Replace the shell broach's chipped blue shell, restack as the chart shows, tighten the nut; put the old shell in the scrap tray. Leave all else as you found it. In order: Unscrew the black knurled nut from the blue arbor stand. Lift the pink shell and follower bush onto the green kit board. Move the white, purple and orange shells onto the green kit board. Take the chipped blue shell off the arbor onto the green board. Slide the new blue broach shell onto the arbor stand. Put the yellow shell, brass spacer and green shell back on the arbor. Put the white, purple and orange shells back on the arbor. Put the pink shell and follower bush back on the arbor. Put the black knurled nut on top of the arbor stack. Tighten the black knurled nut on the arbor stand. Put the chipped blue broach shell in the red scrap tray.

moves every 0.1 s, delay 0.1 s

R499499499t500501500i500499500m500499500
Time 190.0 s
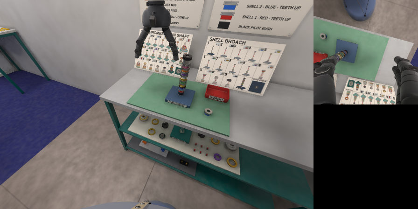C544 R502553390500600500403500523152t500408677i515590678m485590678e590465326

R500493499t500509500i500491500m500491500e498494496
R502485499t500512500i500488500m500488500e495482486
R506476498t500511500i500489500m500489500e493472477
R511470498500501500500t500509499i500490499m500490499e492467470
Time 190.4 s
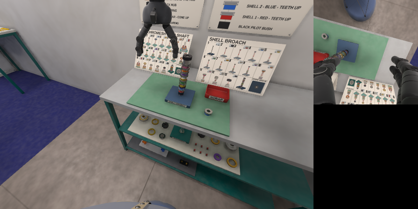C544 R503549390500600500403500523139t500418677i515580679m485580679e589461323

R519472499500502500500t500507499i500489499m500489499e496467467
R528478499500504500500t500506500i500489500m500489500e502471467
R538486499500505500500t500506500i500488500m500488500e509475467
R545494498500506500500t500507500i500495500m500495500e518483472
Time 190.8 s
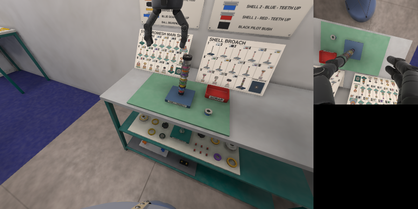C543 R513538390500600500404500527118t500427677i515568678m485568678e588446308

R547498497500508500500t500508500i500495500m500495500e526494481
R546499498500508500500t500508500i500497500m500497500e529501488
R537499498500506499500t500500501i500496500m500496500
R525499498500504499500t500510501i500487500m500487500
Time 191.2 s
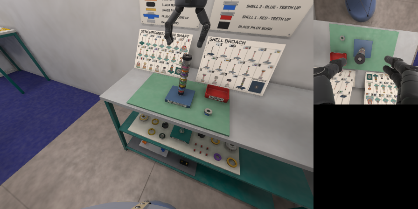C543 R536538389499600500408499539102t500436677i515561678m485561678e601442297

R512499498500502499500t500503500i500499500m500499500
Rt500502499i500501500m500501500
Rt500499499
Ri500503500m500503500
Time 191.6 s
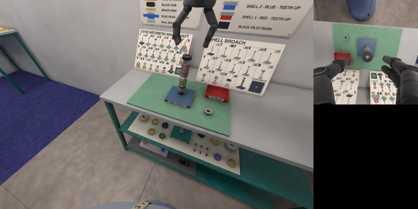C543 R539538389500600500408500540096t500439677i515558678m485558678e603442296

hold
hold
R499498499
R498497499
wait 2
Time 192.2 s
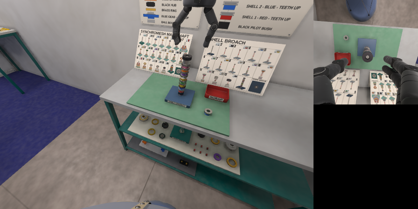C543 R539537389500600500408500540098t500439677i515559678m485559678e603442296

R498500499500502500500t500502500i500499500m500499500
R497506500500511500500t500510500i500491500m500491500
R496513501500521500500t500513500i500488500m500488500
R495522502500529500500t500510500i500488500m500488500e510517517
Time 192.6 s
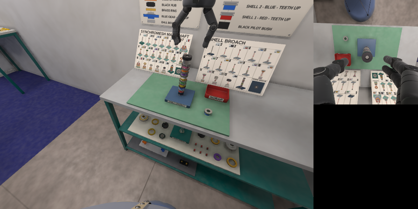C543 R539539389500600500412500547094t500441677i515558678m485558678e604443298

R495527502500535500500t500508500i500488500m500488500e504511512
R496526501500536500500t500511500i500488500m500488500e505511511
R497522499501536500500t500511500i500488500m500488500e511517514
R499517499501536500500t500512500i500488500m500488500e514519514
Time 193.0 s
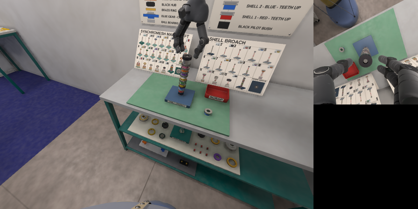C543 R537551390500600500451500587062t500456677i515541678m485541678e608450304

R500509499500534500500t500512500i500488500m500488500e511515512
R499503499500521500500t500512500i500487500m500487500
R497500499500507500500t500501500i500499500m500499500
R498499499t500506498i500496499m500496499
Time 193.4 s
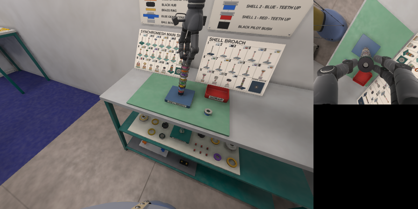C544 R537555390500600500488500599038t500468677i515529678m485529678e610454307

Rt500515495i500491497m500489496
R499499499500499500500t500524491i500483494m500481494
R499499499500497500500t500524491i500484494m500481493
R499498500500490500500t500525491i500483494m500479493
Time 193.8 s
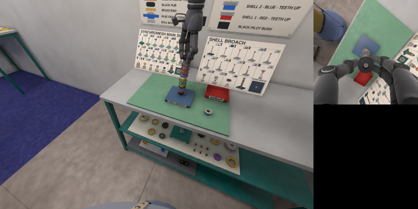C543 R537555390500600500487500599033t500470676i515525677m485528678e610454307

R499498500500480500500
R499498500501467500500e494492494
R499498500501457500500i500484495
R499498500500454500500
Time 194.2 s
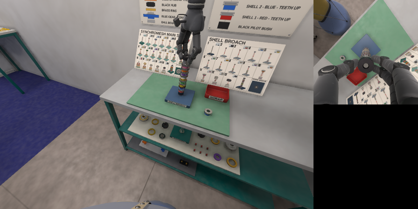C543 R537555390500600500459500591033t500470676i515524677m485527678e609452306

R499498501500456500500
R499498501501457500500
R499498502501455500500
R499498502500452500500
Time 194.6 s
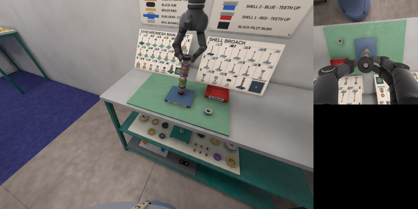C543 R538555390500600500408500539033t500470676i515524677m485527678e605447302

R498498502500450500500e487488491
R498498503501449501500
R497498503501448501500e485487490
R497498503501448500500
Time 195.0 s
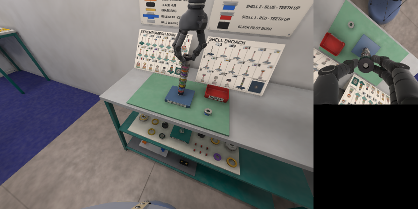C543 R538555390500600500403500474033t500470676i515524677m485527678e601443299

R496498502501448500500
R495498502500448501500e484489491
R495498502500448501500e481488490
R494498501501447500500e481488490
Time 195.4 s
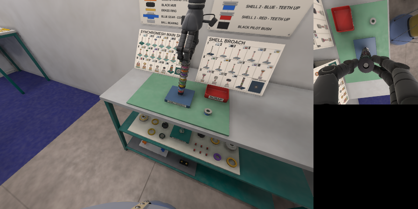C543 R538555391500600499450499413033t500470676i515525677m485527678e593437294

R494498501501446500500e481489490
R494498500500446501500e480490490
R494498500500446501500e480490490
R494498499501446501500e480491490
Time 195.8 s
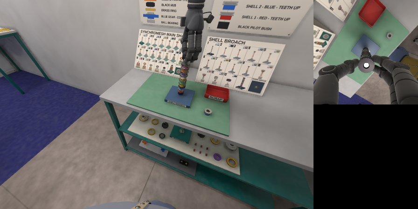C543 R538555391500600499537499407033t500471676i515526678m485528678e581430288

R494498498501446501500i500482494e479492491
R495499497500448501500e484494494
R495499497500451501500e493498498
R496499497500452501500e501501501
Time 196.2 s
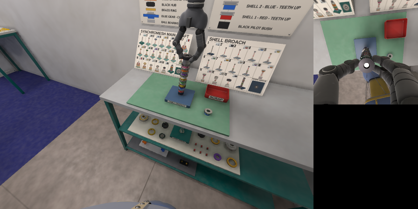C543 R537555391500600500588500453033t500472676i515526678m485529678e574428284

R497499497500452501500e503502502
R497499497500453500500e503501502
R497499497500453500500e503501502
R498499497500453501500e503501502
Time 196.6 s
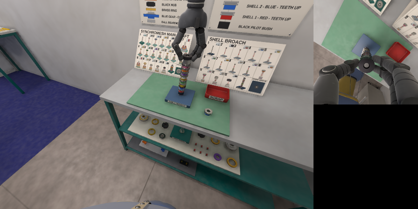C543 R537555391501600500597499523033t500472676i515526678m485529678e574427284

R498499498500465501500e503502502
R498499498500484500500
hold
hold
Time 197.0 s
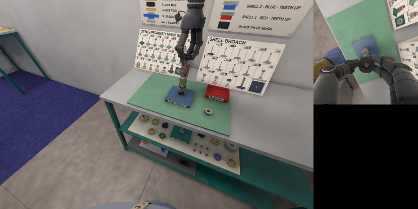C543 R537555390500600501575499566033t500472676i515526677m485529678e574427283

R499499499500501501500t500516495i500487496m500484496e508504506
R499499499500502500500t500505499i500496499m500495499e512505508
R499499499499504500500t500499500i500501500m500501500e512506509
R498499499499509500500t500498500i500502500m500502500e513506509
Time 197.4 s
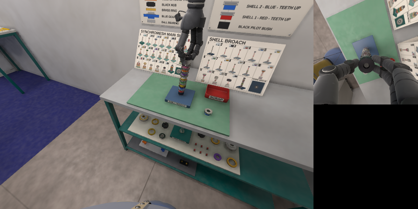C543 R537555391500600501576499565034t500471676i515526678m485529678e576428284

R498499499500526500500t500497500i500503500m500503500
R498499499500543500500t500496500i500505500m500504500
R499499499500551500500t500496500i500506500
R499499500500552499500i500506500
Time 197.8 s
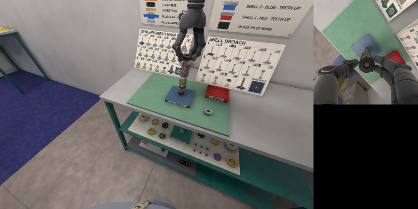C543 R537555390500600500597500523043t500467676i515531678m485533678e586432289

R498499500500551499500i500503500
R498499500500552500500t500499500i500501500e527521520
R499499500500551500500i500499500m500499500
R500499500500550500500
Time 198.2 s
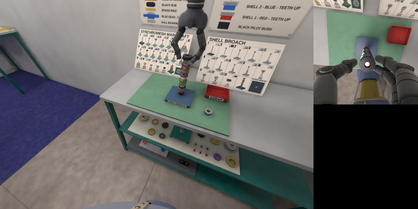C543 R537555391500600501589500455047t500465676i515535678m485535678e595438294

R498498499500550499500
R498499499499550499500
R499499500499549500500
R500499500500549500500e512514512
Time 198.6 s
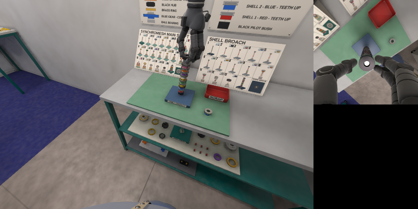C543 R537555391500600500523500403047t500465676i515534678m485534678e604446302

R500499499500549499500
R498499498500547499500e504508508
R498500499499544500500e503507506
R499498499500542500500
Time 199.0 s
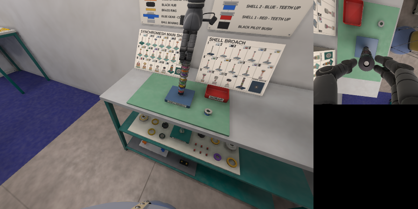C543 R537555391500600501460500408047t500465676i515534678m485534678e607450304

R500499499500543500500
R500499499500546500500e508513510
R499499499499548500500
R498499498499548500500
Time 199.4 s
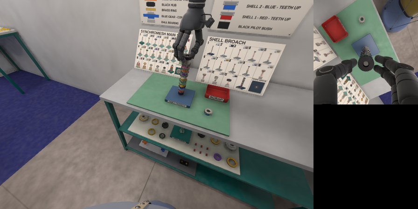C543 R538555391500600501411500454047t500465676i515534678m485534678e610454307

R499500498500548499500e506512510
R499499499500548499500
R498498499500548500500e505511508
R498499499500546500500
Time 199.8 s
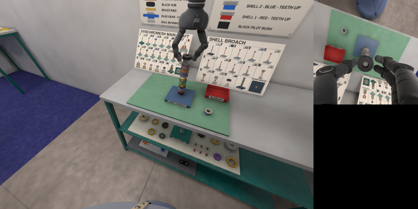C543 R537555390500600500403500526047t500465676i515534678m485534678e613459311

R499499498500543500500e503507505
R498499499500542500500e498497499
R498498498500544500500e498498500
R497498498500546500500
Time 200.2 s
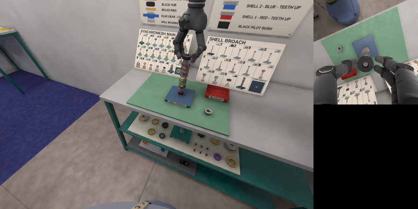C544 R537555390500600500441500581047t500465676i515534678m485534678e614460311

R499500500500537500500
R499500500500517500500
R498499499500504500500
hold
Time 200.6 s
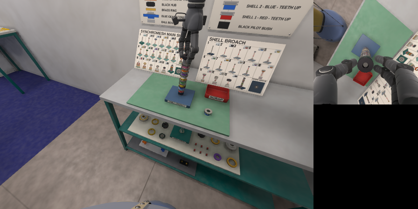C544 R537555390500600500488500599047t500465676i515534678m485534678e615463313

hold
R499499499500498500500t500508500i500492500m500491500e497495497
R499499499500497500500t500501500i500499500m500498500e495491494
R499498499500495500500t500506499i500496499m500495499e495491494
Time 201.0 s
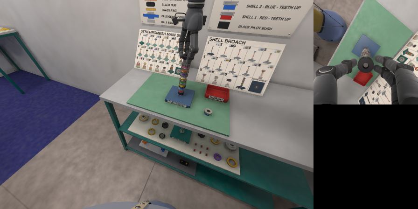C544 R537555390500600500488500599045t500466676i515533678m485533678e615462312

R499498500500490500500t500509497i500494498m500494497e495492494
R500499500500475500500t500512496i500492498m500491497
R499498500500460500500t500512496i500493498e495490493
R500498500500453500500
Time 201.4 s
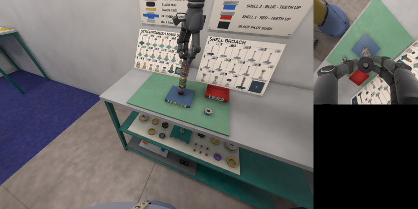C543 R537555390500600500467500594036t500469676i515526677m485528677e612457310

R499498501501451500500t500513497i500494499m500491498e493489492
R499498501501450500500
R499498501500450500500i500495499e491488492
R499498502500451500500
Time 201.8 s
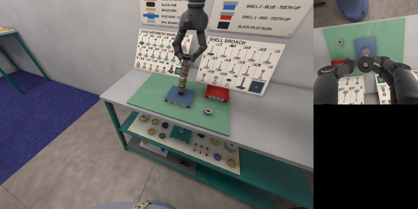C543 R537555390500600500413500548035t500469676i515525677m485528677e609452306

R498498502501453500500
R498499502501457501500
R498499502500457500500
R497498502500454500500
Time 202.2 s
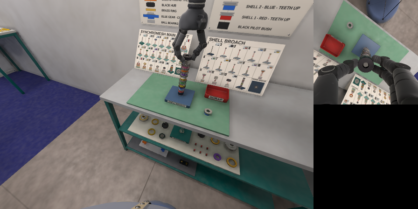C543 R538555390500600500402500480035t500469676i515526677m485527677e606448303

R496499502501451500500
R496499501501450501500e488489491
R496498501500450501500e486488490
R495499501501449500500e485489491
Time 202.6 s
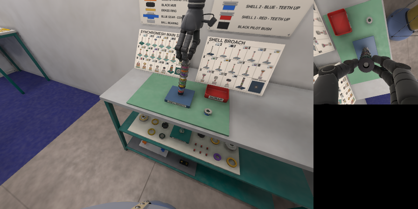C543 R538555391500600500447500415034t500470676i515527677m485528678e598441298

R495499501501448500500e485488491
R495498500501448501500i500492498e484488490
R495499499500448501500
R496499499500448500500
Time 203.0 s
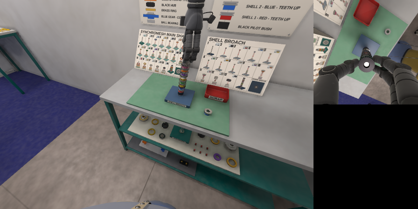C543 R537555391500600500522500402034t500471676i515528677m485529678e591436293

R495499499501447500500
R496499498501447501500e482490489
R497499498500447501500
R497499498500446501500
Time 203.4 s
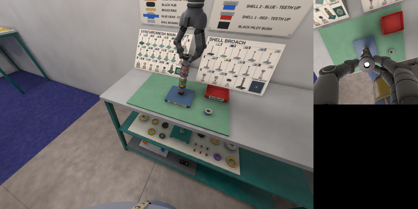C543 R537554391500600500580500439034t500472676i515528677m485529678e584432289

R497499498500448501500
R498499498501451501500i500490497m500489497
R498499498501452501500e490496496
R498499498500452500500e498500501
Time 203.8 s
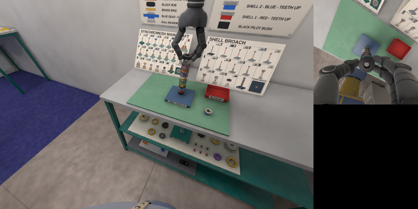C543 R537554391500600500599500513034t500472676i515528677m485529678e575427284

R498499499500457500500e502501503
R498499499500475501500
R498499499500492501500
hold
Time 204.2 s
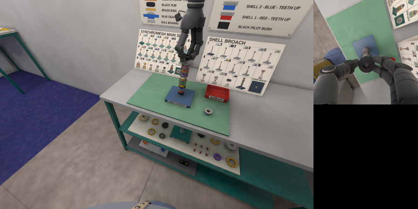C543 R537555390500600500575500567034t500471676i515528677m485529678e574427284

hold
R498499500500501500500t500507498i500493499m500493499e505504505
R498499500500503500500t500502500i500498500m500498500e509505507
R498499500500505500500t500499500i500501500m500501500e512506508
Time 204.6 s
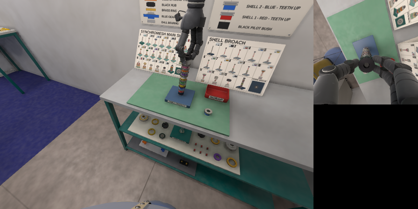C543 R537554390500600500575500566035t500471676i515528677m485529678e576428284

R498499499500509500500t500498500i500503500m500502500e513507509
R498500499500526500500t500497500i500504500m500503500
R498499500500544500500m500503500
R499499500500551500500i500502500
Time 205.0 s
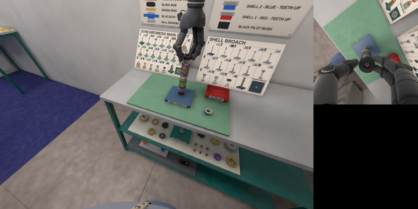C543 R537554391500600501595500532042t500468677i515531677m485533678e583431287

R499499500500552500500i500500499
R498499500499552500500t500498500i500501500
R498499500499552499500t500497500i500501501e525520521
R499499500500551499500
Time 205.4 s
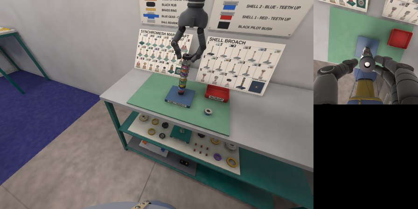C543 R537554391500600500589500455045t500466677i515533677m485534678e594438294

R499499499500550499500t500499500i500501501
R499499499500550500500
R499499499500550500500
R500499500499549499500
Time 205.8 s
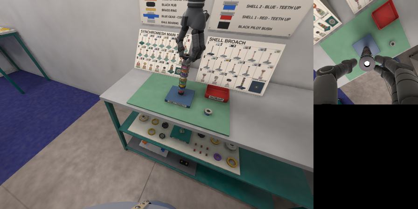C543 R537554391499600501541501409046t500465677i515533678m485534678e601443299

R499499500499546499500e507512512
R498499499500543500500
R499499498500541500500e505507506
R500500499499544500500
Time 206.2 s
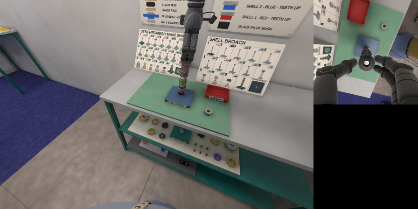C543 R537555391500600500466500406046t500465677i515534678m485534678e606449303

R498498499500548499500e506510509
R499499499500550499500
R499499499500549500500e509513510
R500499499500549500500
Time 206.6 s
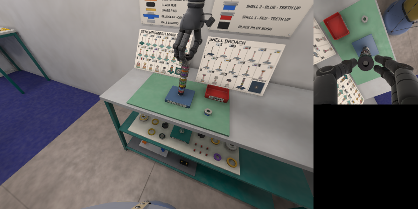C543 R538555391500600501416500446046t500465677i515534678m485534678e609452306

R499498498499548500500
R498499498499548500500e506513509
R498499499500548500500
R498499499500547499500
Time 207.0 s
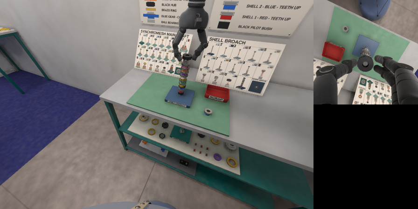C543 R537554390500600500401500517046t500465677i515534678m485534678e613457309

R499499499500545500500e505511508
R499500499500544500500e502503503
R498499498500543500500e500500501
R497498498500542500500e499500501
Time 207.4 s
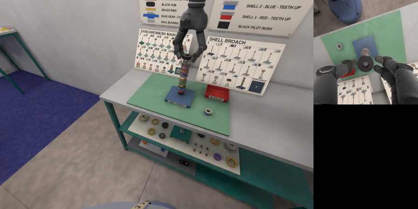C543 R537555390500600500442500581046t500465677i515534678m485534678e614461312

R498499499500542500500
R499499499500537500500e503508506
R499499499500520500500
R498498499500506500500
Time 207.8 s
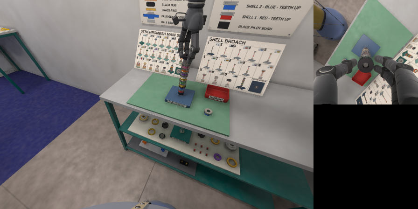C544 R537555390500600500488500599046t500465677i515534678m485534678e615462312

hold
hold
R499499499500498500500t500506500i500494500m500494500e498498499
R499499499500497500500t500501500i500499500m500499500e496493496
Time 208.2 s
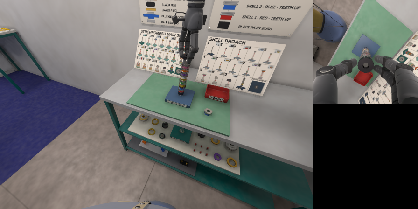C543 R537554390500600500488500599046t500465677i515533678m485534678e615462313

R499499499500495500500t500505499i500496499m500496499e495491495
R499499499500489500500t500508497i500494498m500494498e495492494
R500499500500475500500t500515496i500489497m500489497
R499498500500460500500e494491493
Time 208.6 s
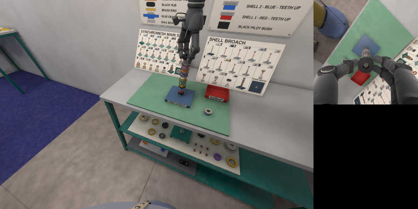C543 R537555390500600500474500597037t500469676i515528677m485529677e613458310

R500498500501453500500
R499498501501451500500t500513496e493488492
R499498501500450500500
R499498502500450500500i500495499e490488492
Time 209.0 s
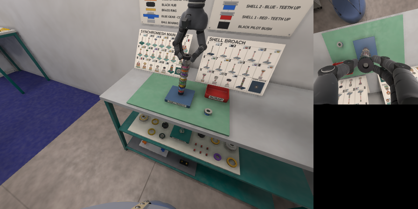C543 R537555390500600500412500548035t500470676i515525676m485528677e609452306

R499498502501451500500
R498498502501454500500e496495497
R498498502500457500500
R497498502500457500500
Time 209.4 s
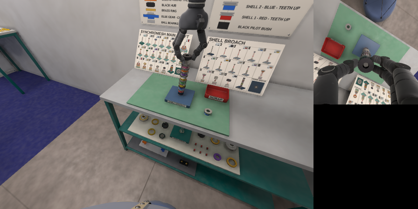C543 R538555390500600499402500480035t500470676i515526677m485528677e605448303

R496498502501454501500e490490492
R496498502501451501500e488488490
R496498502501451500500e486488491
R495498502501450500500e486489491
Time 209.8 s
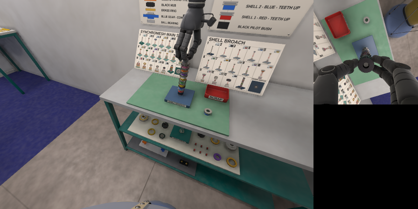C543 R538555391500600500432500427034t500470676i515526677m485528677e602444300

R495498501501449500500e486489491
R495498500500449501500i500492498e485488491
R495499500500448501500e484488490
R495498499501447500500
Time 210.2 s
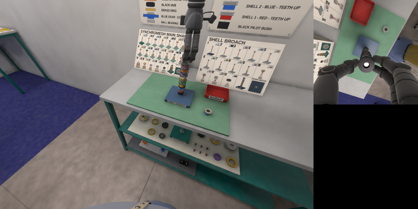C543 R538555391500600499502499400034t500471676i515527677m485529677e594438295

R495498499501447500500
R495499499500448501500
R495499498500448501500e482490490
R496499498501447501500e480489489
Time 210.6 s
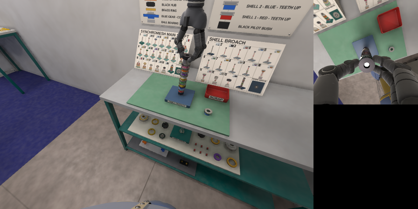C543 R537554391500600500579499439034t500472675i515528677m485530677e583432289

R496499497501446501500e480490490
R497499497500448501500
R498499498500451501500t500510497i500490497m500489497
R498499498500452501500e492498497
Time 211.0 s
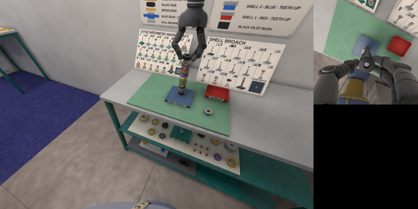C543 R537554391500600500599500513034t500472675i515528677m485530677e574427284

R498499498500452500500e500501501
R498499498500457500500e503502502
R498499498500475501500
R499499499500492501500
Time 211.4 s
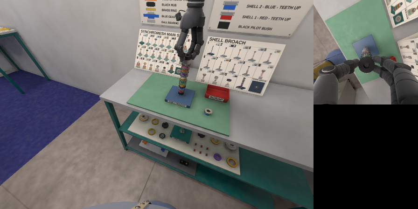C543 R537554390500600500575500566034t500471676i515527677m485530677e574427283

hold
hold
R498499499500501500500t500508498i500494499m500493499e504503505
R498499499500502500500t500502500i500498500m500498500e508504507
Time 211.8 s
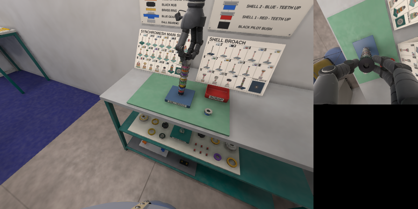C543 R537554390500600500575500566034t500471676i515527677m485529677e574427283

R498499499500504500500t500499500i500501500m500501500e511505508
R498499499500509500500t500498500i500502500m500502500e512507509
R498499499500526500500t500497500i500503500m500503500
R499499499500544500500
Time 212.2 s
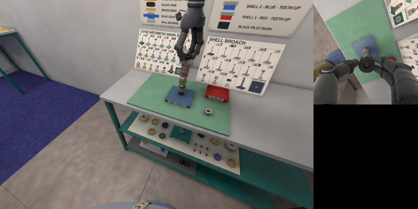C543 R537554390500600500582500557039t500469676i515529677m485532678e579428285

R499499500499551500500
R499499500499552499500m500500499
R498499500500549499500m500499500
R498499500500544499500m500499500e510508509
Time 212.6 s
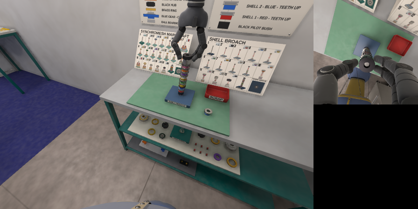C543 R537554391500600500597500475042t500468676i515531677m485533677e590435291

R499499499500542500500
R498498499500545500500t500499500e511509510
R499499500500549499500i500500499
R499499500500550499500
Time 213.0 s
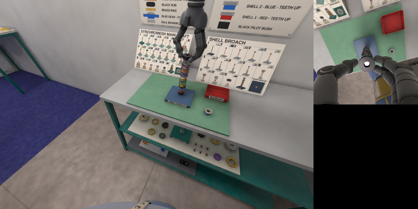C543 R537554391500600500566501425042t500467676i515532677m485532677e594437293

R499500500500550500500t500499500
R500499500500549500500e514515513
R500498499499549500500i500500501
R498498499499550500500
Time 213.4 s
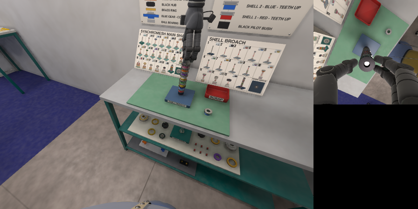C543 R537554391500600500495500400043t500466676i515532677m485532677e601443298

R499499499500550499500t500499500i500501501m500501500e511513512
R499500499500549499500
R498499498500549500500t500499500i500501500e509513511
R499500498499549500500
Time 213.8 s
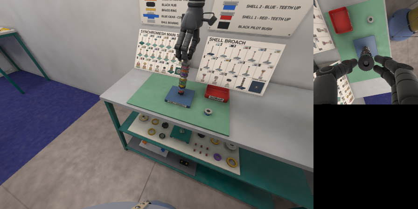C543 R537554391500600501421500438045t500465676i515533678m485533677e608450304

R500499499499549500500
R499499499500548500500t500499500e508513511
R498499499500548499500
R498498498500547499500m500501501
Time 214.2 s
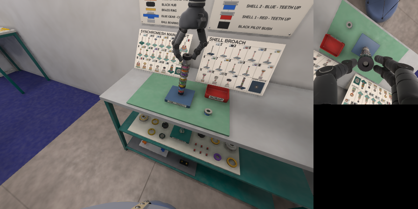C543 R538554390500600500400500499046t500465676i515533678m485533677e611454307

R498499499500547500500i500501501e507513509
R499499499500548500500
R499499498499548500500e505512508
R498498498500547500500
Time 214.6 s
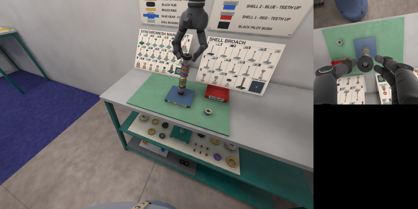C543 R537554390500600500431500573047t500464676i515534678m485534678e614460311

R498499499500544500500e502504504
R498499499500543500500
R498499499500532500500e501505504
R499500499500515500500
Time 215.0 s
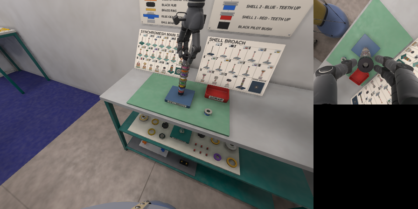C543 R537554390500600500485500599047t500464676i515534678m485534678e615462313

hold
hold
hold
R498499499500499500500t500508501i500491500m500491500e498498500
R498499499500498500500t500501500i500498499m500498499e495494497
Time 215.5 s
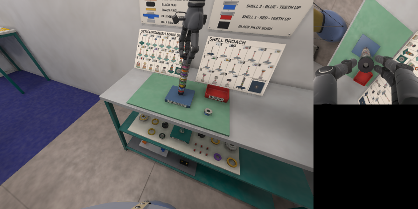C543 R537554390500600500488500599047t500464676i515534678m485534678e615462312

R499498499500495500500t500505499i500495499m500495499e494491495
R499498499500489500500t500500499i500494500m500499500e495491495
R500499500500475500500i500496500m500500501
R499499500500460500500t500499500i500496500m500501500e494491494
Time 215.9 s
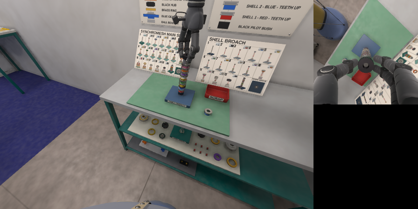C543 R537554390500600500479500598039t500468676i515529678m485530678e613458310

R500499500500453500500t500502500i500499499m500498499
R499498500501451500500t500508498i500495498m500494498e493489492
R499498500501451500500t500513497i500491498m500490498
R499498499500451500500t500514496i500490497m500490498e491489492
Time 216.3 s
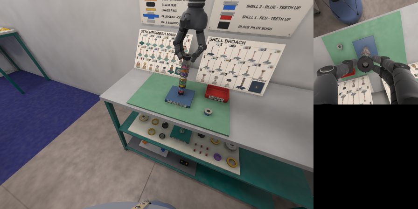C543 R538554390500600500417500556036t500468676i515526678m485527677e609452306

R499498500500451500500t500514496
R498498500500454500500t500514496i500489497
R498498500500458500500i500490497
R498499501501458500500
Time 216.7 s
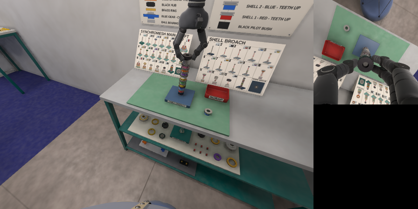C543 R538554390500600500400500495035t500468676i515525678m485526677e606449303

R498499501501455500500m500492498
R498498501500452500500
R497498501500451500500e486489492
R497499501501451500500
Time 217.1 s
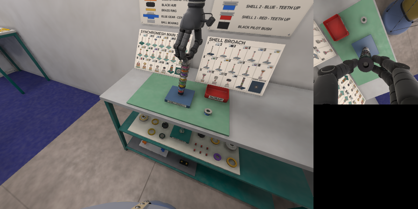C543 R538554391500600499433500426034t500469676i515526678m485526677e600443299

R497498501501450500500e485488490
R496498501500449500500
R496499501500448500500e483488490
R496499500501448501500e483488489
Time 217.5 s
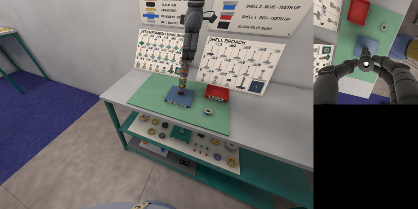C543 R538554391500600499493500400034t500470676i515526678m485527678e595439296

R496499500501448501500e484488489
R496499499501448501500t500511497i500487497m500489497
R496499499501448500500
R496499499501447500500
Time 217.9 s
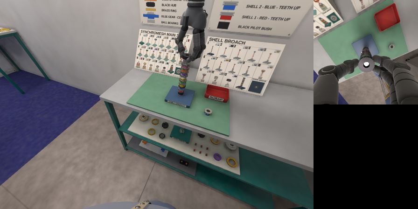C543 R537554391500600500573500432034t500471676i515527678m485528678e584432289

R496498499500447501500e479491490
R497498499500449501500
R497498498501451501500
R497498498501452501500e491496496
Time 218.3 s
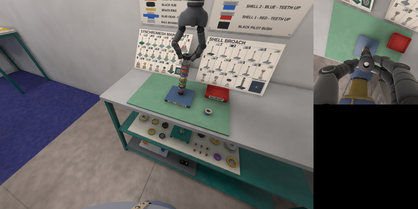C543 R537554391500600500600500495034t500471676i515527678m485528678e576428285

R498498499500452501500e499500501
R498498499500457500500e502502503
R497498499500475500500
R497498499
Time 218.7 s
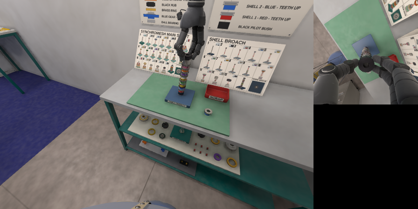C543 R537554390500600500579500561034t500470676i515527678m485528678e574427283

hold
hold
R497499499500499500500t500508498i500491498m500492498e506503505
R497500499500497500500t500502499i500497499m500498499e509504506
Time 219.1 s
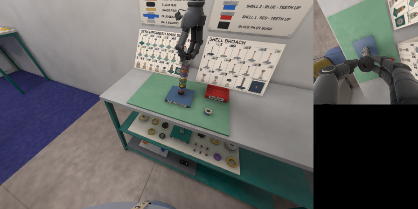C543 R537553390500600500574500567034t500470676i515527678m485528678e574427283

R498500499500497500500t500499500i500501500m500501500e508504506
Rt500498500i500502500m500502500e509505506
R497500499500505500500t500497500i500503500m500503500e515507509
R498500500500513500500t500495500i500505500m500504500e520510513
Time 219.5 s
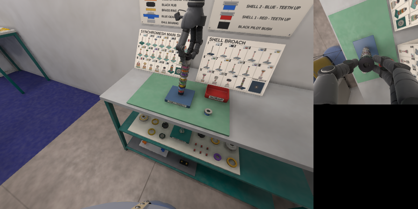C543 R537554390500600500572500569038t500469676i515529679m485530678e579429285

R498501500500530500500t500494500i500509499m500507500
R499503499500545500500i500507499
R499504500500551500500i500504500m500504500
R498504500500553499500i500501500m500501500
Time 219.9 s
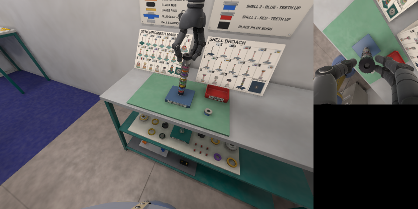C543 R537555390500600500594500534050t500463676i515536678m485536678e587432289

R498503500500552499500
R498503500500550500500
R499503500500550500500e516515515
R500504499500550500500
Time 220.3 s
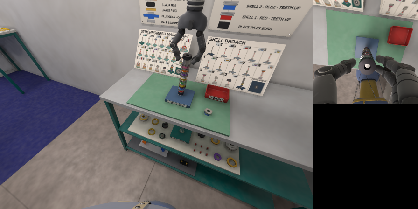C543 R537557391500600500590501457052t500462676i515537678m485537678e596439296

R499504499500550499500
R499503500499550499500e512517515
R498503500499550500500
R499504499500549500500e513516513
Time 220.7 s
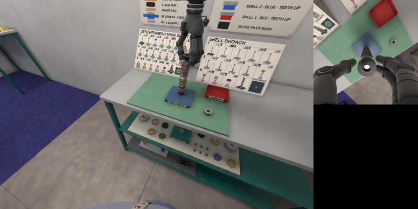C543 R537559391500600500534500406052t500462676i515537678m485537678e602446301

R500503499500548499500e511514512
R499503499500545499500
R499503499500542500500e506510508
R499503499500541500500e504507505
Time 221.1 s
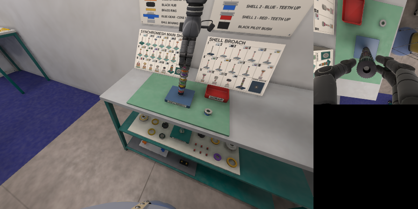C543 R537561391500600500456500410052t500462676i515537678m485537678e609453307

R499502498500544500500
R499503499500547500500e510515511
R499504499499548500500
R499503499499548500500
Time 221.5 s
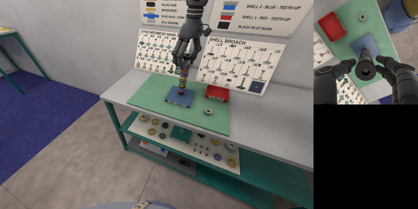C543 R538563391500600501413500451052t500462676i515537678m485537678e612457309

R499502498500547500500e508515509
R499500498500547499500
R498499498500540499500
R498499499500522500500
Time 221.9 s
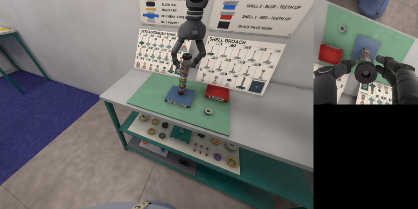C543 R538564390500600500402500522052t500462676i515537678m485537678e615462313

hold
hold
hold
Rt500506500i500493500m500493500
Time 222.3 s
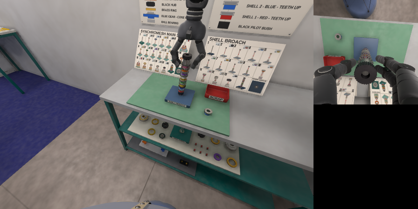C543 R537564390500600500409500540052t500462676i515537678m485537678e616464314

Rt500511500i500488500m500488500
Rt500511500i500488500m500488500
Rt500501500i500499500m500499500
Rt500508497i500497498m500497498
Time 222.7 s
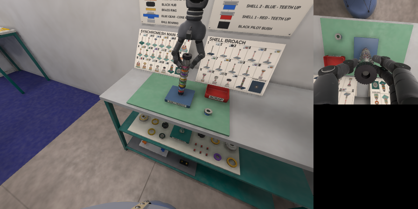C543 R537564390500600500408500540037t500468677i515528678m485528678e616464314

Rt500519492i500489495m500489495
Rt500529488i500481493m500480493
R498498500t500527489m500482494
R498496500t500529489i500480494m500480494e497496499
R497494500e495492496
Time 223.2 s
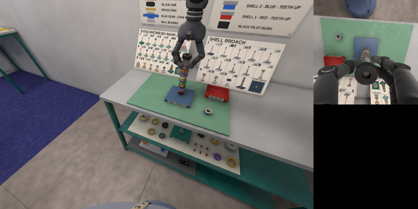C543 R538564390500600500408500540032t500471675i515525676m485525676e615463314

R497489500e493487492
R498482500e489480487
R498473500e484473481
R497466500e482473480
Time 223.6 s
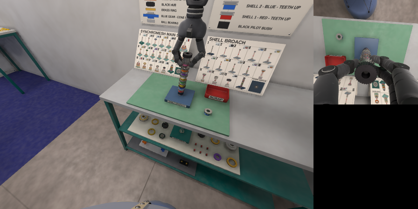C544 R538561390500600500408500540028t500472675i515523676m485523677e612458310

R496465500i500486495m500484494e486480485
R498472500t500523491i500485495m500482494
R500481500500500500500t500520493i500487496m500483495
R500490500t500518494i500487496m500484495
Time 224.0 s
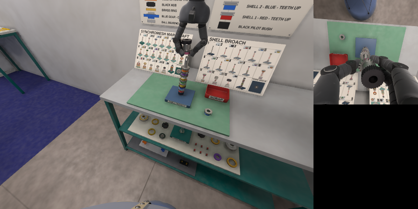C543 R538549390500600500408500540021t500477674i515520676m485522676e607449303

Rt500516494i500488496m500485495
Rt500514495i500490497m500488496
Rt500512496i500492498m500490497
Rt500510497i500493498
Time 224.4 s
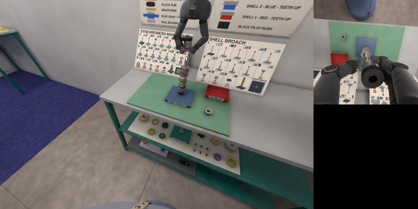C543 R538547390500600500408500540022t500477675i515521676m485523677e606448302

R499500498501500501500t500509497i500493498
R500503497502500502500t500508497i500495498m500491497
R501503497502500503500t500508498i500496499
R500503498502500503500t500507498i500497499m500492498
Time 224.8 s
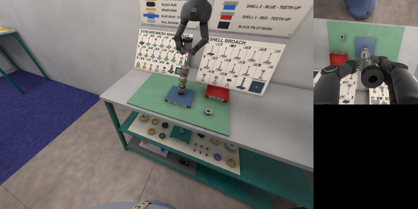C543 R538548390498600502408498540023t500477675i515521677m485523677e609449302

R499503498502500502500
R499503497502500502500t500507498m500493498
R499503497501500503500t500506498
R500503498501500502500i500497499
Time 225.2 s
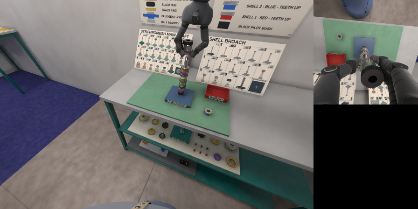C543 R538550389495600504409493540023t500476676i515521677m485523677e615452302

R500503499m500494498
R499503499
R498503499t500505498
R499503499
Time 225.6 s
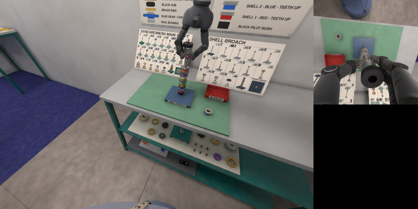C543 R538553389493600505409492540024t500476676i515521677m485523677e618454302

R499503499
R499504499t500506498i500496499m500493498
R498504499t500507498m500492498
R498504498t500509498i500495499m500490498
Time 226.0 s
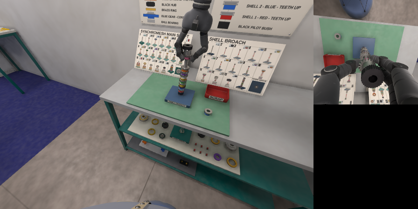C543 R538555389493600505409492540023t500476675i515521677m485523677e618455303

R499504498m500490497e501502502
R499503499t500508498e501502502
R499504498t500505498i500497499m500493498e502504503
R499497499t500504499i500498500m500494499
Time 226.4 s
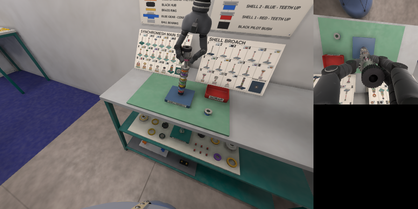C543 R538557389493600505409492540022t500477676i515520677m485523677e619456303

hold
Ri500498499m500494498
Ri500497499
R499498499
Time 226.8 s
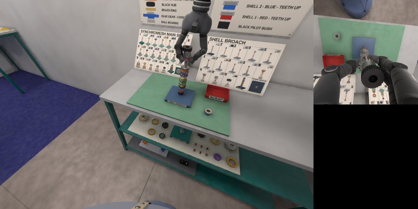C543 R538557389493600505409492540024t500476676i515521678m485523678e619456303

hold
Rt500503499i500499499m500496498
R498498499t500502500m500496499
R498500500i500500499m500497499
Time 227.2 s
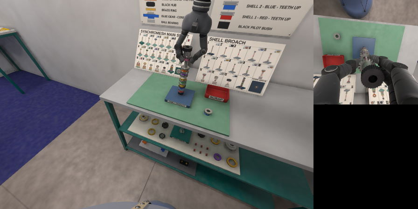C543 R538557389493600505409492540024t500476676i515521677m485523678e619456303

R498503500t500502499i500499500m500495499
R499506499
R499506499i500499500
R498505499t500503499
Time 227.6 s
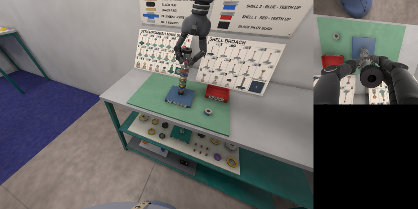C543 R538559389493600505409492540025t500475676i515522678m485523678e619457304

R498504499t500504499i500498499
R499503499m500495498
R499502499
R499501499
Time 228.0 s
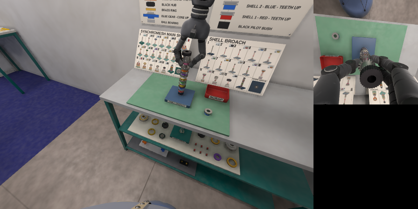C543 R538562389493600505409492540025t500475676i515522677m485523678e620458306

R499500499501500501500
hold
Rt500505499
R499498498i500498500
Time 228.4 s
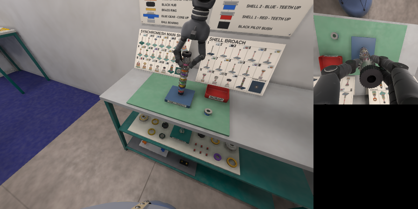C543 R538563390492600506409491540025t500475676i515522677m485523678e621459306

R499498498501500501500m500494498
Rt500504499m500495499
Rt500503499m500496499
R499499499501500501500t500501500i500499500
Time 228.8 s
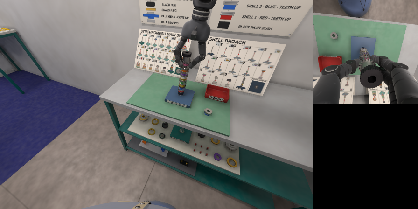C544 R538563389491599506409490540025t500476676i515522678m485524678e622460305

Rm500497499
R500498498t500500499i500501500
Rm500498499
hold
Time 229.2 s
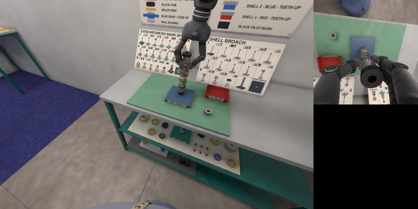C544 R538563389490599507409489540026t500475676i515523678m485525678e623460305

Rt500501500i500498500m500495499
Rt500504500i500496499m500492498
R499499499t500502499i500497499m500495498
Rt500500499i500501500m500500499
R499498499500501500500t500498500i500502500m500502500
Rt500496500i500504500m500503500
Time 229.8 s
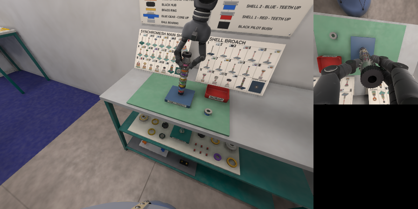C543 R538563389491599507409489540026t500476676i515523678m485525678e624461305

Rt500495500i500505500m500504500
Rt500492500i500509500m500507500
Rt500490501i500512500m500510500
Ri500512500m500509499
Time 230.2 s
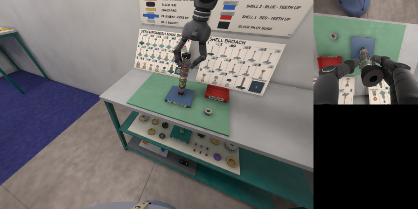C543 R538563389491599507409489540037t500470676i515529678m485531679e624461305

R499499499500500499500i500505500m500504500
R498499500499500498500m500500499
R497498500497500496500t500499500i500498500
R497498501496499495500
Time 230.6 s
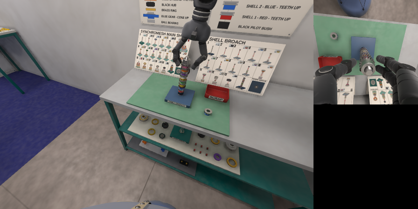C543 R538563389492599506409490540053t500463677i515538678m485538678e622460306

R497498501497499495500m500499500
R498498500497500496500e481493505
R498498499498500497500
hold
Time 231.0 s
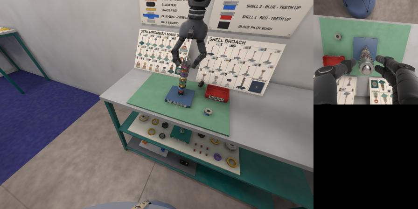C543 R538563390498600501408498540052t500462677i515537678m485537678e614457308

R499499500500500499500
hold
R499499499
hold
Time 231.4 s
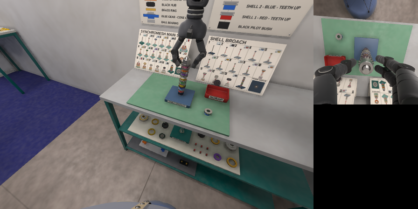C543 R538563390500600500408500540052t500462677i515537678m485537678e611456308

hold
hold
Rt500508500i500492500m500493500
R499498500t500512500i500488500m500488500
Rt500512500i500488500m500488500
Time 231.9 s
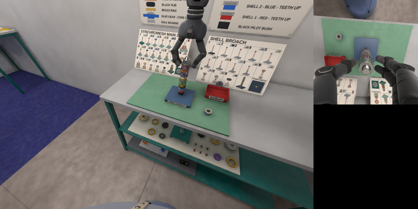C543 R538563390500600500408500540050t500463677i515536678m485536678e611456308

Rt500504499i500497499m500498500
Rt500512495i500492497m500493497
Rt500523490i500484494m500485494
Rt500528488i500479493m500479493
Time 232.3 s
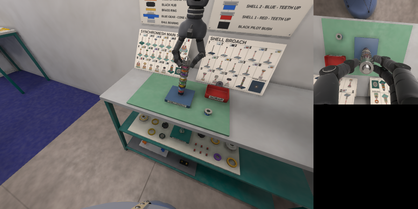C543 R538562390500600500408500540035t500471677i515528678m485529678e611456308

Rt500528488i500479493m500479493
Rt500529488i500477492m500477492
R498497499
R498495499
R498492499
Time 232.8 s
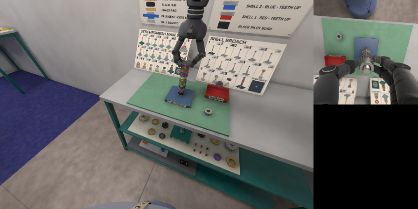C543 R538563390500600500408500540032t500473676i515527677m485527677e611456308

R498485499
R498478499
R498471499
R498467500e484480486
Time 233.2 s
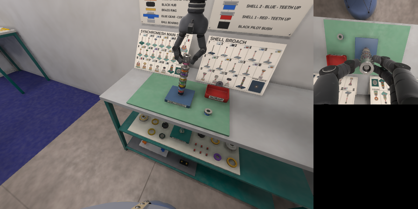C544 R538557390500600500408500540032t500473676i515527677m485527677e610453306

R498472499e479476482
R498480499e485484488
R500489500
R500496500
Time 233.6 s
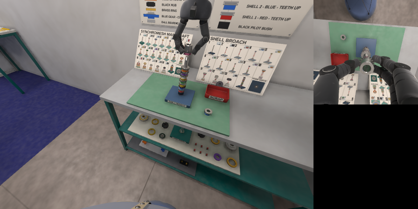C543 R538546390500600500408500540032t500473676i515527677m485527677e604445300

hold
hold
hold
hold
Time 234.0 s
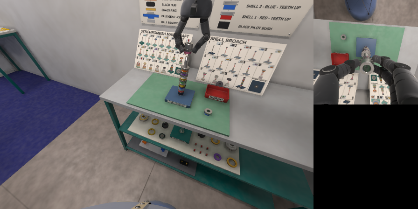C543 R538545390500600500408500540032t500473676i515527677m485527677e604445299

R491498502
R482498506
R472498510
R466499513
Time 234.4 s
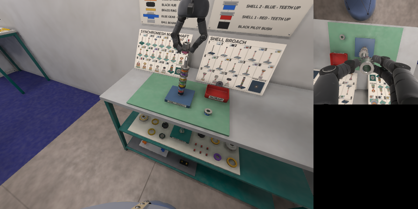C543 R533545392500600500408500540032t500473676i515527677m485527677e598445303

R459505515e467506522
R456513516e465510525
R459525514e472517528
R466534512e481522529
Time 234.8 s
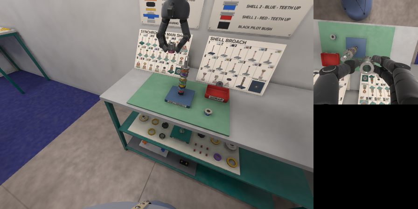C543 R518548398500600500408501540032t500473676i515527677m485527677e587447310

R476542509e491525528
R484546506e498527527
R490550502e503528526
R494551500e506529524
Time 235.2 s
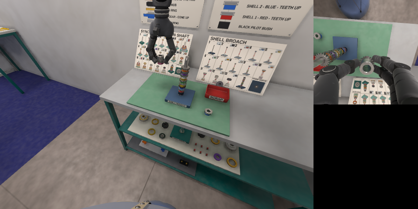C544 R507566403501600500408501540032t500473676i515527677m485527677e581457321

R495551500e505530524
R496551500e503530523
R495550500e502530522
R496548500e501530521
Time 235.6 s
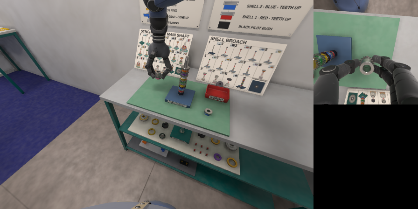C544 R504590403500600500408501540032t500473676i515527677m485527677e582469331

R497540500e500526517
R499531499e500521513
R499520499
R499512499
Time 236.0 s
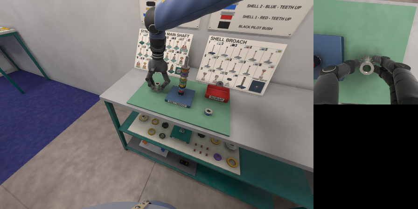C544 R504610404500600500408500540032t500473676i515527677m485527677e583480339

R499505499
hold
hold
hold
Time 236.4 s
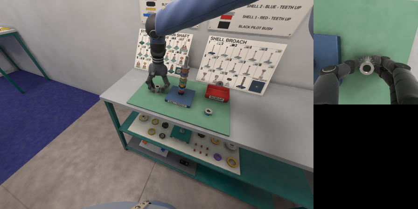C544 R504612404500600500408500540032t500473676i515527677m485527677e583482339

R499499499500501499500t500515495i500488497m500488497
Rt500499500i500499500m500499500
Rt500499500i500501500m500501500
Rt500498500i500503500m500503500
Rt500498500i500504500m500504500
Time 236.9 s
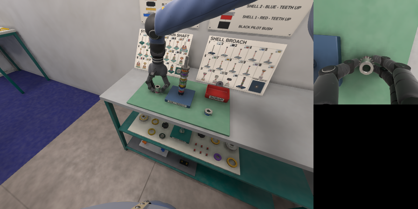C544 R504612404501600500409501541035t500470676i515528678m485528678e582482340

R499498499t500492500i500509500m500508500
R497492494t500490500i500509500m500509500
R494483487t500492500m500506500
R490473479i500503500
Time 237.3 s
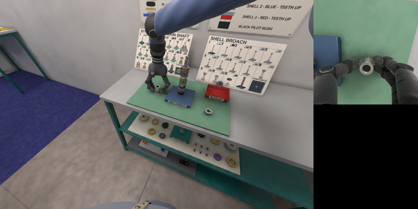C544 R503611403501600500409501541049t500464676i515535678m485535678e583481339

R489466473t500499500e502479486
R494463472e506476483
R502464472e512478482
R515468475e522481480
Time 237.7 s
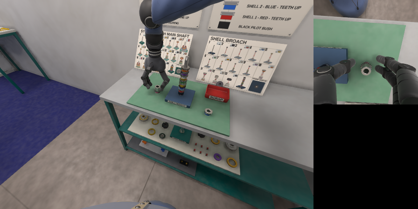C543 R500596391501600501409500541056t500460676i515538678m485538678e587469330

R528473478e530484478
R537477482e535487477
R542480484e537489477
R543481485e537490476
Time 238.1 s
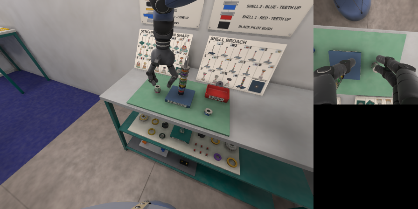C543 R513585382500600501409500541056t500460676i515538678m485538678e602462320

R541482486e534492476
R535486493e526495481
R528490502e516497488
R521494516e505500497
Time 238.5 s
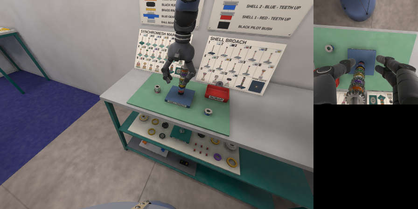C543 R528579378500600501409500541056t500460676i515538678m485538678e612459312

R516497527e498503505
R512499526e495505508
R508499520e496504506
R504499510
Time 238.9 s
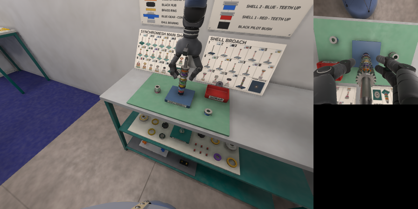C543 R537577387500600500409500541056t500460676i515538678m485538678e613460312

R500498502
hold
hold
Rt500504500i500496500m500496500
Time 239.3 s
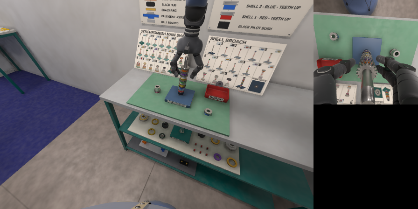C543 R538577390501600500409501541056t500460676i515538678m485538678e612460313

Rt500511500i500488500m500489500
Rt500511500m500489500
Rt500511500i500488500m500489500
Rt500503500i500498500m500498500
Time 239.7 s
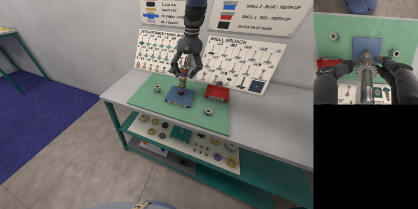C543 R538577390501600500409501541039t500468676i515530678m485530678e612460312

Rt500512496i500492497m500491497
Rt500523491i500484494m500483494
Rt500529488i500478492m500478492
hold
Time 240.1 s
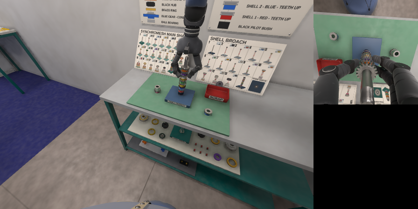C543 R538577390501600500409501541031t500473676i515526677m485527677e612460312

R499496499t500528488i500477492m500476492
R498492499
R498483500500499500500
R499473500
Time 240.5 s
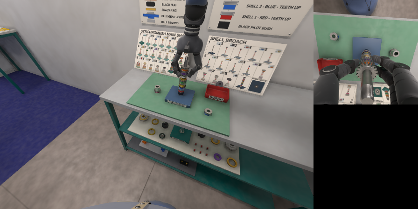C544 R538576390501600500409501541030t500473676i515525677m485527677e612460312

R499460499e494483486
R498452499e490479483
R498450500500500500500e488479483
R498453500e488481485
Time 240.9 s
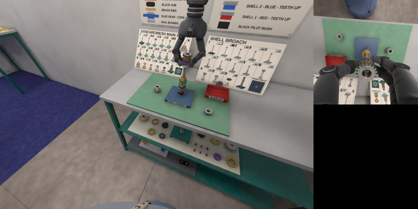C543 R538556390500600500408500540030t500473676i515525677m485527677e608450304

R498463500e489486489
R499476500e492492494
R500488500e495497498
R499495499e498499500
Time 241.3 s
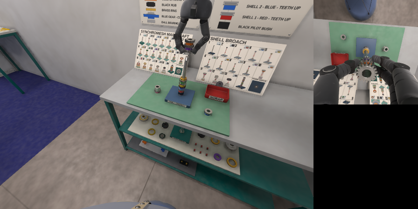C543 R538545390500600500408500540030t500473676i515525677m485527678e605446300

Re499501501
hold
R497498499
R489497498
R479497497
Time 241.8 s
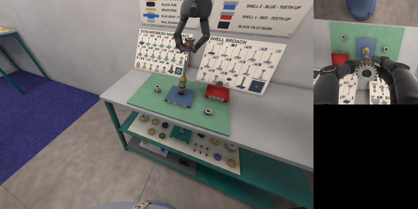C543 R536545390500600500408500540030t500473676i515525677m485527678e604446300

R467497496
R458497495e478500511
R452501494e474501514
R449508494e474505517
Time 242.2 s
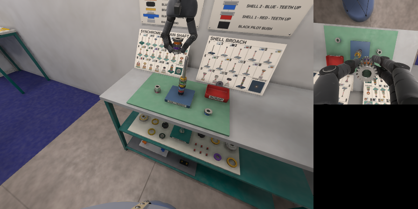C543 R522545388500600500408500540030t500473676i515525677m485527678e597445304

R452519494e478511522
R457530495e483517525
R468540496e490522527
R477547497e496525527
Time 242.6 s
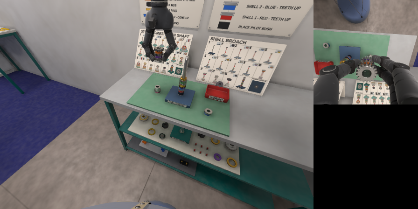C543 R503556387501600500408501540030t500473676i515525677m485527678e586449312

R487550497e501527527
R492552498e504529526
R495553498e504530525
R495553499e502531525
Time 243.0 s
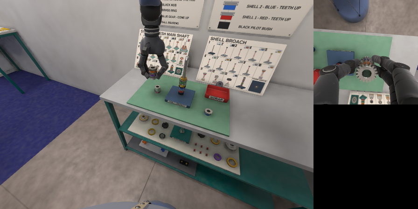C544 R497582386501600500408501540030t500473676i515525677m485527678e585463326

R495552499e501531524
R495550499e499530523
R497543498e499526519
R498533498e500522514
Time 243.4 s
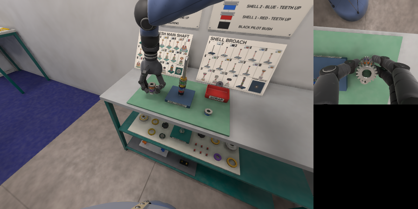C544 R495603386500600500408501540030t500473676i515525677m485527678e584473334

R499522499e501516509
R500513499e501511506
R499505499e501506504
R499501499e500503502
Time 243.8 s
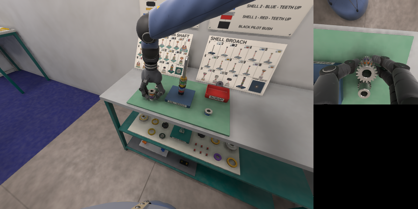C544 R495612385500600500408500540030t500473676i515525677m485527678e584479338

Re500501501
hold
hold
R499498500
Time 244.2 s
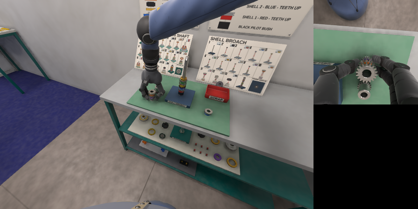C544 R495613385500600500408500540030t500473676i515525677m485527678e584480338

hold
R499498500
hold
R499498500
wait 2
R499499499t500515495i500489497m500488496
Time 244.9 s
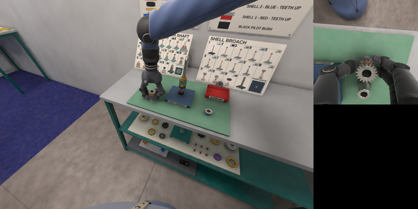C544 R495613386500600500408500540030t500473676i515525677m485527678e584480338

R499499499500501500500t500499500i500499500m500499500
Rt500498500i500501500m500501500
Rt500498500i500503500m500503500
Rt500497500i500504500m500504500
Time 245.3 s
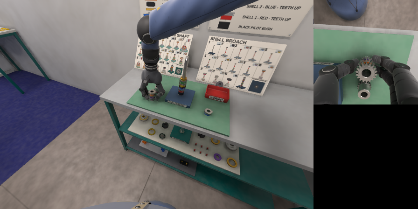C544 R495612386500600500409500541035t500470676i515527678m485528678e584480338

R500498500t500492500i500509500m500508500
R499489500t500490500i500510500m500509500
R499478499m500507500
R501468498501500500500e502482488
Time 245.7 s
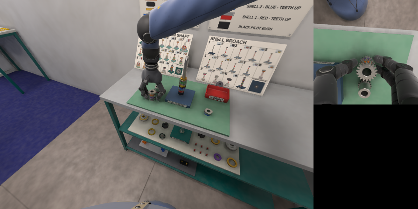C544 R495609386500600500409500541051t500462676i515536678m485536678e584478337

R506464497502500499500
R515469494504499498500
R525479490507499496500
R537490487510500495500e522481478
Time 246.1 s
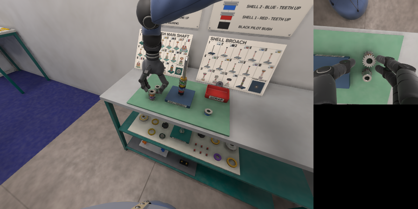C543 R501596384502600505408500540056t500460676i515538678m485539678e590468329

R544497485513500494500e525482477
R547499484514500494500e527485478
R546499485513500494500e524487479
R540500491511500494500
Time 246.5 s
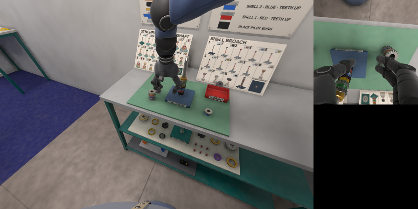C543 R520595379510597524408499540056t500460676i515538678m485539678e602460318

R532500500508500495500
R524500515504501497500
R518499526e509506501
R513499527501500499500
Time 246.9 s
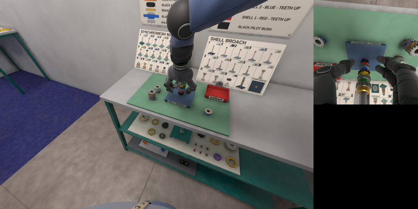C543 R533595381514593534408500540056t500460676i515538678m485539678e607460316

R509498521
R503498510
R500498502
hold
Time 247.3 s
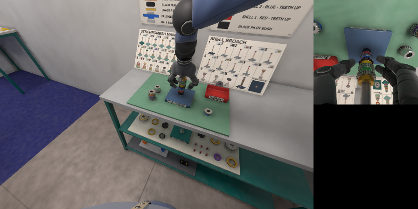C543 R538595389515593534408500540056t500460676i515538678m485539678e608462316

hold
hold
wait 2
R498499499
hold
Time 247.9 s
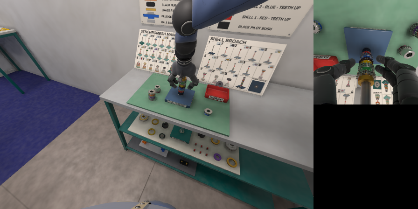C543 R538595389515593535408500540056t500460676i515538678m485539678e608462316

hold
R499499499
hold
Rt500507500i500492500m500492500
Rt500511500i500488500m500488500
Rt500511500i500488500m500488500
Rt500511500i500489500m500488500
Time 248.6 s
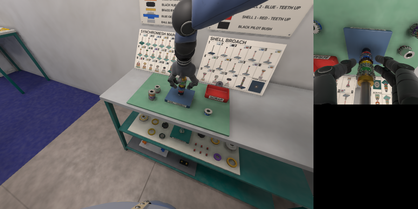C543 R538595389515593535408500540046t500465676i515533678m485533678e608462316

Rt500502500i500498500m500498500
Rt500511496i500492497m500492497
Rt500522491i500484494m500484494
Rt500529487i500478491m500478491
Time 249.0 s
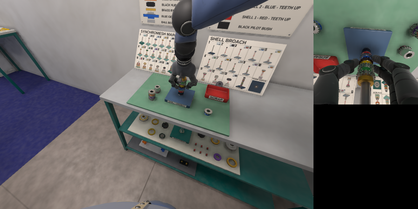C543 R538595389515593535408500540033t500471676i515526678m485527678e608462316

R499497499t500527488i500479492m500479492
R499494499t500528488i500478492m500477492
R498487499
R498478499t500528489
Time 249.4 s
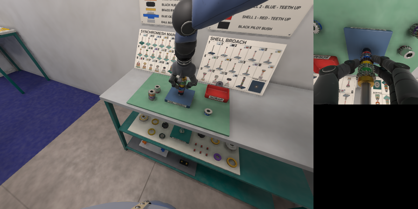C544 R538595389515593535408500540029t500473675i515525677m485525677e608462316

R499467499499500500500e503486485
R499458499497500501500e504483481
R499460500494500503500e507489484
R500471501488501505500e509499493
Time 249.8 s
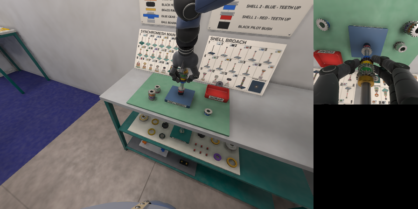C544 R538582389514593533408500540029t500473675i515525677m485525677e609456309

R500478502484501506500e507506501
R500480502483500507500e505507504
R500479502484500507500e501505506
R500477502484500507500e496504508
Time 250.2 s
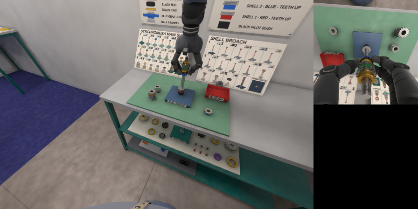C544 R538572389506599512408500540029t500473676i515524677m485525677e612456308

R499472501489500505500e492498502
R498464500498500500500e491487490
R498458498506500497500e491479482
R498459498509500496500e492478479
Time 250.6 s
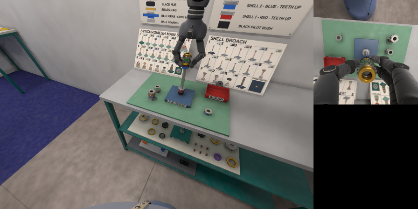C544 R538561390499600498408500540029t500473676i515524677m485525677e610454306

R498467498507500496500e492483483
R499475499e493489490
R499483500e495494496
Re498498499
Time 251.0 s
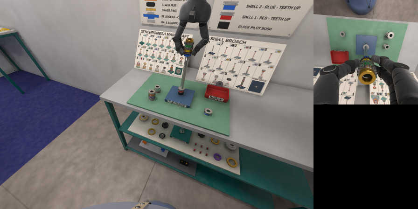C543 R538547390503600508408500540029t500473676i515524677m485525677e607446299

hold
hold
hold
R506497496
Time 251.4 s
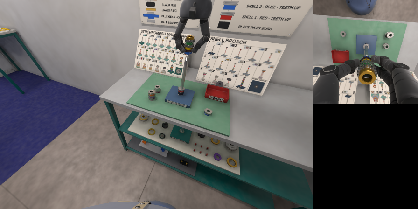C543 R538545390503600508408500540029t500473676i515524677m485525677e607445299

R515497493
R524497489
R531499486e526502483
R537505484e531504481
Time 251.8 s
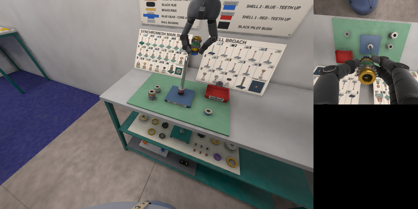C543 R546545386503600508408500540029t500473676i515524677m485525677e612446295

R540513482e536509482
R537523484e536514488
R531533487e532518494
R522541490e526520502
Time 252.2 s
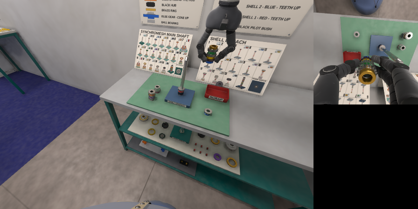C543 R563554380503600508408500540029t500473676i515524677m485525677e627449288

R514544493e522522508
R507547495e517523514
R504548497e514524516
R503549497501500500500e512525517
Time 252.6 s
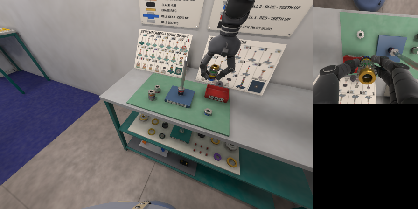C543 R569575377503600507408500540029t500473676i515524677m485525677e636458291

R503549497e512526518
R503548497e510526519
R502546498e509526518
R501539498e506524516
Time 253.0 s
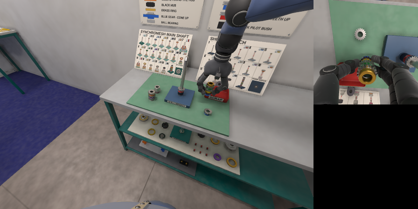C543 R571598377504600508408500540029t500473676i515524677m485525677e640469299

R500530498e505520513
R499520499e507519510
R499512499e508518507
R499504499e506512504
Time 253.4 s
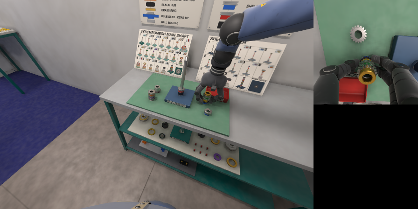C543 R571611376503600508408500540029t500473676i515524677m485525677e642477305

Re503505501
R499498499
hold
Rt500521492i500485495m500482494
Rt500507498i500495499m500494499
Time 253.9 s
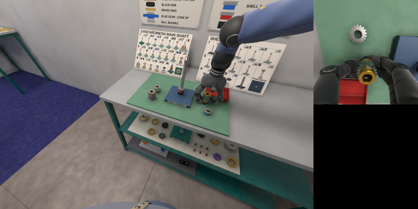C543 R571612376503600508408500540029t500473676i515524677m485525677e644480305

R499499499500501500500t500499500i500501500m500501500
Rt500498500i500502500m500502500
Rt500497500i500503500m500503500
R499499500t500497500i500504500m500504500
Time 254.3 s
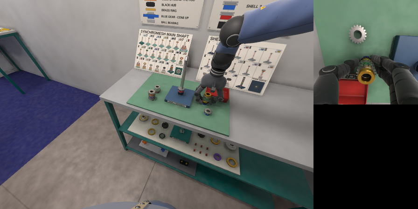C543 R571612376503600508409499541033t500471676i515526678m485527678e644480305

R499498499t500487500i500515500m500513500
R497494494t500489500
R494489487499500500500i500510500m500509500
R491484479498500500500
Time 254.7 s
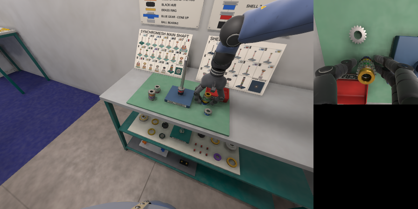C543 R571611375503600508409500541053t500461676i515537678m485537678e644480305

R490482474497499501500e503491488
R494485471496499502500e507492485
R499489471496500502500
R503494476496500501500
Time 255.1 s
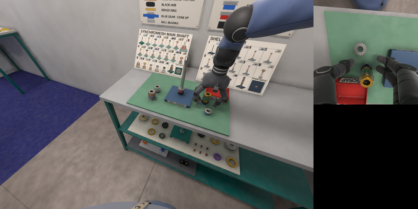C543 R568605365502600504408500540059t500458676i515540678m485540678e646475300

R503497483497500501500
R501498491
hold
hold
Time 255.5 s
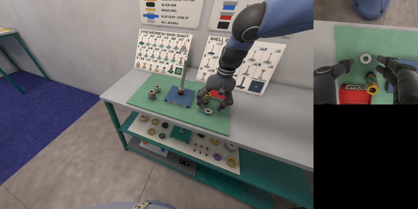C543 R569604357500600501409499540059t500458676i515540678m485540678e649475295

hold
R499508498499500500500t500505500i500496500m500495500
R499517498
R499519499i500496500
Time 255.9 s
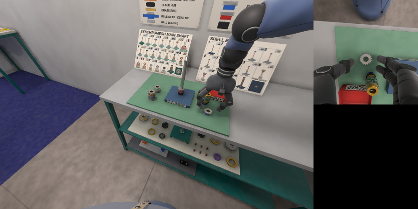C543 R569605357500600500409500540058t500459676i515540678m485540678e650476296

R499516499t500503500e500508507
R499509498t500508499i500494499m500494499e500504503
Rt500502500i500499500m500498500e502503500
Rt500499500m500500501
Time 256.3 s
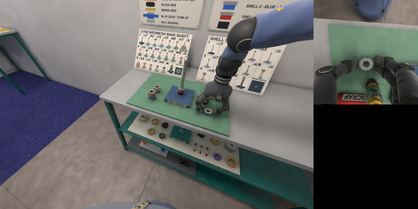C543 R569612356500600500408500540048t500465676i515535678m485535678e649479299

Rm500502501
Rt500504500i500497500m500496500
Rt500511501i500489501m500487500
hold
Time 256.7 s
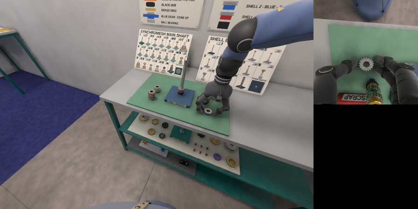C543 R569612356500600500409500540047t500465676i515534678m485534679e649480299

Rt500504500i500490500m500494499
Rt500499499m500500499
Rt500512495i500493497m500489496
Rt500523492i500488495m500482494
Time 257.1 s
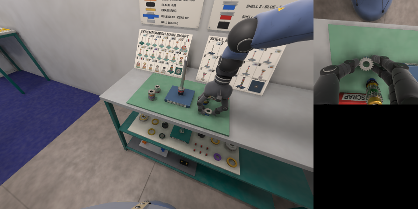C543 R569612356500600500409500540033t500470677i515524678m485527678e649480299

Rt500524491i500487495m500482494
Rt500523492i500486495m500481494
R499496499
R499492500t500521492
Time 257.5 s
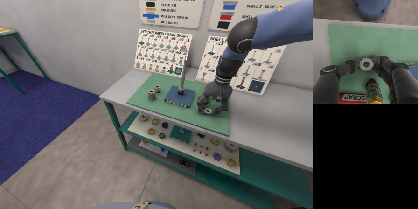C543 R569612356500600500409500540029t500474676i515524678m485527678e649480299

R499483500
R499473500
R497460501e496481485
R494451504t500524491i500483494m500478493e491475484
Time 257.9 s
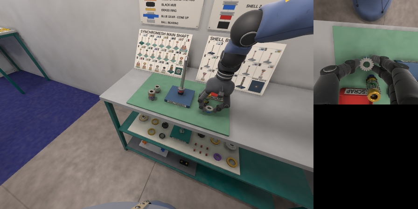C543 R569604357500600500409500540029t500474676i515524678m485527678e649474294

R490447508t500527489i500481493m500476492e488476488
R488448512t500528489e485477492
R487449513t500527489m500475491e482477494
R486449513e480477494
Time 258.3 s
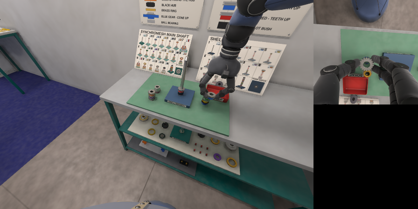C543 R566581361500600500409500540028t500474676i515524678m485527678e643463289

R486448513t500526489m500476491e479478494
R485448513e477478495
R484449514e474479498
R482452517e471480502
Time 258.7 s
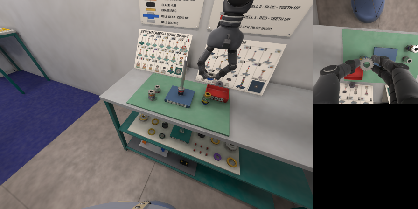C543 R560559367500600500409500540028t500474676i515524678m485527678e632452286

R477462522e466481507
R473472526e456477507
R472484527e457483512
R472493527e465495520
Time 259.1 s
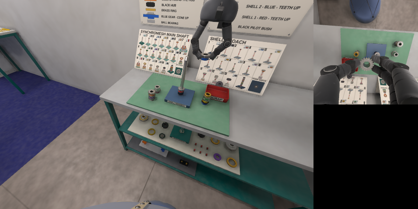C543 R551545376500600499408500540028t500474676i515524678m485527678e619445288

R473500527e471503525
R475503525
R482505517
R490508508
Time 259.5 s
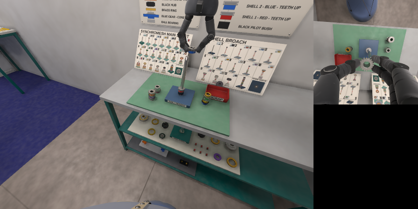C543 R539544389500600499408500540028t500474676i515524678m485527678e604444299

hold
R499501499
R499499499
hold
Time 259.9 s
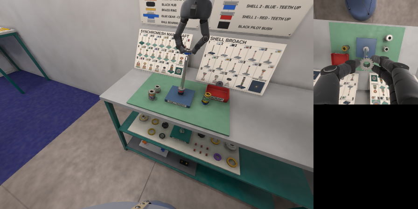C543 R538546390500600500409500540028t500474676i515524678m485527678e604445300

R498499499
R498504498
R498509498
R499512498
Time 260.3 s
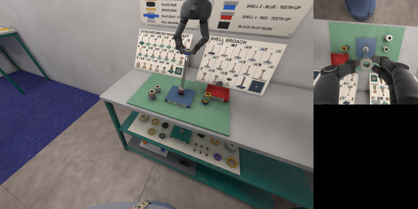C543 R538547390500600500409500540028t500474676i515524678m485527678e604446300

R499514499
R498519499e504508509
R498525499501500499500
R498529499505500498500
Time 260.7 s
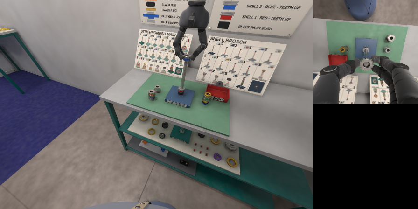C543 R538555390500600500409500540028t500474676i515523677m485527678e606449303

R498529498509499496500
R498526497513500495500
R497524497515500494500e502501499
R497523497516500493500e496498500
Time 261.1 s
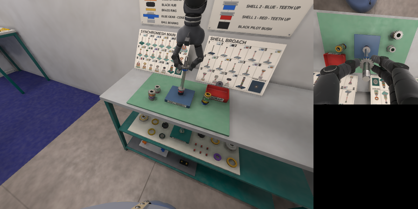C543 R538569389507599514409500540028t500474676i515523677m485526678e609452305

R497524497516500493500e493500504
R498532498511499495500t500528488m500475491e495507511
R499538499506500497500e496514518
R499537499503500499500e498516519
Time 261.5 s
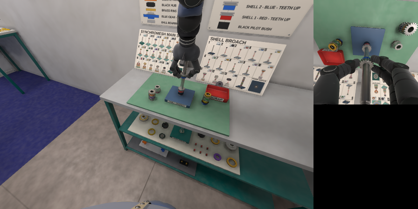C543 R537580389514594532408501540028t500474676i515522676m485526678e607452308

R499531499e500516517
R499522499e501513513
R499514499
R499507499
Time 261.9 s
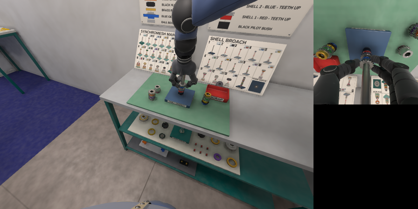C543 R537595389515593534408500540028t500474676i515522676m485527678e605459315

hold
hold
hold
hold
R499499499
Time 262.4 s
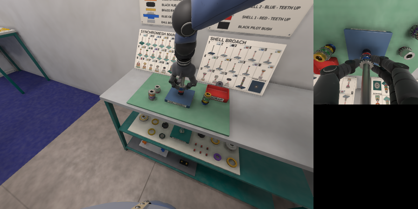C543 R537596389515593534408500540028t500474676i515522676m485527678e606459315

hold
hold
hold
R499498499
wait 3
R499500500t500520493i500488497m500481494
Rt500506498i500496499m500494498
R499500500501501500500t500499500i500501500m500501500
Rt500498500i500502500m500502500
Rt500497500i500504500m500503500
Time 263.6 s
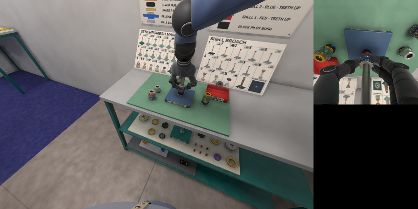C543 R537596389515593534409500541032t500472676i515524677m485529679e606459315

R498499498t500496500i500505500m500504500
R495498490t500486500i500516500m500513499
R492496481t500488500i500514501m500511499
R488494473e496492494
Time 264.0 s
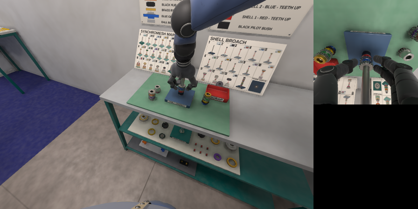C543 R536595385515593534409500541054t500461676i515536677m485538678e605458314

R488493468499499500500m500502500e497490491
R499492471496499501500
R513492477493500503500
R528492482489500505500
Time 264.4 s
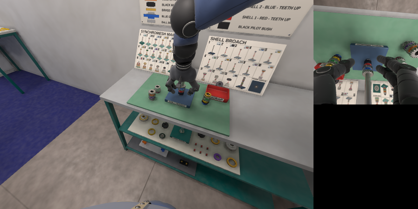C543 R536592373513594530408500540060t500458676i515540678m485540678e610455309

R539491483486500506500e552510476
R545490484485500506500e552511473
R544490486485500506500e547513475
R541494494487501505500e536514482
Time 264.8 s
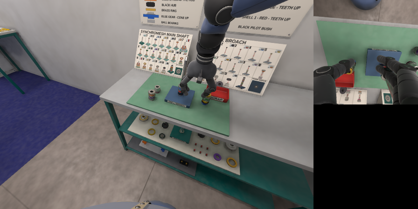C543 R554589365504599510408499540060t500458676i515540678m485540678e631459297

R537498505490501503500e525513490
R530502518494500502500e513512501
R524504526497500501500e506512508
R517504524e506516512
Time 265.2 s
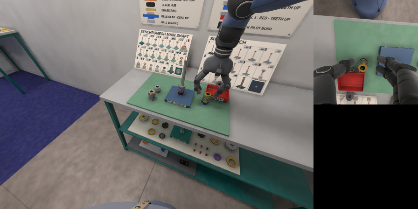C543 R567590370500600501408499540060t500458676i515540678m485540678e638463295

R512504518500500499500e509520512
R506502509e506515509
hold
hold
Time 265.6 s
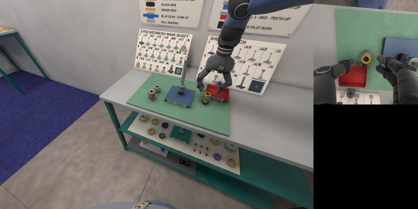C543 R571591376500600500408500540060t500458676i515540678m485540678e641469299

R499498499
R499500500t500504500i500496500m500496500
R499507499t500505500i500495500m500495500
R499515499i500496500
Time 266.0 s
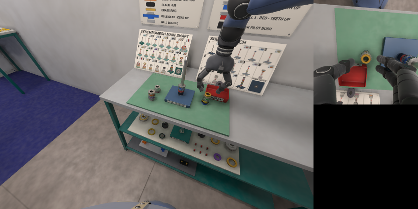C543 R571592377500600500408500540057t500459676i515539678m485539678e641469299

R500525499t500506499i500495499m500495499
R500531499t500501500i500499500m500499500
R499527498e503515511
R499517498e501509507
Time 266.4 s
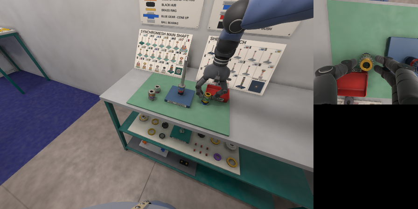C543 R572604376500600500408500540048t500464676i515535678m485535678e642476303

R498507498
hold
hold
hold
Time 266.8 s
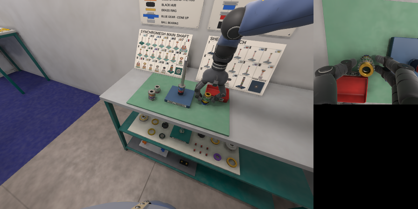C543 R571607376500600500408500540049t500463676i515535678m485535678e642478305

Rt500508500i500492500m500492500
Rt500511500i500488500m500488500
Rt500512500i500488500m500488500
Rt500503499i500497499m500497499
Rt500513495i500492497m500490496
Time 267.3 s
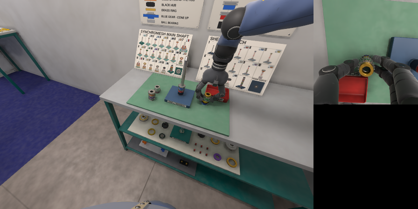C543 R571607376500600500408500540033t500471677i515526678m485527679e643477305

Rt500524490i500484494m500482493
R499498500t500528488i500480493m500478492
R499495499t500523492i500484495m500480494
R499488499t500519493i500486496m500482495
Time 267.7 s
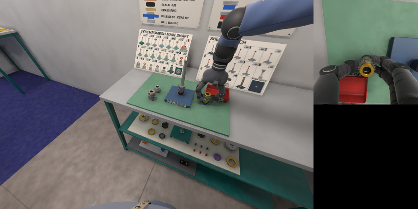C543 R571607376500600500408500540030t500474675i515525677m485527678e643478305

R499479499
R498468500m500482494e497486490
R497457500t500522492i500483495m500479493e494480487
R495449501t500525490i500481493m500477492e492478486
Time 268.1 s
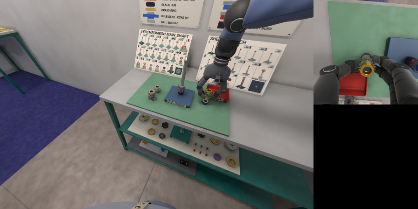C543 R571597376500600500408500540030t500474675i515525677m485527678e641471299

R492448502t500528488i500479492m500475491e489478488
R490449504e485478489
R489449504e483478490
R489448504e483478491
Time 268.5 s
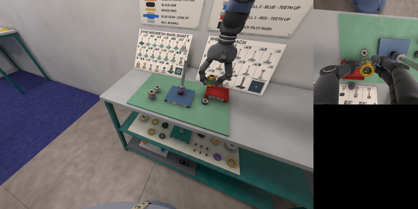C543 R569578377500600500408500540029t500474675i515524677m485527678e638463295

R489448504e482478492
R487451504e479479494
R482454506e474480497
R476461509e471483502
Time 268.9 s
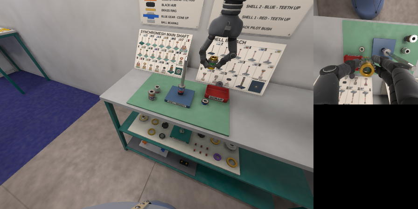C543 R564556379500600500408500540029t500474675i515524677m485527678e630453290

R471472511e464481504
R468483512e462482506
R465492512e468491513
R466499513e475500518
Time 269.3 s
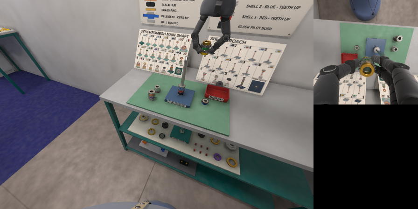C543 R553543384500600500408500540029t500474675i515524677m485527678e614444291

R469502513e478503519
R475504509
R484506504
R492505501
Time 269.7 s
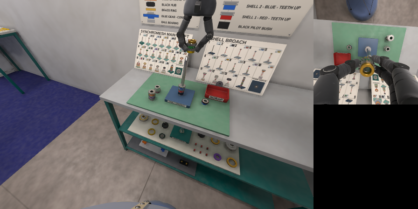C544 R540544390501600500408501540029t500474675i515524677m485527678e604444298

R497502500
hold
hold
hold
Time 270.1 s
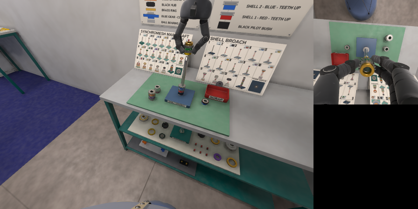C543 R538546390500600500408500540029t500474675i515524677m485527678e604445300

R499503498
R499509497
R499513498
R498513500
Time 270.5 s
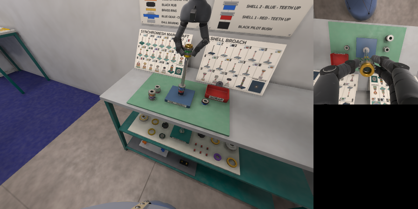C543 R538551390500600500408500540029t500474675i515524677m485527678e606447301

R498513499
R498514499e504508507
R499515499e504508507
R499514499e504508507
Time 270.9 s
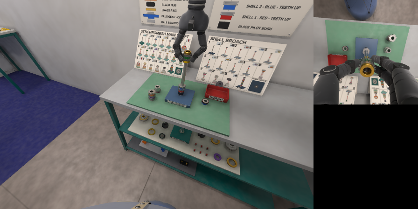C543 R538557390500600500408500540029t500474675i515524677m485527678e607449303

R498514499502500500500e505507506
R498514499504500499500
R498516498508501496500
R498519497512500494500
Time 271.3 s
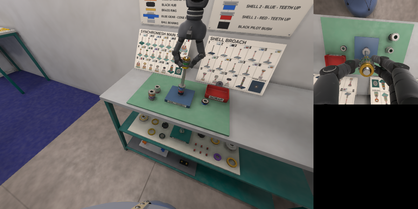C543 R538564390502600504409500540029t500474675i515524677m485527678e609452305

R497521497515500494500
R497523496516500494500e499500500
R498526497515500494500e493500504
R498529497513500494500i500481494m500475490
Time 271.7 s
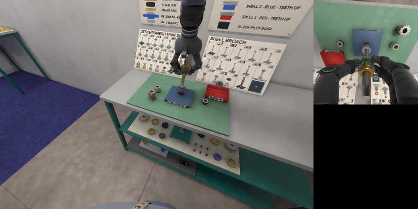C543 R537574389511596525409500541029t500474675i515523676m485527678e609452305

R498531498508500497500
R499531499
R499525499e498512513
R499516499
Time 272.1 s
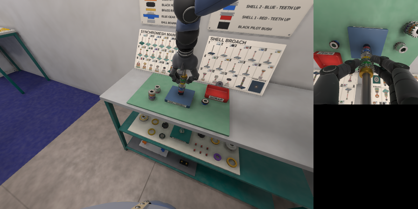C543 R537589389515593534409500541029t500474675i515523676m485527678e606456311

R499506499
R499502499
hold
hold
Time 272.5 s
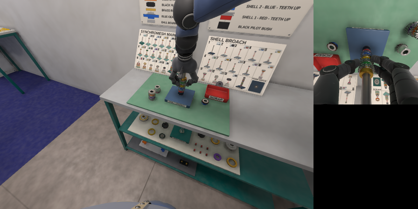C543 R537590389515593534409499541029t500474675i515523676m485527678e606457312

hold
R499498499
hold
Ri500483495m500474489
hold
R499498499
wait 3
Rt500526489
R499500499t500513496i500492498m500487496
R499502500t500499500i500500501m500501500
Rt500498500i500502500m500502500
Rt500497500i500503500m500503500
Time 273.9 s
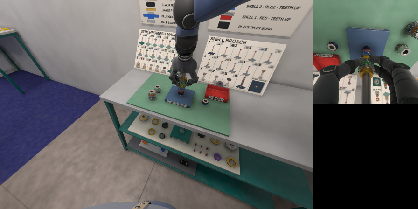C543 R538590389515593534409499541030t500473676i515524677m485528678e607457312

Rt500497500i500503500m500503500
R498499497t500491500i500510500m500509499
R494499489t500488501i500513501m500511500
R490499479i500512501m500509500
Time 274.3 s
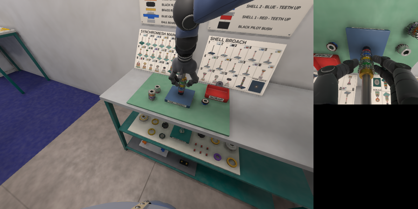C543 R537591389515593534409499541039t500468676i515528677m485532678e607457312

R484499471499500500500e492494497
R479499470498500500500
R472499482495500501500
R465501498491500503500i500501500
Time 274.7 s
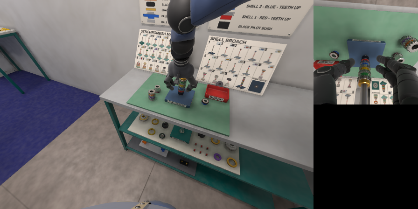C543 R530591377514593533409500540059t500458677i515540678m485541678e601454313

R457503511488500505500e480514523
R451503517486500506500e476518527
R449502518485500507500e474521528
R451503516486500507500e474523528
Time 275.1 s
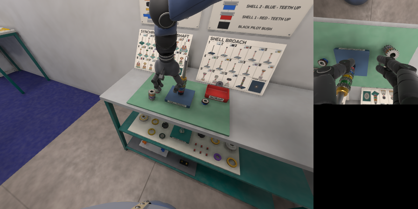C543 R510592381507599515409501541059t500458677i515540678m485541678e590461323

R461502513490500505500e479520522
R473501509493500504500e486515516
R487500504
R496499500
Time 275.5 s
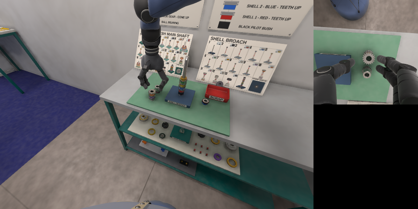C544 R496594386501600500409501541060t500458677i515540678m485541678e583466329

R499499499
hold
R499501500t500504500i500496500m500495500
R499508499t500504499i500498500m500497499
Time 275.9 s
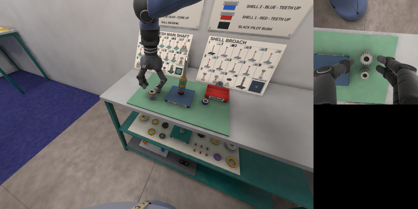C543 R495594386500600500409500541060t500458677i515540678m485541678e583467330

R499518499t500513497i500491498m500490498
R499530499t500503500i500498500m500498500
R499537499t500509498i500492499m500492499e499522515
R499532498t500495501i500502501m500502501e498519513
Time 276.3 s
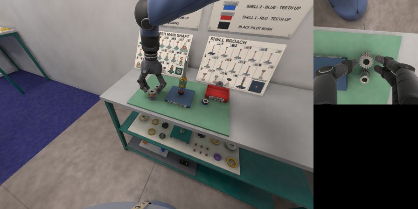C543 R495604386500600500409500541045t500467675i515535677m485534677e582474335

R498521498t500496501e499514509
R498510498e500508505
R499503499e501504502
Re501502501
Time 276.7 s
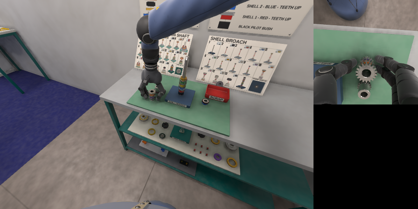C544 R495612385500600500409500541050t500463676i515536678m485535678e582477337

hold
Rt500504500i500496500m500496500
Rt500512500i500489500m500488500
Rt500512500i500488500
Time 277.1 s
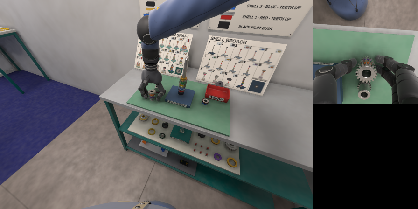C544 R495612386500600500409500541047t500465677i515534678m485534678e582477337

Rt500501500i500499500m500499500
Rt500507498i500496499m500494498
Rt500516493i500490496m500487495
Rt500520492i500485495m500484495
R499496499t500521492i500484495m500482494
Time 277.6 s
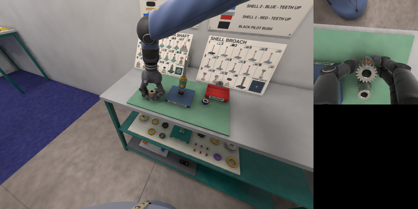C544 R495612386500600500409500541033t500472676i515527677m485528678e582477337

R499492499m500482495
R499482499t500521492i500484495m500481494
R499472499t500524491i500482494m500478493
R501459500500499500500t500527489i500480493m500476492e503479486
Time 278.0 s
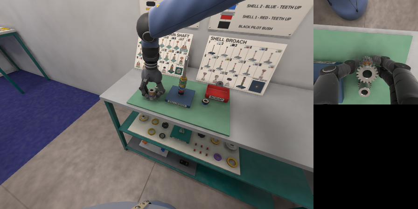C544 R495608385500600500409500541031t500473675i515526677m485528678e583474335

R504450500t500528488i500479492m500475491e504473481
R509446501e507473478
R512447501e508475477
R514447501e507475476
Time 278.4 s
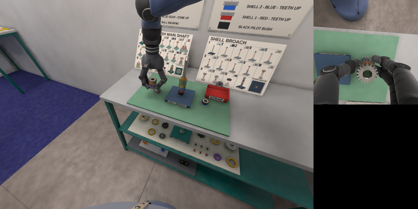C544 R498590386500600500408500540030t500474675i515526677m485527678e585465328

R514447501e505475476
R514447502e503476476
R515447502e502477476
R517448502e501478476
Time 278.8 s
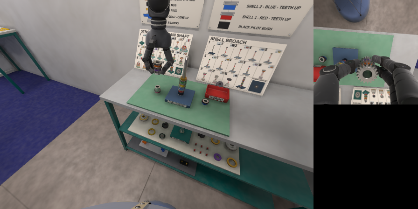C544 R504567387500600501408499540030t500474675i515526677m485527678e589453316

R521451502e501480476
R527460502e505484478
R533471503e510488482
R536484504e514494487
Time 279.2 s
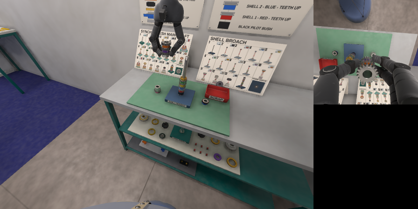C543 R515547388500600500408500540030t500474675i515526677m485527678e591444305

R537494504e517499491
R537499503e518501492
R533501503e516502494
R522504501e512504498
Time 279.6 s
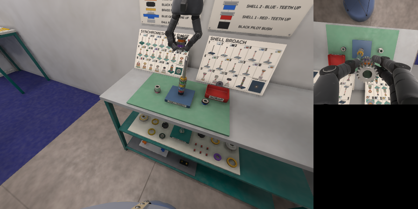C543 R533543390500600500408500540030t500474675i515526677m485527678e601443299

R511507500e507504502
R503504500e503503503
Re500502502
R498498499
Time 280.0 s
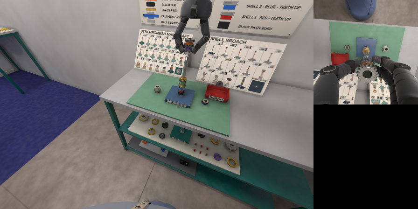C543 R538546390500600500408500540030t500474675i515526677m485527678e603444299

hold
R499499499
R499504498
R499509497
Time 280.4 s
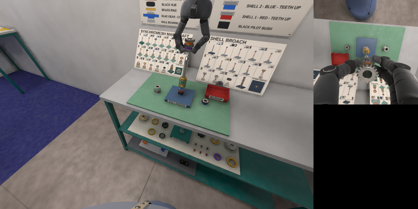C543 R538546390500600500408500540030t500474675i515526677m485527678e604444299

R498513498500501500500
R498514499e505507508
R499515499e505507508
R499515498e506508508
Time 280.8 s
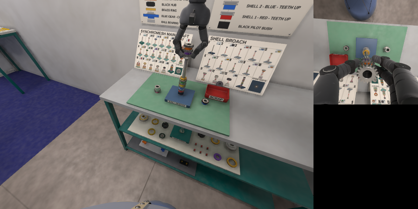C543 R538552390500600500409500541030t500474675i515526677m485527678e605447301

R499516499e506510508
R498516499e505510508
R498517499e505510509
R499518499e506511510
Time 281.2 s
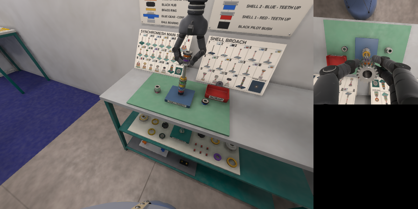C543 R538560390500600500409500541030t500474675i515526677m485527678e607450304

R499526499e507514513
R498532499e507517515
R498527499e506515512
R498517499e504511508
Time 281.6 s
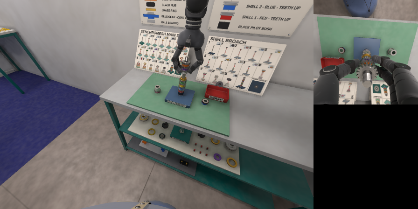C543 R538574390500600500409500541030t500474675i515526677m485527678e610457310

R498506499e503506505
Re502503503
hold
hold
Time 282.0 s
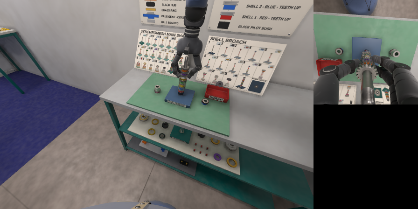C543 R538578390500600500409500541030t500474675i515526677m485527678e610458311

R499499499t500514495i500489497m500487496
Rt500501500i500499500m500499500
Rt500498500i500501500m500501500
Rt500498500i500503500m500503500
Rt500497500i500504500m500504500
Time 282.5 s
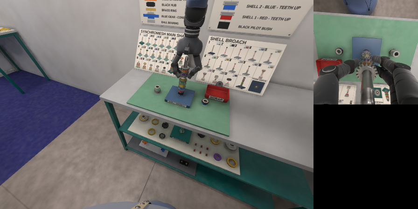C543 R538578390500600500409500541034t500471676i515527677m485529678e611458311

R498499498t500492500i500509500m500508500
R495499490t500488500i500512500m500511500
R491499481i500509501m500508500
R486499473e504498495
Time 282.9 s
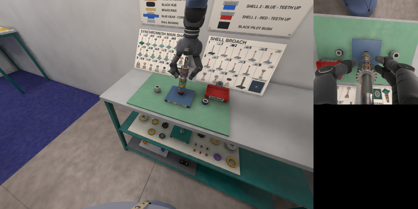C544 R537578387500600500409500541053t500462676i515537677m485538678e611458311

R482500470t500498501i500502501e502497495
R477502479i500501500e495500503
R473505493e487504512
R465509507e476507521
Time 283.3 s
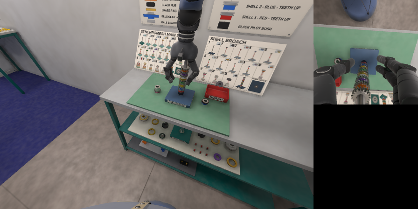C543 R529579377500600501409500541059t500458677i515540678m485540678e611457310

R459512515e468510526
R456513518e464512527
R457514519e464514526
R464516523e467516525
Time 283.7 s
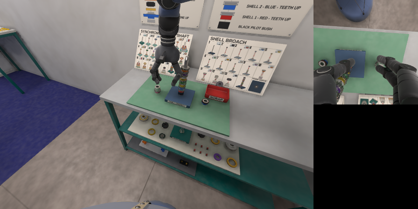C543 R509585385501600499409501541059t500458677i515540678m485540678e593461322

R474518527e473518523
R488521531e481520521
R498522532e488520518
R502517526e493517514
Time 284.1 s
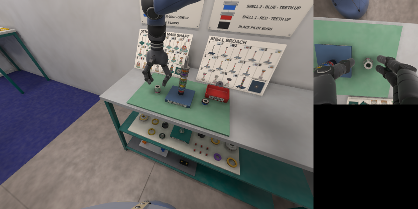C544 R503594397501600499409501541059t500458677i515540678m485540678e584467329

R503511519e496512510
R502505510
hold
hold
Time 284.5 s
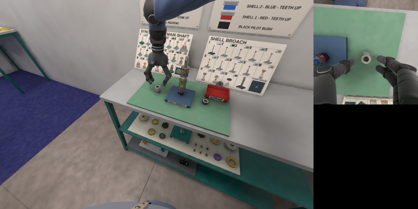C544 R503598404500600499409500541059t500458677i515540678m485540678e581472333

hold
R499507499t500504500i500496500m500496500
R499515499t500506499
R499523499t500503500i500497500m500497500
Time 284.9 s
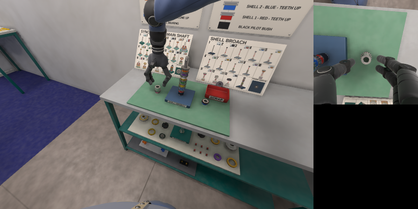C543 R504602404500600500409500541054t500461677i515538678m485538678e581474335

R499527499t500507498i500495499m500495499e501517511
R499524498t500499500i500499500m500499500e500515509
R499516498e500511506
R499507499t500497501
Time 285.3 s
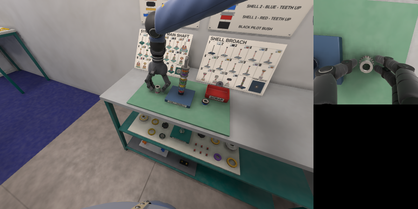C544 R503612403500600500409500541050t500463676i515536678m485535678e581479338

Rm500501500
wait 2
Rt500508500i500492500m500492500
Rt500512500i500488500m500488500
Rt500512500i500488500m500488500
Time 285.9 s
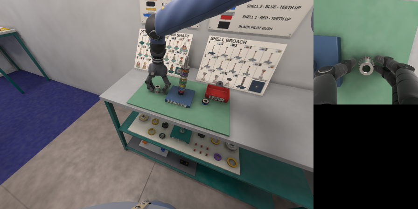C544 R503612403500600500409500541049t500463677i515535678m485535678e581479338

Rt500504499i500497499m500498499
Rt500511496i500494498m500492497
Rt500520491i500487494m500484494
R499498499t500523490i500484494m500481494
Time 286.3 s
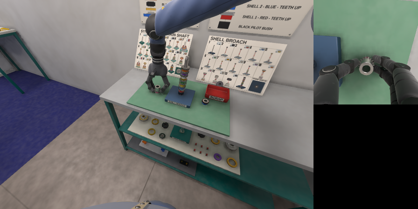C544 R503612403500600500409500541035t500471677i515527678m485529678e581479338

R499495499i500484495m500481494
R499487499500499500500t500521492i500484495m500480494
R499478500t500519494i500485496m500481495
R500466499t500520493i500484495m500480494e500484490
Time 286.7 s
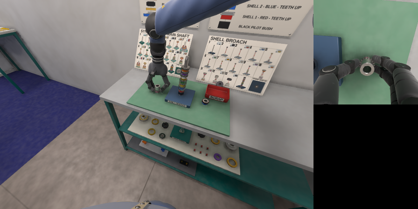C544 R503610403500600500408500540032t500473675i515526677m485529678e582478338

R501455499t500523491i500482494m500478493e500477485
R504448498t500527489i500480493m500476492e501474482
R506446497t500528488i500479493m500475491e502474480
R508446496e502474478
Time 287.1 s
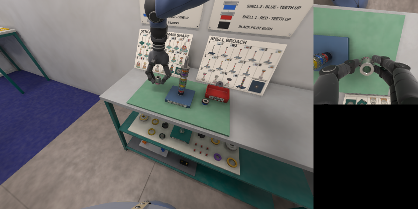C544 R505593403500600500408500540032t500473676i515526677m485528678e583469331

R509447496e501475478
R509447496e499475478
R508446496e497476478
R510447495e497477477
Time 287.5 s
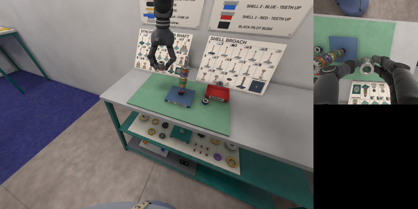C544 R509570401499600500408499540031t500473676i515526677m485528678e584456320

R513449494e498478476
R519456492e503480477
R525466490e511484479
R530479487e518490481
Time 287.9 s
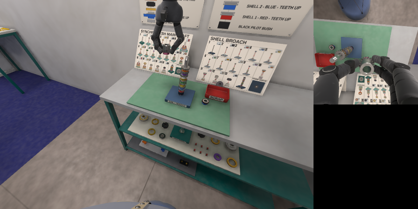C543 R517547398500600501408499540031t500473675i515526677m485528678e587445307

R533490486e524495483
R534498486e526498486
R533501487e526499487
R526503489e521501491
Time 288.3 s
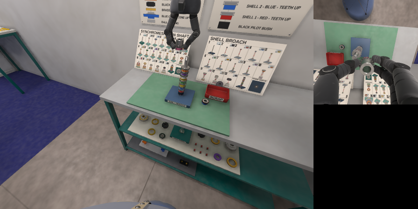C543 R532543393500600500408499540031t500473675i515526677m485528678e599443299

R514506493e514503497
R505506497e506504501
R501503498e502502502
Re501501501
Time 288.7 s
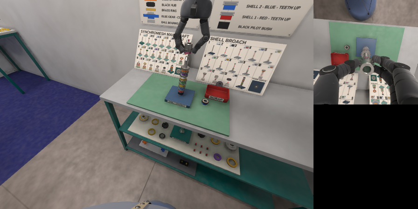C543 R538546390500600500408500540031t500473675i515526677m485528678e603443298

hold
hold
R498503499
R497508499
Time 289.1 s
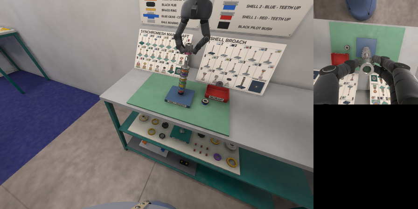C543 R538547390500600500408500540031t500473675i515526677m485528678e603444298

R498512499
R499513499
R499514499
R498514498e505507507
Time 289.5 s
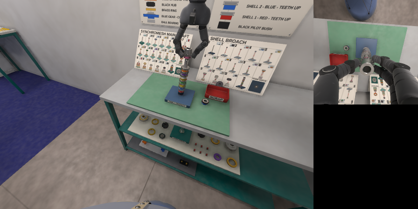C543 R538553390500600500408500540031t500473675i515526677m485528678e605447301

R498514499e504507506
R499514500e505508507
R499514500e505508507
R499512499e504508507
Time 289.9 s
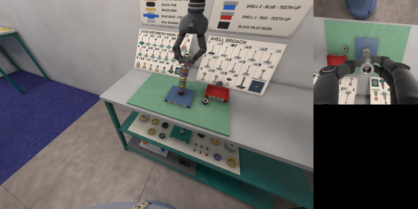C543 R538559390500600500408500540031t500473675i515526677m485528678e606449303

R499507500e503506505
Re502502502
hold
hold
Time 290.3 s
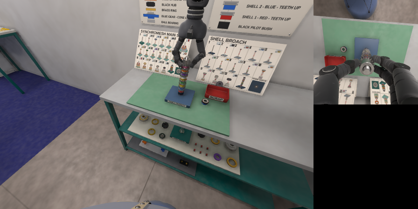C543 R538563390500600500408500540031t500473675i515526677m485528678e607450305

R499499500500501500500t500521492i500484495m500481494
Rt500507498i500495499m500493499
Rt500499500i500501500m500501500
Rt500498500i500502500m500502500
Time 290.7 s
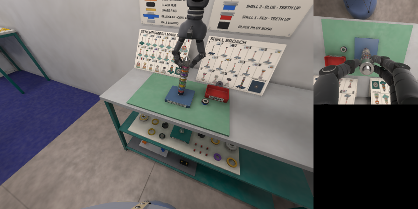C543 R538563390500600500409500541032t500472676i515526677m485528678e607451305

Rt500497500i500503500m500503500
R499497499t500497500i500504500m500504500
R499488499t500492500i500510500m500508500
R499477499i500510500m500506500
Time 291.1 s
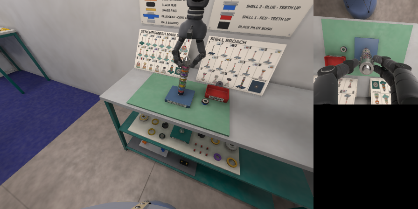C543 R538563390500600500409500541039t500469676i515529678m485531678e607450305

R499466499i500506500e492487488
R501462500e490484485
R510470503502500499500
R520484505503500498500
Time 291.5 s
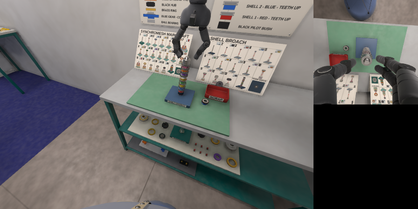C543 R539548390500600501409499541053t500462676i515538678m485537678e605444298

R533496509504500498500
R541503512506500497500
R545509512507500496500e523504490
R545514510508500496500e531512494
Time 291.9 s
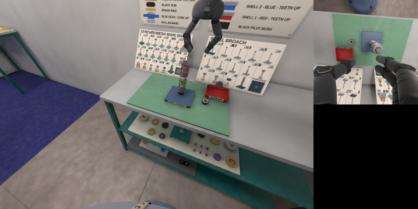C543 R555548395503600508409499540053t500462676i515538678m485537678e613444293

R543521509510500496500e540522498
R541527509511500495500e539523497
R538532507511500494500e535521496
R534535505512499494500e541530501
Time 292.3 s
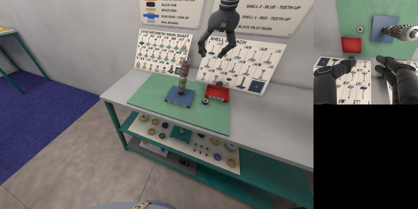C543 R575558400509597522408499540053t500462676i515538678m485537678e629453291

R533537504512499495500e541533501
R534538504512500495500e536531498
R533538504512500495500e539539501
R532539505512500495500e537541502
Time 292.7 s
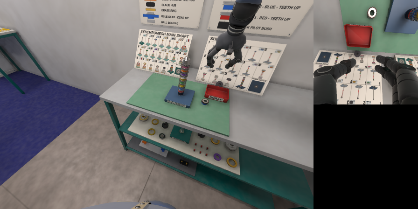C543 R590575403516591538408500540053t500462676i515538678m485537678e646467291

R530541508511500495500e528534503
R525542511511500495500e520531506
R519542515509500496500e514530511
R513541517507500497500
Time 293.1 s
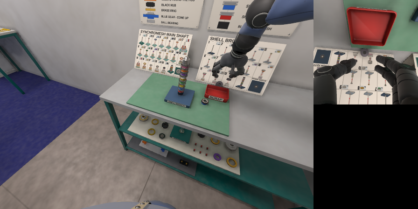C543 R602590407521584550408500540053t500462676i515538678m485537678e653478292

R507533515506499498500e512534515
R504523510504499498500e514534511
R502510504e510523505
hold
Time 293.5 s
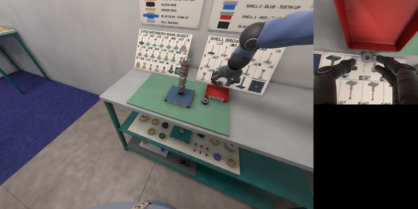C543 R607605413524579556408500539053t500462676i515538678m485537678e657490298

R497498499501500500500
hold
R499500501t500502500i500497500m500498500
R500503504t500504500m500496500e504511504
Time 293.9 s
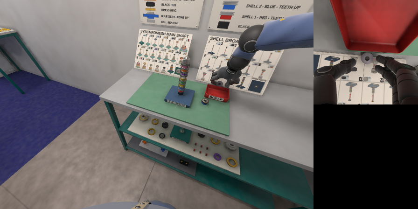C543 R607606414524579557408500539053t500462676i515538678m485537678e658492299

R500507507t500502500m500498500e506518506
R501509509501500500500t500505499i500496499m500495499e508525507
R501510509t500499500i500500501m500501500
R501507507t500499501m500501500
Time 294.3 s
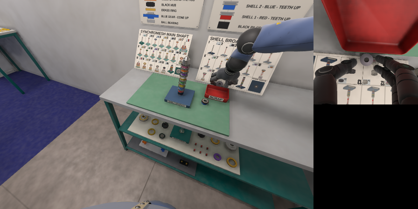C543 R608610417524579557408500539046t500466676i515534677m485534678e660500301

R500505505i500501501
R500504504
R501505503
R501503502i500501500
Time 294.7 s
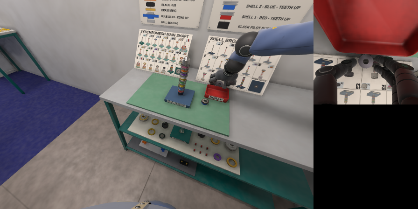C543 R608613420524578557408499539049t500464677i515534678m485535678e660501302

hold
hold
hold
R499500500501498501500t500509500i500492500m500492500
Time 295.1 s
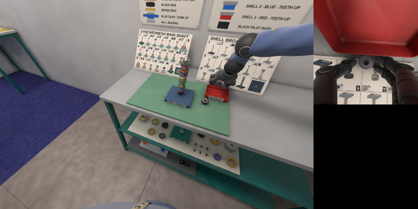C543 R609614420524578557408499539049t500464677i515535678m485535678e660502303

R500501501502497502500t500512500i500488500m500488500
R501501500501498502500
Rt500504498i500496499m500498499
Rt500511495i500490496m500495497
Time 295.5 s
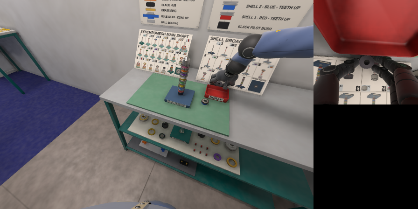C543 R609614421520578559407496537036t500471678i515531679m485527678e663504300

Rt500519492i500484494m500489495
Rt500520493i500483495m500487496
Rt500520493i500481495m500487496
hold
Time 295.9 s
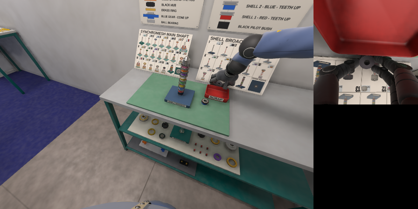C543 R609614421520578559407496537034t500473676i515531678m485527677e664504300

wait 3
R499498498
R499496497
R499493496
R498490495
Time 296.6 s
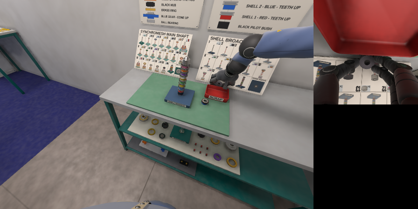C544 R609614420520578559407496537033t500473676i515531678m485527677e664504299

R497487495
R497487495t500516494i500483495m500489497
R497488495t500512496i500486496m500492498
R498490496t500513496i500485496m500491498
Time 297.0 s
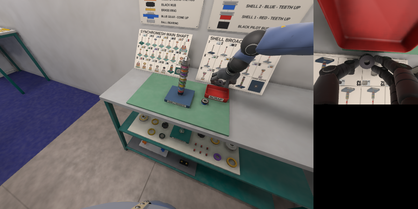C543 R608610419520578559407496537033t500473676i515531678m485527677e664502298

Rt500516495i500483496m500490498
R499497499t500518494i500482495m500488497
Rt500519493i500481494m500487496e500500500
hold
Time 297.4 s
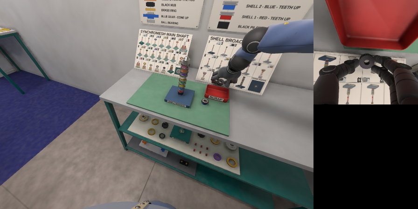C543 R608608418520578559407496537033t500472676i515530678m485526677e664501297

hold
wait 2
R499497499
hold
hold
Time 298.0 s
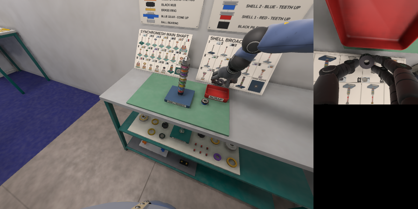C543 R608607418520578559407496537033t500472676i515530678m485526677e664500297

hold
R498491497
R497483493
R495473489e501488490
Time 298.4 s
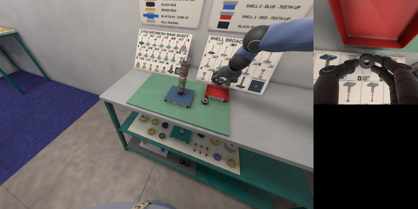C544 R608604416520578559407496537033t500472676i515530678m485526677e664499296

R492467486499500500500e499482488
R485459484497500501500e496480490
R479456484494500502500e492477493
R473456486492500504500e485474498
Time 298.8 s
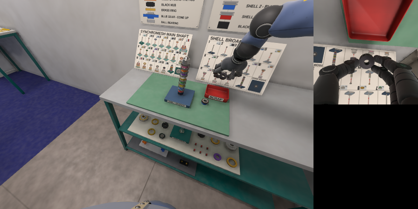C543 R603590411519580557407496536033t500472676i515530678m485526677e663492292

R468457488490500505500e481474503
R465459489488500506500e478476507
R464459490487500506500e476477509
R464460490487500506500e471470506
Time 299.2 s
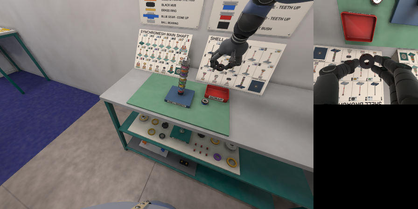C543 R590573405512589544407494537033t500472676i515530678m485526677e655480292

R463460490487500506500e466464503
R463460489488500506500e467469504
R463461489488500506500e464468502
R461465488488500505500e464471504
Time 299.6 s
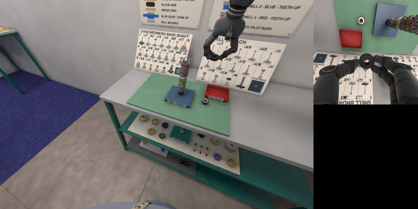C543 R574556401504596528408493538033t500472676i515530678m485526677e642465293

R457470488490500505500e463474504
R455479488493500504500e466477503
R456487488495500502500e472485506
R459495488e481494510
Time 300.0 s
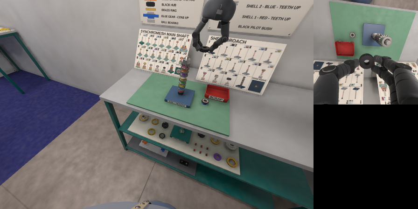C543 R554545395498599515408492539033t500472676i515530678m485526677e623451294

R463500489499500501500e486499510
R469502491e490501509
R475503493e492502509
R484506495e497504508
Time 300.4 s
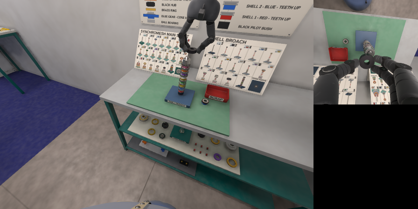C543 R542546391498599514408492539033t500472676i515530678m485526677e619450297

R491508497e501506507
R496505498e502505504
hold
R498498499
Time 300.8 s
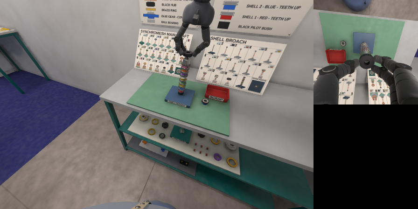C543 R539549390497599514408492539033t500472676i515530678m485526677e617451299

hold
hold
hold
R499499499
R499500499
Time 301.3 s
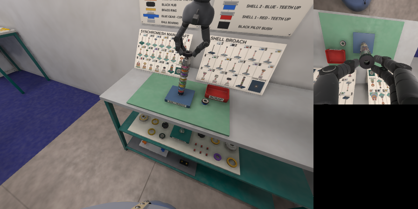C543 R539549390497599514408492539033t500472676i515530678m485526677e618451299

R499502499
R499502499
R499502499
R499501499
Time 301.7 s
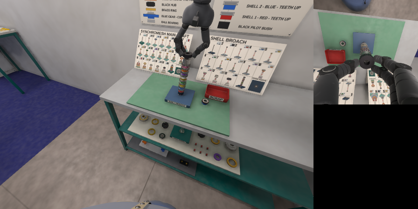C543 R539550390497599514408492539033t500472676i515530678m485526677e618452299

R499501499
R499502499
R499503499i500481494m500489497
R499503499
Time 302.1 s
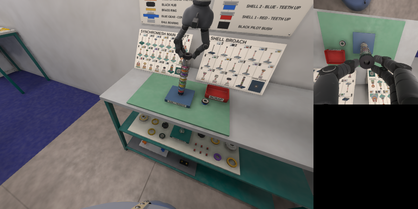C543 R539552391497599514408491539033t500472676i515530678m485526677e618452300

hold
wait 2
Rt500510497i500490497m500494498
R498496498t500499500i500499500m500499500
Rt500498500i500501500m500501500
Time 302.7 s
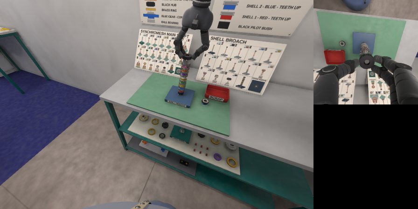C543 R539552390497599514408492539035t500472676i515531678m485527677e619453300

R499497499t500497500i500503500m500503500
Rt500497500i500504500m500504500
Rt500495500i500505500m500506500
Rt500495500i500503500m500506500
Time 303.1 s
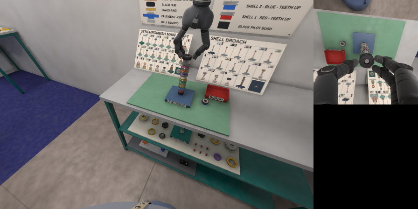C543 R539552390497599514408492539041t500468676i515534678m485530677e619453300

R498499499i500501500m500504501
R497501498499500498500t500498500
R496502498498501495500m500501501
R495502498498501494500
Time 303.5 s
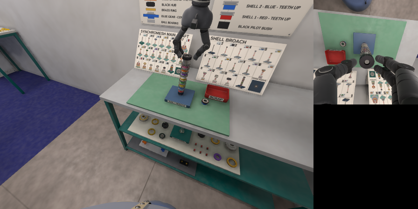C543 R538552390499599513408494540049t500464676i515536678m485535678e617452300

R496502498499500495500
R498501498499500497500
hold
hold
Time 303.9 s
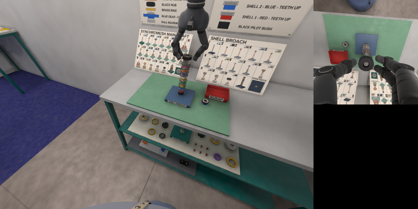C543 R538553389505599511408500540049t500464676i515536678m485535678e611450302

Rt500503501i500496500m500495500
Rt500511501i500488500m500488500
Rt500512500i500488500
Rt500504499i500497499m500496499
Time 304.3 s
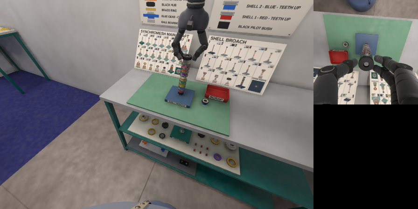C543 R538553390505599511408500540036t500470678i515528678m485529679e610450302

Rt500510496i500495498m500491497
Rt500518493i500489496m500485495
R499498499t500521492i500486495m500483494
R499496499t500522492i500484495m500480493
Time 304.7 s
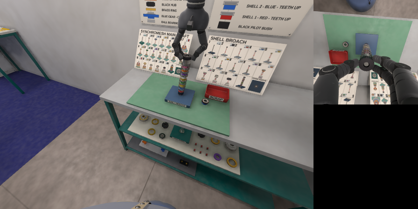C543 R538553390505599511408500540034t500471676i515527677m485529678e610450302

R499492499t500519493i500486496m500482494
R498485499t500517494i500489497m500484495e497494495
R499480499e495491493
R501480495500503500500t500518494i500488497m500483495e498493492
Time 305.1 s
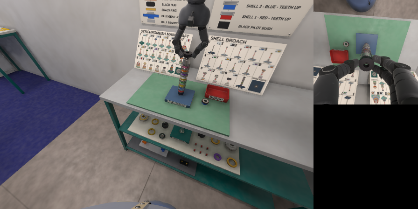C543 R538548389505599511408500540034t500471676i515527677m485529678e609448300

R504485492499506501500t500521493i500486496m500481494e500491488
R509492486497509502500t500523492i500484495m500479493e504491484
R513499481496512503500t500524491i500483495m500478493e514498487
R516503478496515503500e524506491
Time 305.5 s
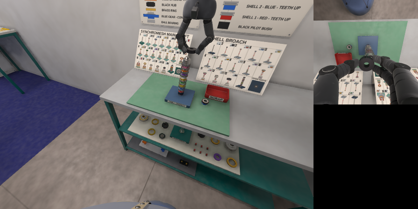C543 R541545385504600508413499550033t500472676i515526677m485528678e610444295

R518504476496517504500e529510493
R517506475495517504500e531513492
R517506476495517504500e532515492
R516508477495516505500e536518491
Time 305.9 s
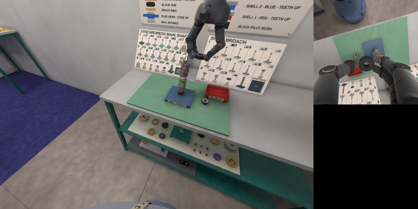C543 R550548373498600501431498572033t500472676i515526677m485528678e625449289

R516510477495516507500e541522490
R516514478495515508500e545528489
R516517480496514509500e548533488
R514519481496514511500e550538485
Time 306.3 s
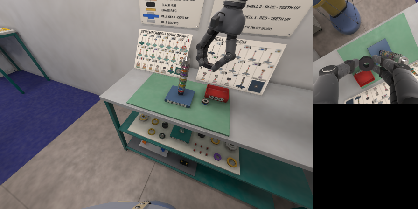C543 R556554365487599497448496585033t500472676i515526677m485528678e639457285

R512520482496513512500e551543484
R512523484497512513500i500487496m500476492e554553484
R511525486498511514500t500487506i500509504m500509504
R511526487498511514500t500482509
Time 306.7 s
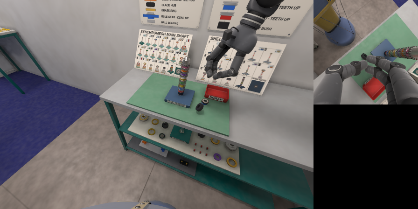C543 R562564358469595497467492594000t500494668i515511673m485508672e661475279

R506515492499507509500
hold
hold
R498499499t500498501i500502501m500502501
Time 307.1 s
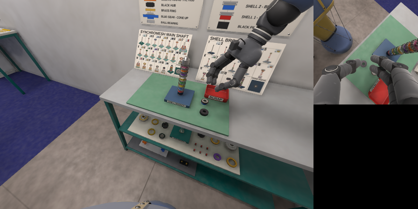C543 R563569355459591498475490596024t500476677i515522678m485522678e673490273

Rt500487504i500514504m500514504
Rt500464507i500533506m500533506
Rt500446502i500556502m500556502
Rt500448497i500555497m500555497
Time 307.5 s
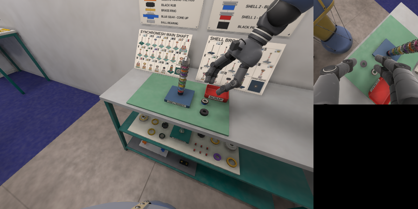C543 R564570355458591498475490596066t500454683i515543683m485543683e673490272

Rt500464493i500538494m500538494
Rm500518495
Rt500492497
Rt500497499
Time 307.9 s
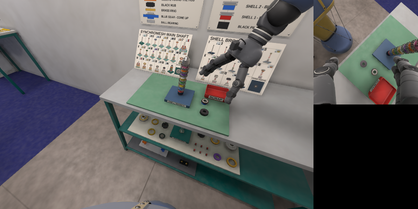C543 R564570355458591498475490596152t500410677i515589679m485589679e673490272

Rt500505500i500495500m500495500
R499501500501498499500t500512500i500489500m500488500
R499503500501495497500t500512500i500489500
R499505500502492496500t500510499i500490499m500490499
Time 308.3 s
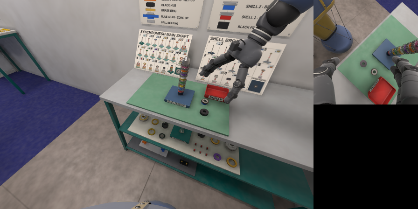C543 R564571355460592498472490595138t500419677i515580679m485579679e672489273

R499507501502490495500t500507499i500490499m500490499
R499508501503489495500t500506500i500490500m500489500
R498508500503489495500t500506500i500489500m500488500
R499508499503489494500t500507500i500488500m500488500
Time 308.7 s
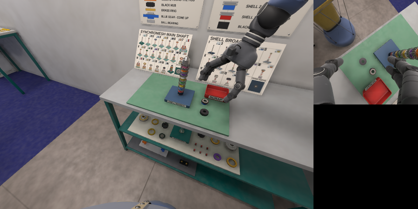C543 R564574356466594496458489590121t500426677i515570678m485569678e669486277

R499508500503489494500t500507500i500489500m500488500e487488510
R499508501502488494500t500508500i500489500m500488500
R499508501502489495500t500508500i500488500m500488500
R499509500503489495500t500509500i500488499m500488497
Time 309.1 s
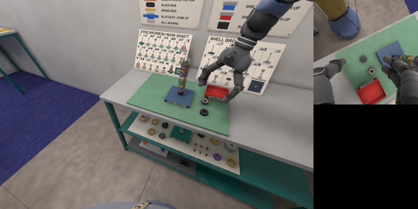C543 R565579356476597494440490579095t500436677i515554678m485553678e662481283

R500508499503489494500t500509500i500488494m500488492
R499508500503489494500t500509500i500488488m500489489
R498508501503489495500t500509500i500494493m500495493
R499509500503489495500t500509498i500497493m500498495e489493508
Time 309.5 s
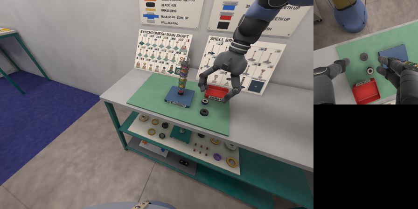C543 R565583357484598495428492569072t500445677i515540670m485539669e658478286

R500511500503489495500t500512491i500499497e489494508
R499511500503489495500i500500499m500499499e489495509
R499512500503489495500t500507501i500495498m500495498
R499512500503490495500t500499500i500500499m500500499
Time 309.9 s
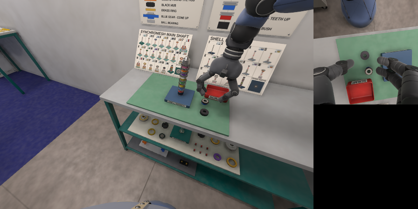C543 R565588357492600496417495555058t500458669i515539667m485538666e653475290

R499512500502492496500t500503497i500499500m500499500
R499513500502493496500t500508494i500496499m500497499
R499515499502494497500t500501495i500501501m500502501
R499517499502495497500t500499497i500502500m500502500
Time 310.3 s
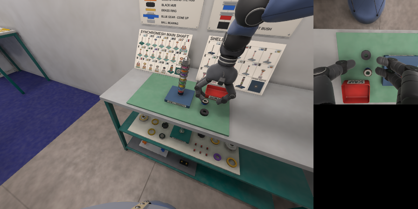C543 R566594357498600499410499545050t500463667i515536666m485536665e650475294

R499519499501496498500t500496498
R499517500e499508508
R499513500
R499505499
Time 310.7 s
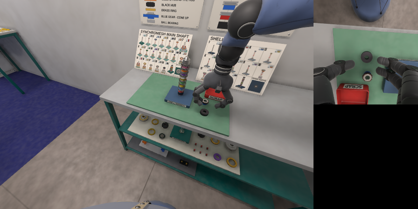C543 R566602357500600500409500540056t500460665i515539666m485538666e649477298

hold
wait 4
R498499499
hold
R499499500
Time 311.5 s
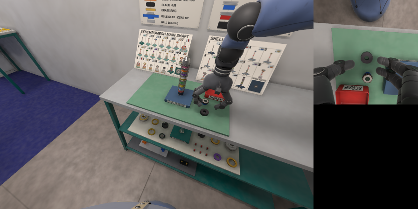C543 R566603357500600500409500541056t500460665i515539666m485538666e649478299

R499499500
hold
Rt500501499i500499499m500499499
R499503499
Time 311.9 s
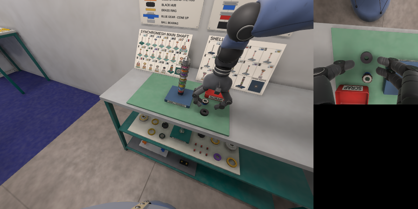C543 R566603357500600500409500541056t500460665i515539666m485538666e649478299

R498510499
R498517499
R498523499e501513510
R499522499
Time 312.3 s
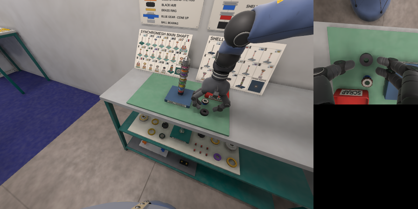C543 R565609357500600500409500541054t500461664i515538665m485537665e649481301

R499515499
R499508499
hold
hold
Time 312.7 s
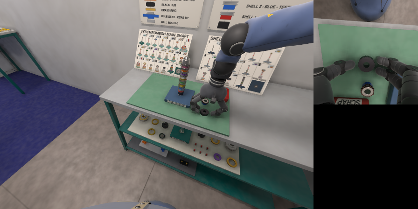C543 R565616357500600500409500541054t500461664i515538665m485537665e649485304

hold
R499500499
R499502500
R499503500
R499499499
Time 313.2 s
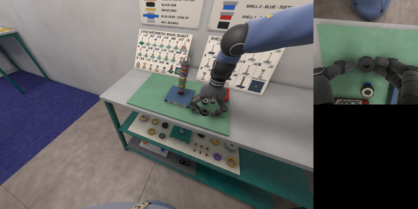C543 R565616357500600500409500541054t500461663i515538665m485537665e649485305

R499498500
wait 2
R498499499
hold
Rt500501498i500498496m500498496
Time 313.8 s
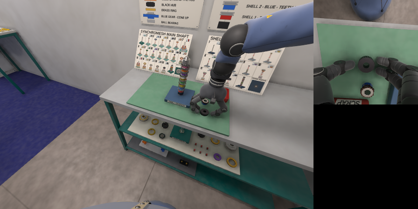C543 R565616357500600500409500541054t500461664i515538665m485537665e649485305

Rt500504495i500495495m500495495
R499499499500499500500
Rt500503497i500496498m500496498
Rt500502499i500496499m500495499
Ri500495500m500495500
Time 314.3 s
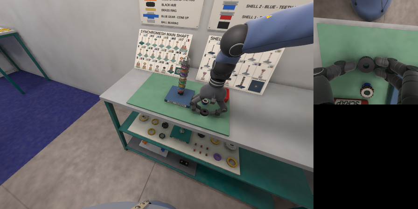C543 R565616357500600500408500540045t500465659i515533660m485533660e649485305

Rt500502500i500495500m500495500
Rt500502500i500495500m500495500
Rt500506500i500495500m500500501
Rt500506500i500495500m500501500
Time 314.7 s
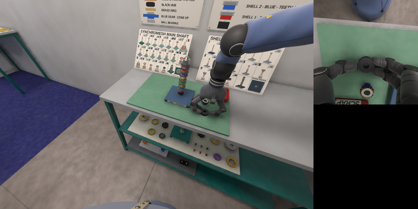C543 R565616357500600500408500540038t500467658i515528660m485528660e649485305

Rt500501500i500499500m500499500
Rt500503498i500497498m500496498
R499500500t500506497i500494497m500493498
Rt500508496i500493496m500492497
Rt500508497i500493497m500493498
Rt500509497i500492497m500492498
hold
R499500500
hold
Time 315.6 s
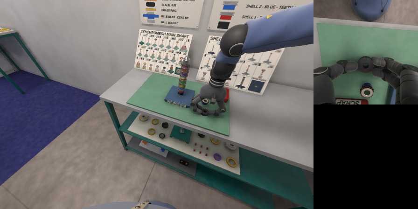C543 R565616357500600500408500540034t500469658i515526660m485526660e649485305

hold
hold
hold
R499499500
hold
R499500499
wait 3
R499499499
hold
hold
R499497499
R499493499
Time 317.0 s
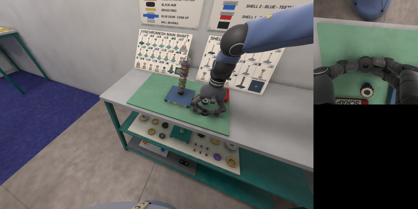C543 R565616357500600500408500540034t500470658i515526660m485526660e649485305

R499491499
R498489499
R498483500
R499475500
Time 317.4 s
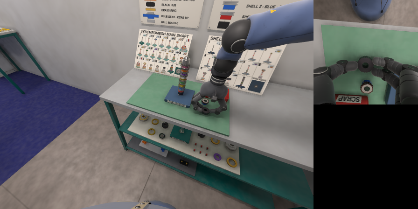C543 R565611357500600500408500540034t500470659i515526660m485526661e649483302

R499465500e499482485
R498455500e496476482
R495449503e494475483
R493447506e491477486
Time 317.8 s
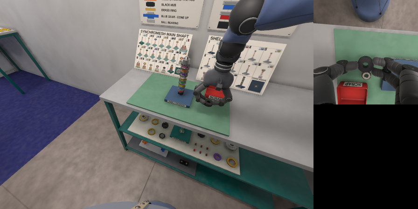C543 R564593358500600500408500540034t500470659i515526660m485526661e647473295

R492447508e488477488
R491447508e486476489
R491447508e484476490
R490447508e481475489
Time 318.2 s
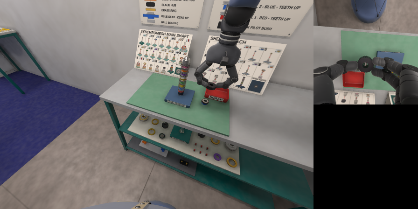C543 R561570362500600500408500540033t500470659i515526660m485526661e641462289

R489449509499501499500e472466484
R488453511e468466487
R484461516e472477498
R481472521e474487509
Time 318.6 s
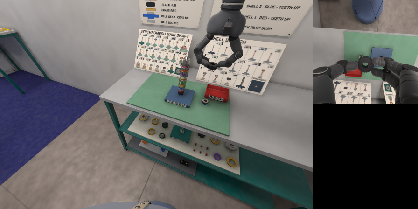C543 R556550367500600499409500540033t500470659i515525660m485526661e629449285

R477484526e472493518
R473493530e470498524
R471499532e469502528
R471503531e471504528
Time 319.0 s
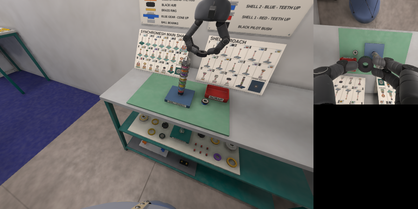C543 R547546379500600499409501540033t500470659i515525660m485526661e618446292

R476504526e477505523
R482506519e484507518
R489508511e493507513
R494509505e500507509
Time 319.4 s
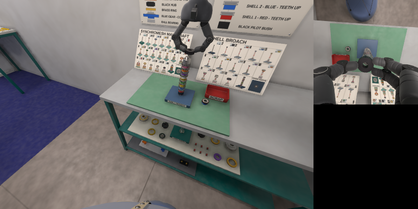C544 R538549389501600499409501540033t500470659i515525660m485526661e607448302

R497506501e503506505
Re503504502
hold
hold
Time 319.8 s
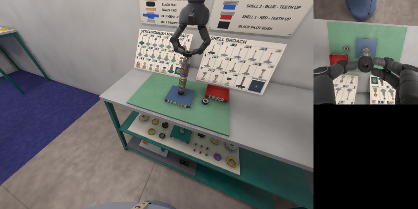C543 R537551390500600499409501540033t500470659i515525660m485526661e606449304

hold
R499500499
R499502499
R499503500
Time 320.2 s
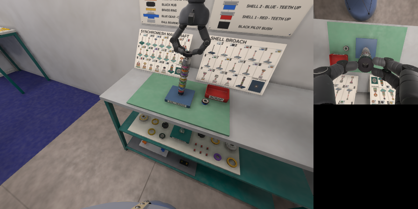C543 R537552390501600499409501540033t500470659i515525660m485526661e607450304

R499502500
R499502499
R498502499
R498502499
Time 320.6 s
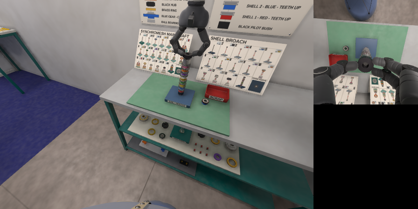C543 R538553390501600499409501540033t500470659i515525660m485526661e607450305

R499502499
hold
hold
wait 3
R499498498
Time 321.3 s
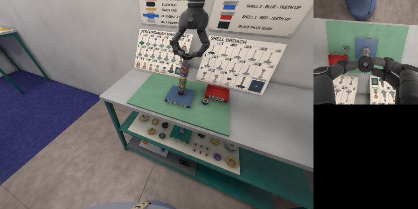C543 R538554390501600499409501540033t500470659i515525660m485526661e607451305

hold
hold
hold
R498499498
R498500498
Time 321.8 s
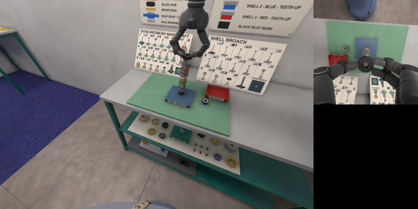C544 R538554390501600499409501540033t500470659i515526660m485526661e608451305

hold
R499500499
hold
hold
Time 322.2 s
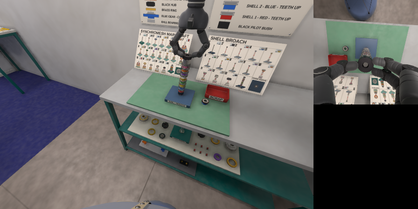C543 R538555390501600499409501540033t500470659i515525660m485526661e608451305

hold
R498497499
R498494499
R499490499
R499488498
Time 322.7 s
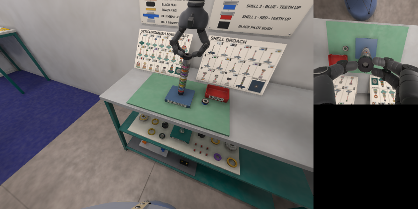C544 R538553390500600499409501540033t500470659i515525660m485526661e607451305

R499484498e497494495
R500482498500501500500e496492493
R502483494500504500500e501494492
R506488489499507500500e504492487
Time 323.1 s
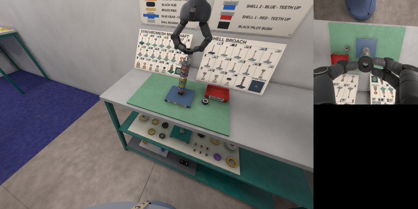C543 R538547389500600499409500542033t500470659i515525660m485526661e606448302

R512495483499511501500e511492482
R515500478499514501500e523499484
R517504474498516502500e532507487
R519505474498518502500e535511488
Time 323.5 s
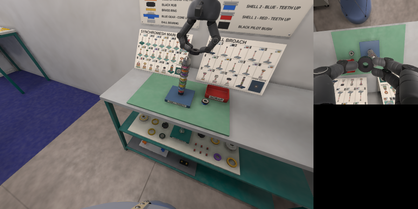C543 R544546381498600498418500557033t500470659i515525660m485526661e612446295

R519506473498518502500e537513487
R518506474497517503500e538516487
R516509475497517505500e541520487
R516513477497517506500e544525487
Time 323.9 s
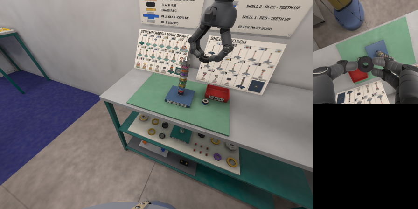C543 R553551369491600496440498580033t500470659i515525660m485526661e633453287

R516515479497516508500e547530486
R515517480497515509500
R513520482497514511500
R511522484497513512500e553552486
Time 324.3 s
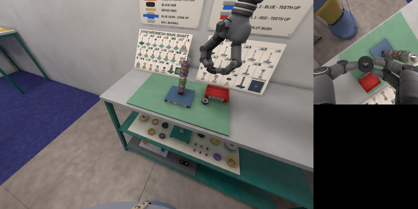C543 R559558361479598496458495591033t500470659i515525660m485526661e648463282

R511523486497512513500e551554483
R511524487497512513500e547551477
R510524487498511514500e543551473
R509524488498510515500e541553470
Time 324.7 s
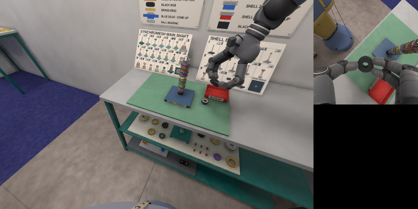C543 R563569355460592498477492597033t500470659i515525660m485526661e669484274

R508523490498509516500e537554469
R507522492499507516500e533553468
R505521493499505517500e528550468
R504520494500504518500e524549467
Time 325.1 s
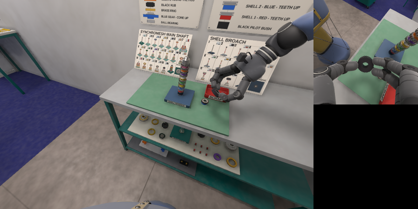C543 R566580351438578502492491599033t500470659i515525660m485526661e687511259

R504518496500503518500e521548469
R503517498500502518500e516542473
R502516499501501518500
R501515499502500518500
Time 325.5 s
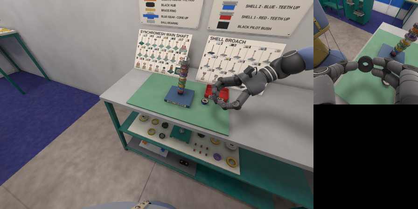C543 R567587350421562504498491600033t500470659i515525660m485526661e692524250

R501514500502500518500
R500514500501500518500
R500515500501501518500
R500515501501501518500
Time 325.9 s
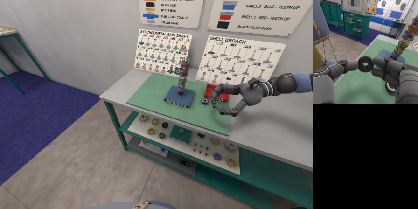C543 R567593350408539505500489599033t500470659i515525660m485526661e696539243

R501515500501501516500
R500516499501501513500e501518497
R499519499501501510500e501514501
R499521500501500507500
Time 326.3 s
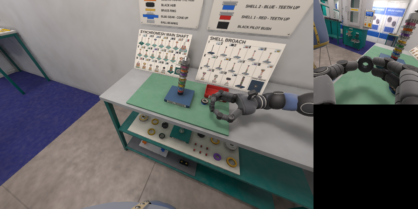C543 R568601350402519506504489599033t500470659i515525660m485526661e697549241

R499519500500500504500
R499515500
R499508499
hold
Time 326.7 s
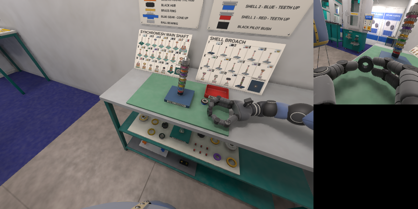C543 R568609350401514506505489599033t500470659i515525660m485526661e696553243

hold
R499499500
R499501500
R499502499
R499502499
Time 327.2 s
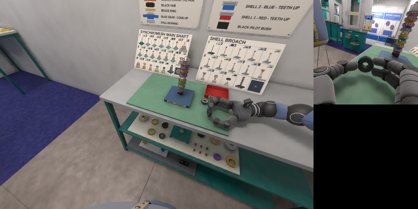C543 R568610350401514506505489599033t500470659i515525660m485526661e696553243

R499502499
R499502500
R499502500
R499503499
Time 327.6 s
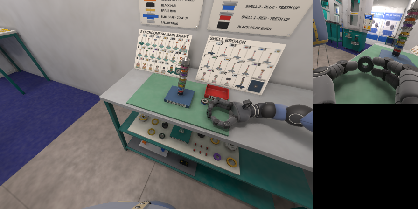C543 R568611351401514506505489599033t500470659i515525660m485526661e696554244

R499503499
R499502499
R499502500
R499502500
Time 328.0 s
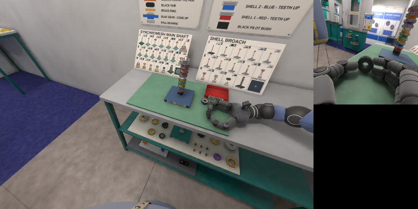C543 R568613350401514506505489599033t500470659i515525660m485526661e696554244

R498502500
R499498499
hold
hold
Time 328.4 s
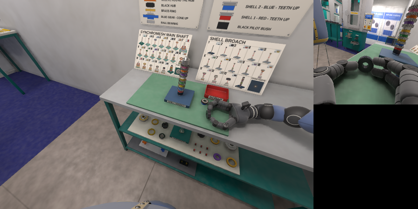C543 R568613350401514506505489599033t500470659i515525660m485526661e696555244

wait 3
R499499500t500505498i500496499m500496499
Rt500500499i500499500m500499500
Rt500498500i500502500m500502500
Rt500497500i500503500m500503500
Rt500496500i500505500m500505500
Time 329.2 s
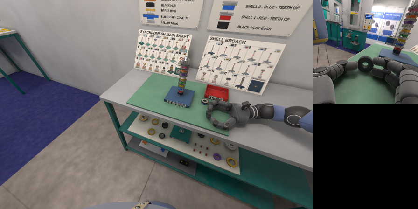C543 R568613351401514506505489599035t500469659i515526660m485526661e696555244

Rt500493501i500509501m500509501
Rt500491508i500516513m500516513
Rt500488515i500511513m500511512
Rm500506509
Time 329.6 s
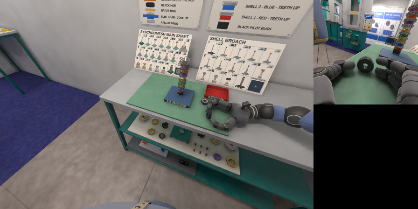C543 R568613351401514506505489599061t500458666i515541671m485542671e696555244

R499497499i500503504m500503504
R499489499t500497503
R499480499t500501500
R498468499500500498500t500503498i500501501
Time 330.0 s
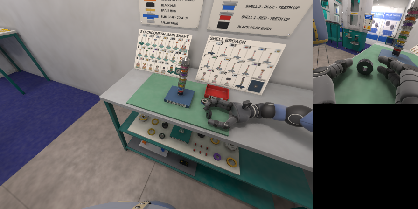C543 R568610350401514506505489599069t500452675i515544674m485545675e696554244

R499462499500500495500t500502499
R499469499500498490500e501479497
R499480499500497485500
R499488500500497482500
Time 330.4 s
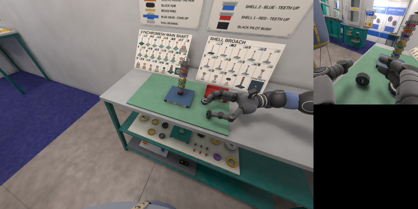C543 R568598350403524505502488599068t500455674i515545675m485545675e697549241

R499491499500497481500
R499491499499497481500
R499491499499497481500
R499492499500497481500e490466521
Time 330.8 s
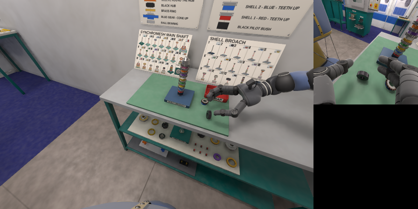C543 R568595350413549501496490599068t500454674i515545675m485545675e695538246

R499493499500496481500
R499494499500496481500
R498494499501495481500
R498495499502493482500
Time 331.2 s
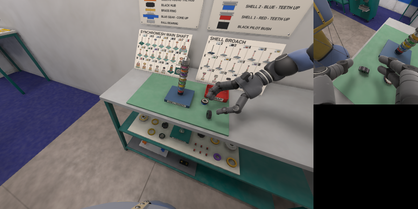C543 R569593350429571498488491599068t500454674i515545675m485545675e691523255

R498496499502492482500
R498497499502491483500
R498498500503489485500e478464526
R498499500504487487500
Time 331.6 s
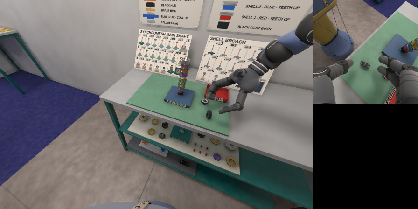C543 R570592349452587493472492596068t500454674i515544675m485545675e681505269

R498499499504486488500
R499500499504486489500
R499501499505485491500
R499502499505484492500
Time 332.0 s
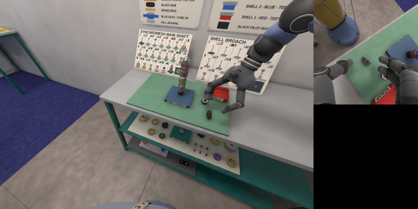C543 R570593349468594490450492586068t500454674i515544675m485545675e673495277

R498502499504484493500
R498502499504485494500e486485511
R499503499504484495500
R499502499504484496500
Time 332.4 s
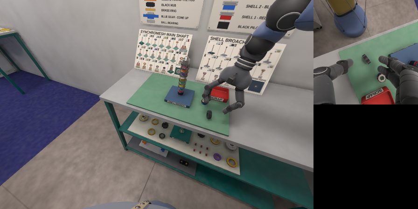C543 R571594349477597490433492574068t500454674i515545675m485545675e668489281

R499503499504484496500
R499503500505484496500
R499503500505484496500e490490506
R499503499504484495500
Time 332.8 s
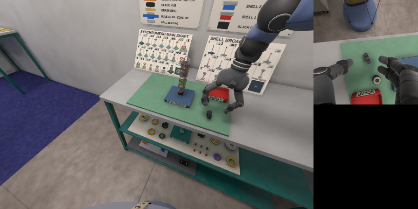C543 R571596349486599492414492551068t500454674i515545675m485545675e662484286

R499503499504484495500
R499503499504484496500
R499503498505484496500
R499502498505485495500
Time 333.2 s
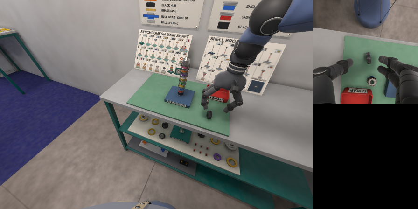C543 R571598349493600495405495531068t500454674i515544675m485545675e659481288

R499502499504486495500e491492504
R499502500503490496500
R499501499502494498500
R499499499501497499500
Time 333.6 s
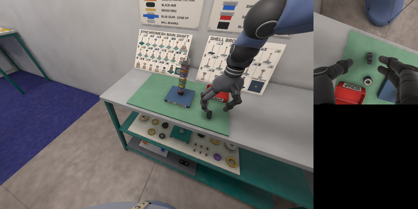C543 R572599349500600500401500513068t500454674i515545675m485545675e656478290

hold
hold
hold
R501503500500503500500
R503508500500505500500
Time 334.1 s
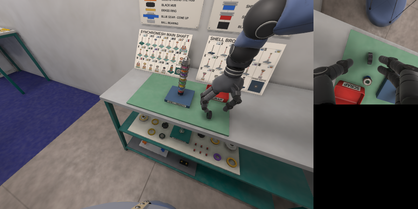C543 R572599349500600500401500511068t500454674i515545675m485545675e655478290

R503515500500504500500
R502519500500502500500
R502515499500501500500
R504508498e505506499
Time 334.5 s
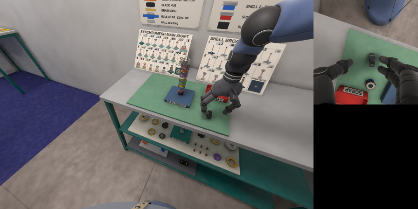C543 R573606350500600500401500517068t500454674i515545675m485545675e657482292

R506502498e506503494
R507500498e507504493
R507499498e508504493
R507499498e508504493
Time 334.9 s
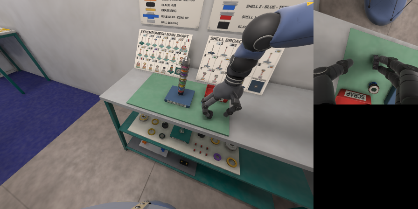C543 R576608349500600500401500517068t500454674i515545675m485545675e659483291

R507498498e507503493
R506496498
R501492499
R496490499
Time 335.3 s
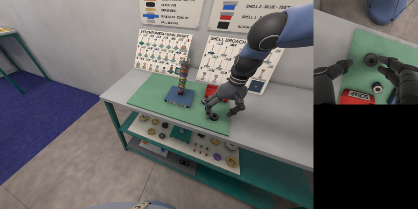C543 R579608348500600500401500517068t500454674i515545675m485545675e661484288

R490492500
R486495501
R489498501
hold
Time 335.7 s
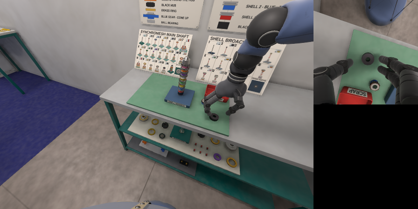C543 R575605349500600500401500517068t500454674i515545675m485545675e658482290

hold
hold
R499504500t500503496i500496494m500495494
R499511500t500504493i500495493m500494493
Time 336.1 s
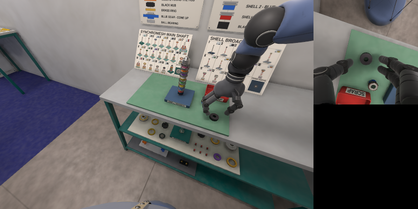C543 R575605349500600500401500517068t500454674i515545675m485545675e658482290

R500514500t500505492i500496492m500495492e503508505
R500513499t500504494i500499497m500499497e502507504
R499511499t500502502i500499501m500499501e503508503
R498509499t500498502i500499498m500499498e503509504
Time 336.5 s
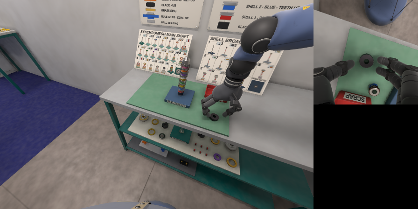C543 R575611349500600500401500517056t500460666i515539667m485539667e658485292

R499508499t500500499i500499500m500500499e503508503
R499507499t500503500i500496498m500497498e503506502
R499504500t500500498i500500498m500500499e503505501
Rt500501499i500499500m500499500e502503500
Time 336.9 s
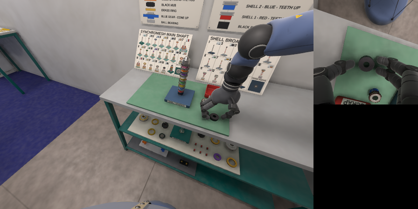C543 R575615349500600500401500517055t500461666i515538667m485538666e659487294

Rt500504497i500498499m500497499
R499499499t500500498i500501499m500501499
R499499499
R499501499
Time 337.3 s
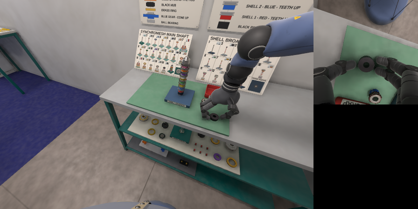C543 R575616349500600500401500517052t500462664i515537665m485537665e659487294

R499503499m500501500
R499504499t500499500
R499498499
hold
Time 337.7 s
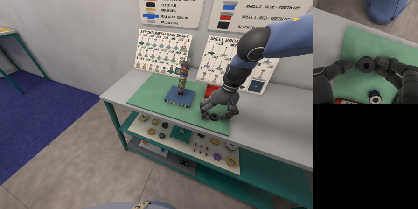C543 R575616349500600500401500517054t500461663i515538665m485538665e659488295

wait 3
R499499500
Rt500503496i500495495m500495495
Rt500505495
Ri500495496m500495496
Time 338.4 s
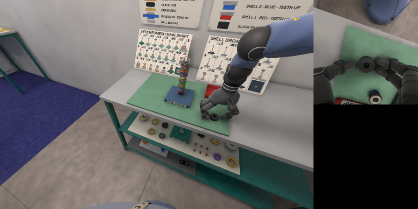C543 R575616349500600500401500517053t500461663i515537664m485537664e659488295

Ri500496499m500497499
Ri500495500m500495500
Rt500501500i500495500m500495500
Rt500502500i500495500m500495500
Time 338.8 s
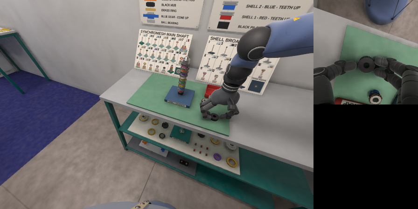C543 R575616349500600500401500517043t500466658i515531660m485531660e659488295

Rt500503500i500495500m500495500
Rt500506500i500501500m500495500
Ri500502500m500495500
R499499499t500502499i500498499m500499499
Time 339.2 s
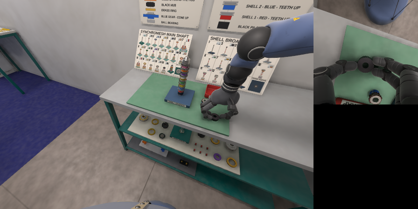C543 R575616349500600500401500517035t500469659i515527660m485526661e659488295

Rt500504498i500494498m500496497
Rt500507496i500491497m500493496
R499500499t500507497i500494498m500493497
Rt500508497i500493498m500493497
R499500499m500492497
Rt500509497i500492498
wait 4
R499500499
hold
hold
R499499499500500500500
hold
R499500499
hold
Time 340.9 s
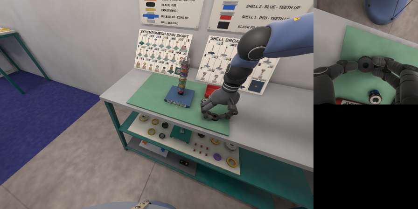C543 R575616349500600500401500517034t500469658i515526660m485526660e659488294

hold
R499497499
R499494499
R499491500
R499488500
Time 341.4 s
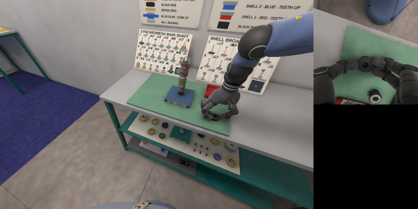C543 R575615349500600500401500517034t500470659i515526660m485526660e659487294

R499482500
R498475500
R497463500500501500500e498482486
R496454502e495477484
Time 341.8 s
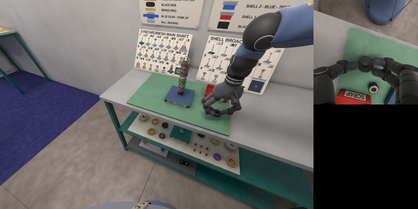C543 R575604349500600500402500518033t500470659i515526660m485526660e659482289

R491449507499503499500e489476490
R487449512499505499500e483475495
R484449516499506499500e480475499
R483449517499506499500e477473499
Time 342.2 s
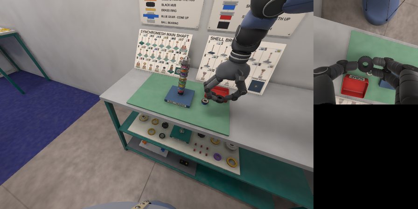C543 R571582354500600500403500524033t500470659i515525660m485526660e652470286

R483450517499506499500e468462494
R482450517500507499500e467462493
R482450517500507499500e470471497
R482453518499506499500e466470496
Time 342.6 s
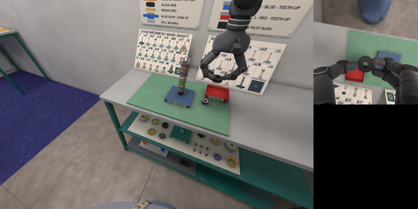C543 R564563361501600499405501533033t500470659i515525660m485526660e641458284

R478460521500505500500e459469499
R474468525500504499500e461478507
R472480529500503499500e464490520
R470491532500502500500e466498527
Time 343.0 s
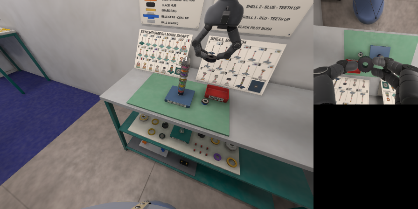C543 R555547371502600498408502539033t500469659i515525660m485526660e624445285

R468499533e468502530
R469503532e469505530
R473504526e475506526
R479505519e482507520
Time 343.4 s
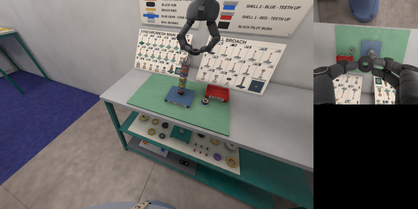C543 R542547386502600497409503540033t500470659i515525660m485526660e608445297

R488508511e492508514
R494510505
R498506501
hold
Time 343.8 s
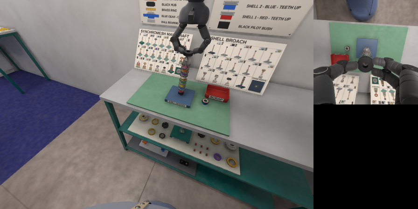C543 R538551390502600498409502540033t500470659i515525660m485526660e603447303

hold
hold
R498499499
R498499500499500500500
R498499500
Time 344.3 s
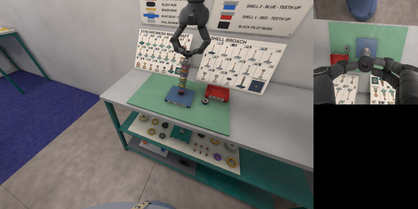C543 R538551390501600498409502540033t500470659i515525660m485526660e604448303

R498499499499500499500
R498499499499500499500
R498500499499500500500
R498501499499500500500
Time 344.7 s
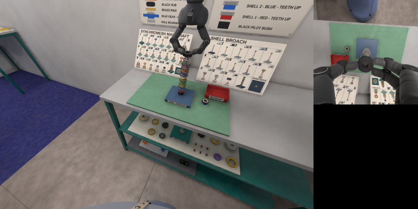C543 R537551390502600496409503540033t500470659i515525660m485526660e602447304

R499501499i500492496
R498501500
R498502499
R499502499
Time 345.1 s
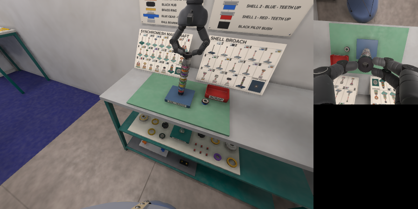C543 R537553390502600495409504540033t500469659i515525660m485525660e602448305

R499498499
hold
hold
hold
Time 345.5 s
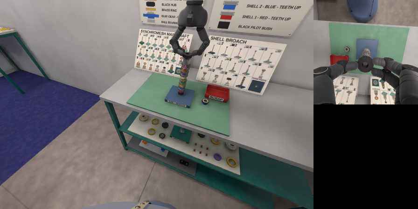C543 R537553390502600495409504540033t500469659i515525660m485525660e602448305

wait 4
R499499500
R499500500
R499501499
hold
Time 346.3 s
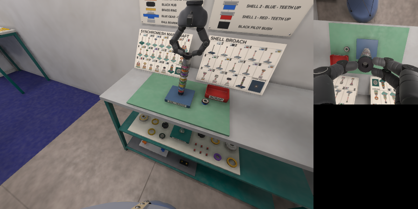C543 R537553391502600495409504540033t500469659i515525660m485525660e602448305

R499500499
R499501499
R499501499
R499498499
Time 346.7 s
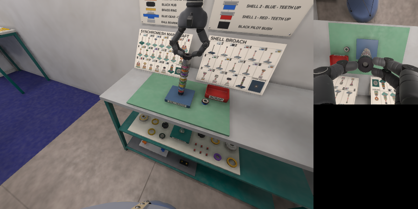C543 R538554390502600495409504540033t500469659i515525660m485525660e602449306

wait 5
R499499499m500493498
Rt500504502i500497502m500497502
Rt500487515i500516515m500517516
Rt500460521i500544520m500545520
Rt500441515i500556515m500556515
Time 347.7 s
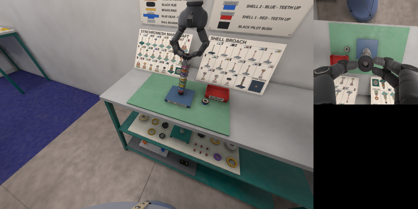C543 R538554390502600496409504540045t500465667i515532669m485533670e602449305

R498500500t500457505i500549504m500548503
hold
Rt500490497i500512497m500512497
Rt500494499i500504499
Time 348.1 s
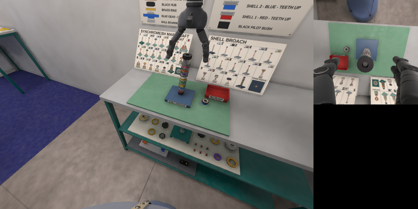C543 R537554390502600495409504540152t500413678i515589679m485589679e603449306

Rt500494498
Rt500498500m500501500
Rt500502500i500497500m500497500
R499498499500499500500t500511500i500489500m500488500
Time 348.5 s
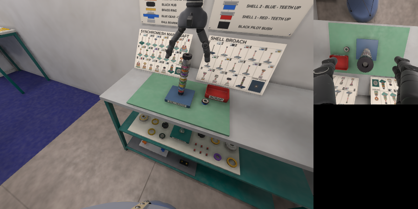C543 R537554390502600495409504540152t500408677i515591678m485591678e603449306

R499497499501496500500t500512500i500489500m500488500
R499496499502492501500t500511499i500489499m500489499
R499497498501488501500t500508500i500490500m500489500
R500497498501483501500t500507500i500489500m500488500
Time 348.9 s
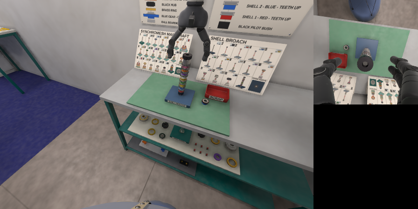C543 R538553390501600497405502532133t500421677i515577678m485576678e603448304

R500497499501478501500t500506500i500488500m500488500
R500497499501473501500t500506500i500489500m500488500e498493492
R499497499502468501500t500507500i500489500m500488500
R498497500501465501500t500508500i500488500m500488500
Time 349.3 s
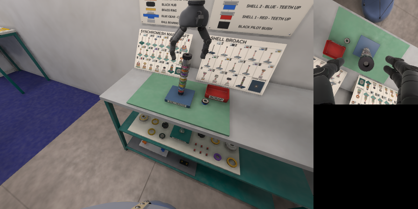C543 R538553390501600499401501488108t500430677i515562678m485560678e603445300

R499498500500465501500t500508500i500488500m500488500e492492494
R499499500500466500500t500509500i500488500m500488500
R498498499501466500500t500509500i500488500m500488500
R498499499500465500500t500510500i500488500m500488500e500501500
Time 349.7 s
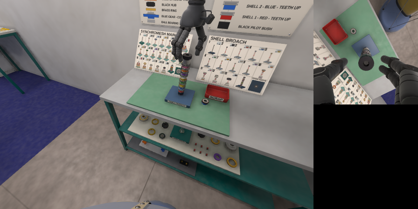C543 R538553391500600500420500439084t500440677i515548678m485546678e599441297

R499498499500465500500t500509500i500488500m500489500
R499499500500466500500t500509500i500495500m500495500
R497498499500465500500t500511500i500495500m500496500e501502503
R498499499500465500500t500512500i500496500
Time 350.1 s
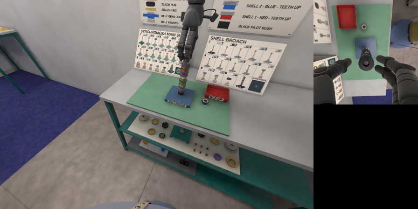C543 R538552391501600500457500410065t500450677i515539678m485537678e597440296

R500500500500466501500t500512500e502502502
R498498499500466501500t500502499i500496499m500496499e504504504
R498499499500465500500t500502500i500499500m500499500
R498499499500465500500t500503500e501503504
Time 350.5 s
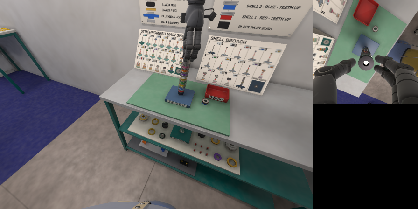C543 R537553391500600499516499401052t500460677i515534678m485534678e598441297

R498498499500465500500t500504500
R499499499500465500500e498499499
R498498498501465500500e502503502
R498499499500465500500
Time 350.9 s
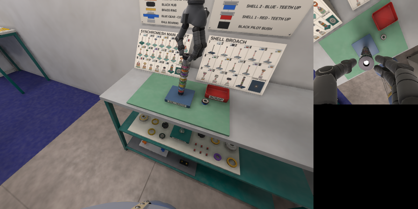C543 R537552391500600500559499419049t500463677i515535678m485535678e598440297

R499499500500465500500e500501503
R498498499500466500500e505504505
R499500498500466500500
R499499499500465500500e498499499
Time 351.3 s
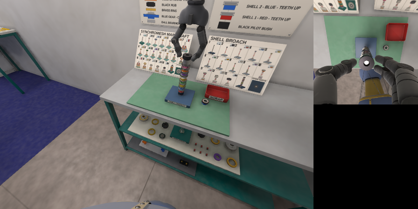C543 R537553390500600500594500467049t500463677i515535678m485535678e598441297

R498498499500465500500e501502502
R499499499500465500500
R499499499500466500500e503503503
R498498498500469500500
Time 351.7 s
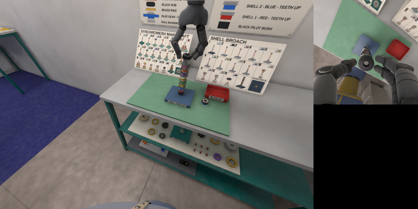C543 R537552390501600500599499514049t500463677i515535678m485535678e597440296

R499499499500473500500
R499498499500479500500
R499499499500484500500
R499499499500491500500
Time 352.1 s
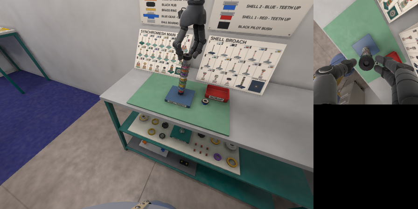C543 R537552390501600500586499552049t500463677i515535678m485535678e596439295

R499499499500497500500
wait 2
Rt500503500i500497500m500498500
R498498499500501500500t500511500i500489500m500489500
R498498499500502500500t500509500i500492500m500492500
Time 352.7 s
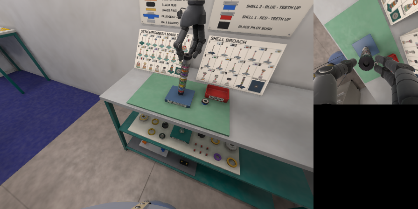C543 R537552390500600500584500554048t500464677i515534678m485535678e596439295

R498499499500505500500t500504499i500496499m500496499
R498499499500512500500t500508497i500493498m500494498
R498499499500521500500t500513495i500489496m500489496e512512511
R499499500500534500500t500514495i500488496
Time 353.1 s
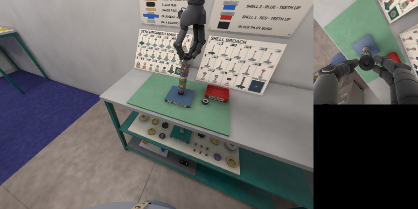C543 R537552390500600500589500546037t500470676i515529678m485530678e597439296

R499499500500546500500t500514496i500486496m500487497
R498498499500550500500
R499498500500549499500
R499499499500549499500
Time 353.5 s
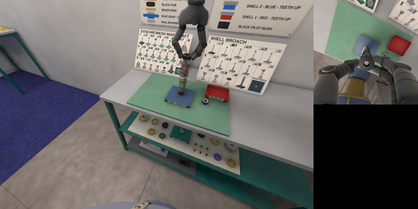C543 R537552390500600500599500484034t500471676i515528678m485528678e604446301

R498499499500549500500t500515495i500488497
R499498499500549500500
R499498499499549500500e506513511
R498498499499549499500
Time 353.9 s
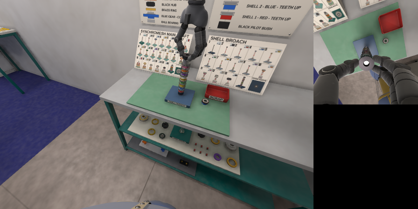C544 R537552390500600500554500416034t500471676i515528678m485528678e610454306

R498499499500548499500
R499499499500549499500e507513510
R499498498500549500500
R499499498500548500500
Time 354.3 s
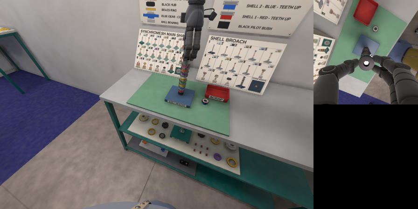C544 R538552391500600500491500400034t500471676i515528678m485528678e612457309

R499498498499547500500e501505504
R498498499499545499500e497500502
R498499498500543499500e495495498
R498498498500543500500e498497498
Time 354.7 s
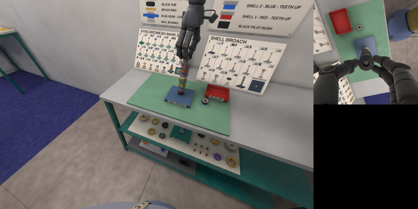C544 R538552390500600500428500431034t500470676i515527678m485527678e613460311

R498498498500543500500
R499499499500542500500e503506505
R499499498500543500500e498497498
R498498498500543500500
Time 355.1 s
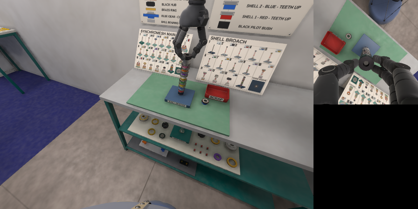C544 R538553390500600500401500489034t500470676i515527678m485527678e614460311

R498498498500543500500e503506505
R498499499500543500500e498498499
R498499498500545500500e497497499
R498498498500546500500
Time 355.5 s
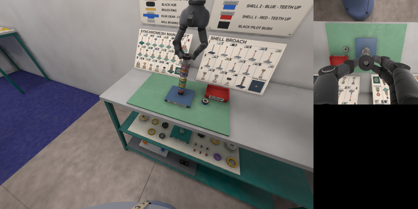C544 R538553390500600500415500553034t500470676i515527678m485527678e613459310

R498499499500545500500e503506505
R498499499500544500500e497497499
R497498498500539500500
R498498498500523500500
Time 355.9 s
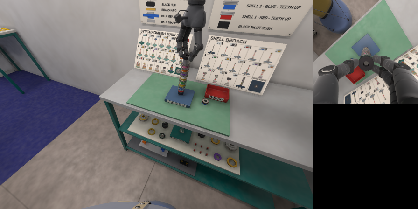C544 R537553390500600500468500595034t500470676i515527678m485527678e613459310

hold
hold
Rt500514496i500489497m500489497e498499500
R498499499500499500500t500507498i500495498m500495498e496496498
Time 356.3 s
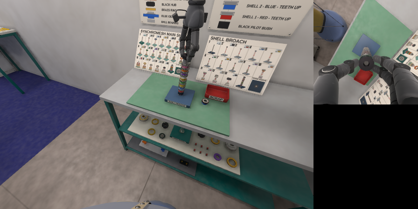C544 R538553390500600500488500599034t500471676i515527678m485528678e614460311

R498499499500498500500t500499500i500500501m500501500e495494497
R498498499500495500500t500498500i500502500m500502500e495493496
R498499499500490500500t500497500i500502500m500503500e495492495
R499499499500475500500t500496500i500503499m500503500
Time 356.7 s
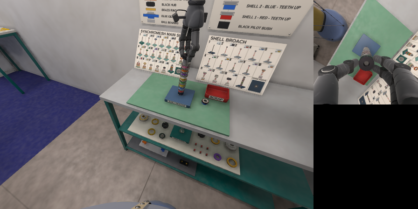C543 R537553390500600500483500599038t500469676i515529679m485530678e611455308

R499498500500460500500i500504500m500503500e494491493
R499499500500453501500t500498500i500504500m500503500
R499499500500452501500t500499500e492489492
R500498500500454500500
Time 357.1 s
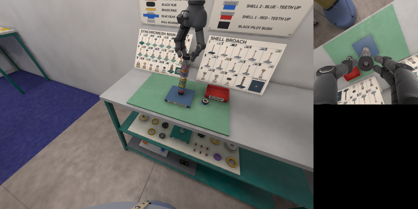C543 R537553390500600500437500578045t500466676i515533678m485533678e609452305

R499498499500457500500t500499500
R499499500500458500500
R499499500500456500500
R499499499501453500500
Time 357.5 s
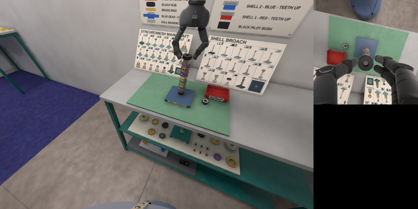C543 R538553390500600499402500520047t500465676i515534678m485534678e605447302

R499498499501450501500
R499499500500450500500e488490492
R498499500500450500500
R497499499500450500500e485488490
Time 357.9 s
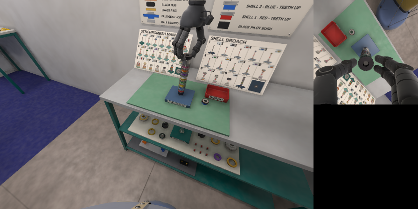C543 R538553391500600500420500441047t500465676i515534678m485534678e599441297

R498498500501450501500
R499498499500449501500e484488490
R499499499500448500500
R498499500501447500500
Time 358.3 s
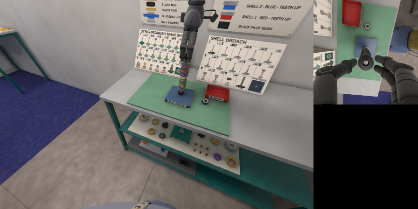C543 R538553391500600499475499403047t500465676i515534678m485534678e593437293

R498499499501447501500e482489490
R499499499500448501500
R498498499500448500500
R498499498501447500500
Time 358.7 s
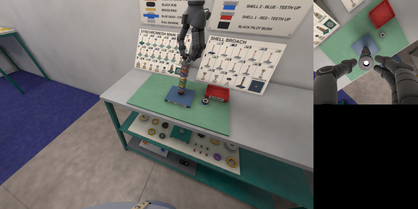C543 R537553391500600499561499421047t500465676i515534678m485534678e582430287

R499498498501448501500e479491490
R499498499500450501500
R499498499500452501500e490498498
R499499499500454500500e501502501
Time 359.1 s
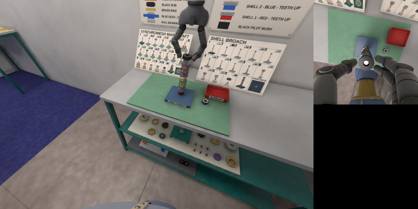C543 R537553391500600500598500479047t500465676i515534678m485534678e574427283

R500499499500454500500e503502502
R499499498500456501500e502501502
R498499498500472500500
R498499499500490500500
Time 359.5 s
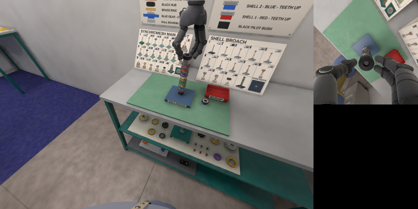C543 R537553390500600500586500551047t500465676i515534678m485534678e573426283

R498498499
hold
Rt500503500i500496500m500496500e504502504
Rt500511500i500489500m500489500
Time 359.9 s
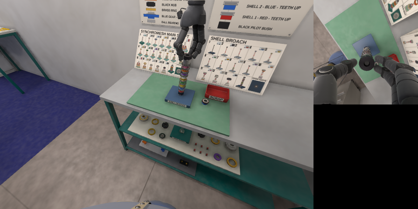C543 R537552390500600499584500554047t500465676i515534678m485534678e574427283

R499499500500501500500t500503499i500497499m500497499e508504506
R499499499500502500500t500501500i500499500m500498500e511506507
R498499499500504500500t500503499i500496499m500496499e512506508
R498499499500511499500t500511498i500491498m500491498e519510512
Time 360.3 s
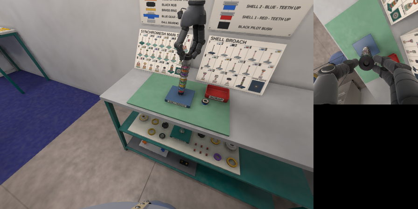C543 R537553390500600500585501553039t500469676i515530678m485530678e577428284

R498499500500520499500t500516496i500486497m500487497e528514517
R499499500500533500500t500515495i500486496m500487496
R499499500500545500500m500487496
R498499500500551499500t500515495
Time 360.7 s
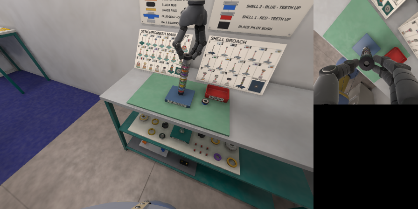C543 R537553390499600500597501524034t500471676i515528678m485528678e587432289

R498499500500551499500
R498499499500551499500
R499499499500551499500
R499498499499551500500e513514514
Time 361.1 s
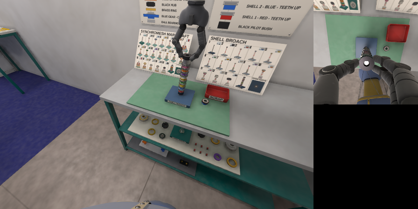C543 R537553391500600500581500441034t500471676i515528678m485528678e598440296

R499498499499552500500
R499499499500551499500
R499499498500550499500
R499498498499549499500e509513512
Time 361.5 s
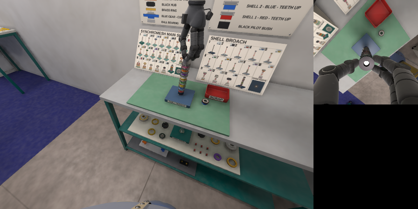C544 R537553391500600500525500403034t500471676i515528678m485528678e603444299

R499499498499549500500
R498499498500549499500
R498498498499548499500e507513511
R498498498499548500500
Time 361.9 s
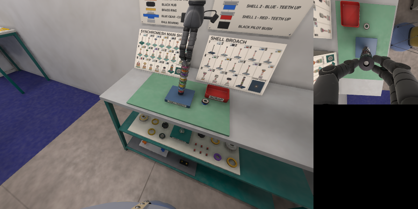C544 R538553391500600501452500413034t500471676i515528678m485527678e608450304

R498499498500549500500e508513510
R498498498500549500500
R498498498499549500500
R498499498499549500500e505512510
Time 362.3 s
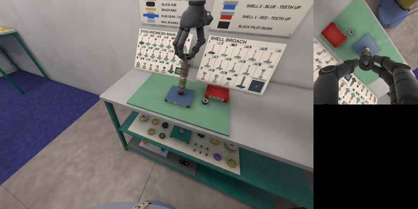C544 R538553390500600501405500469034t500471676i515527678m485527678e612455308

R498498498499547500500
R498498498500545500500e504510507
R497498498500544500500e499499500
R497498498500544500500e498498499
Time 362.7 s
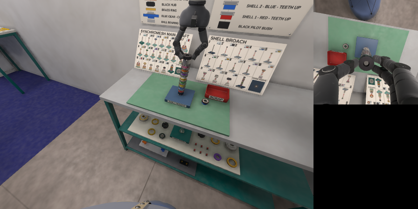C544 R538553390500600500412500547034t500471676i515527678m485527678e613459310

R497498498500545500500
R497498499500545500500e502504503
R497499499500544500500e497496498
R497498498500538500500
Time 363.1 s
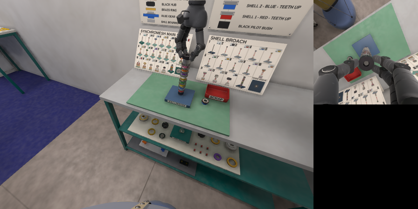C544 R537553390500600500462500592034t500471676i515527678m485527678e613459310

R498498499500521500500
R498498499500506500500
hold
hold
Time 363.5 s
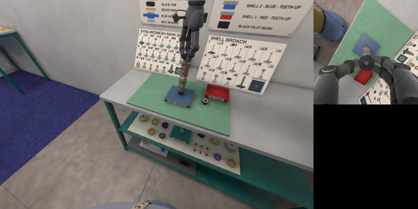C544 R538553390500600500489500599034t500471676i515528678m485528678e613459311

R499499499500500500500
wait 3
R498498499500499500500t500512496i500491497m500491498e498498499
R498498499500497500500t500504499i500497499m500497499e496494496
R497498499500495500500t500499500i500501500m500501500e495492495
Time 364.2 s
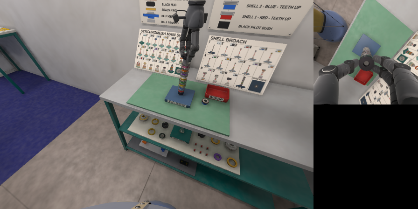C544 R538553390500600500488500599034t500471676i515528678m485528678e613459310

R498498499500491500500t500498500i500502500m500502500e495492494
R498499500500476500500t500497500i500503500m500503500
R498499499500460500500t500496500i500504500m500504500e494491493
R499499500500453501500i500503500
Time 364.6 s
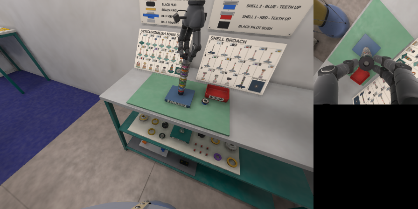C543 R537553390500600499469501595039t500468676i515530678m485530678e610455308

R500498500500452501500i500502500e493489491
R500498500501453500500t500499500i500501500
R499498499501456500500t500499500
R499499500500458500500
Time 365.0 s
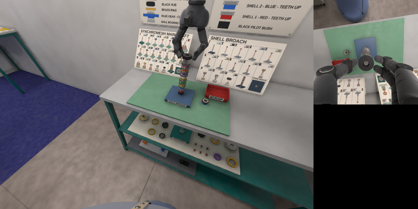C543 R538553390500600500410500543045t500465676i515533678m485533678e606448303

R499500500500456500500
R499499500500453500500
R498498499500451501500
R498498499500450501500e489489492
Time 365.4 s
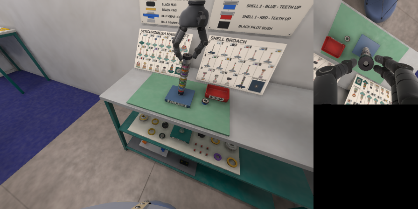C543 R538553390500600499401500484046t500465676i515533678m485533678e603446301

R499499500501450500500
R498499500501450500500e485487490
R498499499500450500500
R499498499500449500500
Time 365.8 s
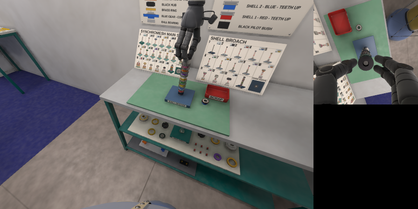C543 R537553391500600500440500420046t500465676i515534678m485533678e597440296

R499499500500450501500e485489490
R499499500501449501500
R498498499501448501500
R498498498500448500500
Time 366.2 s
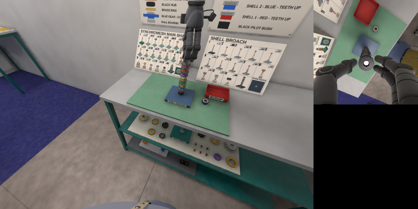C543 R538553391500600499514499401046t500465676i515534678m485533678e590434291

R498499499500447500500e478489490
R498499499500447501500
R498498498501448501500
R499499498501449501500
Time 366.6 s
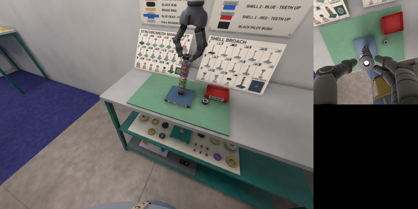C543 R537553391500600499581499441046t500465676i515534678m485533678e581430286

R499498499500452500500
R499499499500454500500e491499499
R499499499500454501500e502502501
R500499499500456501500e504502502
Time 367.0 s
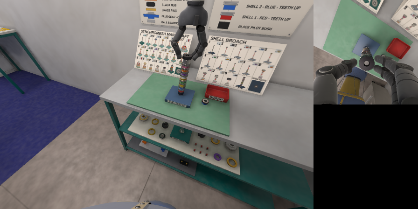C543 R537553390500600500598500521046t500465676i515534678m485533678e574427283

R499498499500470500500
R498498498500488500500
hold
R499499499
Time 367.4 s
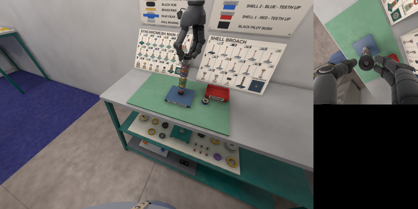C543 R537553390500600500584500555046t500465676i515534678m485533678e573426282

hold
hold
Rt500506500i500493500m500494500e507503506
R498499499500501500500t500501500i500499500m500499500e511505507
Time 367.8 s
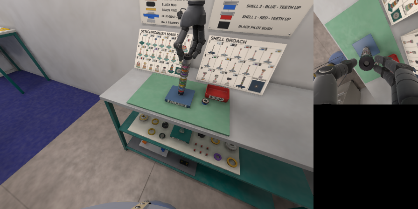C543 R537553390500600500584500554046t500465676i515534678m485533678e574427283

R499499500500502500500t500505499i500496499m500496499e510505507
R499499499500505500500t500508497i500494498m500494498e511506508
R498499499500512499500t500516496i500488497m500488497e520510512
R498499499500521499500t500514496i500488497e528515517
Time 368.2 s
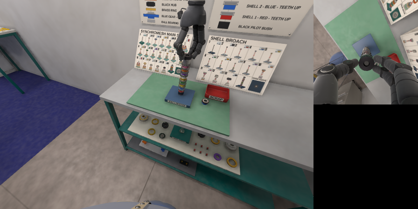C543 R537553390500600500587501549037t500470675i515529677m485529677e581429286

R499498500500534500500i500488497m500488498
R499498500500546500500i500488497
R498499500500551499500t500513496
R498499500500551499500m500490497
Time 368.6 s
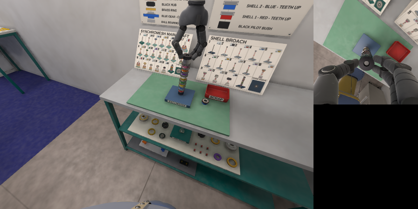C543 R537553390499600500600501503035t500471676i515528677m485528678e590434290

R499499500500551499500
R499499499500551499500
R499499499500551500500e513513513
R499499499500551500500
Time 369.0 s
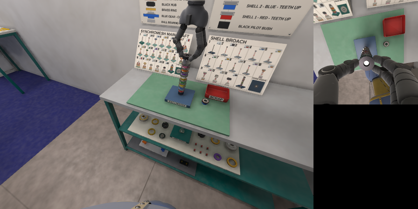C543 R537553391500600500573500432035t500471676i515528678m485528677e598440296

R499498499499551499500
R499499499499549499500
R499499499500549499500e510514512
R499499498500549500500
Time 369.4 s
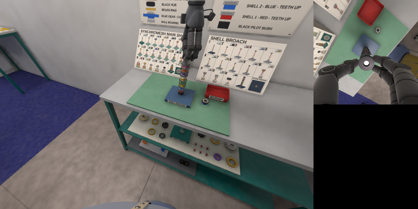C544 R538553391500600500504500400034t500471676i515528678m485528677e604446301

R499499498499549500500
R499499498499548500500e507512511
R498498498499549499500
R498498498499549499500
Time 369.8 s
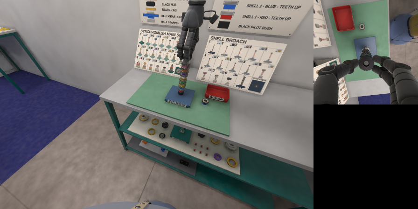C544 R538553390500600500435500424034t500471676i515528678m485528677e609451305

R498499498500549500500e508514510
R498499498500549500500
R498498498500548500500
R498498498499547500500e506512509
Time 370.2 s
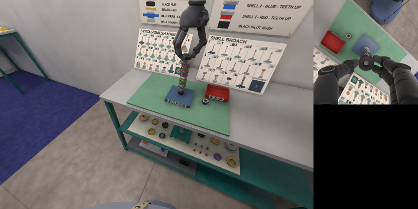C544 R538553390500600500401500489035t500470676i515528677m485527677e612457309

R498498498499545500500
R497499498500543500500e500501502
R497499498500543500500e498496498
R497498498500543500500
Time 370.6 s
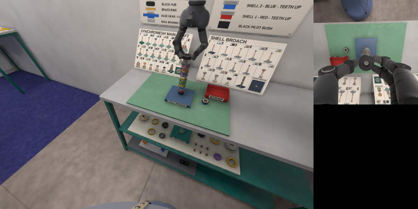C544 R538553390500600500417500555035t500471676i515528678m485527677e614460310

R497498499500543500500e502504503
R498499499500543500500e497497498
R497498499500538500500
R497498499500523500500
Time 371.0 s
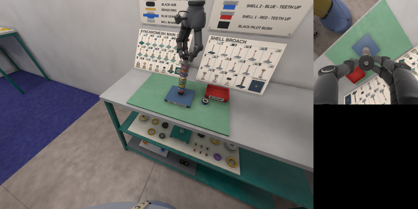C544 R538553390500600500469500595035t500471676i515528678m485528677e613459310

hold
hold
Rt500513496i500491497e500498499
Rt500506498i500495499m500495499
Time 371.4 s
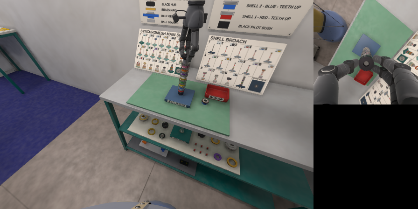C543 R537553390500600500489500599035t500471676i515528678m485528677e613460311

R498498499500497500500t500499500i500501500m500501500e497494496
R498498499500495500500t500498500i500501500m500502500e494491493
R498499499500490500500t500497500i500503500m500503500e494491493
R499499499500475500500t500497500i500503500m500503500
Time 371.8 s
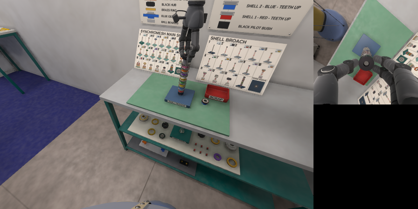C543 R537553390500600500485500599038t500469676i515529678m485530678e611456309

R499499500500460500500e495491493
R499499500500453501500t500499500
R500498500500452501500t500499500i500502500m500501500e493489491
R500498500501453500500m500501500
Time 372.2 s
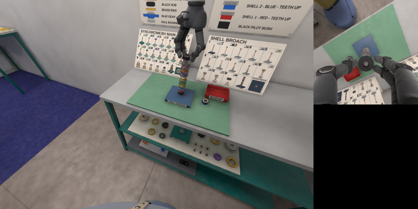C543 R538553390500600499437501578043t500466676i515532678m485532678e609452306

R499499499501456500500m500501500
R499499499500459500500t500499500i500501500m500501500
R499499500500457500500
R498499500500452500500
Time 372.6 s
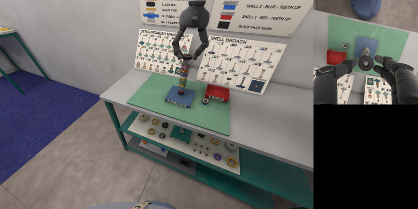C543 R538553390500600500402500521045t500466676i515533678m485533678e605447302

R498498499500450500500
R499499499500450500500e489489492
R499499500500450501500
R498498500500450501500e486488490
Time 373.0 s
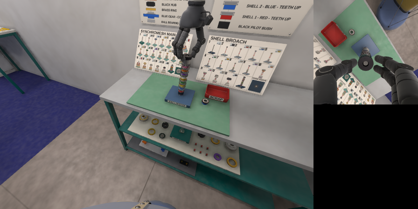C543 R538553390500600499414500448046t500465676i515534678m485533678e600443298

R498499500501450500500
R498498499501449500500
R498498499500448501500e483489490
R499499500500448501500
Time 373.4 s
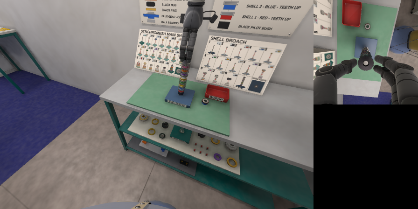C543 R537553391500600500475500403046t500465676i515534678m485533678e593437294

R498499499501447500500
R498499499501447500500e480489489
R499498499500448501500
R499499498500447501500
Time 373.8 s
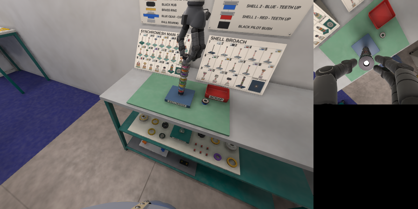C543 R537553391500600500553500415046t500465676i515534678m485533678e584431288

R499499499500448501500e478491490
R498499499500450500500
R498498498501452500500e491497497
R499498498501454501500e504501501
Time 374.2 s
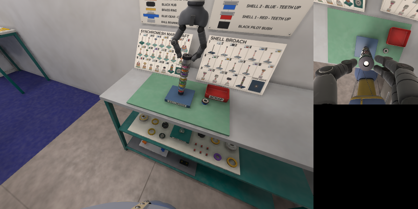C543 R537553391500600499598499479046t500465676i515534678m485533678e573427284

R501499499500454501500e504501502
R500499499500457500500e501501503
R498499499500472500500
hold
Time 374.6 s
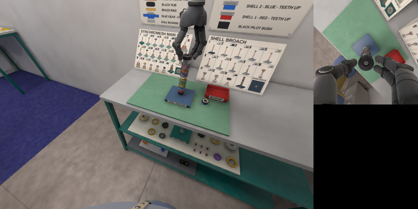C543 R537553390500600500589500546046t500465676i515534678m485533678e574427283

hold
R499498499500500500500
hold
Rt500502500i500497500m500497500
R498499499t500510500i500489500m500489500e505504505
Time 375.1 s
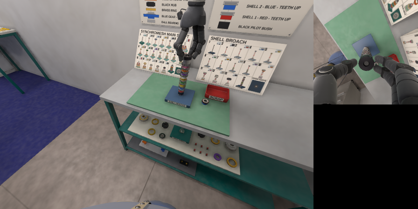C543 R537553390500600500584500554046t500465676i515534678m485533678e574427283

R498499499500501500500t500504500i500496500m500497500e509505506
R499499499500502500500t500500501m500501500e510505507
R498499499500504500500t500504499i500496499m500496499e511505508
R498499499500511499500t500515496i500487497m500487497e519510512
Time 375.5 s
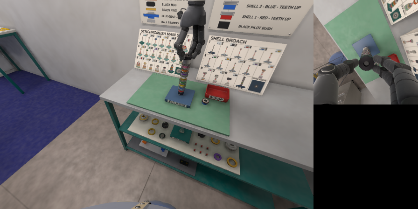C543 R537553390500600500585500553038t500469676i515530678m485530678e577428284

R499499499500520499500t500524491i500480494m500480494e527515517
R499499500500534500500t500525490i500478493m500478493
R499499500500546500500
R498499499500552499500t500526490i500479493
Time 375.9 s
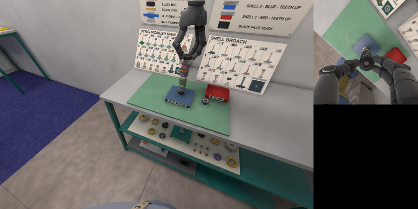C543 R537553390500600500597500524033t500472676i515527678m485528678e587432289

R498499499500553499500
R499498499500551500500
R499498499500550500500
R499499499499550500500e512514514
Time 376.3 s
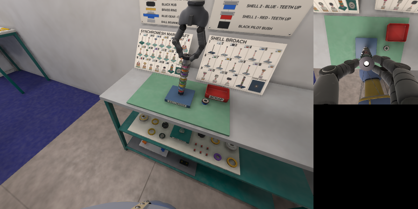C544 R537553391500600500585500447033t500472676i515527678m485528678e596438294

R498499499499551500500
R498498498500550499500
R499498498500550499500
R499498498499550499500e510514513
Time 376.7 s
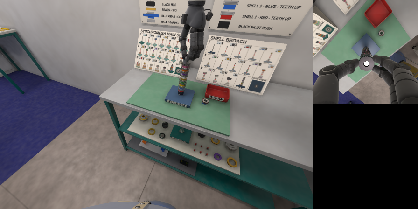C544 R537553391500600500524500403033t500472676i515527678m485527678e602444299

R498499498499550500500
R498499498500550500500e509513511
R498498498500549500500
R498498498499548499500
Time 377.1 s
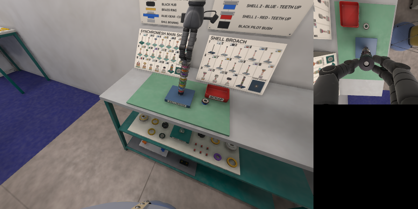C544 R538553391500600500450500413033t500472676i515527678m485527678e608450304

R498498498499548500500e507513512
R497498498500547500500
R498498498500548500500
R498498498500548500500e505512509
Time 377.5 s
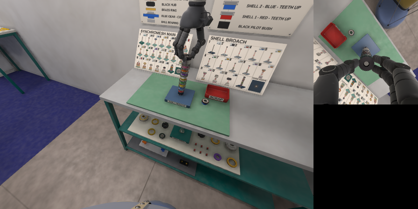C544 R538554390500600500405500469033t500471676i515527678m485527678e612456308

R497498498499548500500
R497498499499548500500e504511509
R497498499500546500500e499500501
R497498499500544499500e497497498
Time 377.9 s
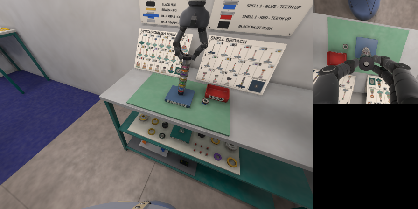C544 R538553390500600500409500541033t500472676i515527678m485527678e614460311

R497498499500542500500e498499499
R497498499500541500500e493488492
R498498499500538500500e486477485
R497499499500533500500e486480486
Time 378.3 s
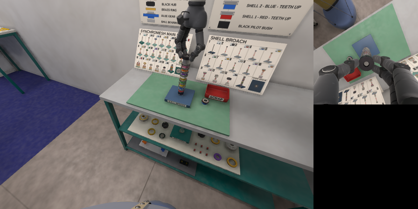C544 R537554390500600499459501591033t500472676i515527678m485527678e610453307

R498498499500526500500e494492493
R498498499500514500500
hold
hold
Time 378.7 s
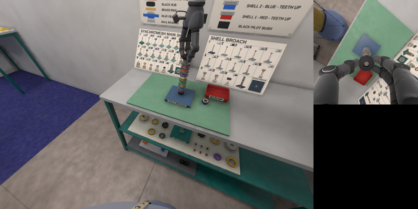C543 R538553390500600499488501599033t500472676i515527678m485527678e608451305

R498498499500501500500t500517494i500486496m500486496
Rt500504499i500497499m500497499
Rt500499500i500501500m500501500
Rt500498500i500502500m500502500
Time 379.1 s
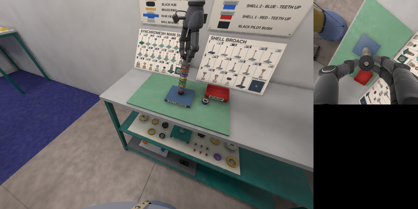C543 R537553390500600500488500599035t500470676i515528678m485528678e608451305

Rt500497500i500503500m500503500
R499497499t500495500i500506500m500505500
R499489499t500488500i500512500m500512500
R500480499t500491500i500510500m500509500
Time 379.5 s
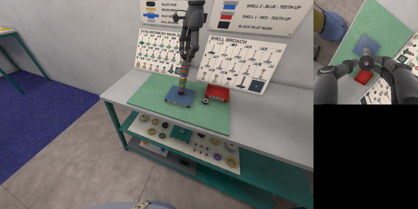C543 R537552390500600499489501599044t500466676i515532678m485533678e608451305

R505477497501498500500
R512480494501494500500e504490486
R525490488500490500500e513492482
R535499484500486500500e524497479
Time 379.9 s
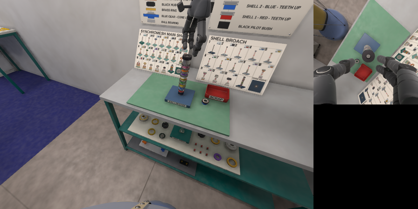C543 R542544388500600500483500598059t500459676i515540678m485540678e609447300

R540505483500483500500e529501479
R539508483500482500500e528502480
R534515484500482499500
R528523486500482499500
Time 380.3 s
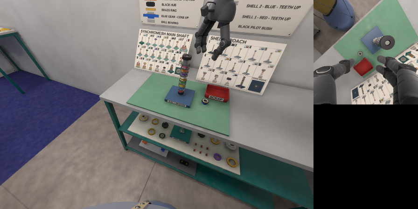C543 R559547381499600500458499591059t500458676i515541678m485540678e620446289

R522532490499482499500
R516540493499482500500e518515504
R509547496500482500500e515517509
R505551496501483500500e520528518
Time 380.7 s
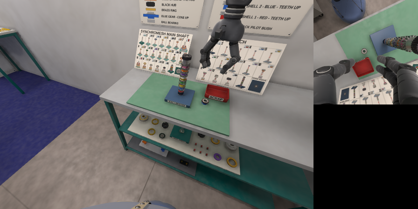C543 R568564377500600499434500575059t500458676i515541678m485540678e630451288

R503552497501483500500e524537523
R503552498500483500500e518533522
R503552498500483500500e511527519
R502549497501484500500
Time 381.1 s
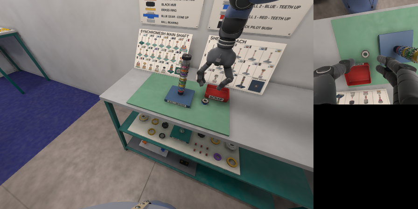C543 R570588376500600499417500556059t500458676i515541678m485540678e637464296

R501538497501488500500e513528516
R501525498501492500500e515528513
R500513499500495500500e510519508
hold
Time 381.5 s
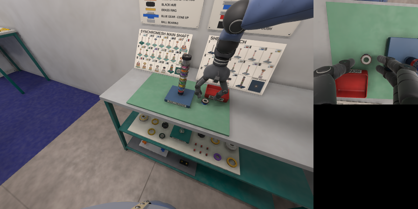C543 R571604376500600499408500540059t500458676i515541678m485540678e642476303

hold
hold
R500507500t500504500i500496500m500496500
R500516500501501500500t500505500i500495500m500495500
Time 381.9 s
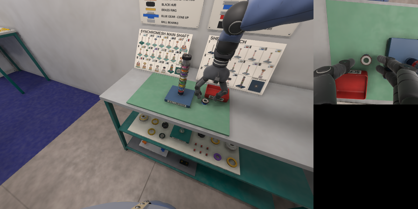C543 R571604376500600500408500540059t500458676i515541678m485540678e643476303

R500519501i500495500
R499516501t500503500
R498509500t500509499i500493499m500493499
R499501499t500501500i500499500m500499500
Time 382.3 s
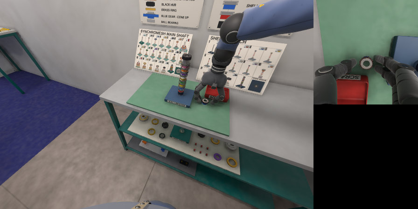C543 R571612376500600500409500541050t500463676i515536678m485536678e643481306

Rt500499500
hold
Rt500504500i500496500m500496500
Rt500511500i500488500m500488500
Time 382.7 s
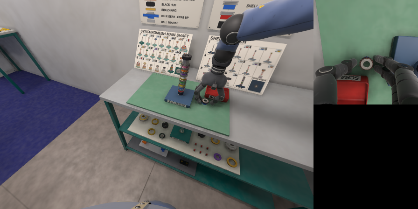C543 R572612376500600500409500541047t500464676i515534678m485534678e644481307

Rt500511500i500488500
Rt500503500i500497500m500498500
Rt500510496i500493497m500492497
Rt500522491i500485494m500483494
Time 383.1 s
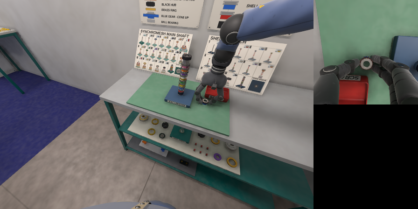C543 R572612376500600500409500541032t500472676i515526678m485528678e644481306

Rt500521491m500483494
R499496499t500520493m500483495
R499492499i500485495m500482494
R499485500e498492496
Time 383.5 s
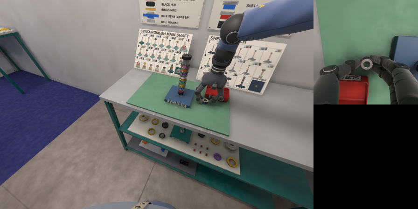C543 R572611376500600500409500541029t500474675i515525677m485527678e644481306

R499478501e497488493
R503473504
R510474508t500522491i500483494m500480493
R520481515t500525489i500480493m500478492
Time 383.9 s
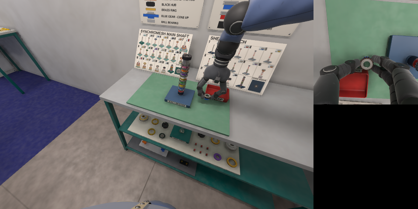C543 R573602378500600501409500541029t500474676i515525677m485527678e643476303

R528490521t500528488i500478492m500475491
R534496526e502503501
R536499528e505511505
R529505524e511522508
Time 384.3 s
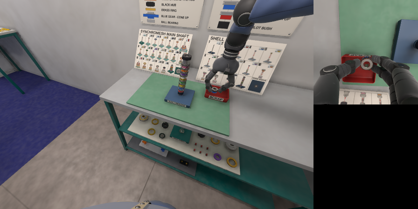C543 R588599389499600500409500541028t500475675i515524677m485527678e646477301

R521513516e510523509
R511518508
R502521502
R499519499
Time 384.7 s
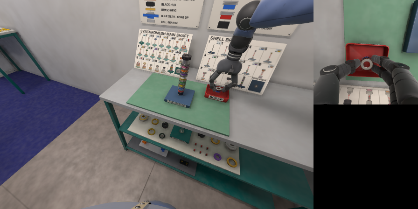C544 R594605394499600500409500541028t500475675i515524677m485527678e648484304

R499514499
R499507499
hold
R498498499
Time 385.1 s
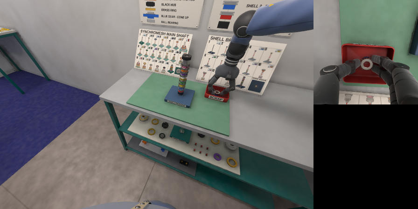C543 R595611394500600500409500541028t500475675i515524677m485527678e649488306

hold
Rt500521492i500484495m500481494
Rt500507498i500494499m500493499
Rt500499500i500501500m500501500
Rt500498500i500502500m500502500
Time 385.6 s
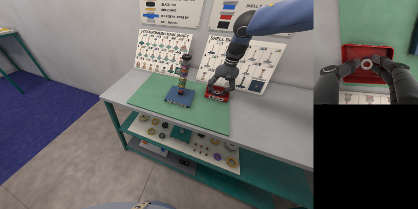C543 R594611394500600500409500541029t500474675i515525678m485527678e649488306

Rt500497500i500503500m500503500
Rt500497500i500504500m500504500
R499497499t500495500i500506500m500505500
R499489499m500503500
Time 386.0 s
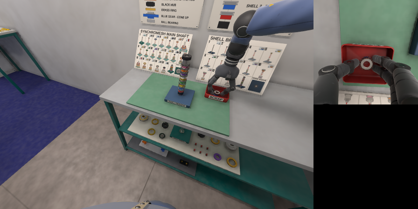C543 R594611394500600500409500541036t500470676i515528678m485530678e649488306

R499479499m500501500e496490496
R498467498t500498501e495484493
R496457496e495481490
R493454491e495479487
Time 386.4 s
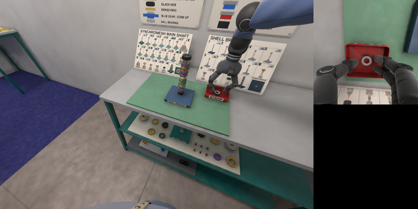C544 R594603393500600500409500541044t500466676i515533678m485533678e648483303

R489454486e495479486
R484457479e496480485
R481462475e497482484
R479465472
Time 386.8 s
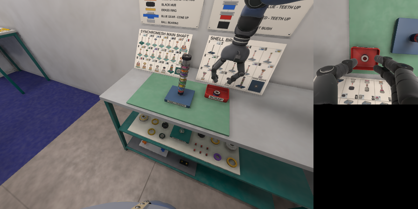C543 R589582386500600501409500541045t500465677i515533678m485533678e646471293

R480467473499499500500
R484474479e496487489
R489483486e493485491
R494491493e494490495
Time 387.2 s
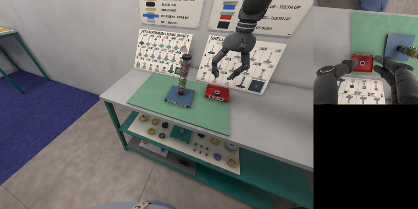C543 R582569376500600501408500540045t500465677i515533678m485533678e645463287

hold
hold
hold
hold
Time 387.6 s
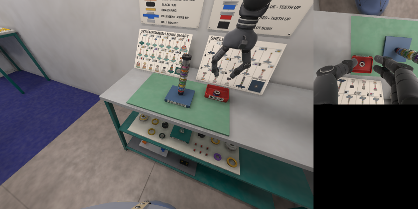C543 R581568375500600500408500540045t500465677i515533678m485533678e644462287

hold
hold
hold
hold
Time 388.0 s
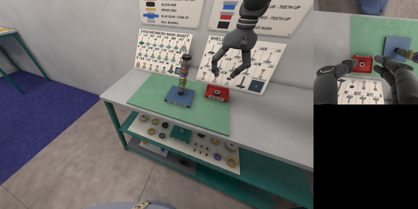C543 R581568375500600500408500540045t500465677i515533678m485533678e644462287

hold
hold
hold
hold
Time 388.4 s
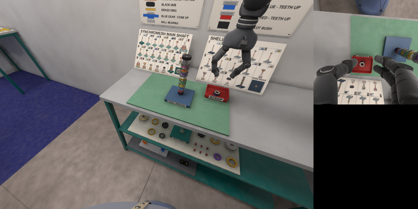C543 R581568375500600500408500540045t500465677i515533678m485533678e644462287

done
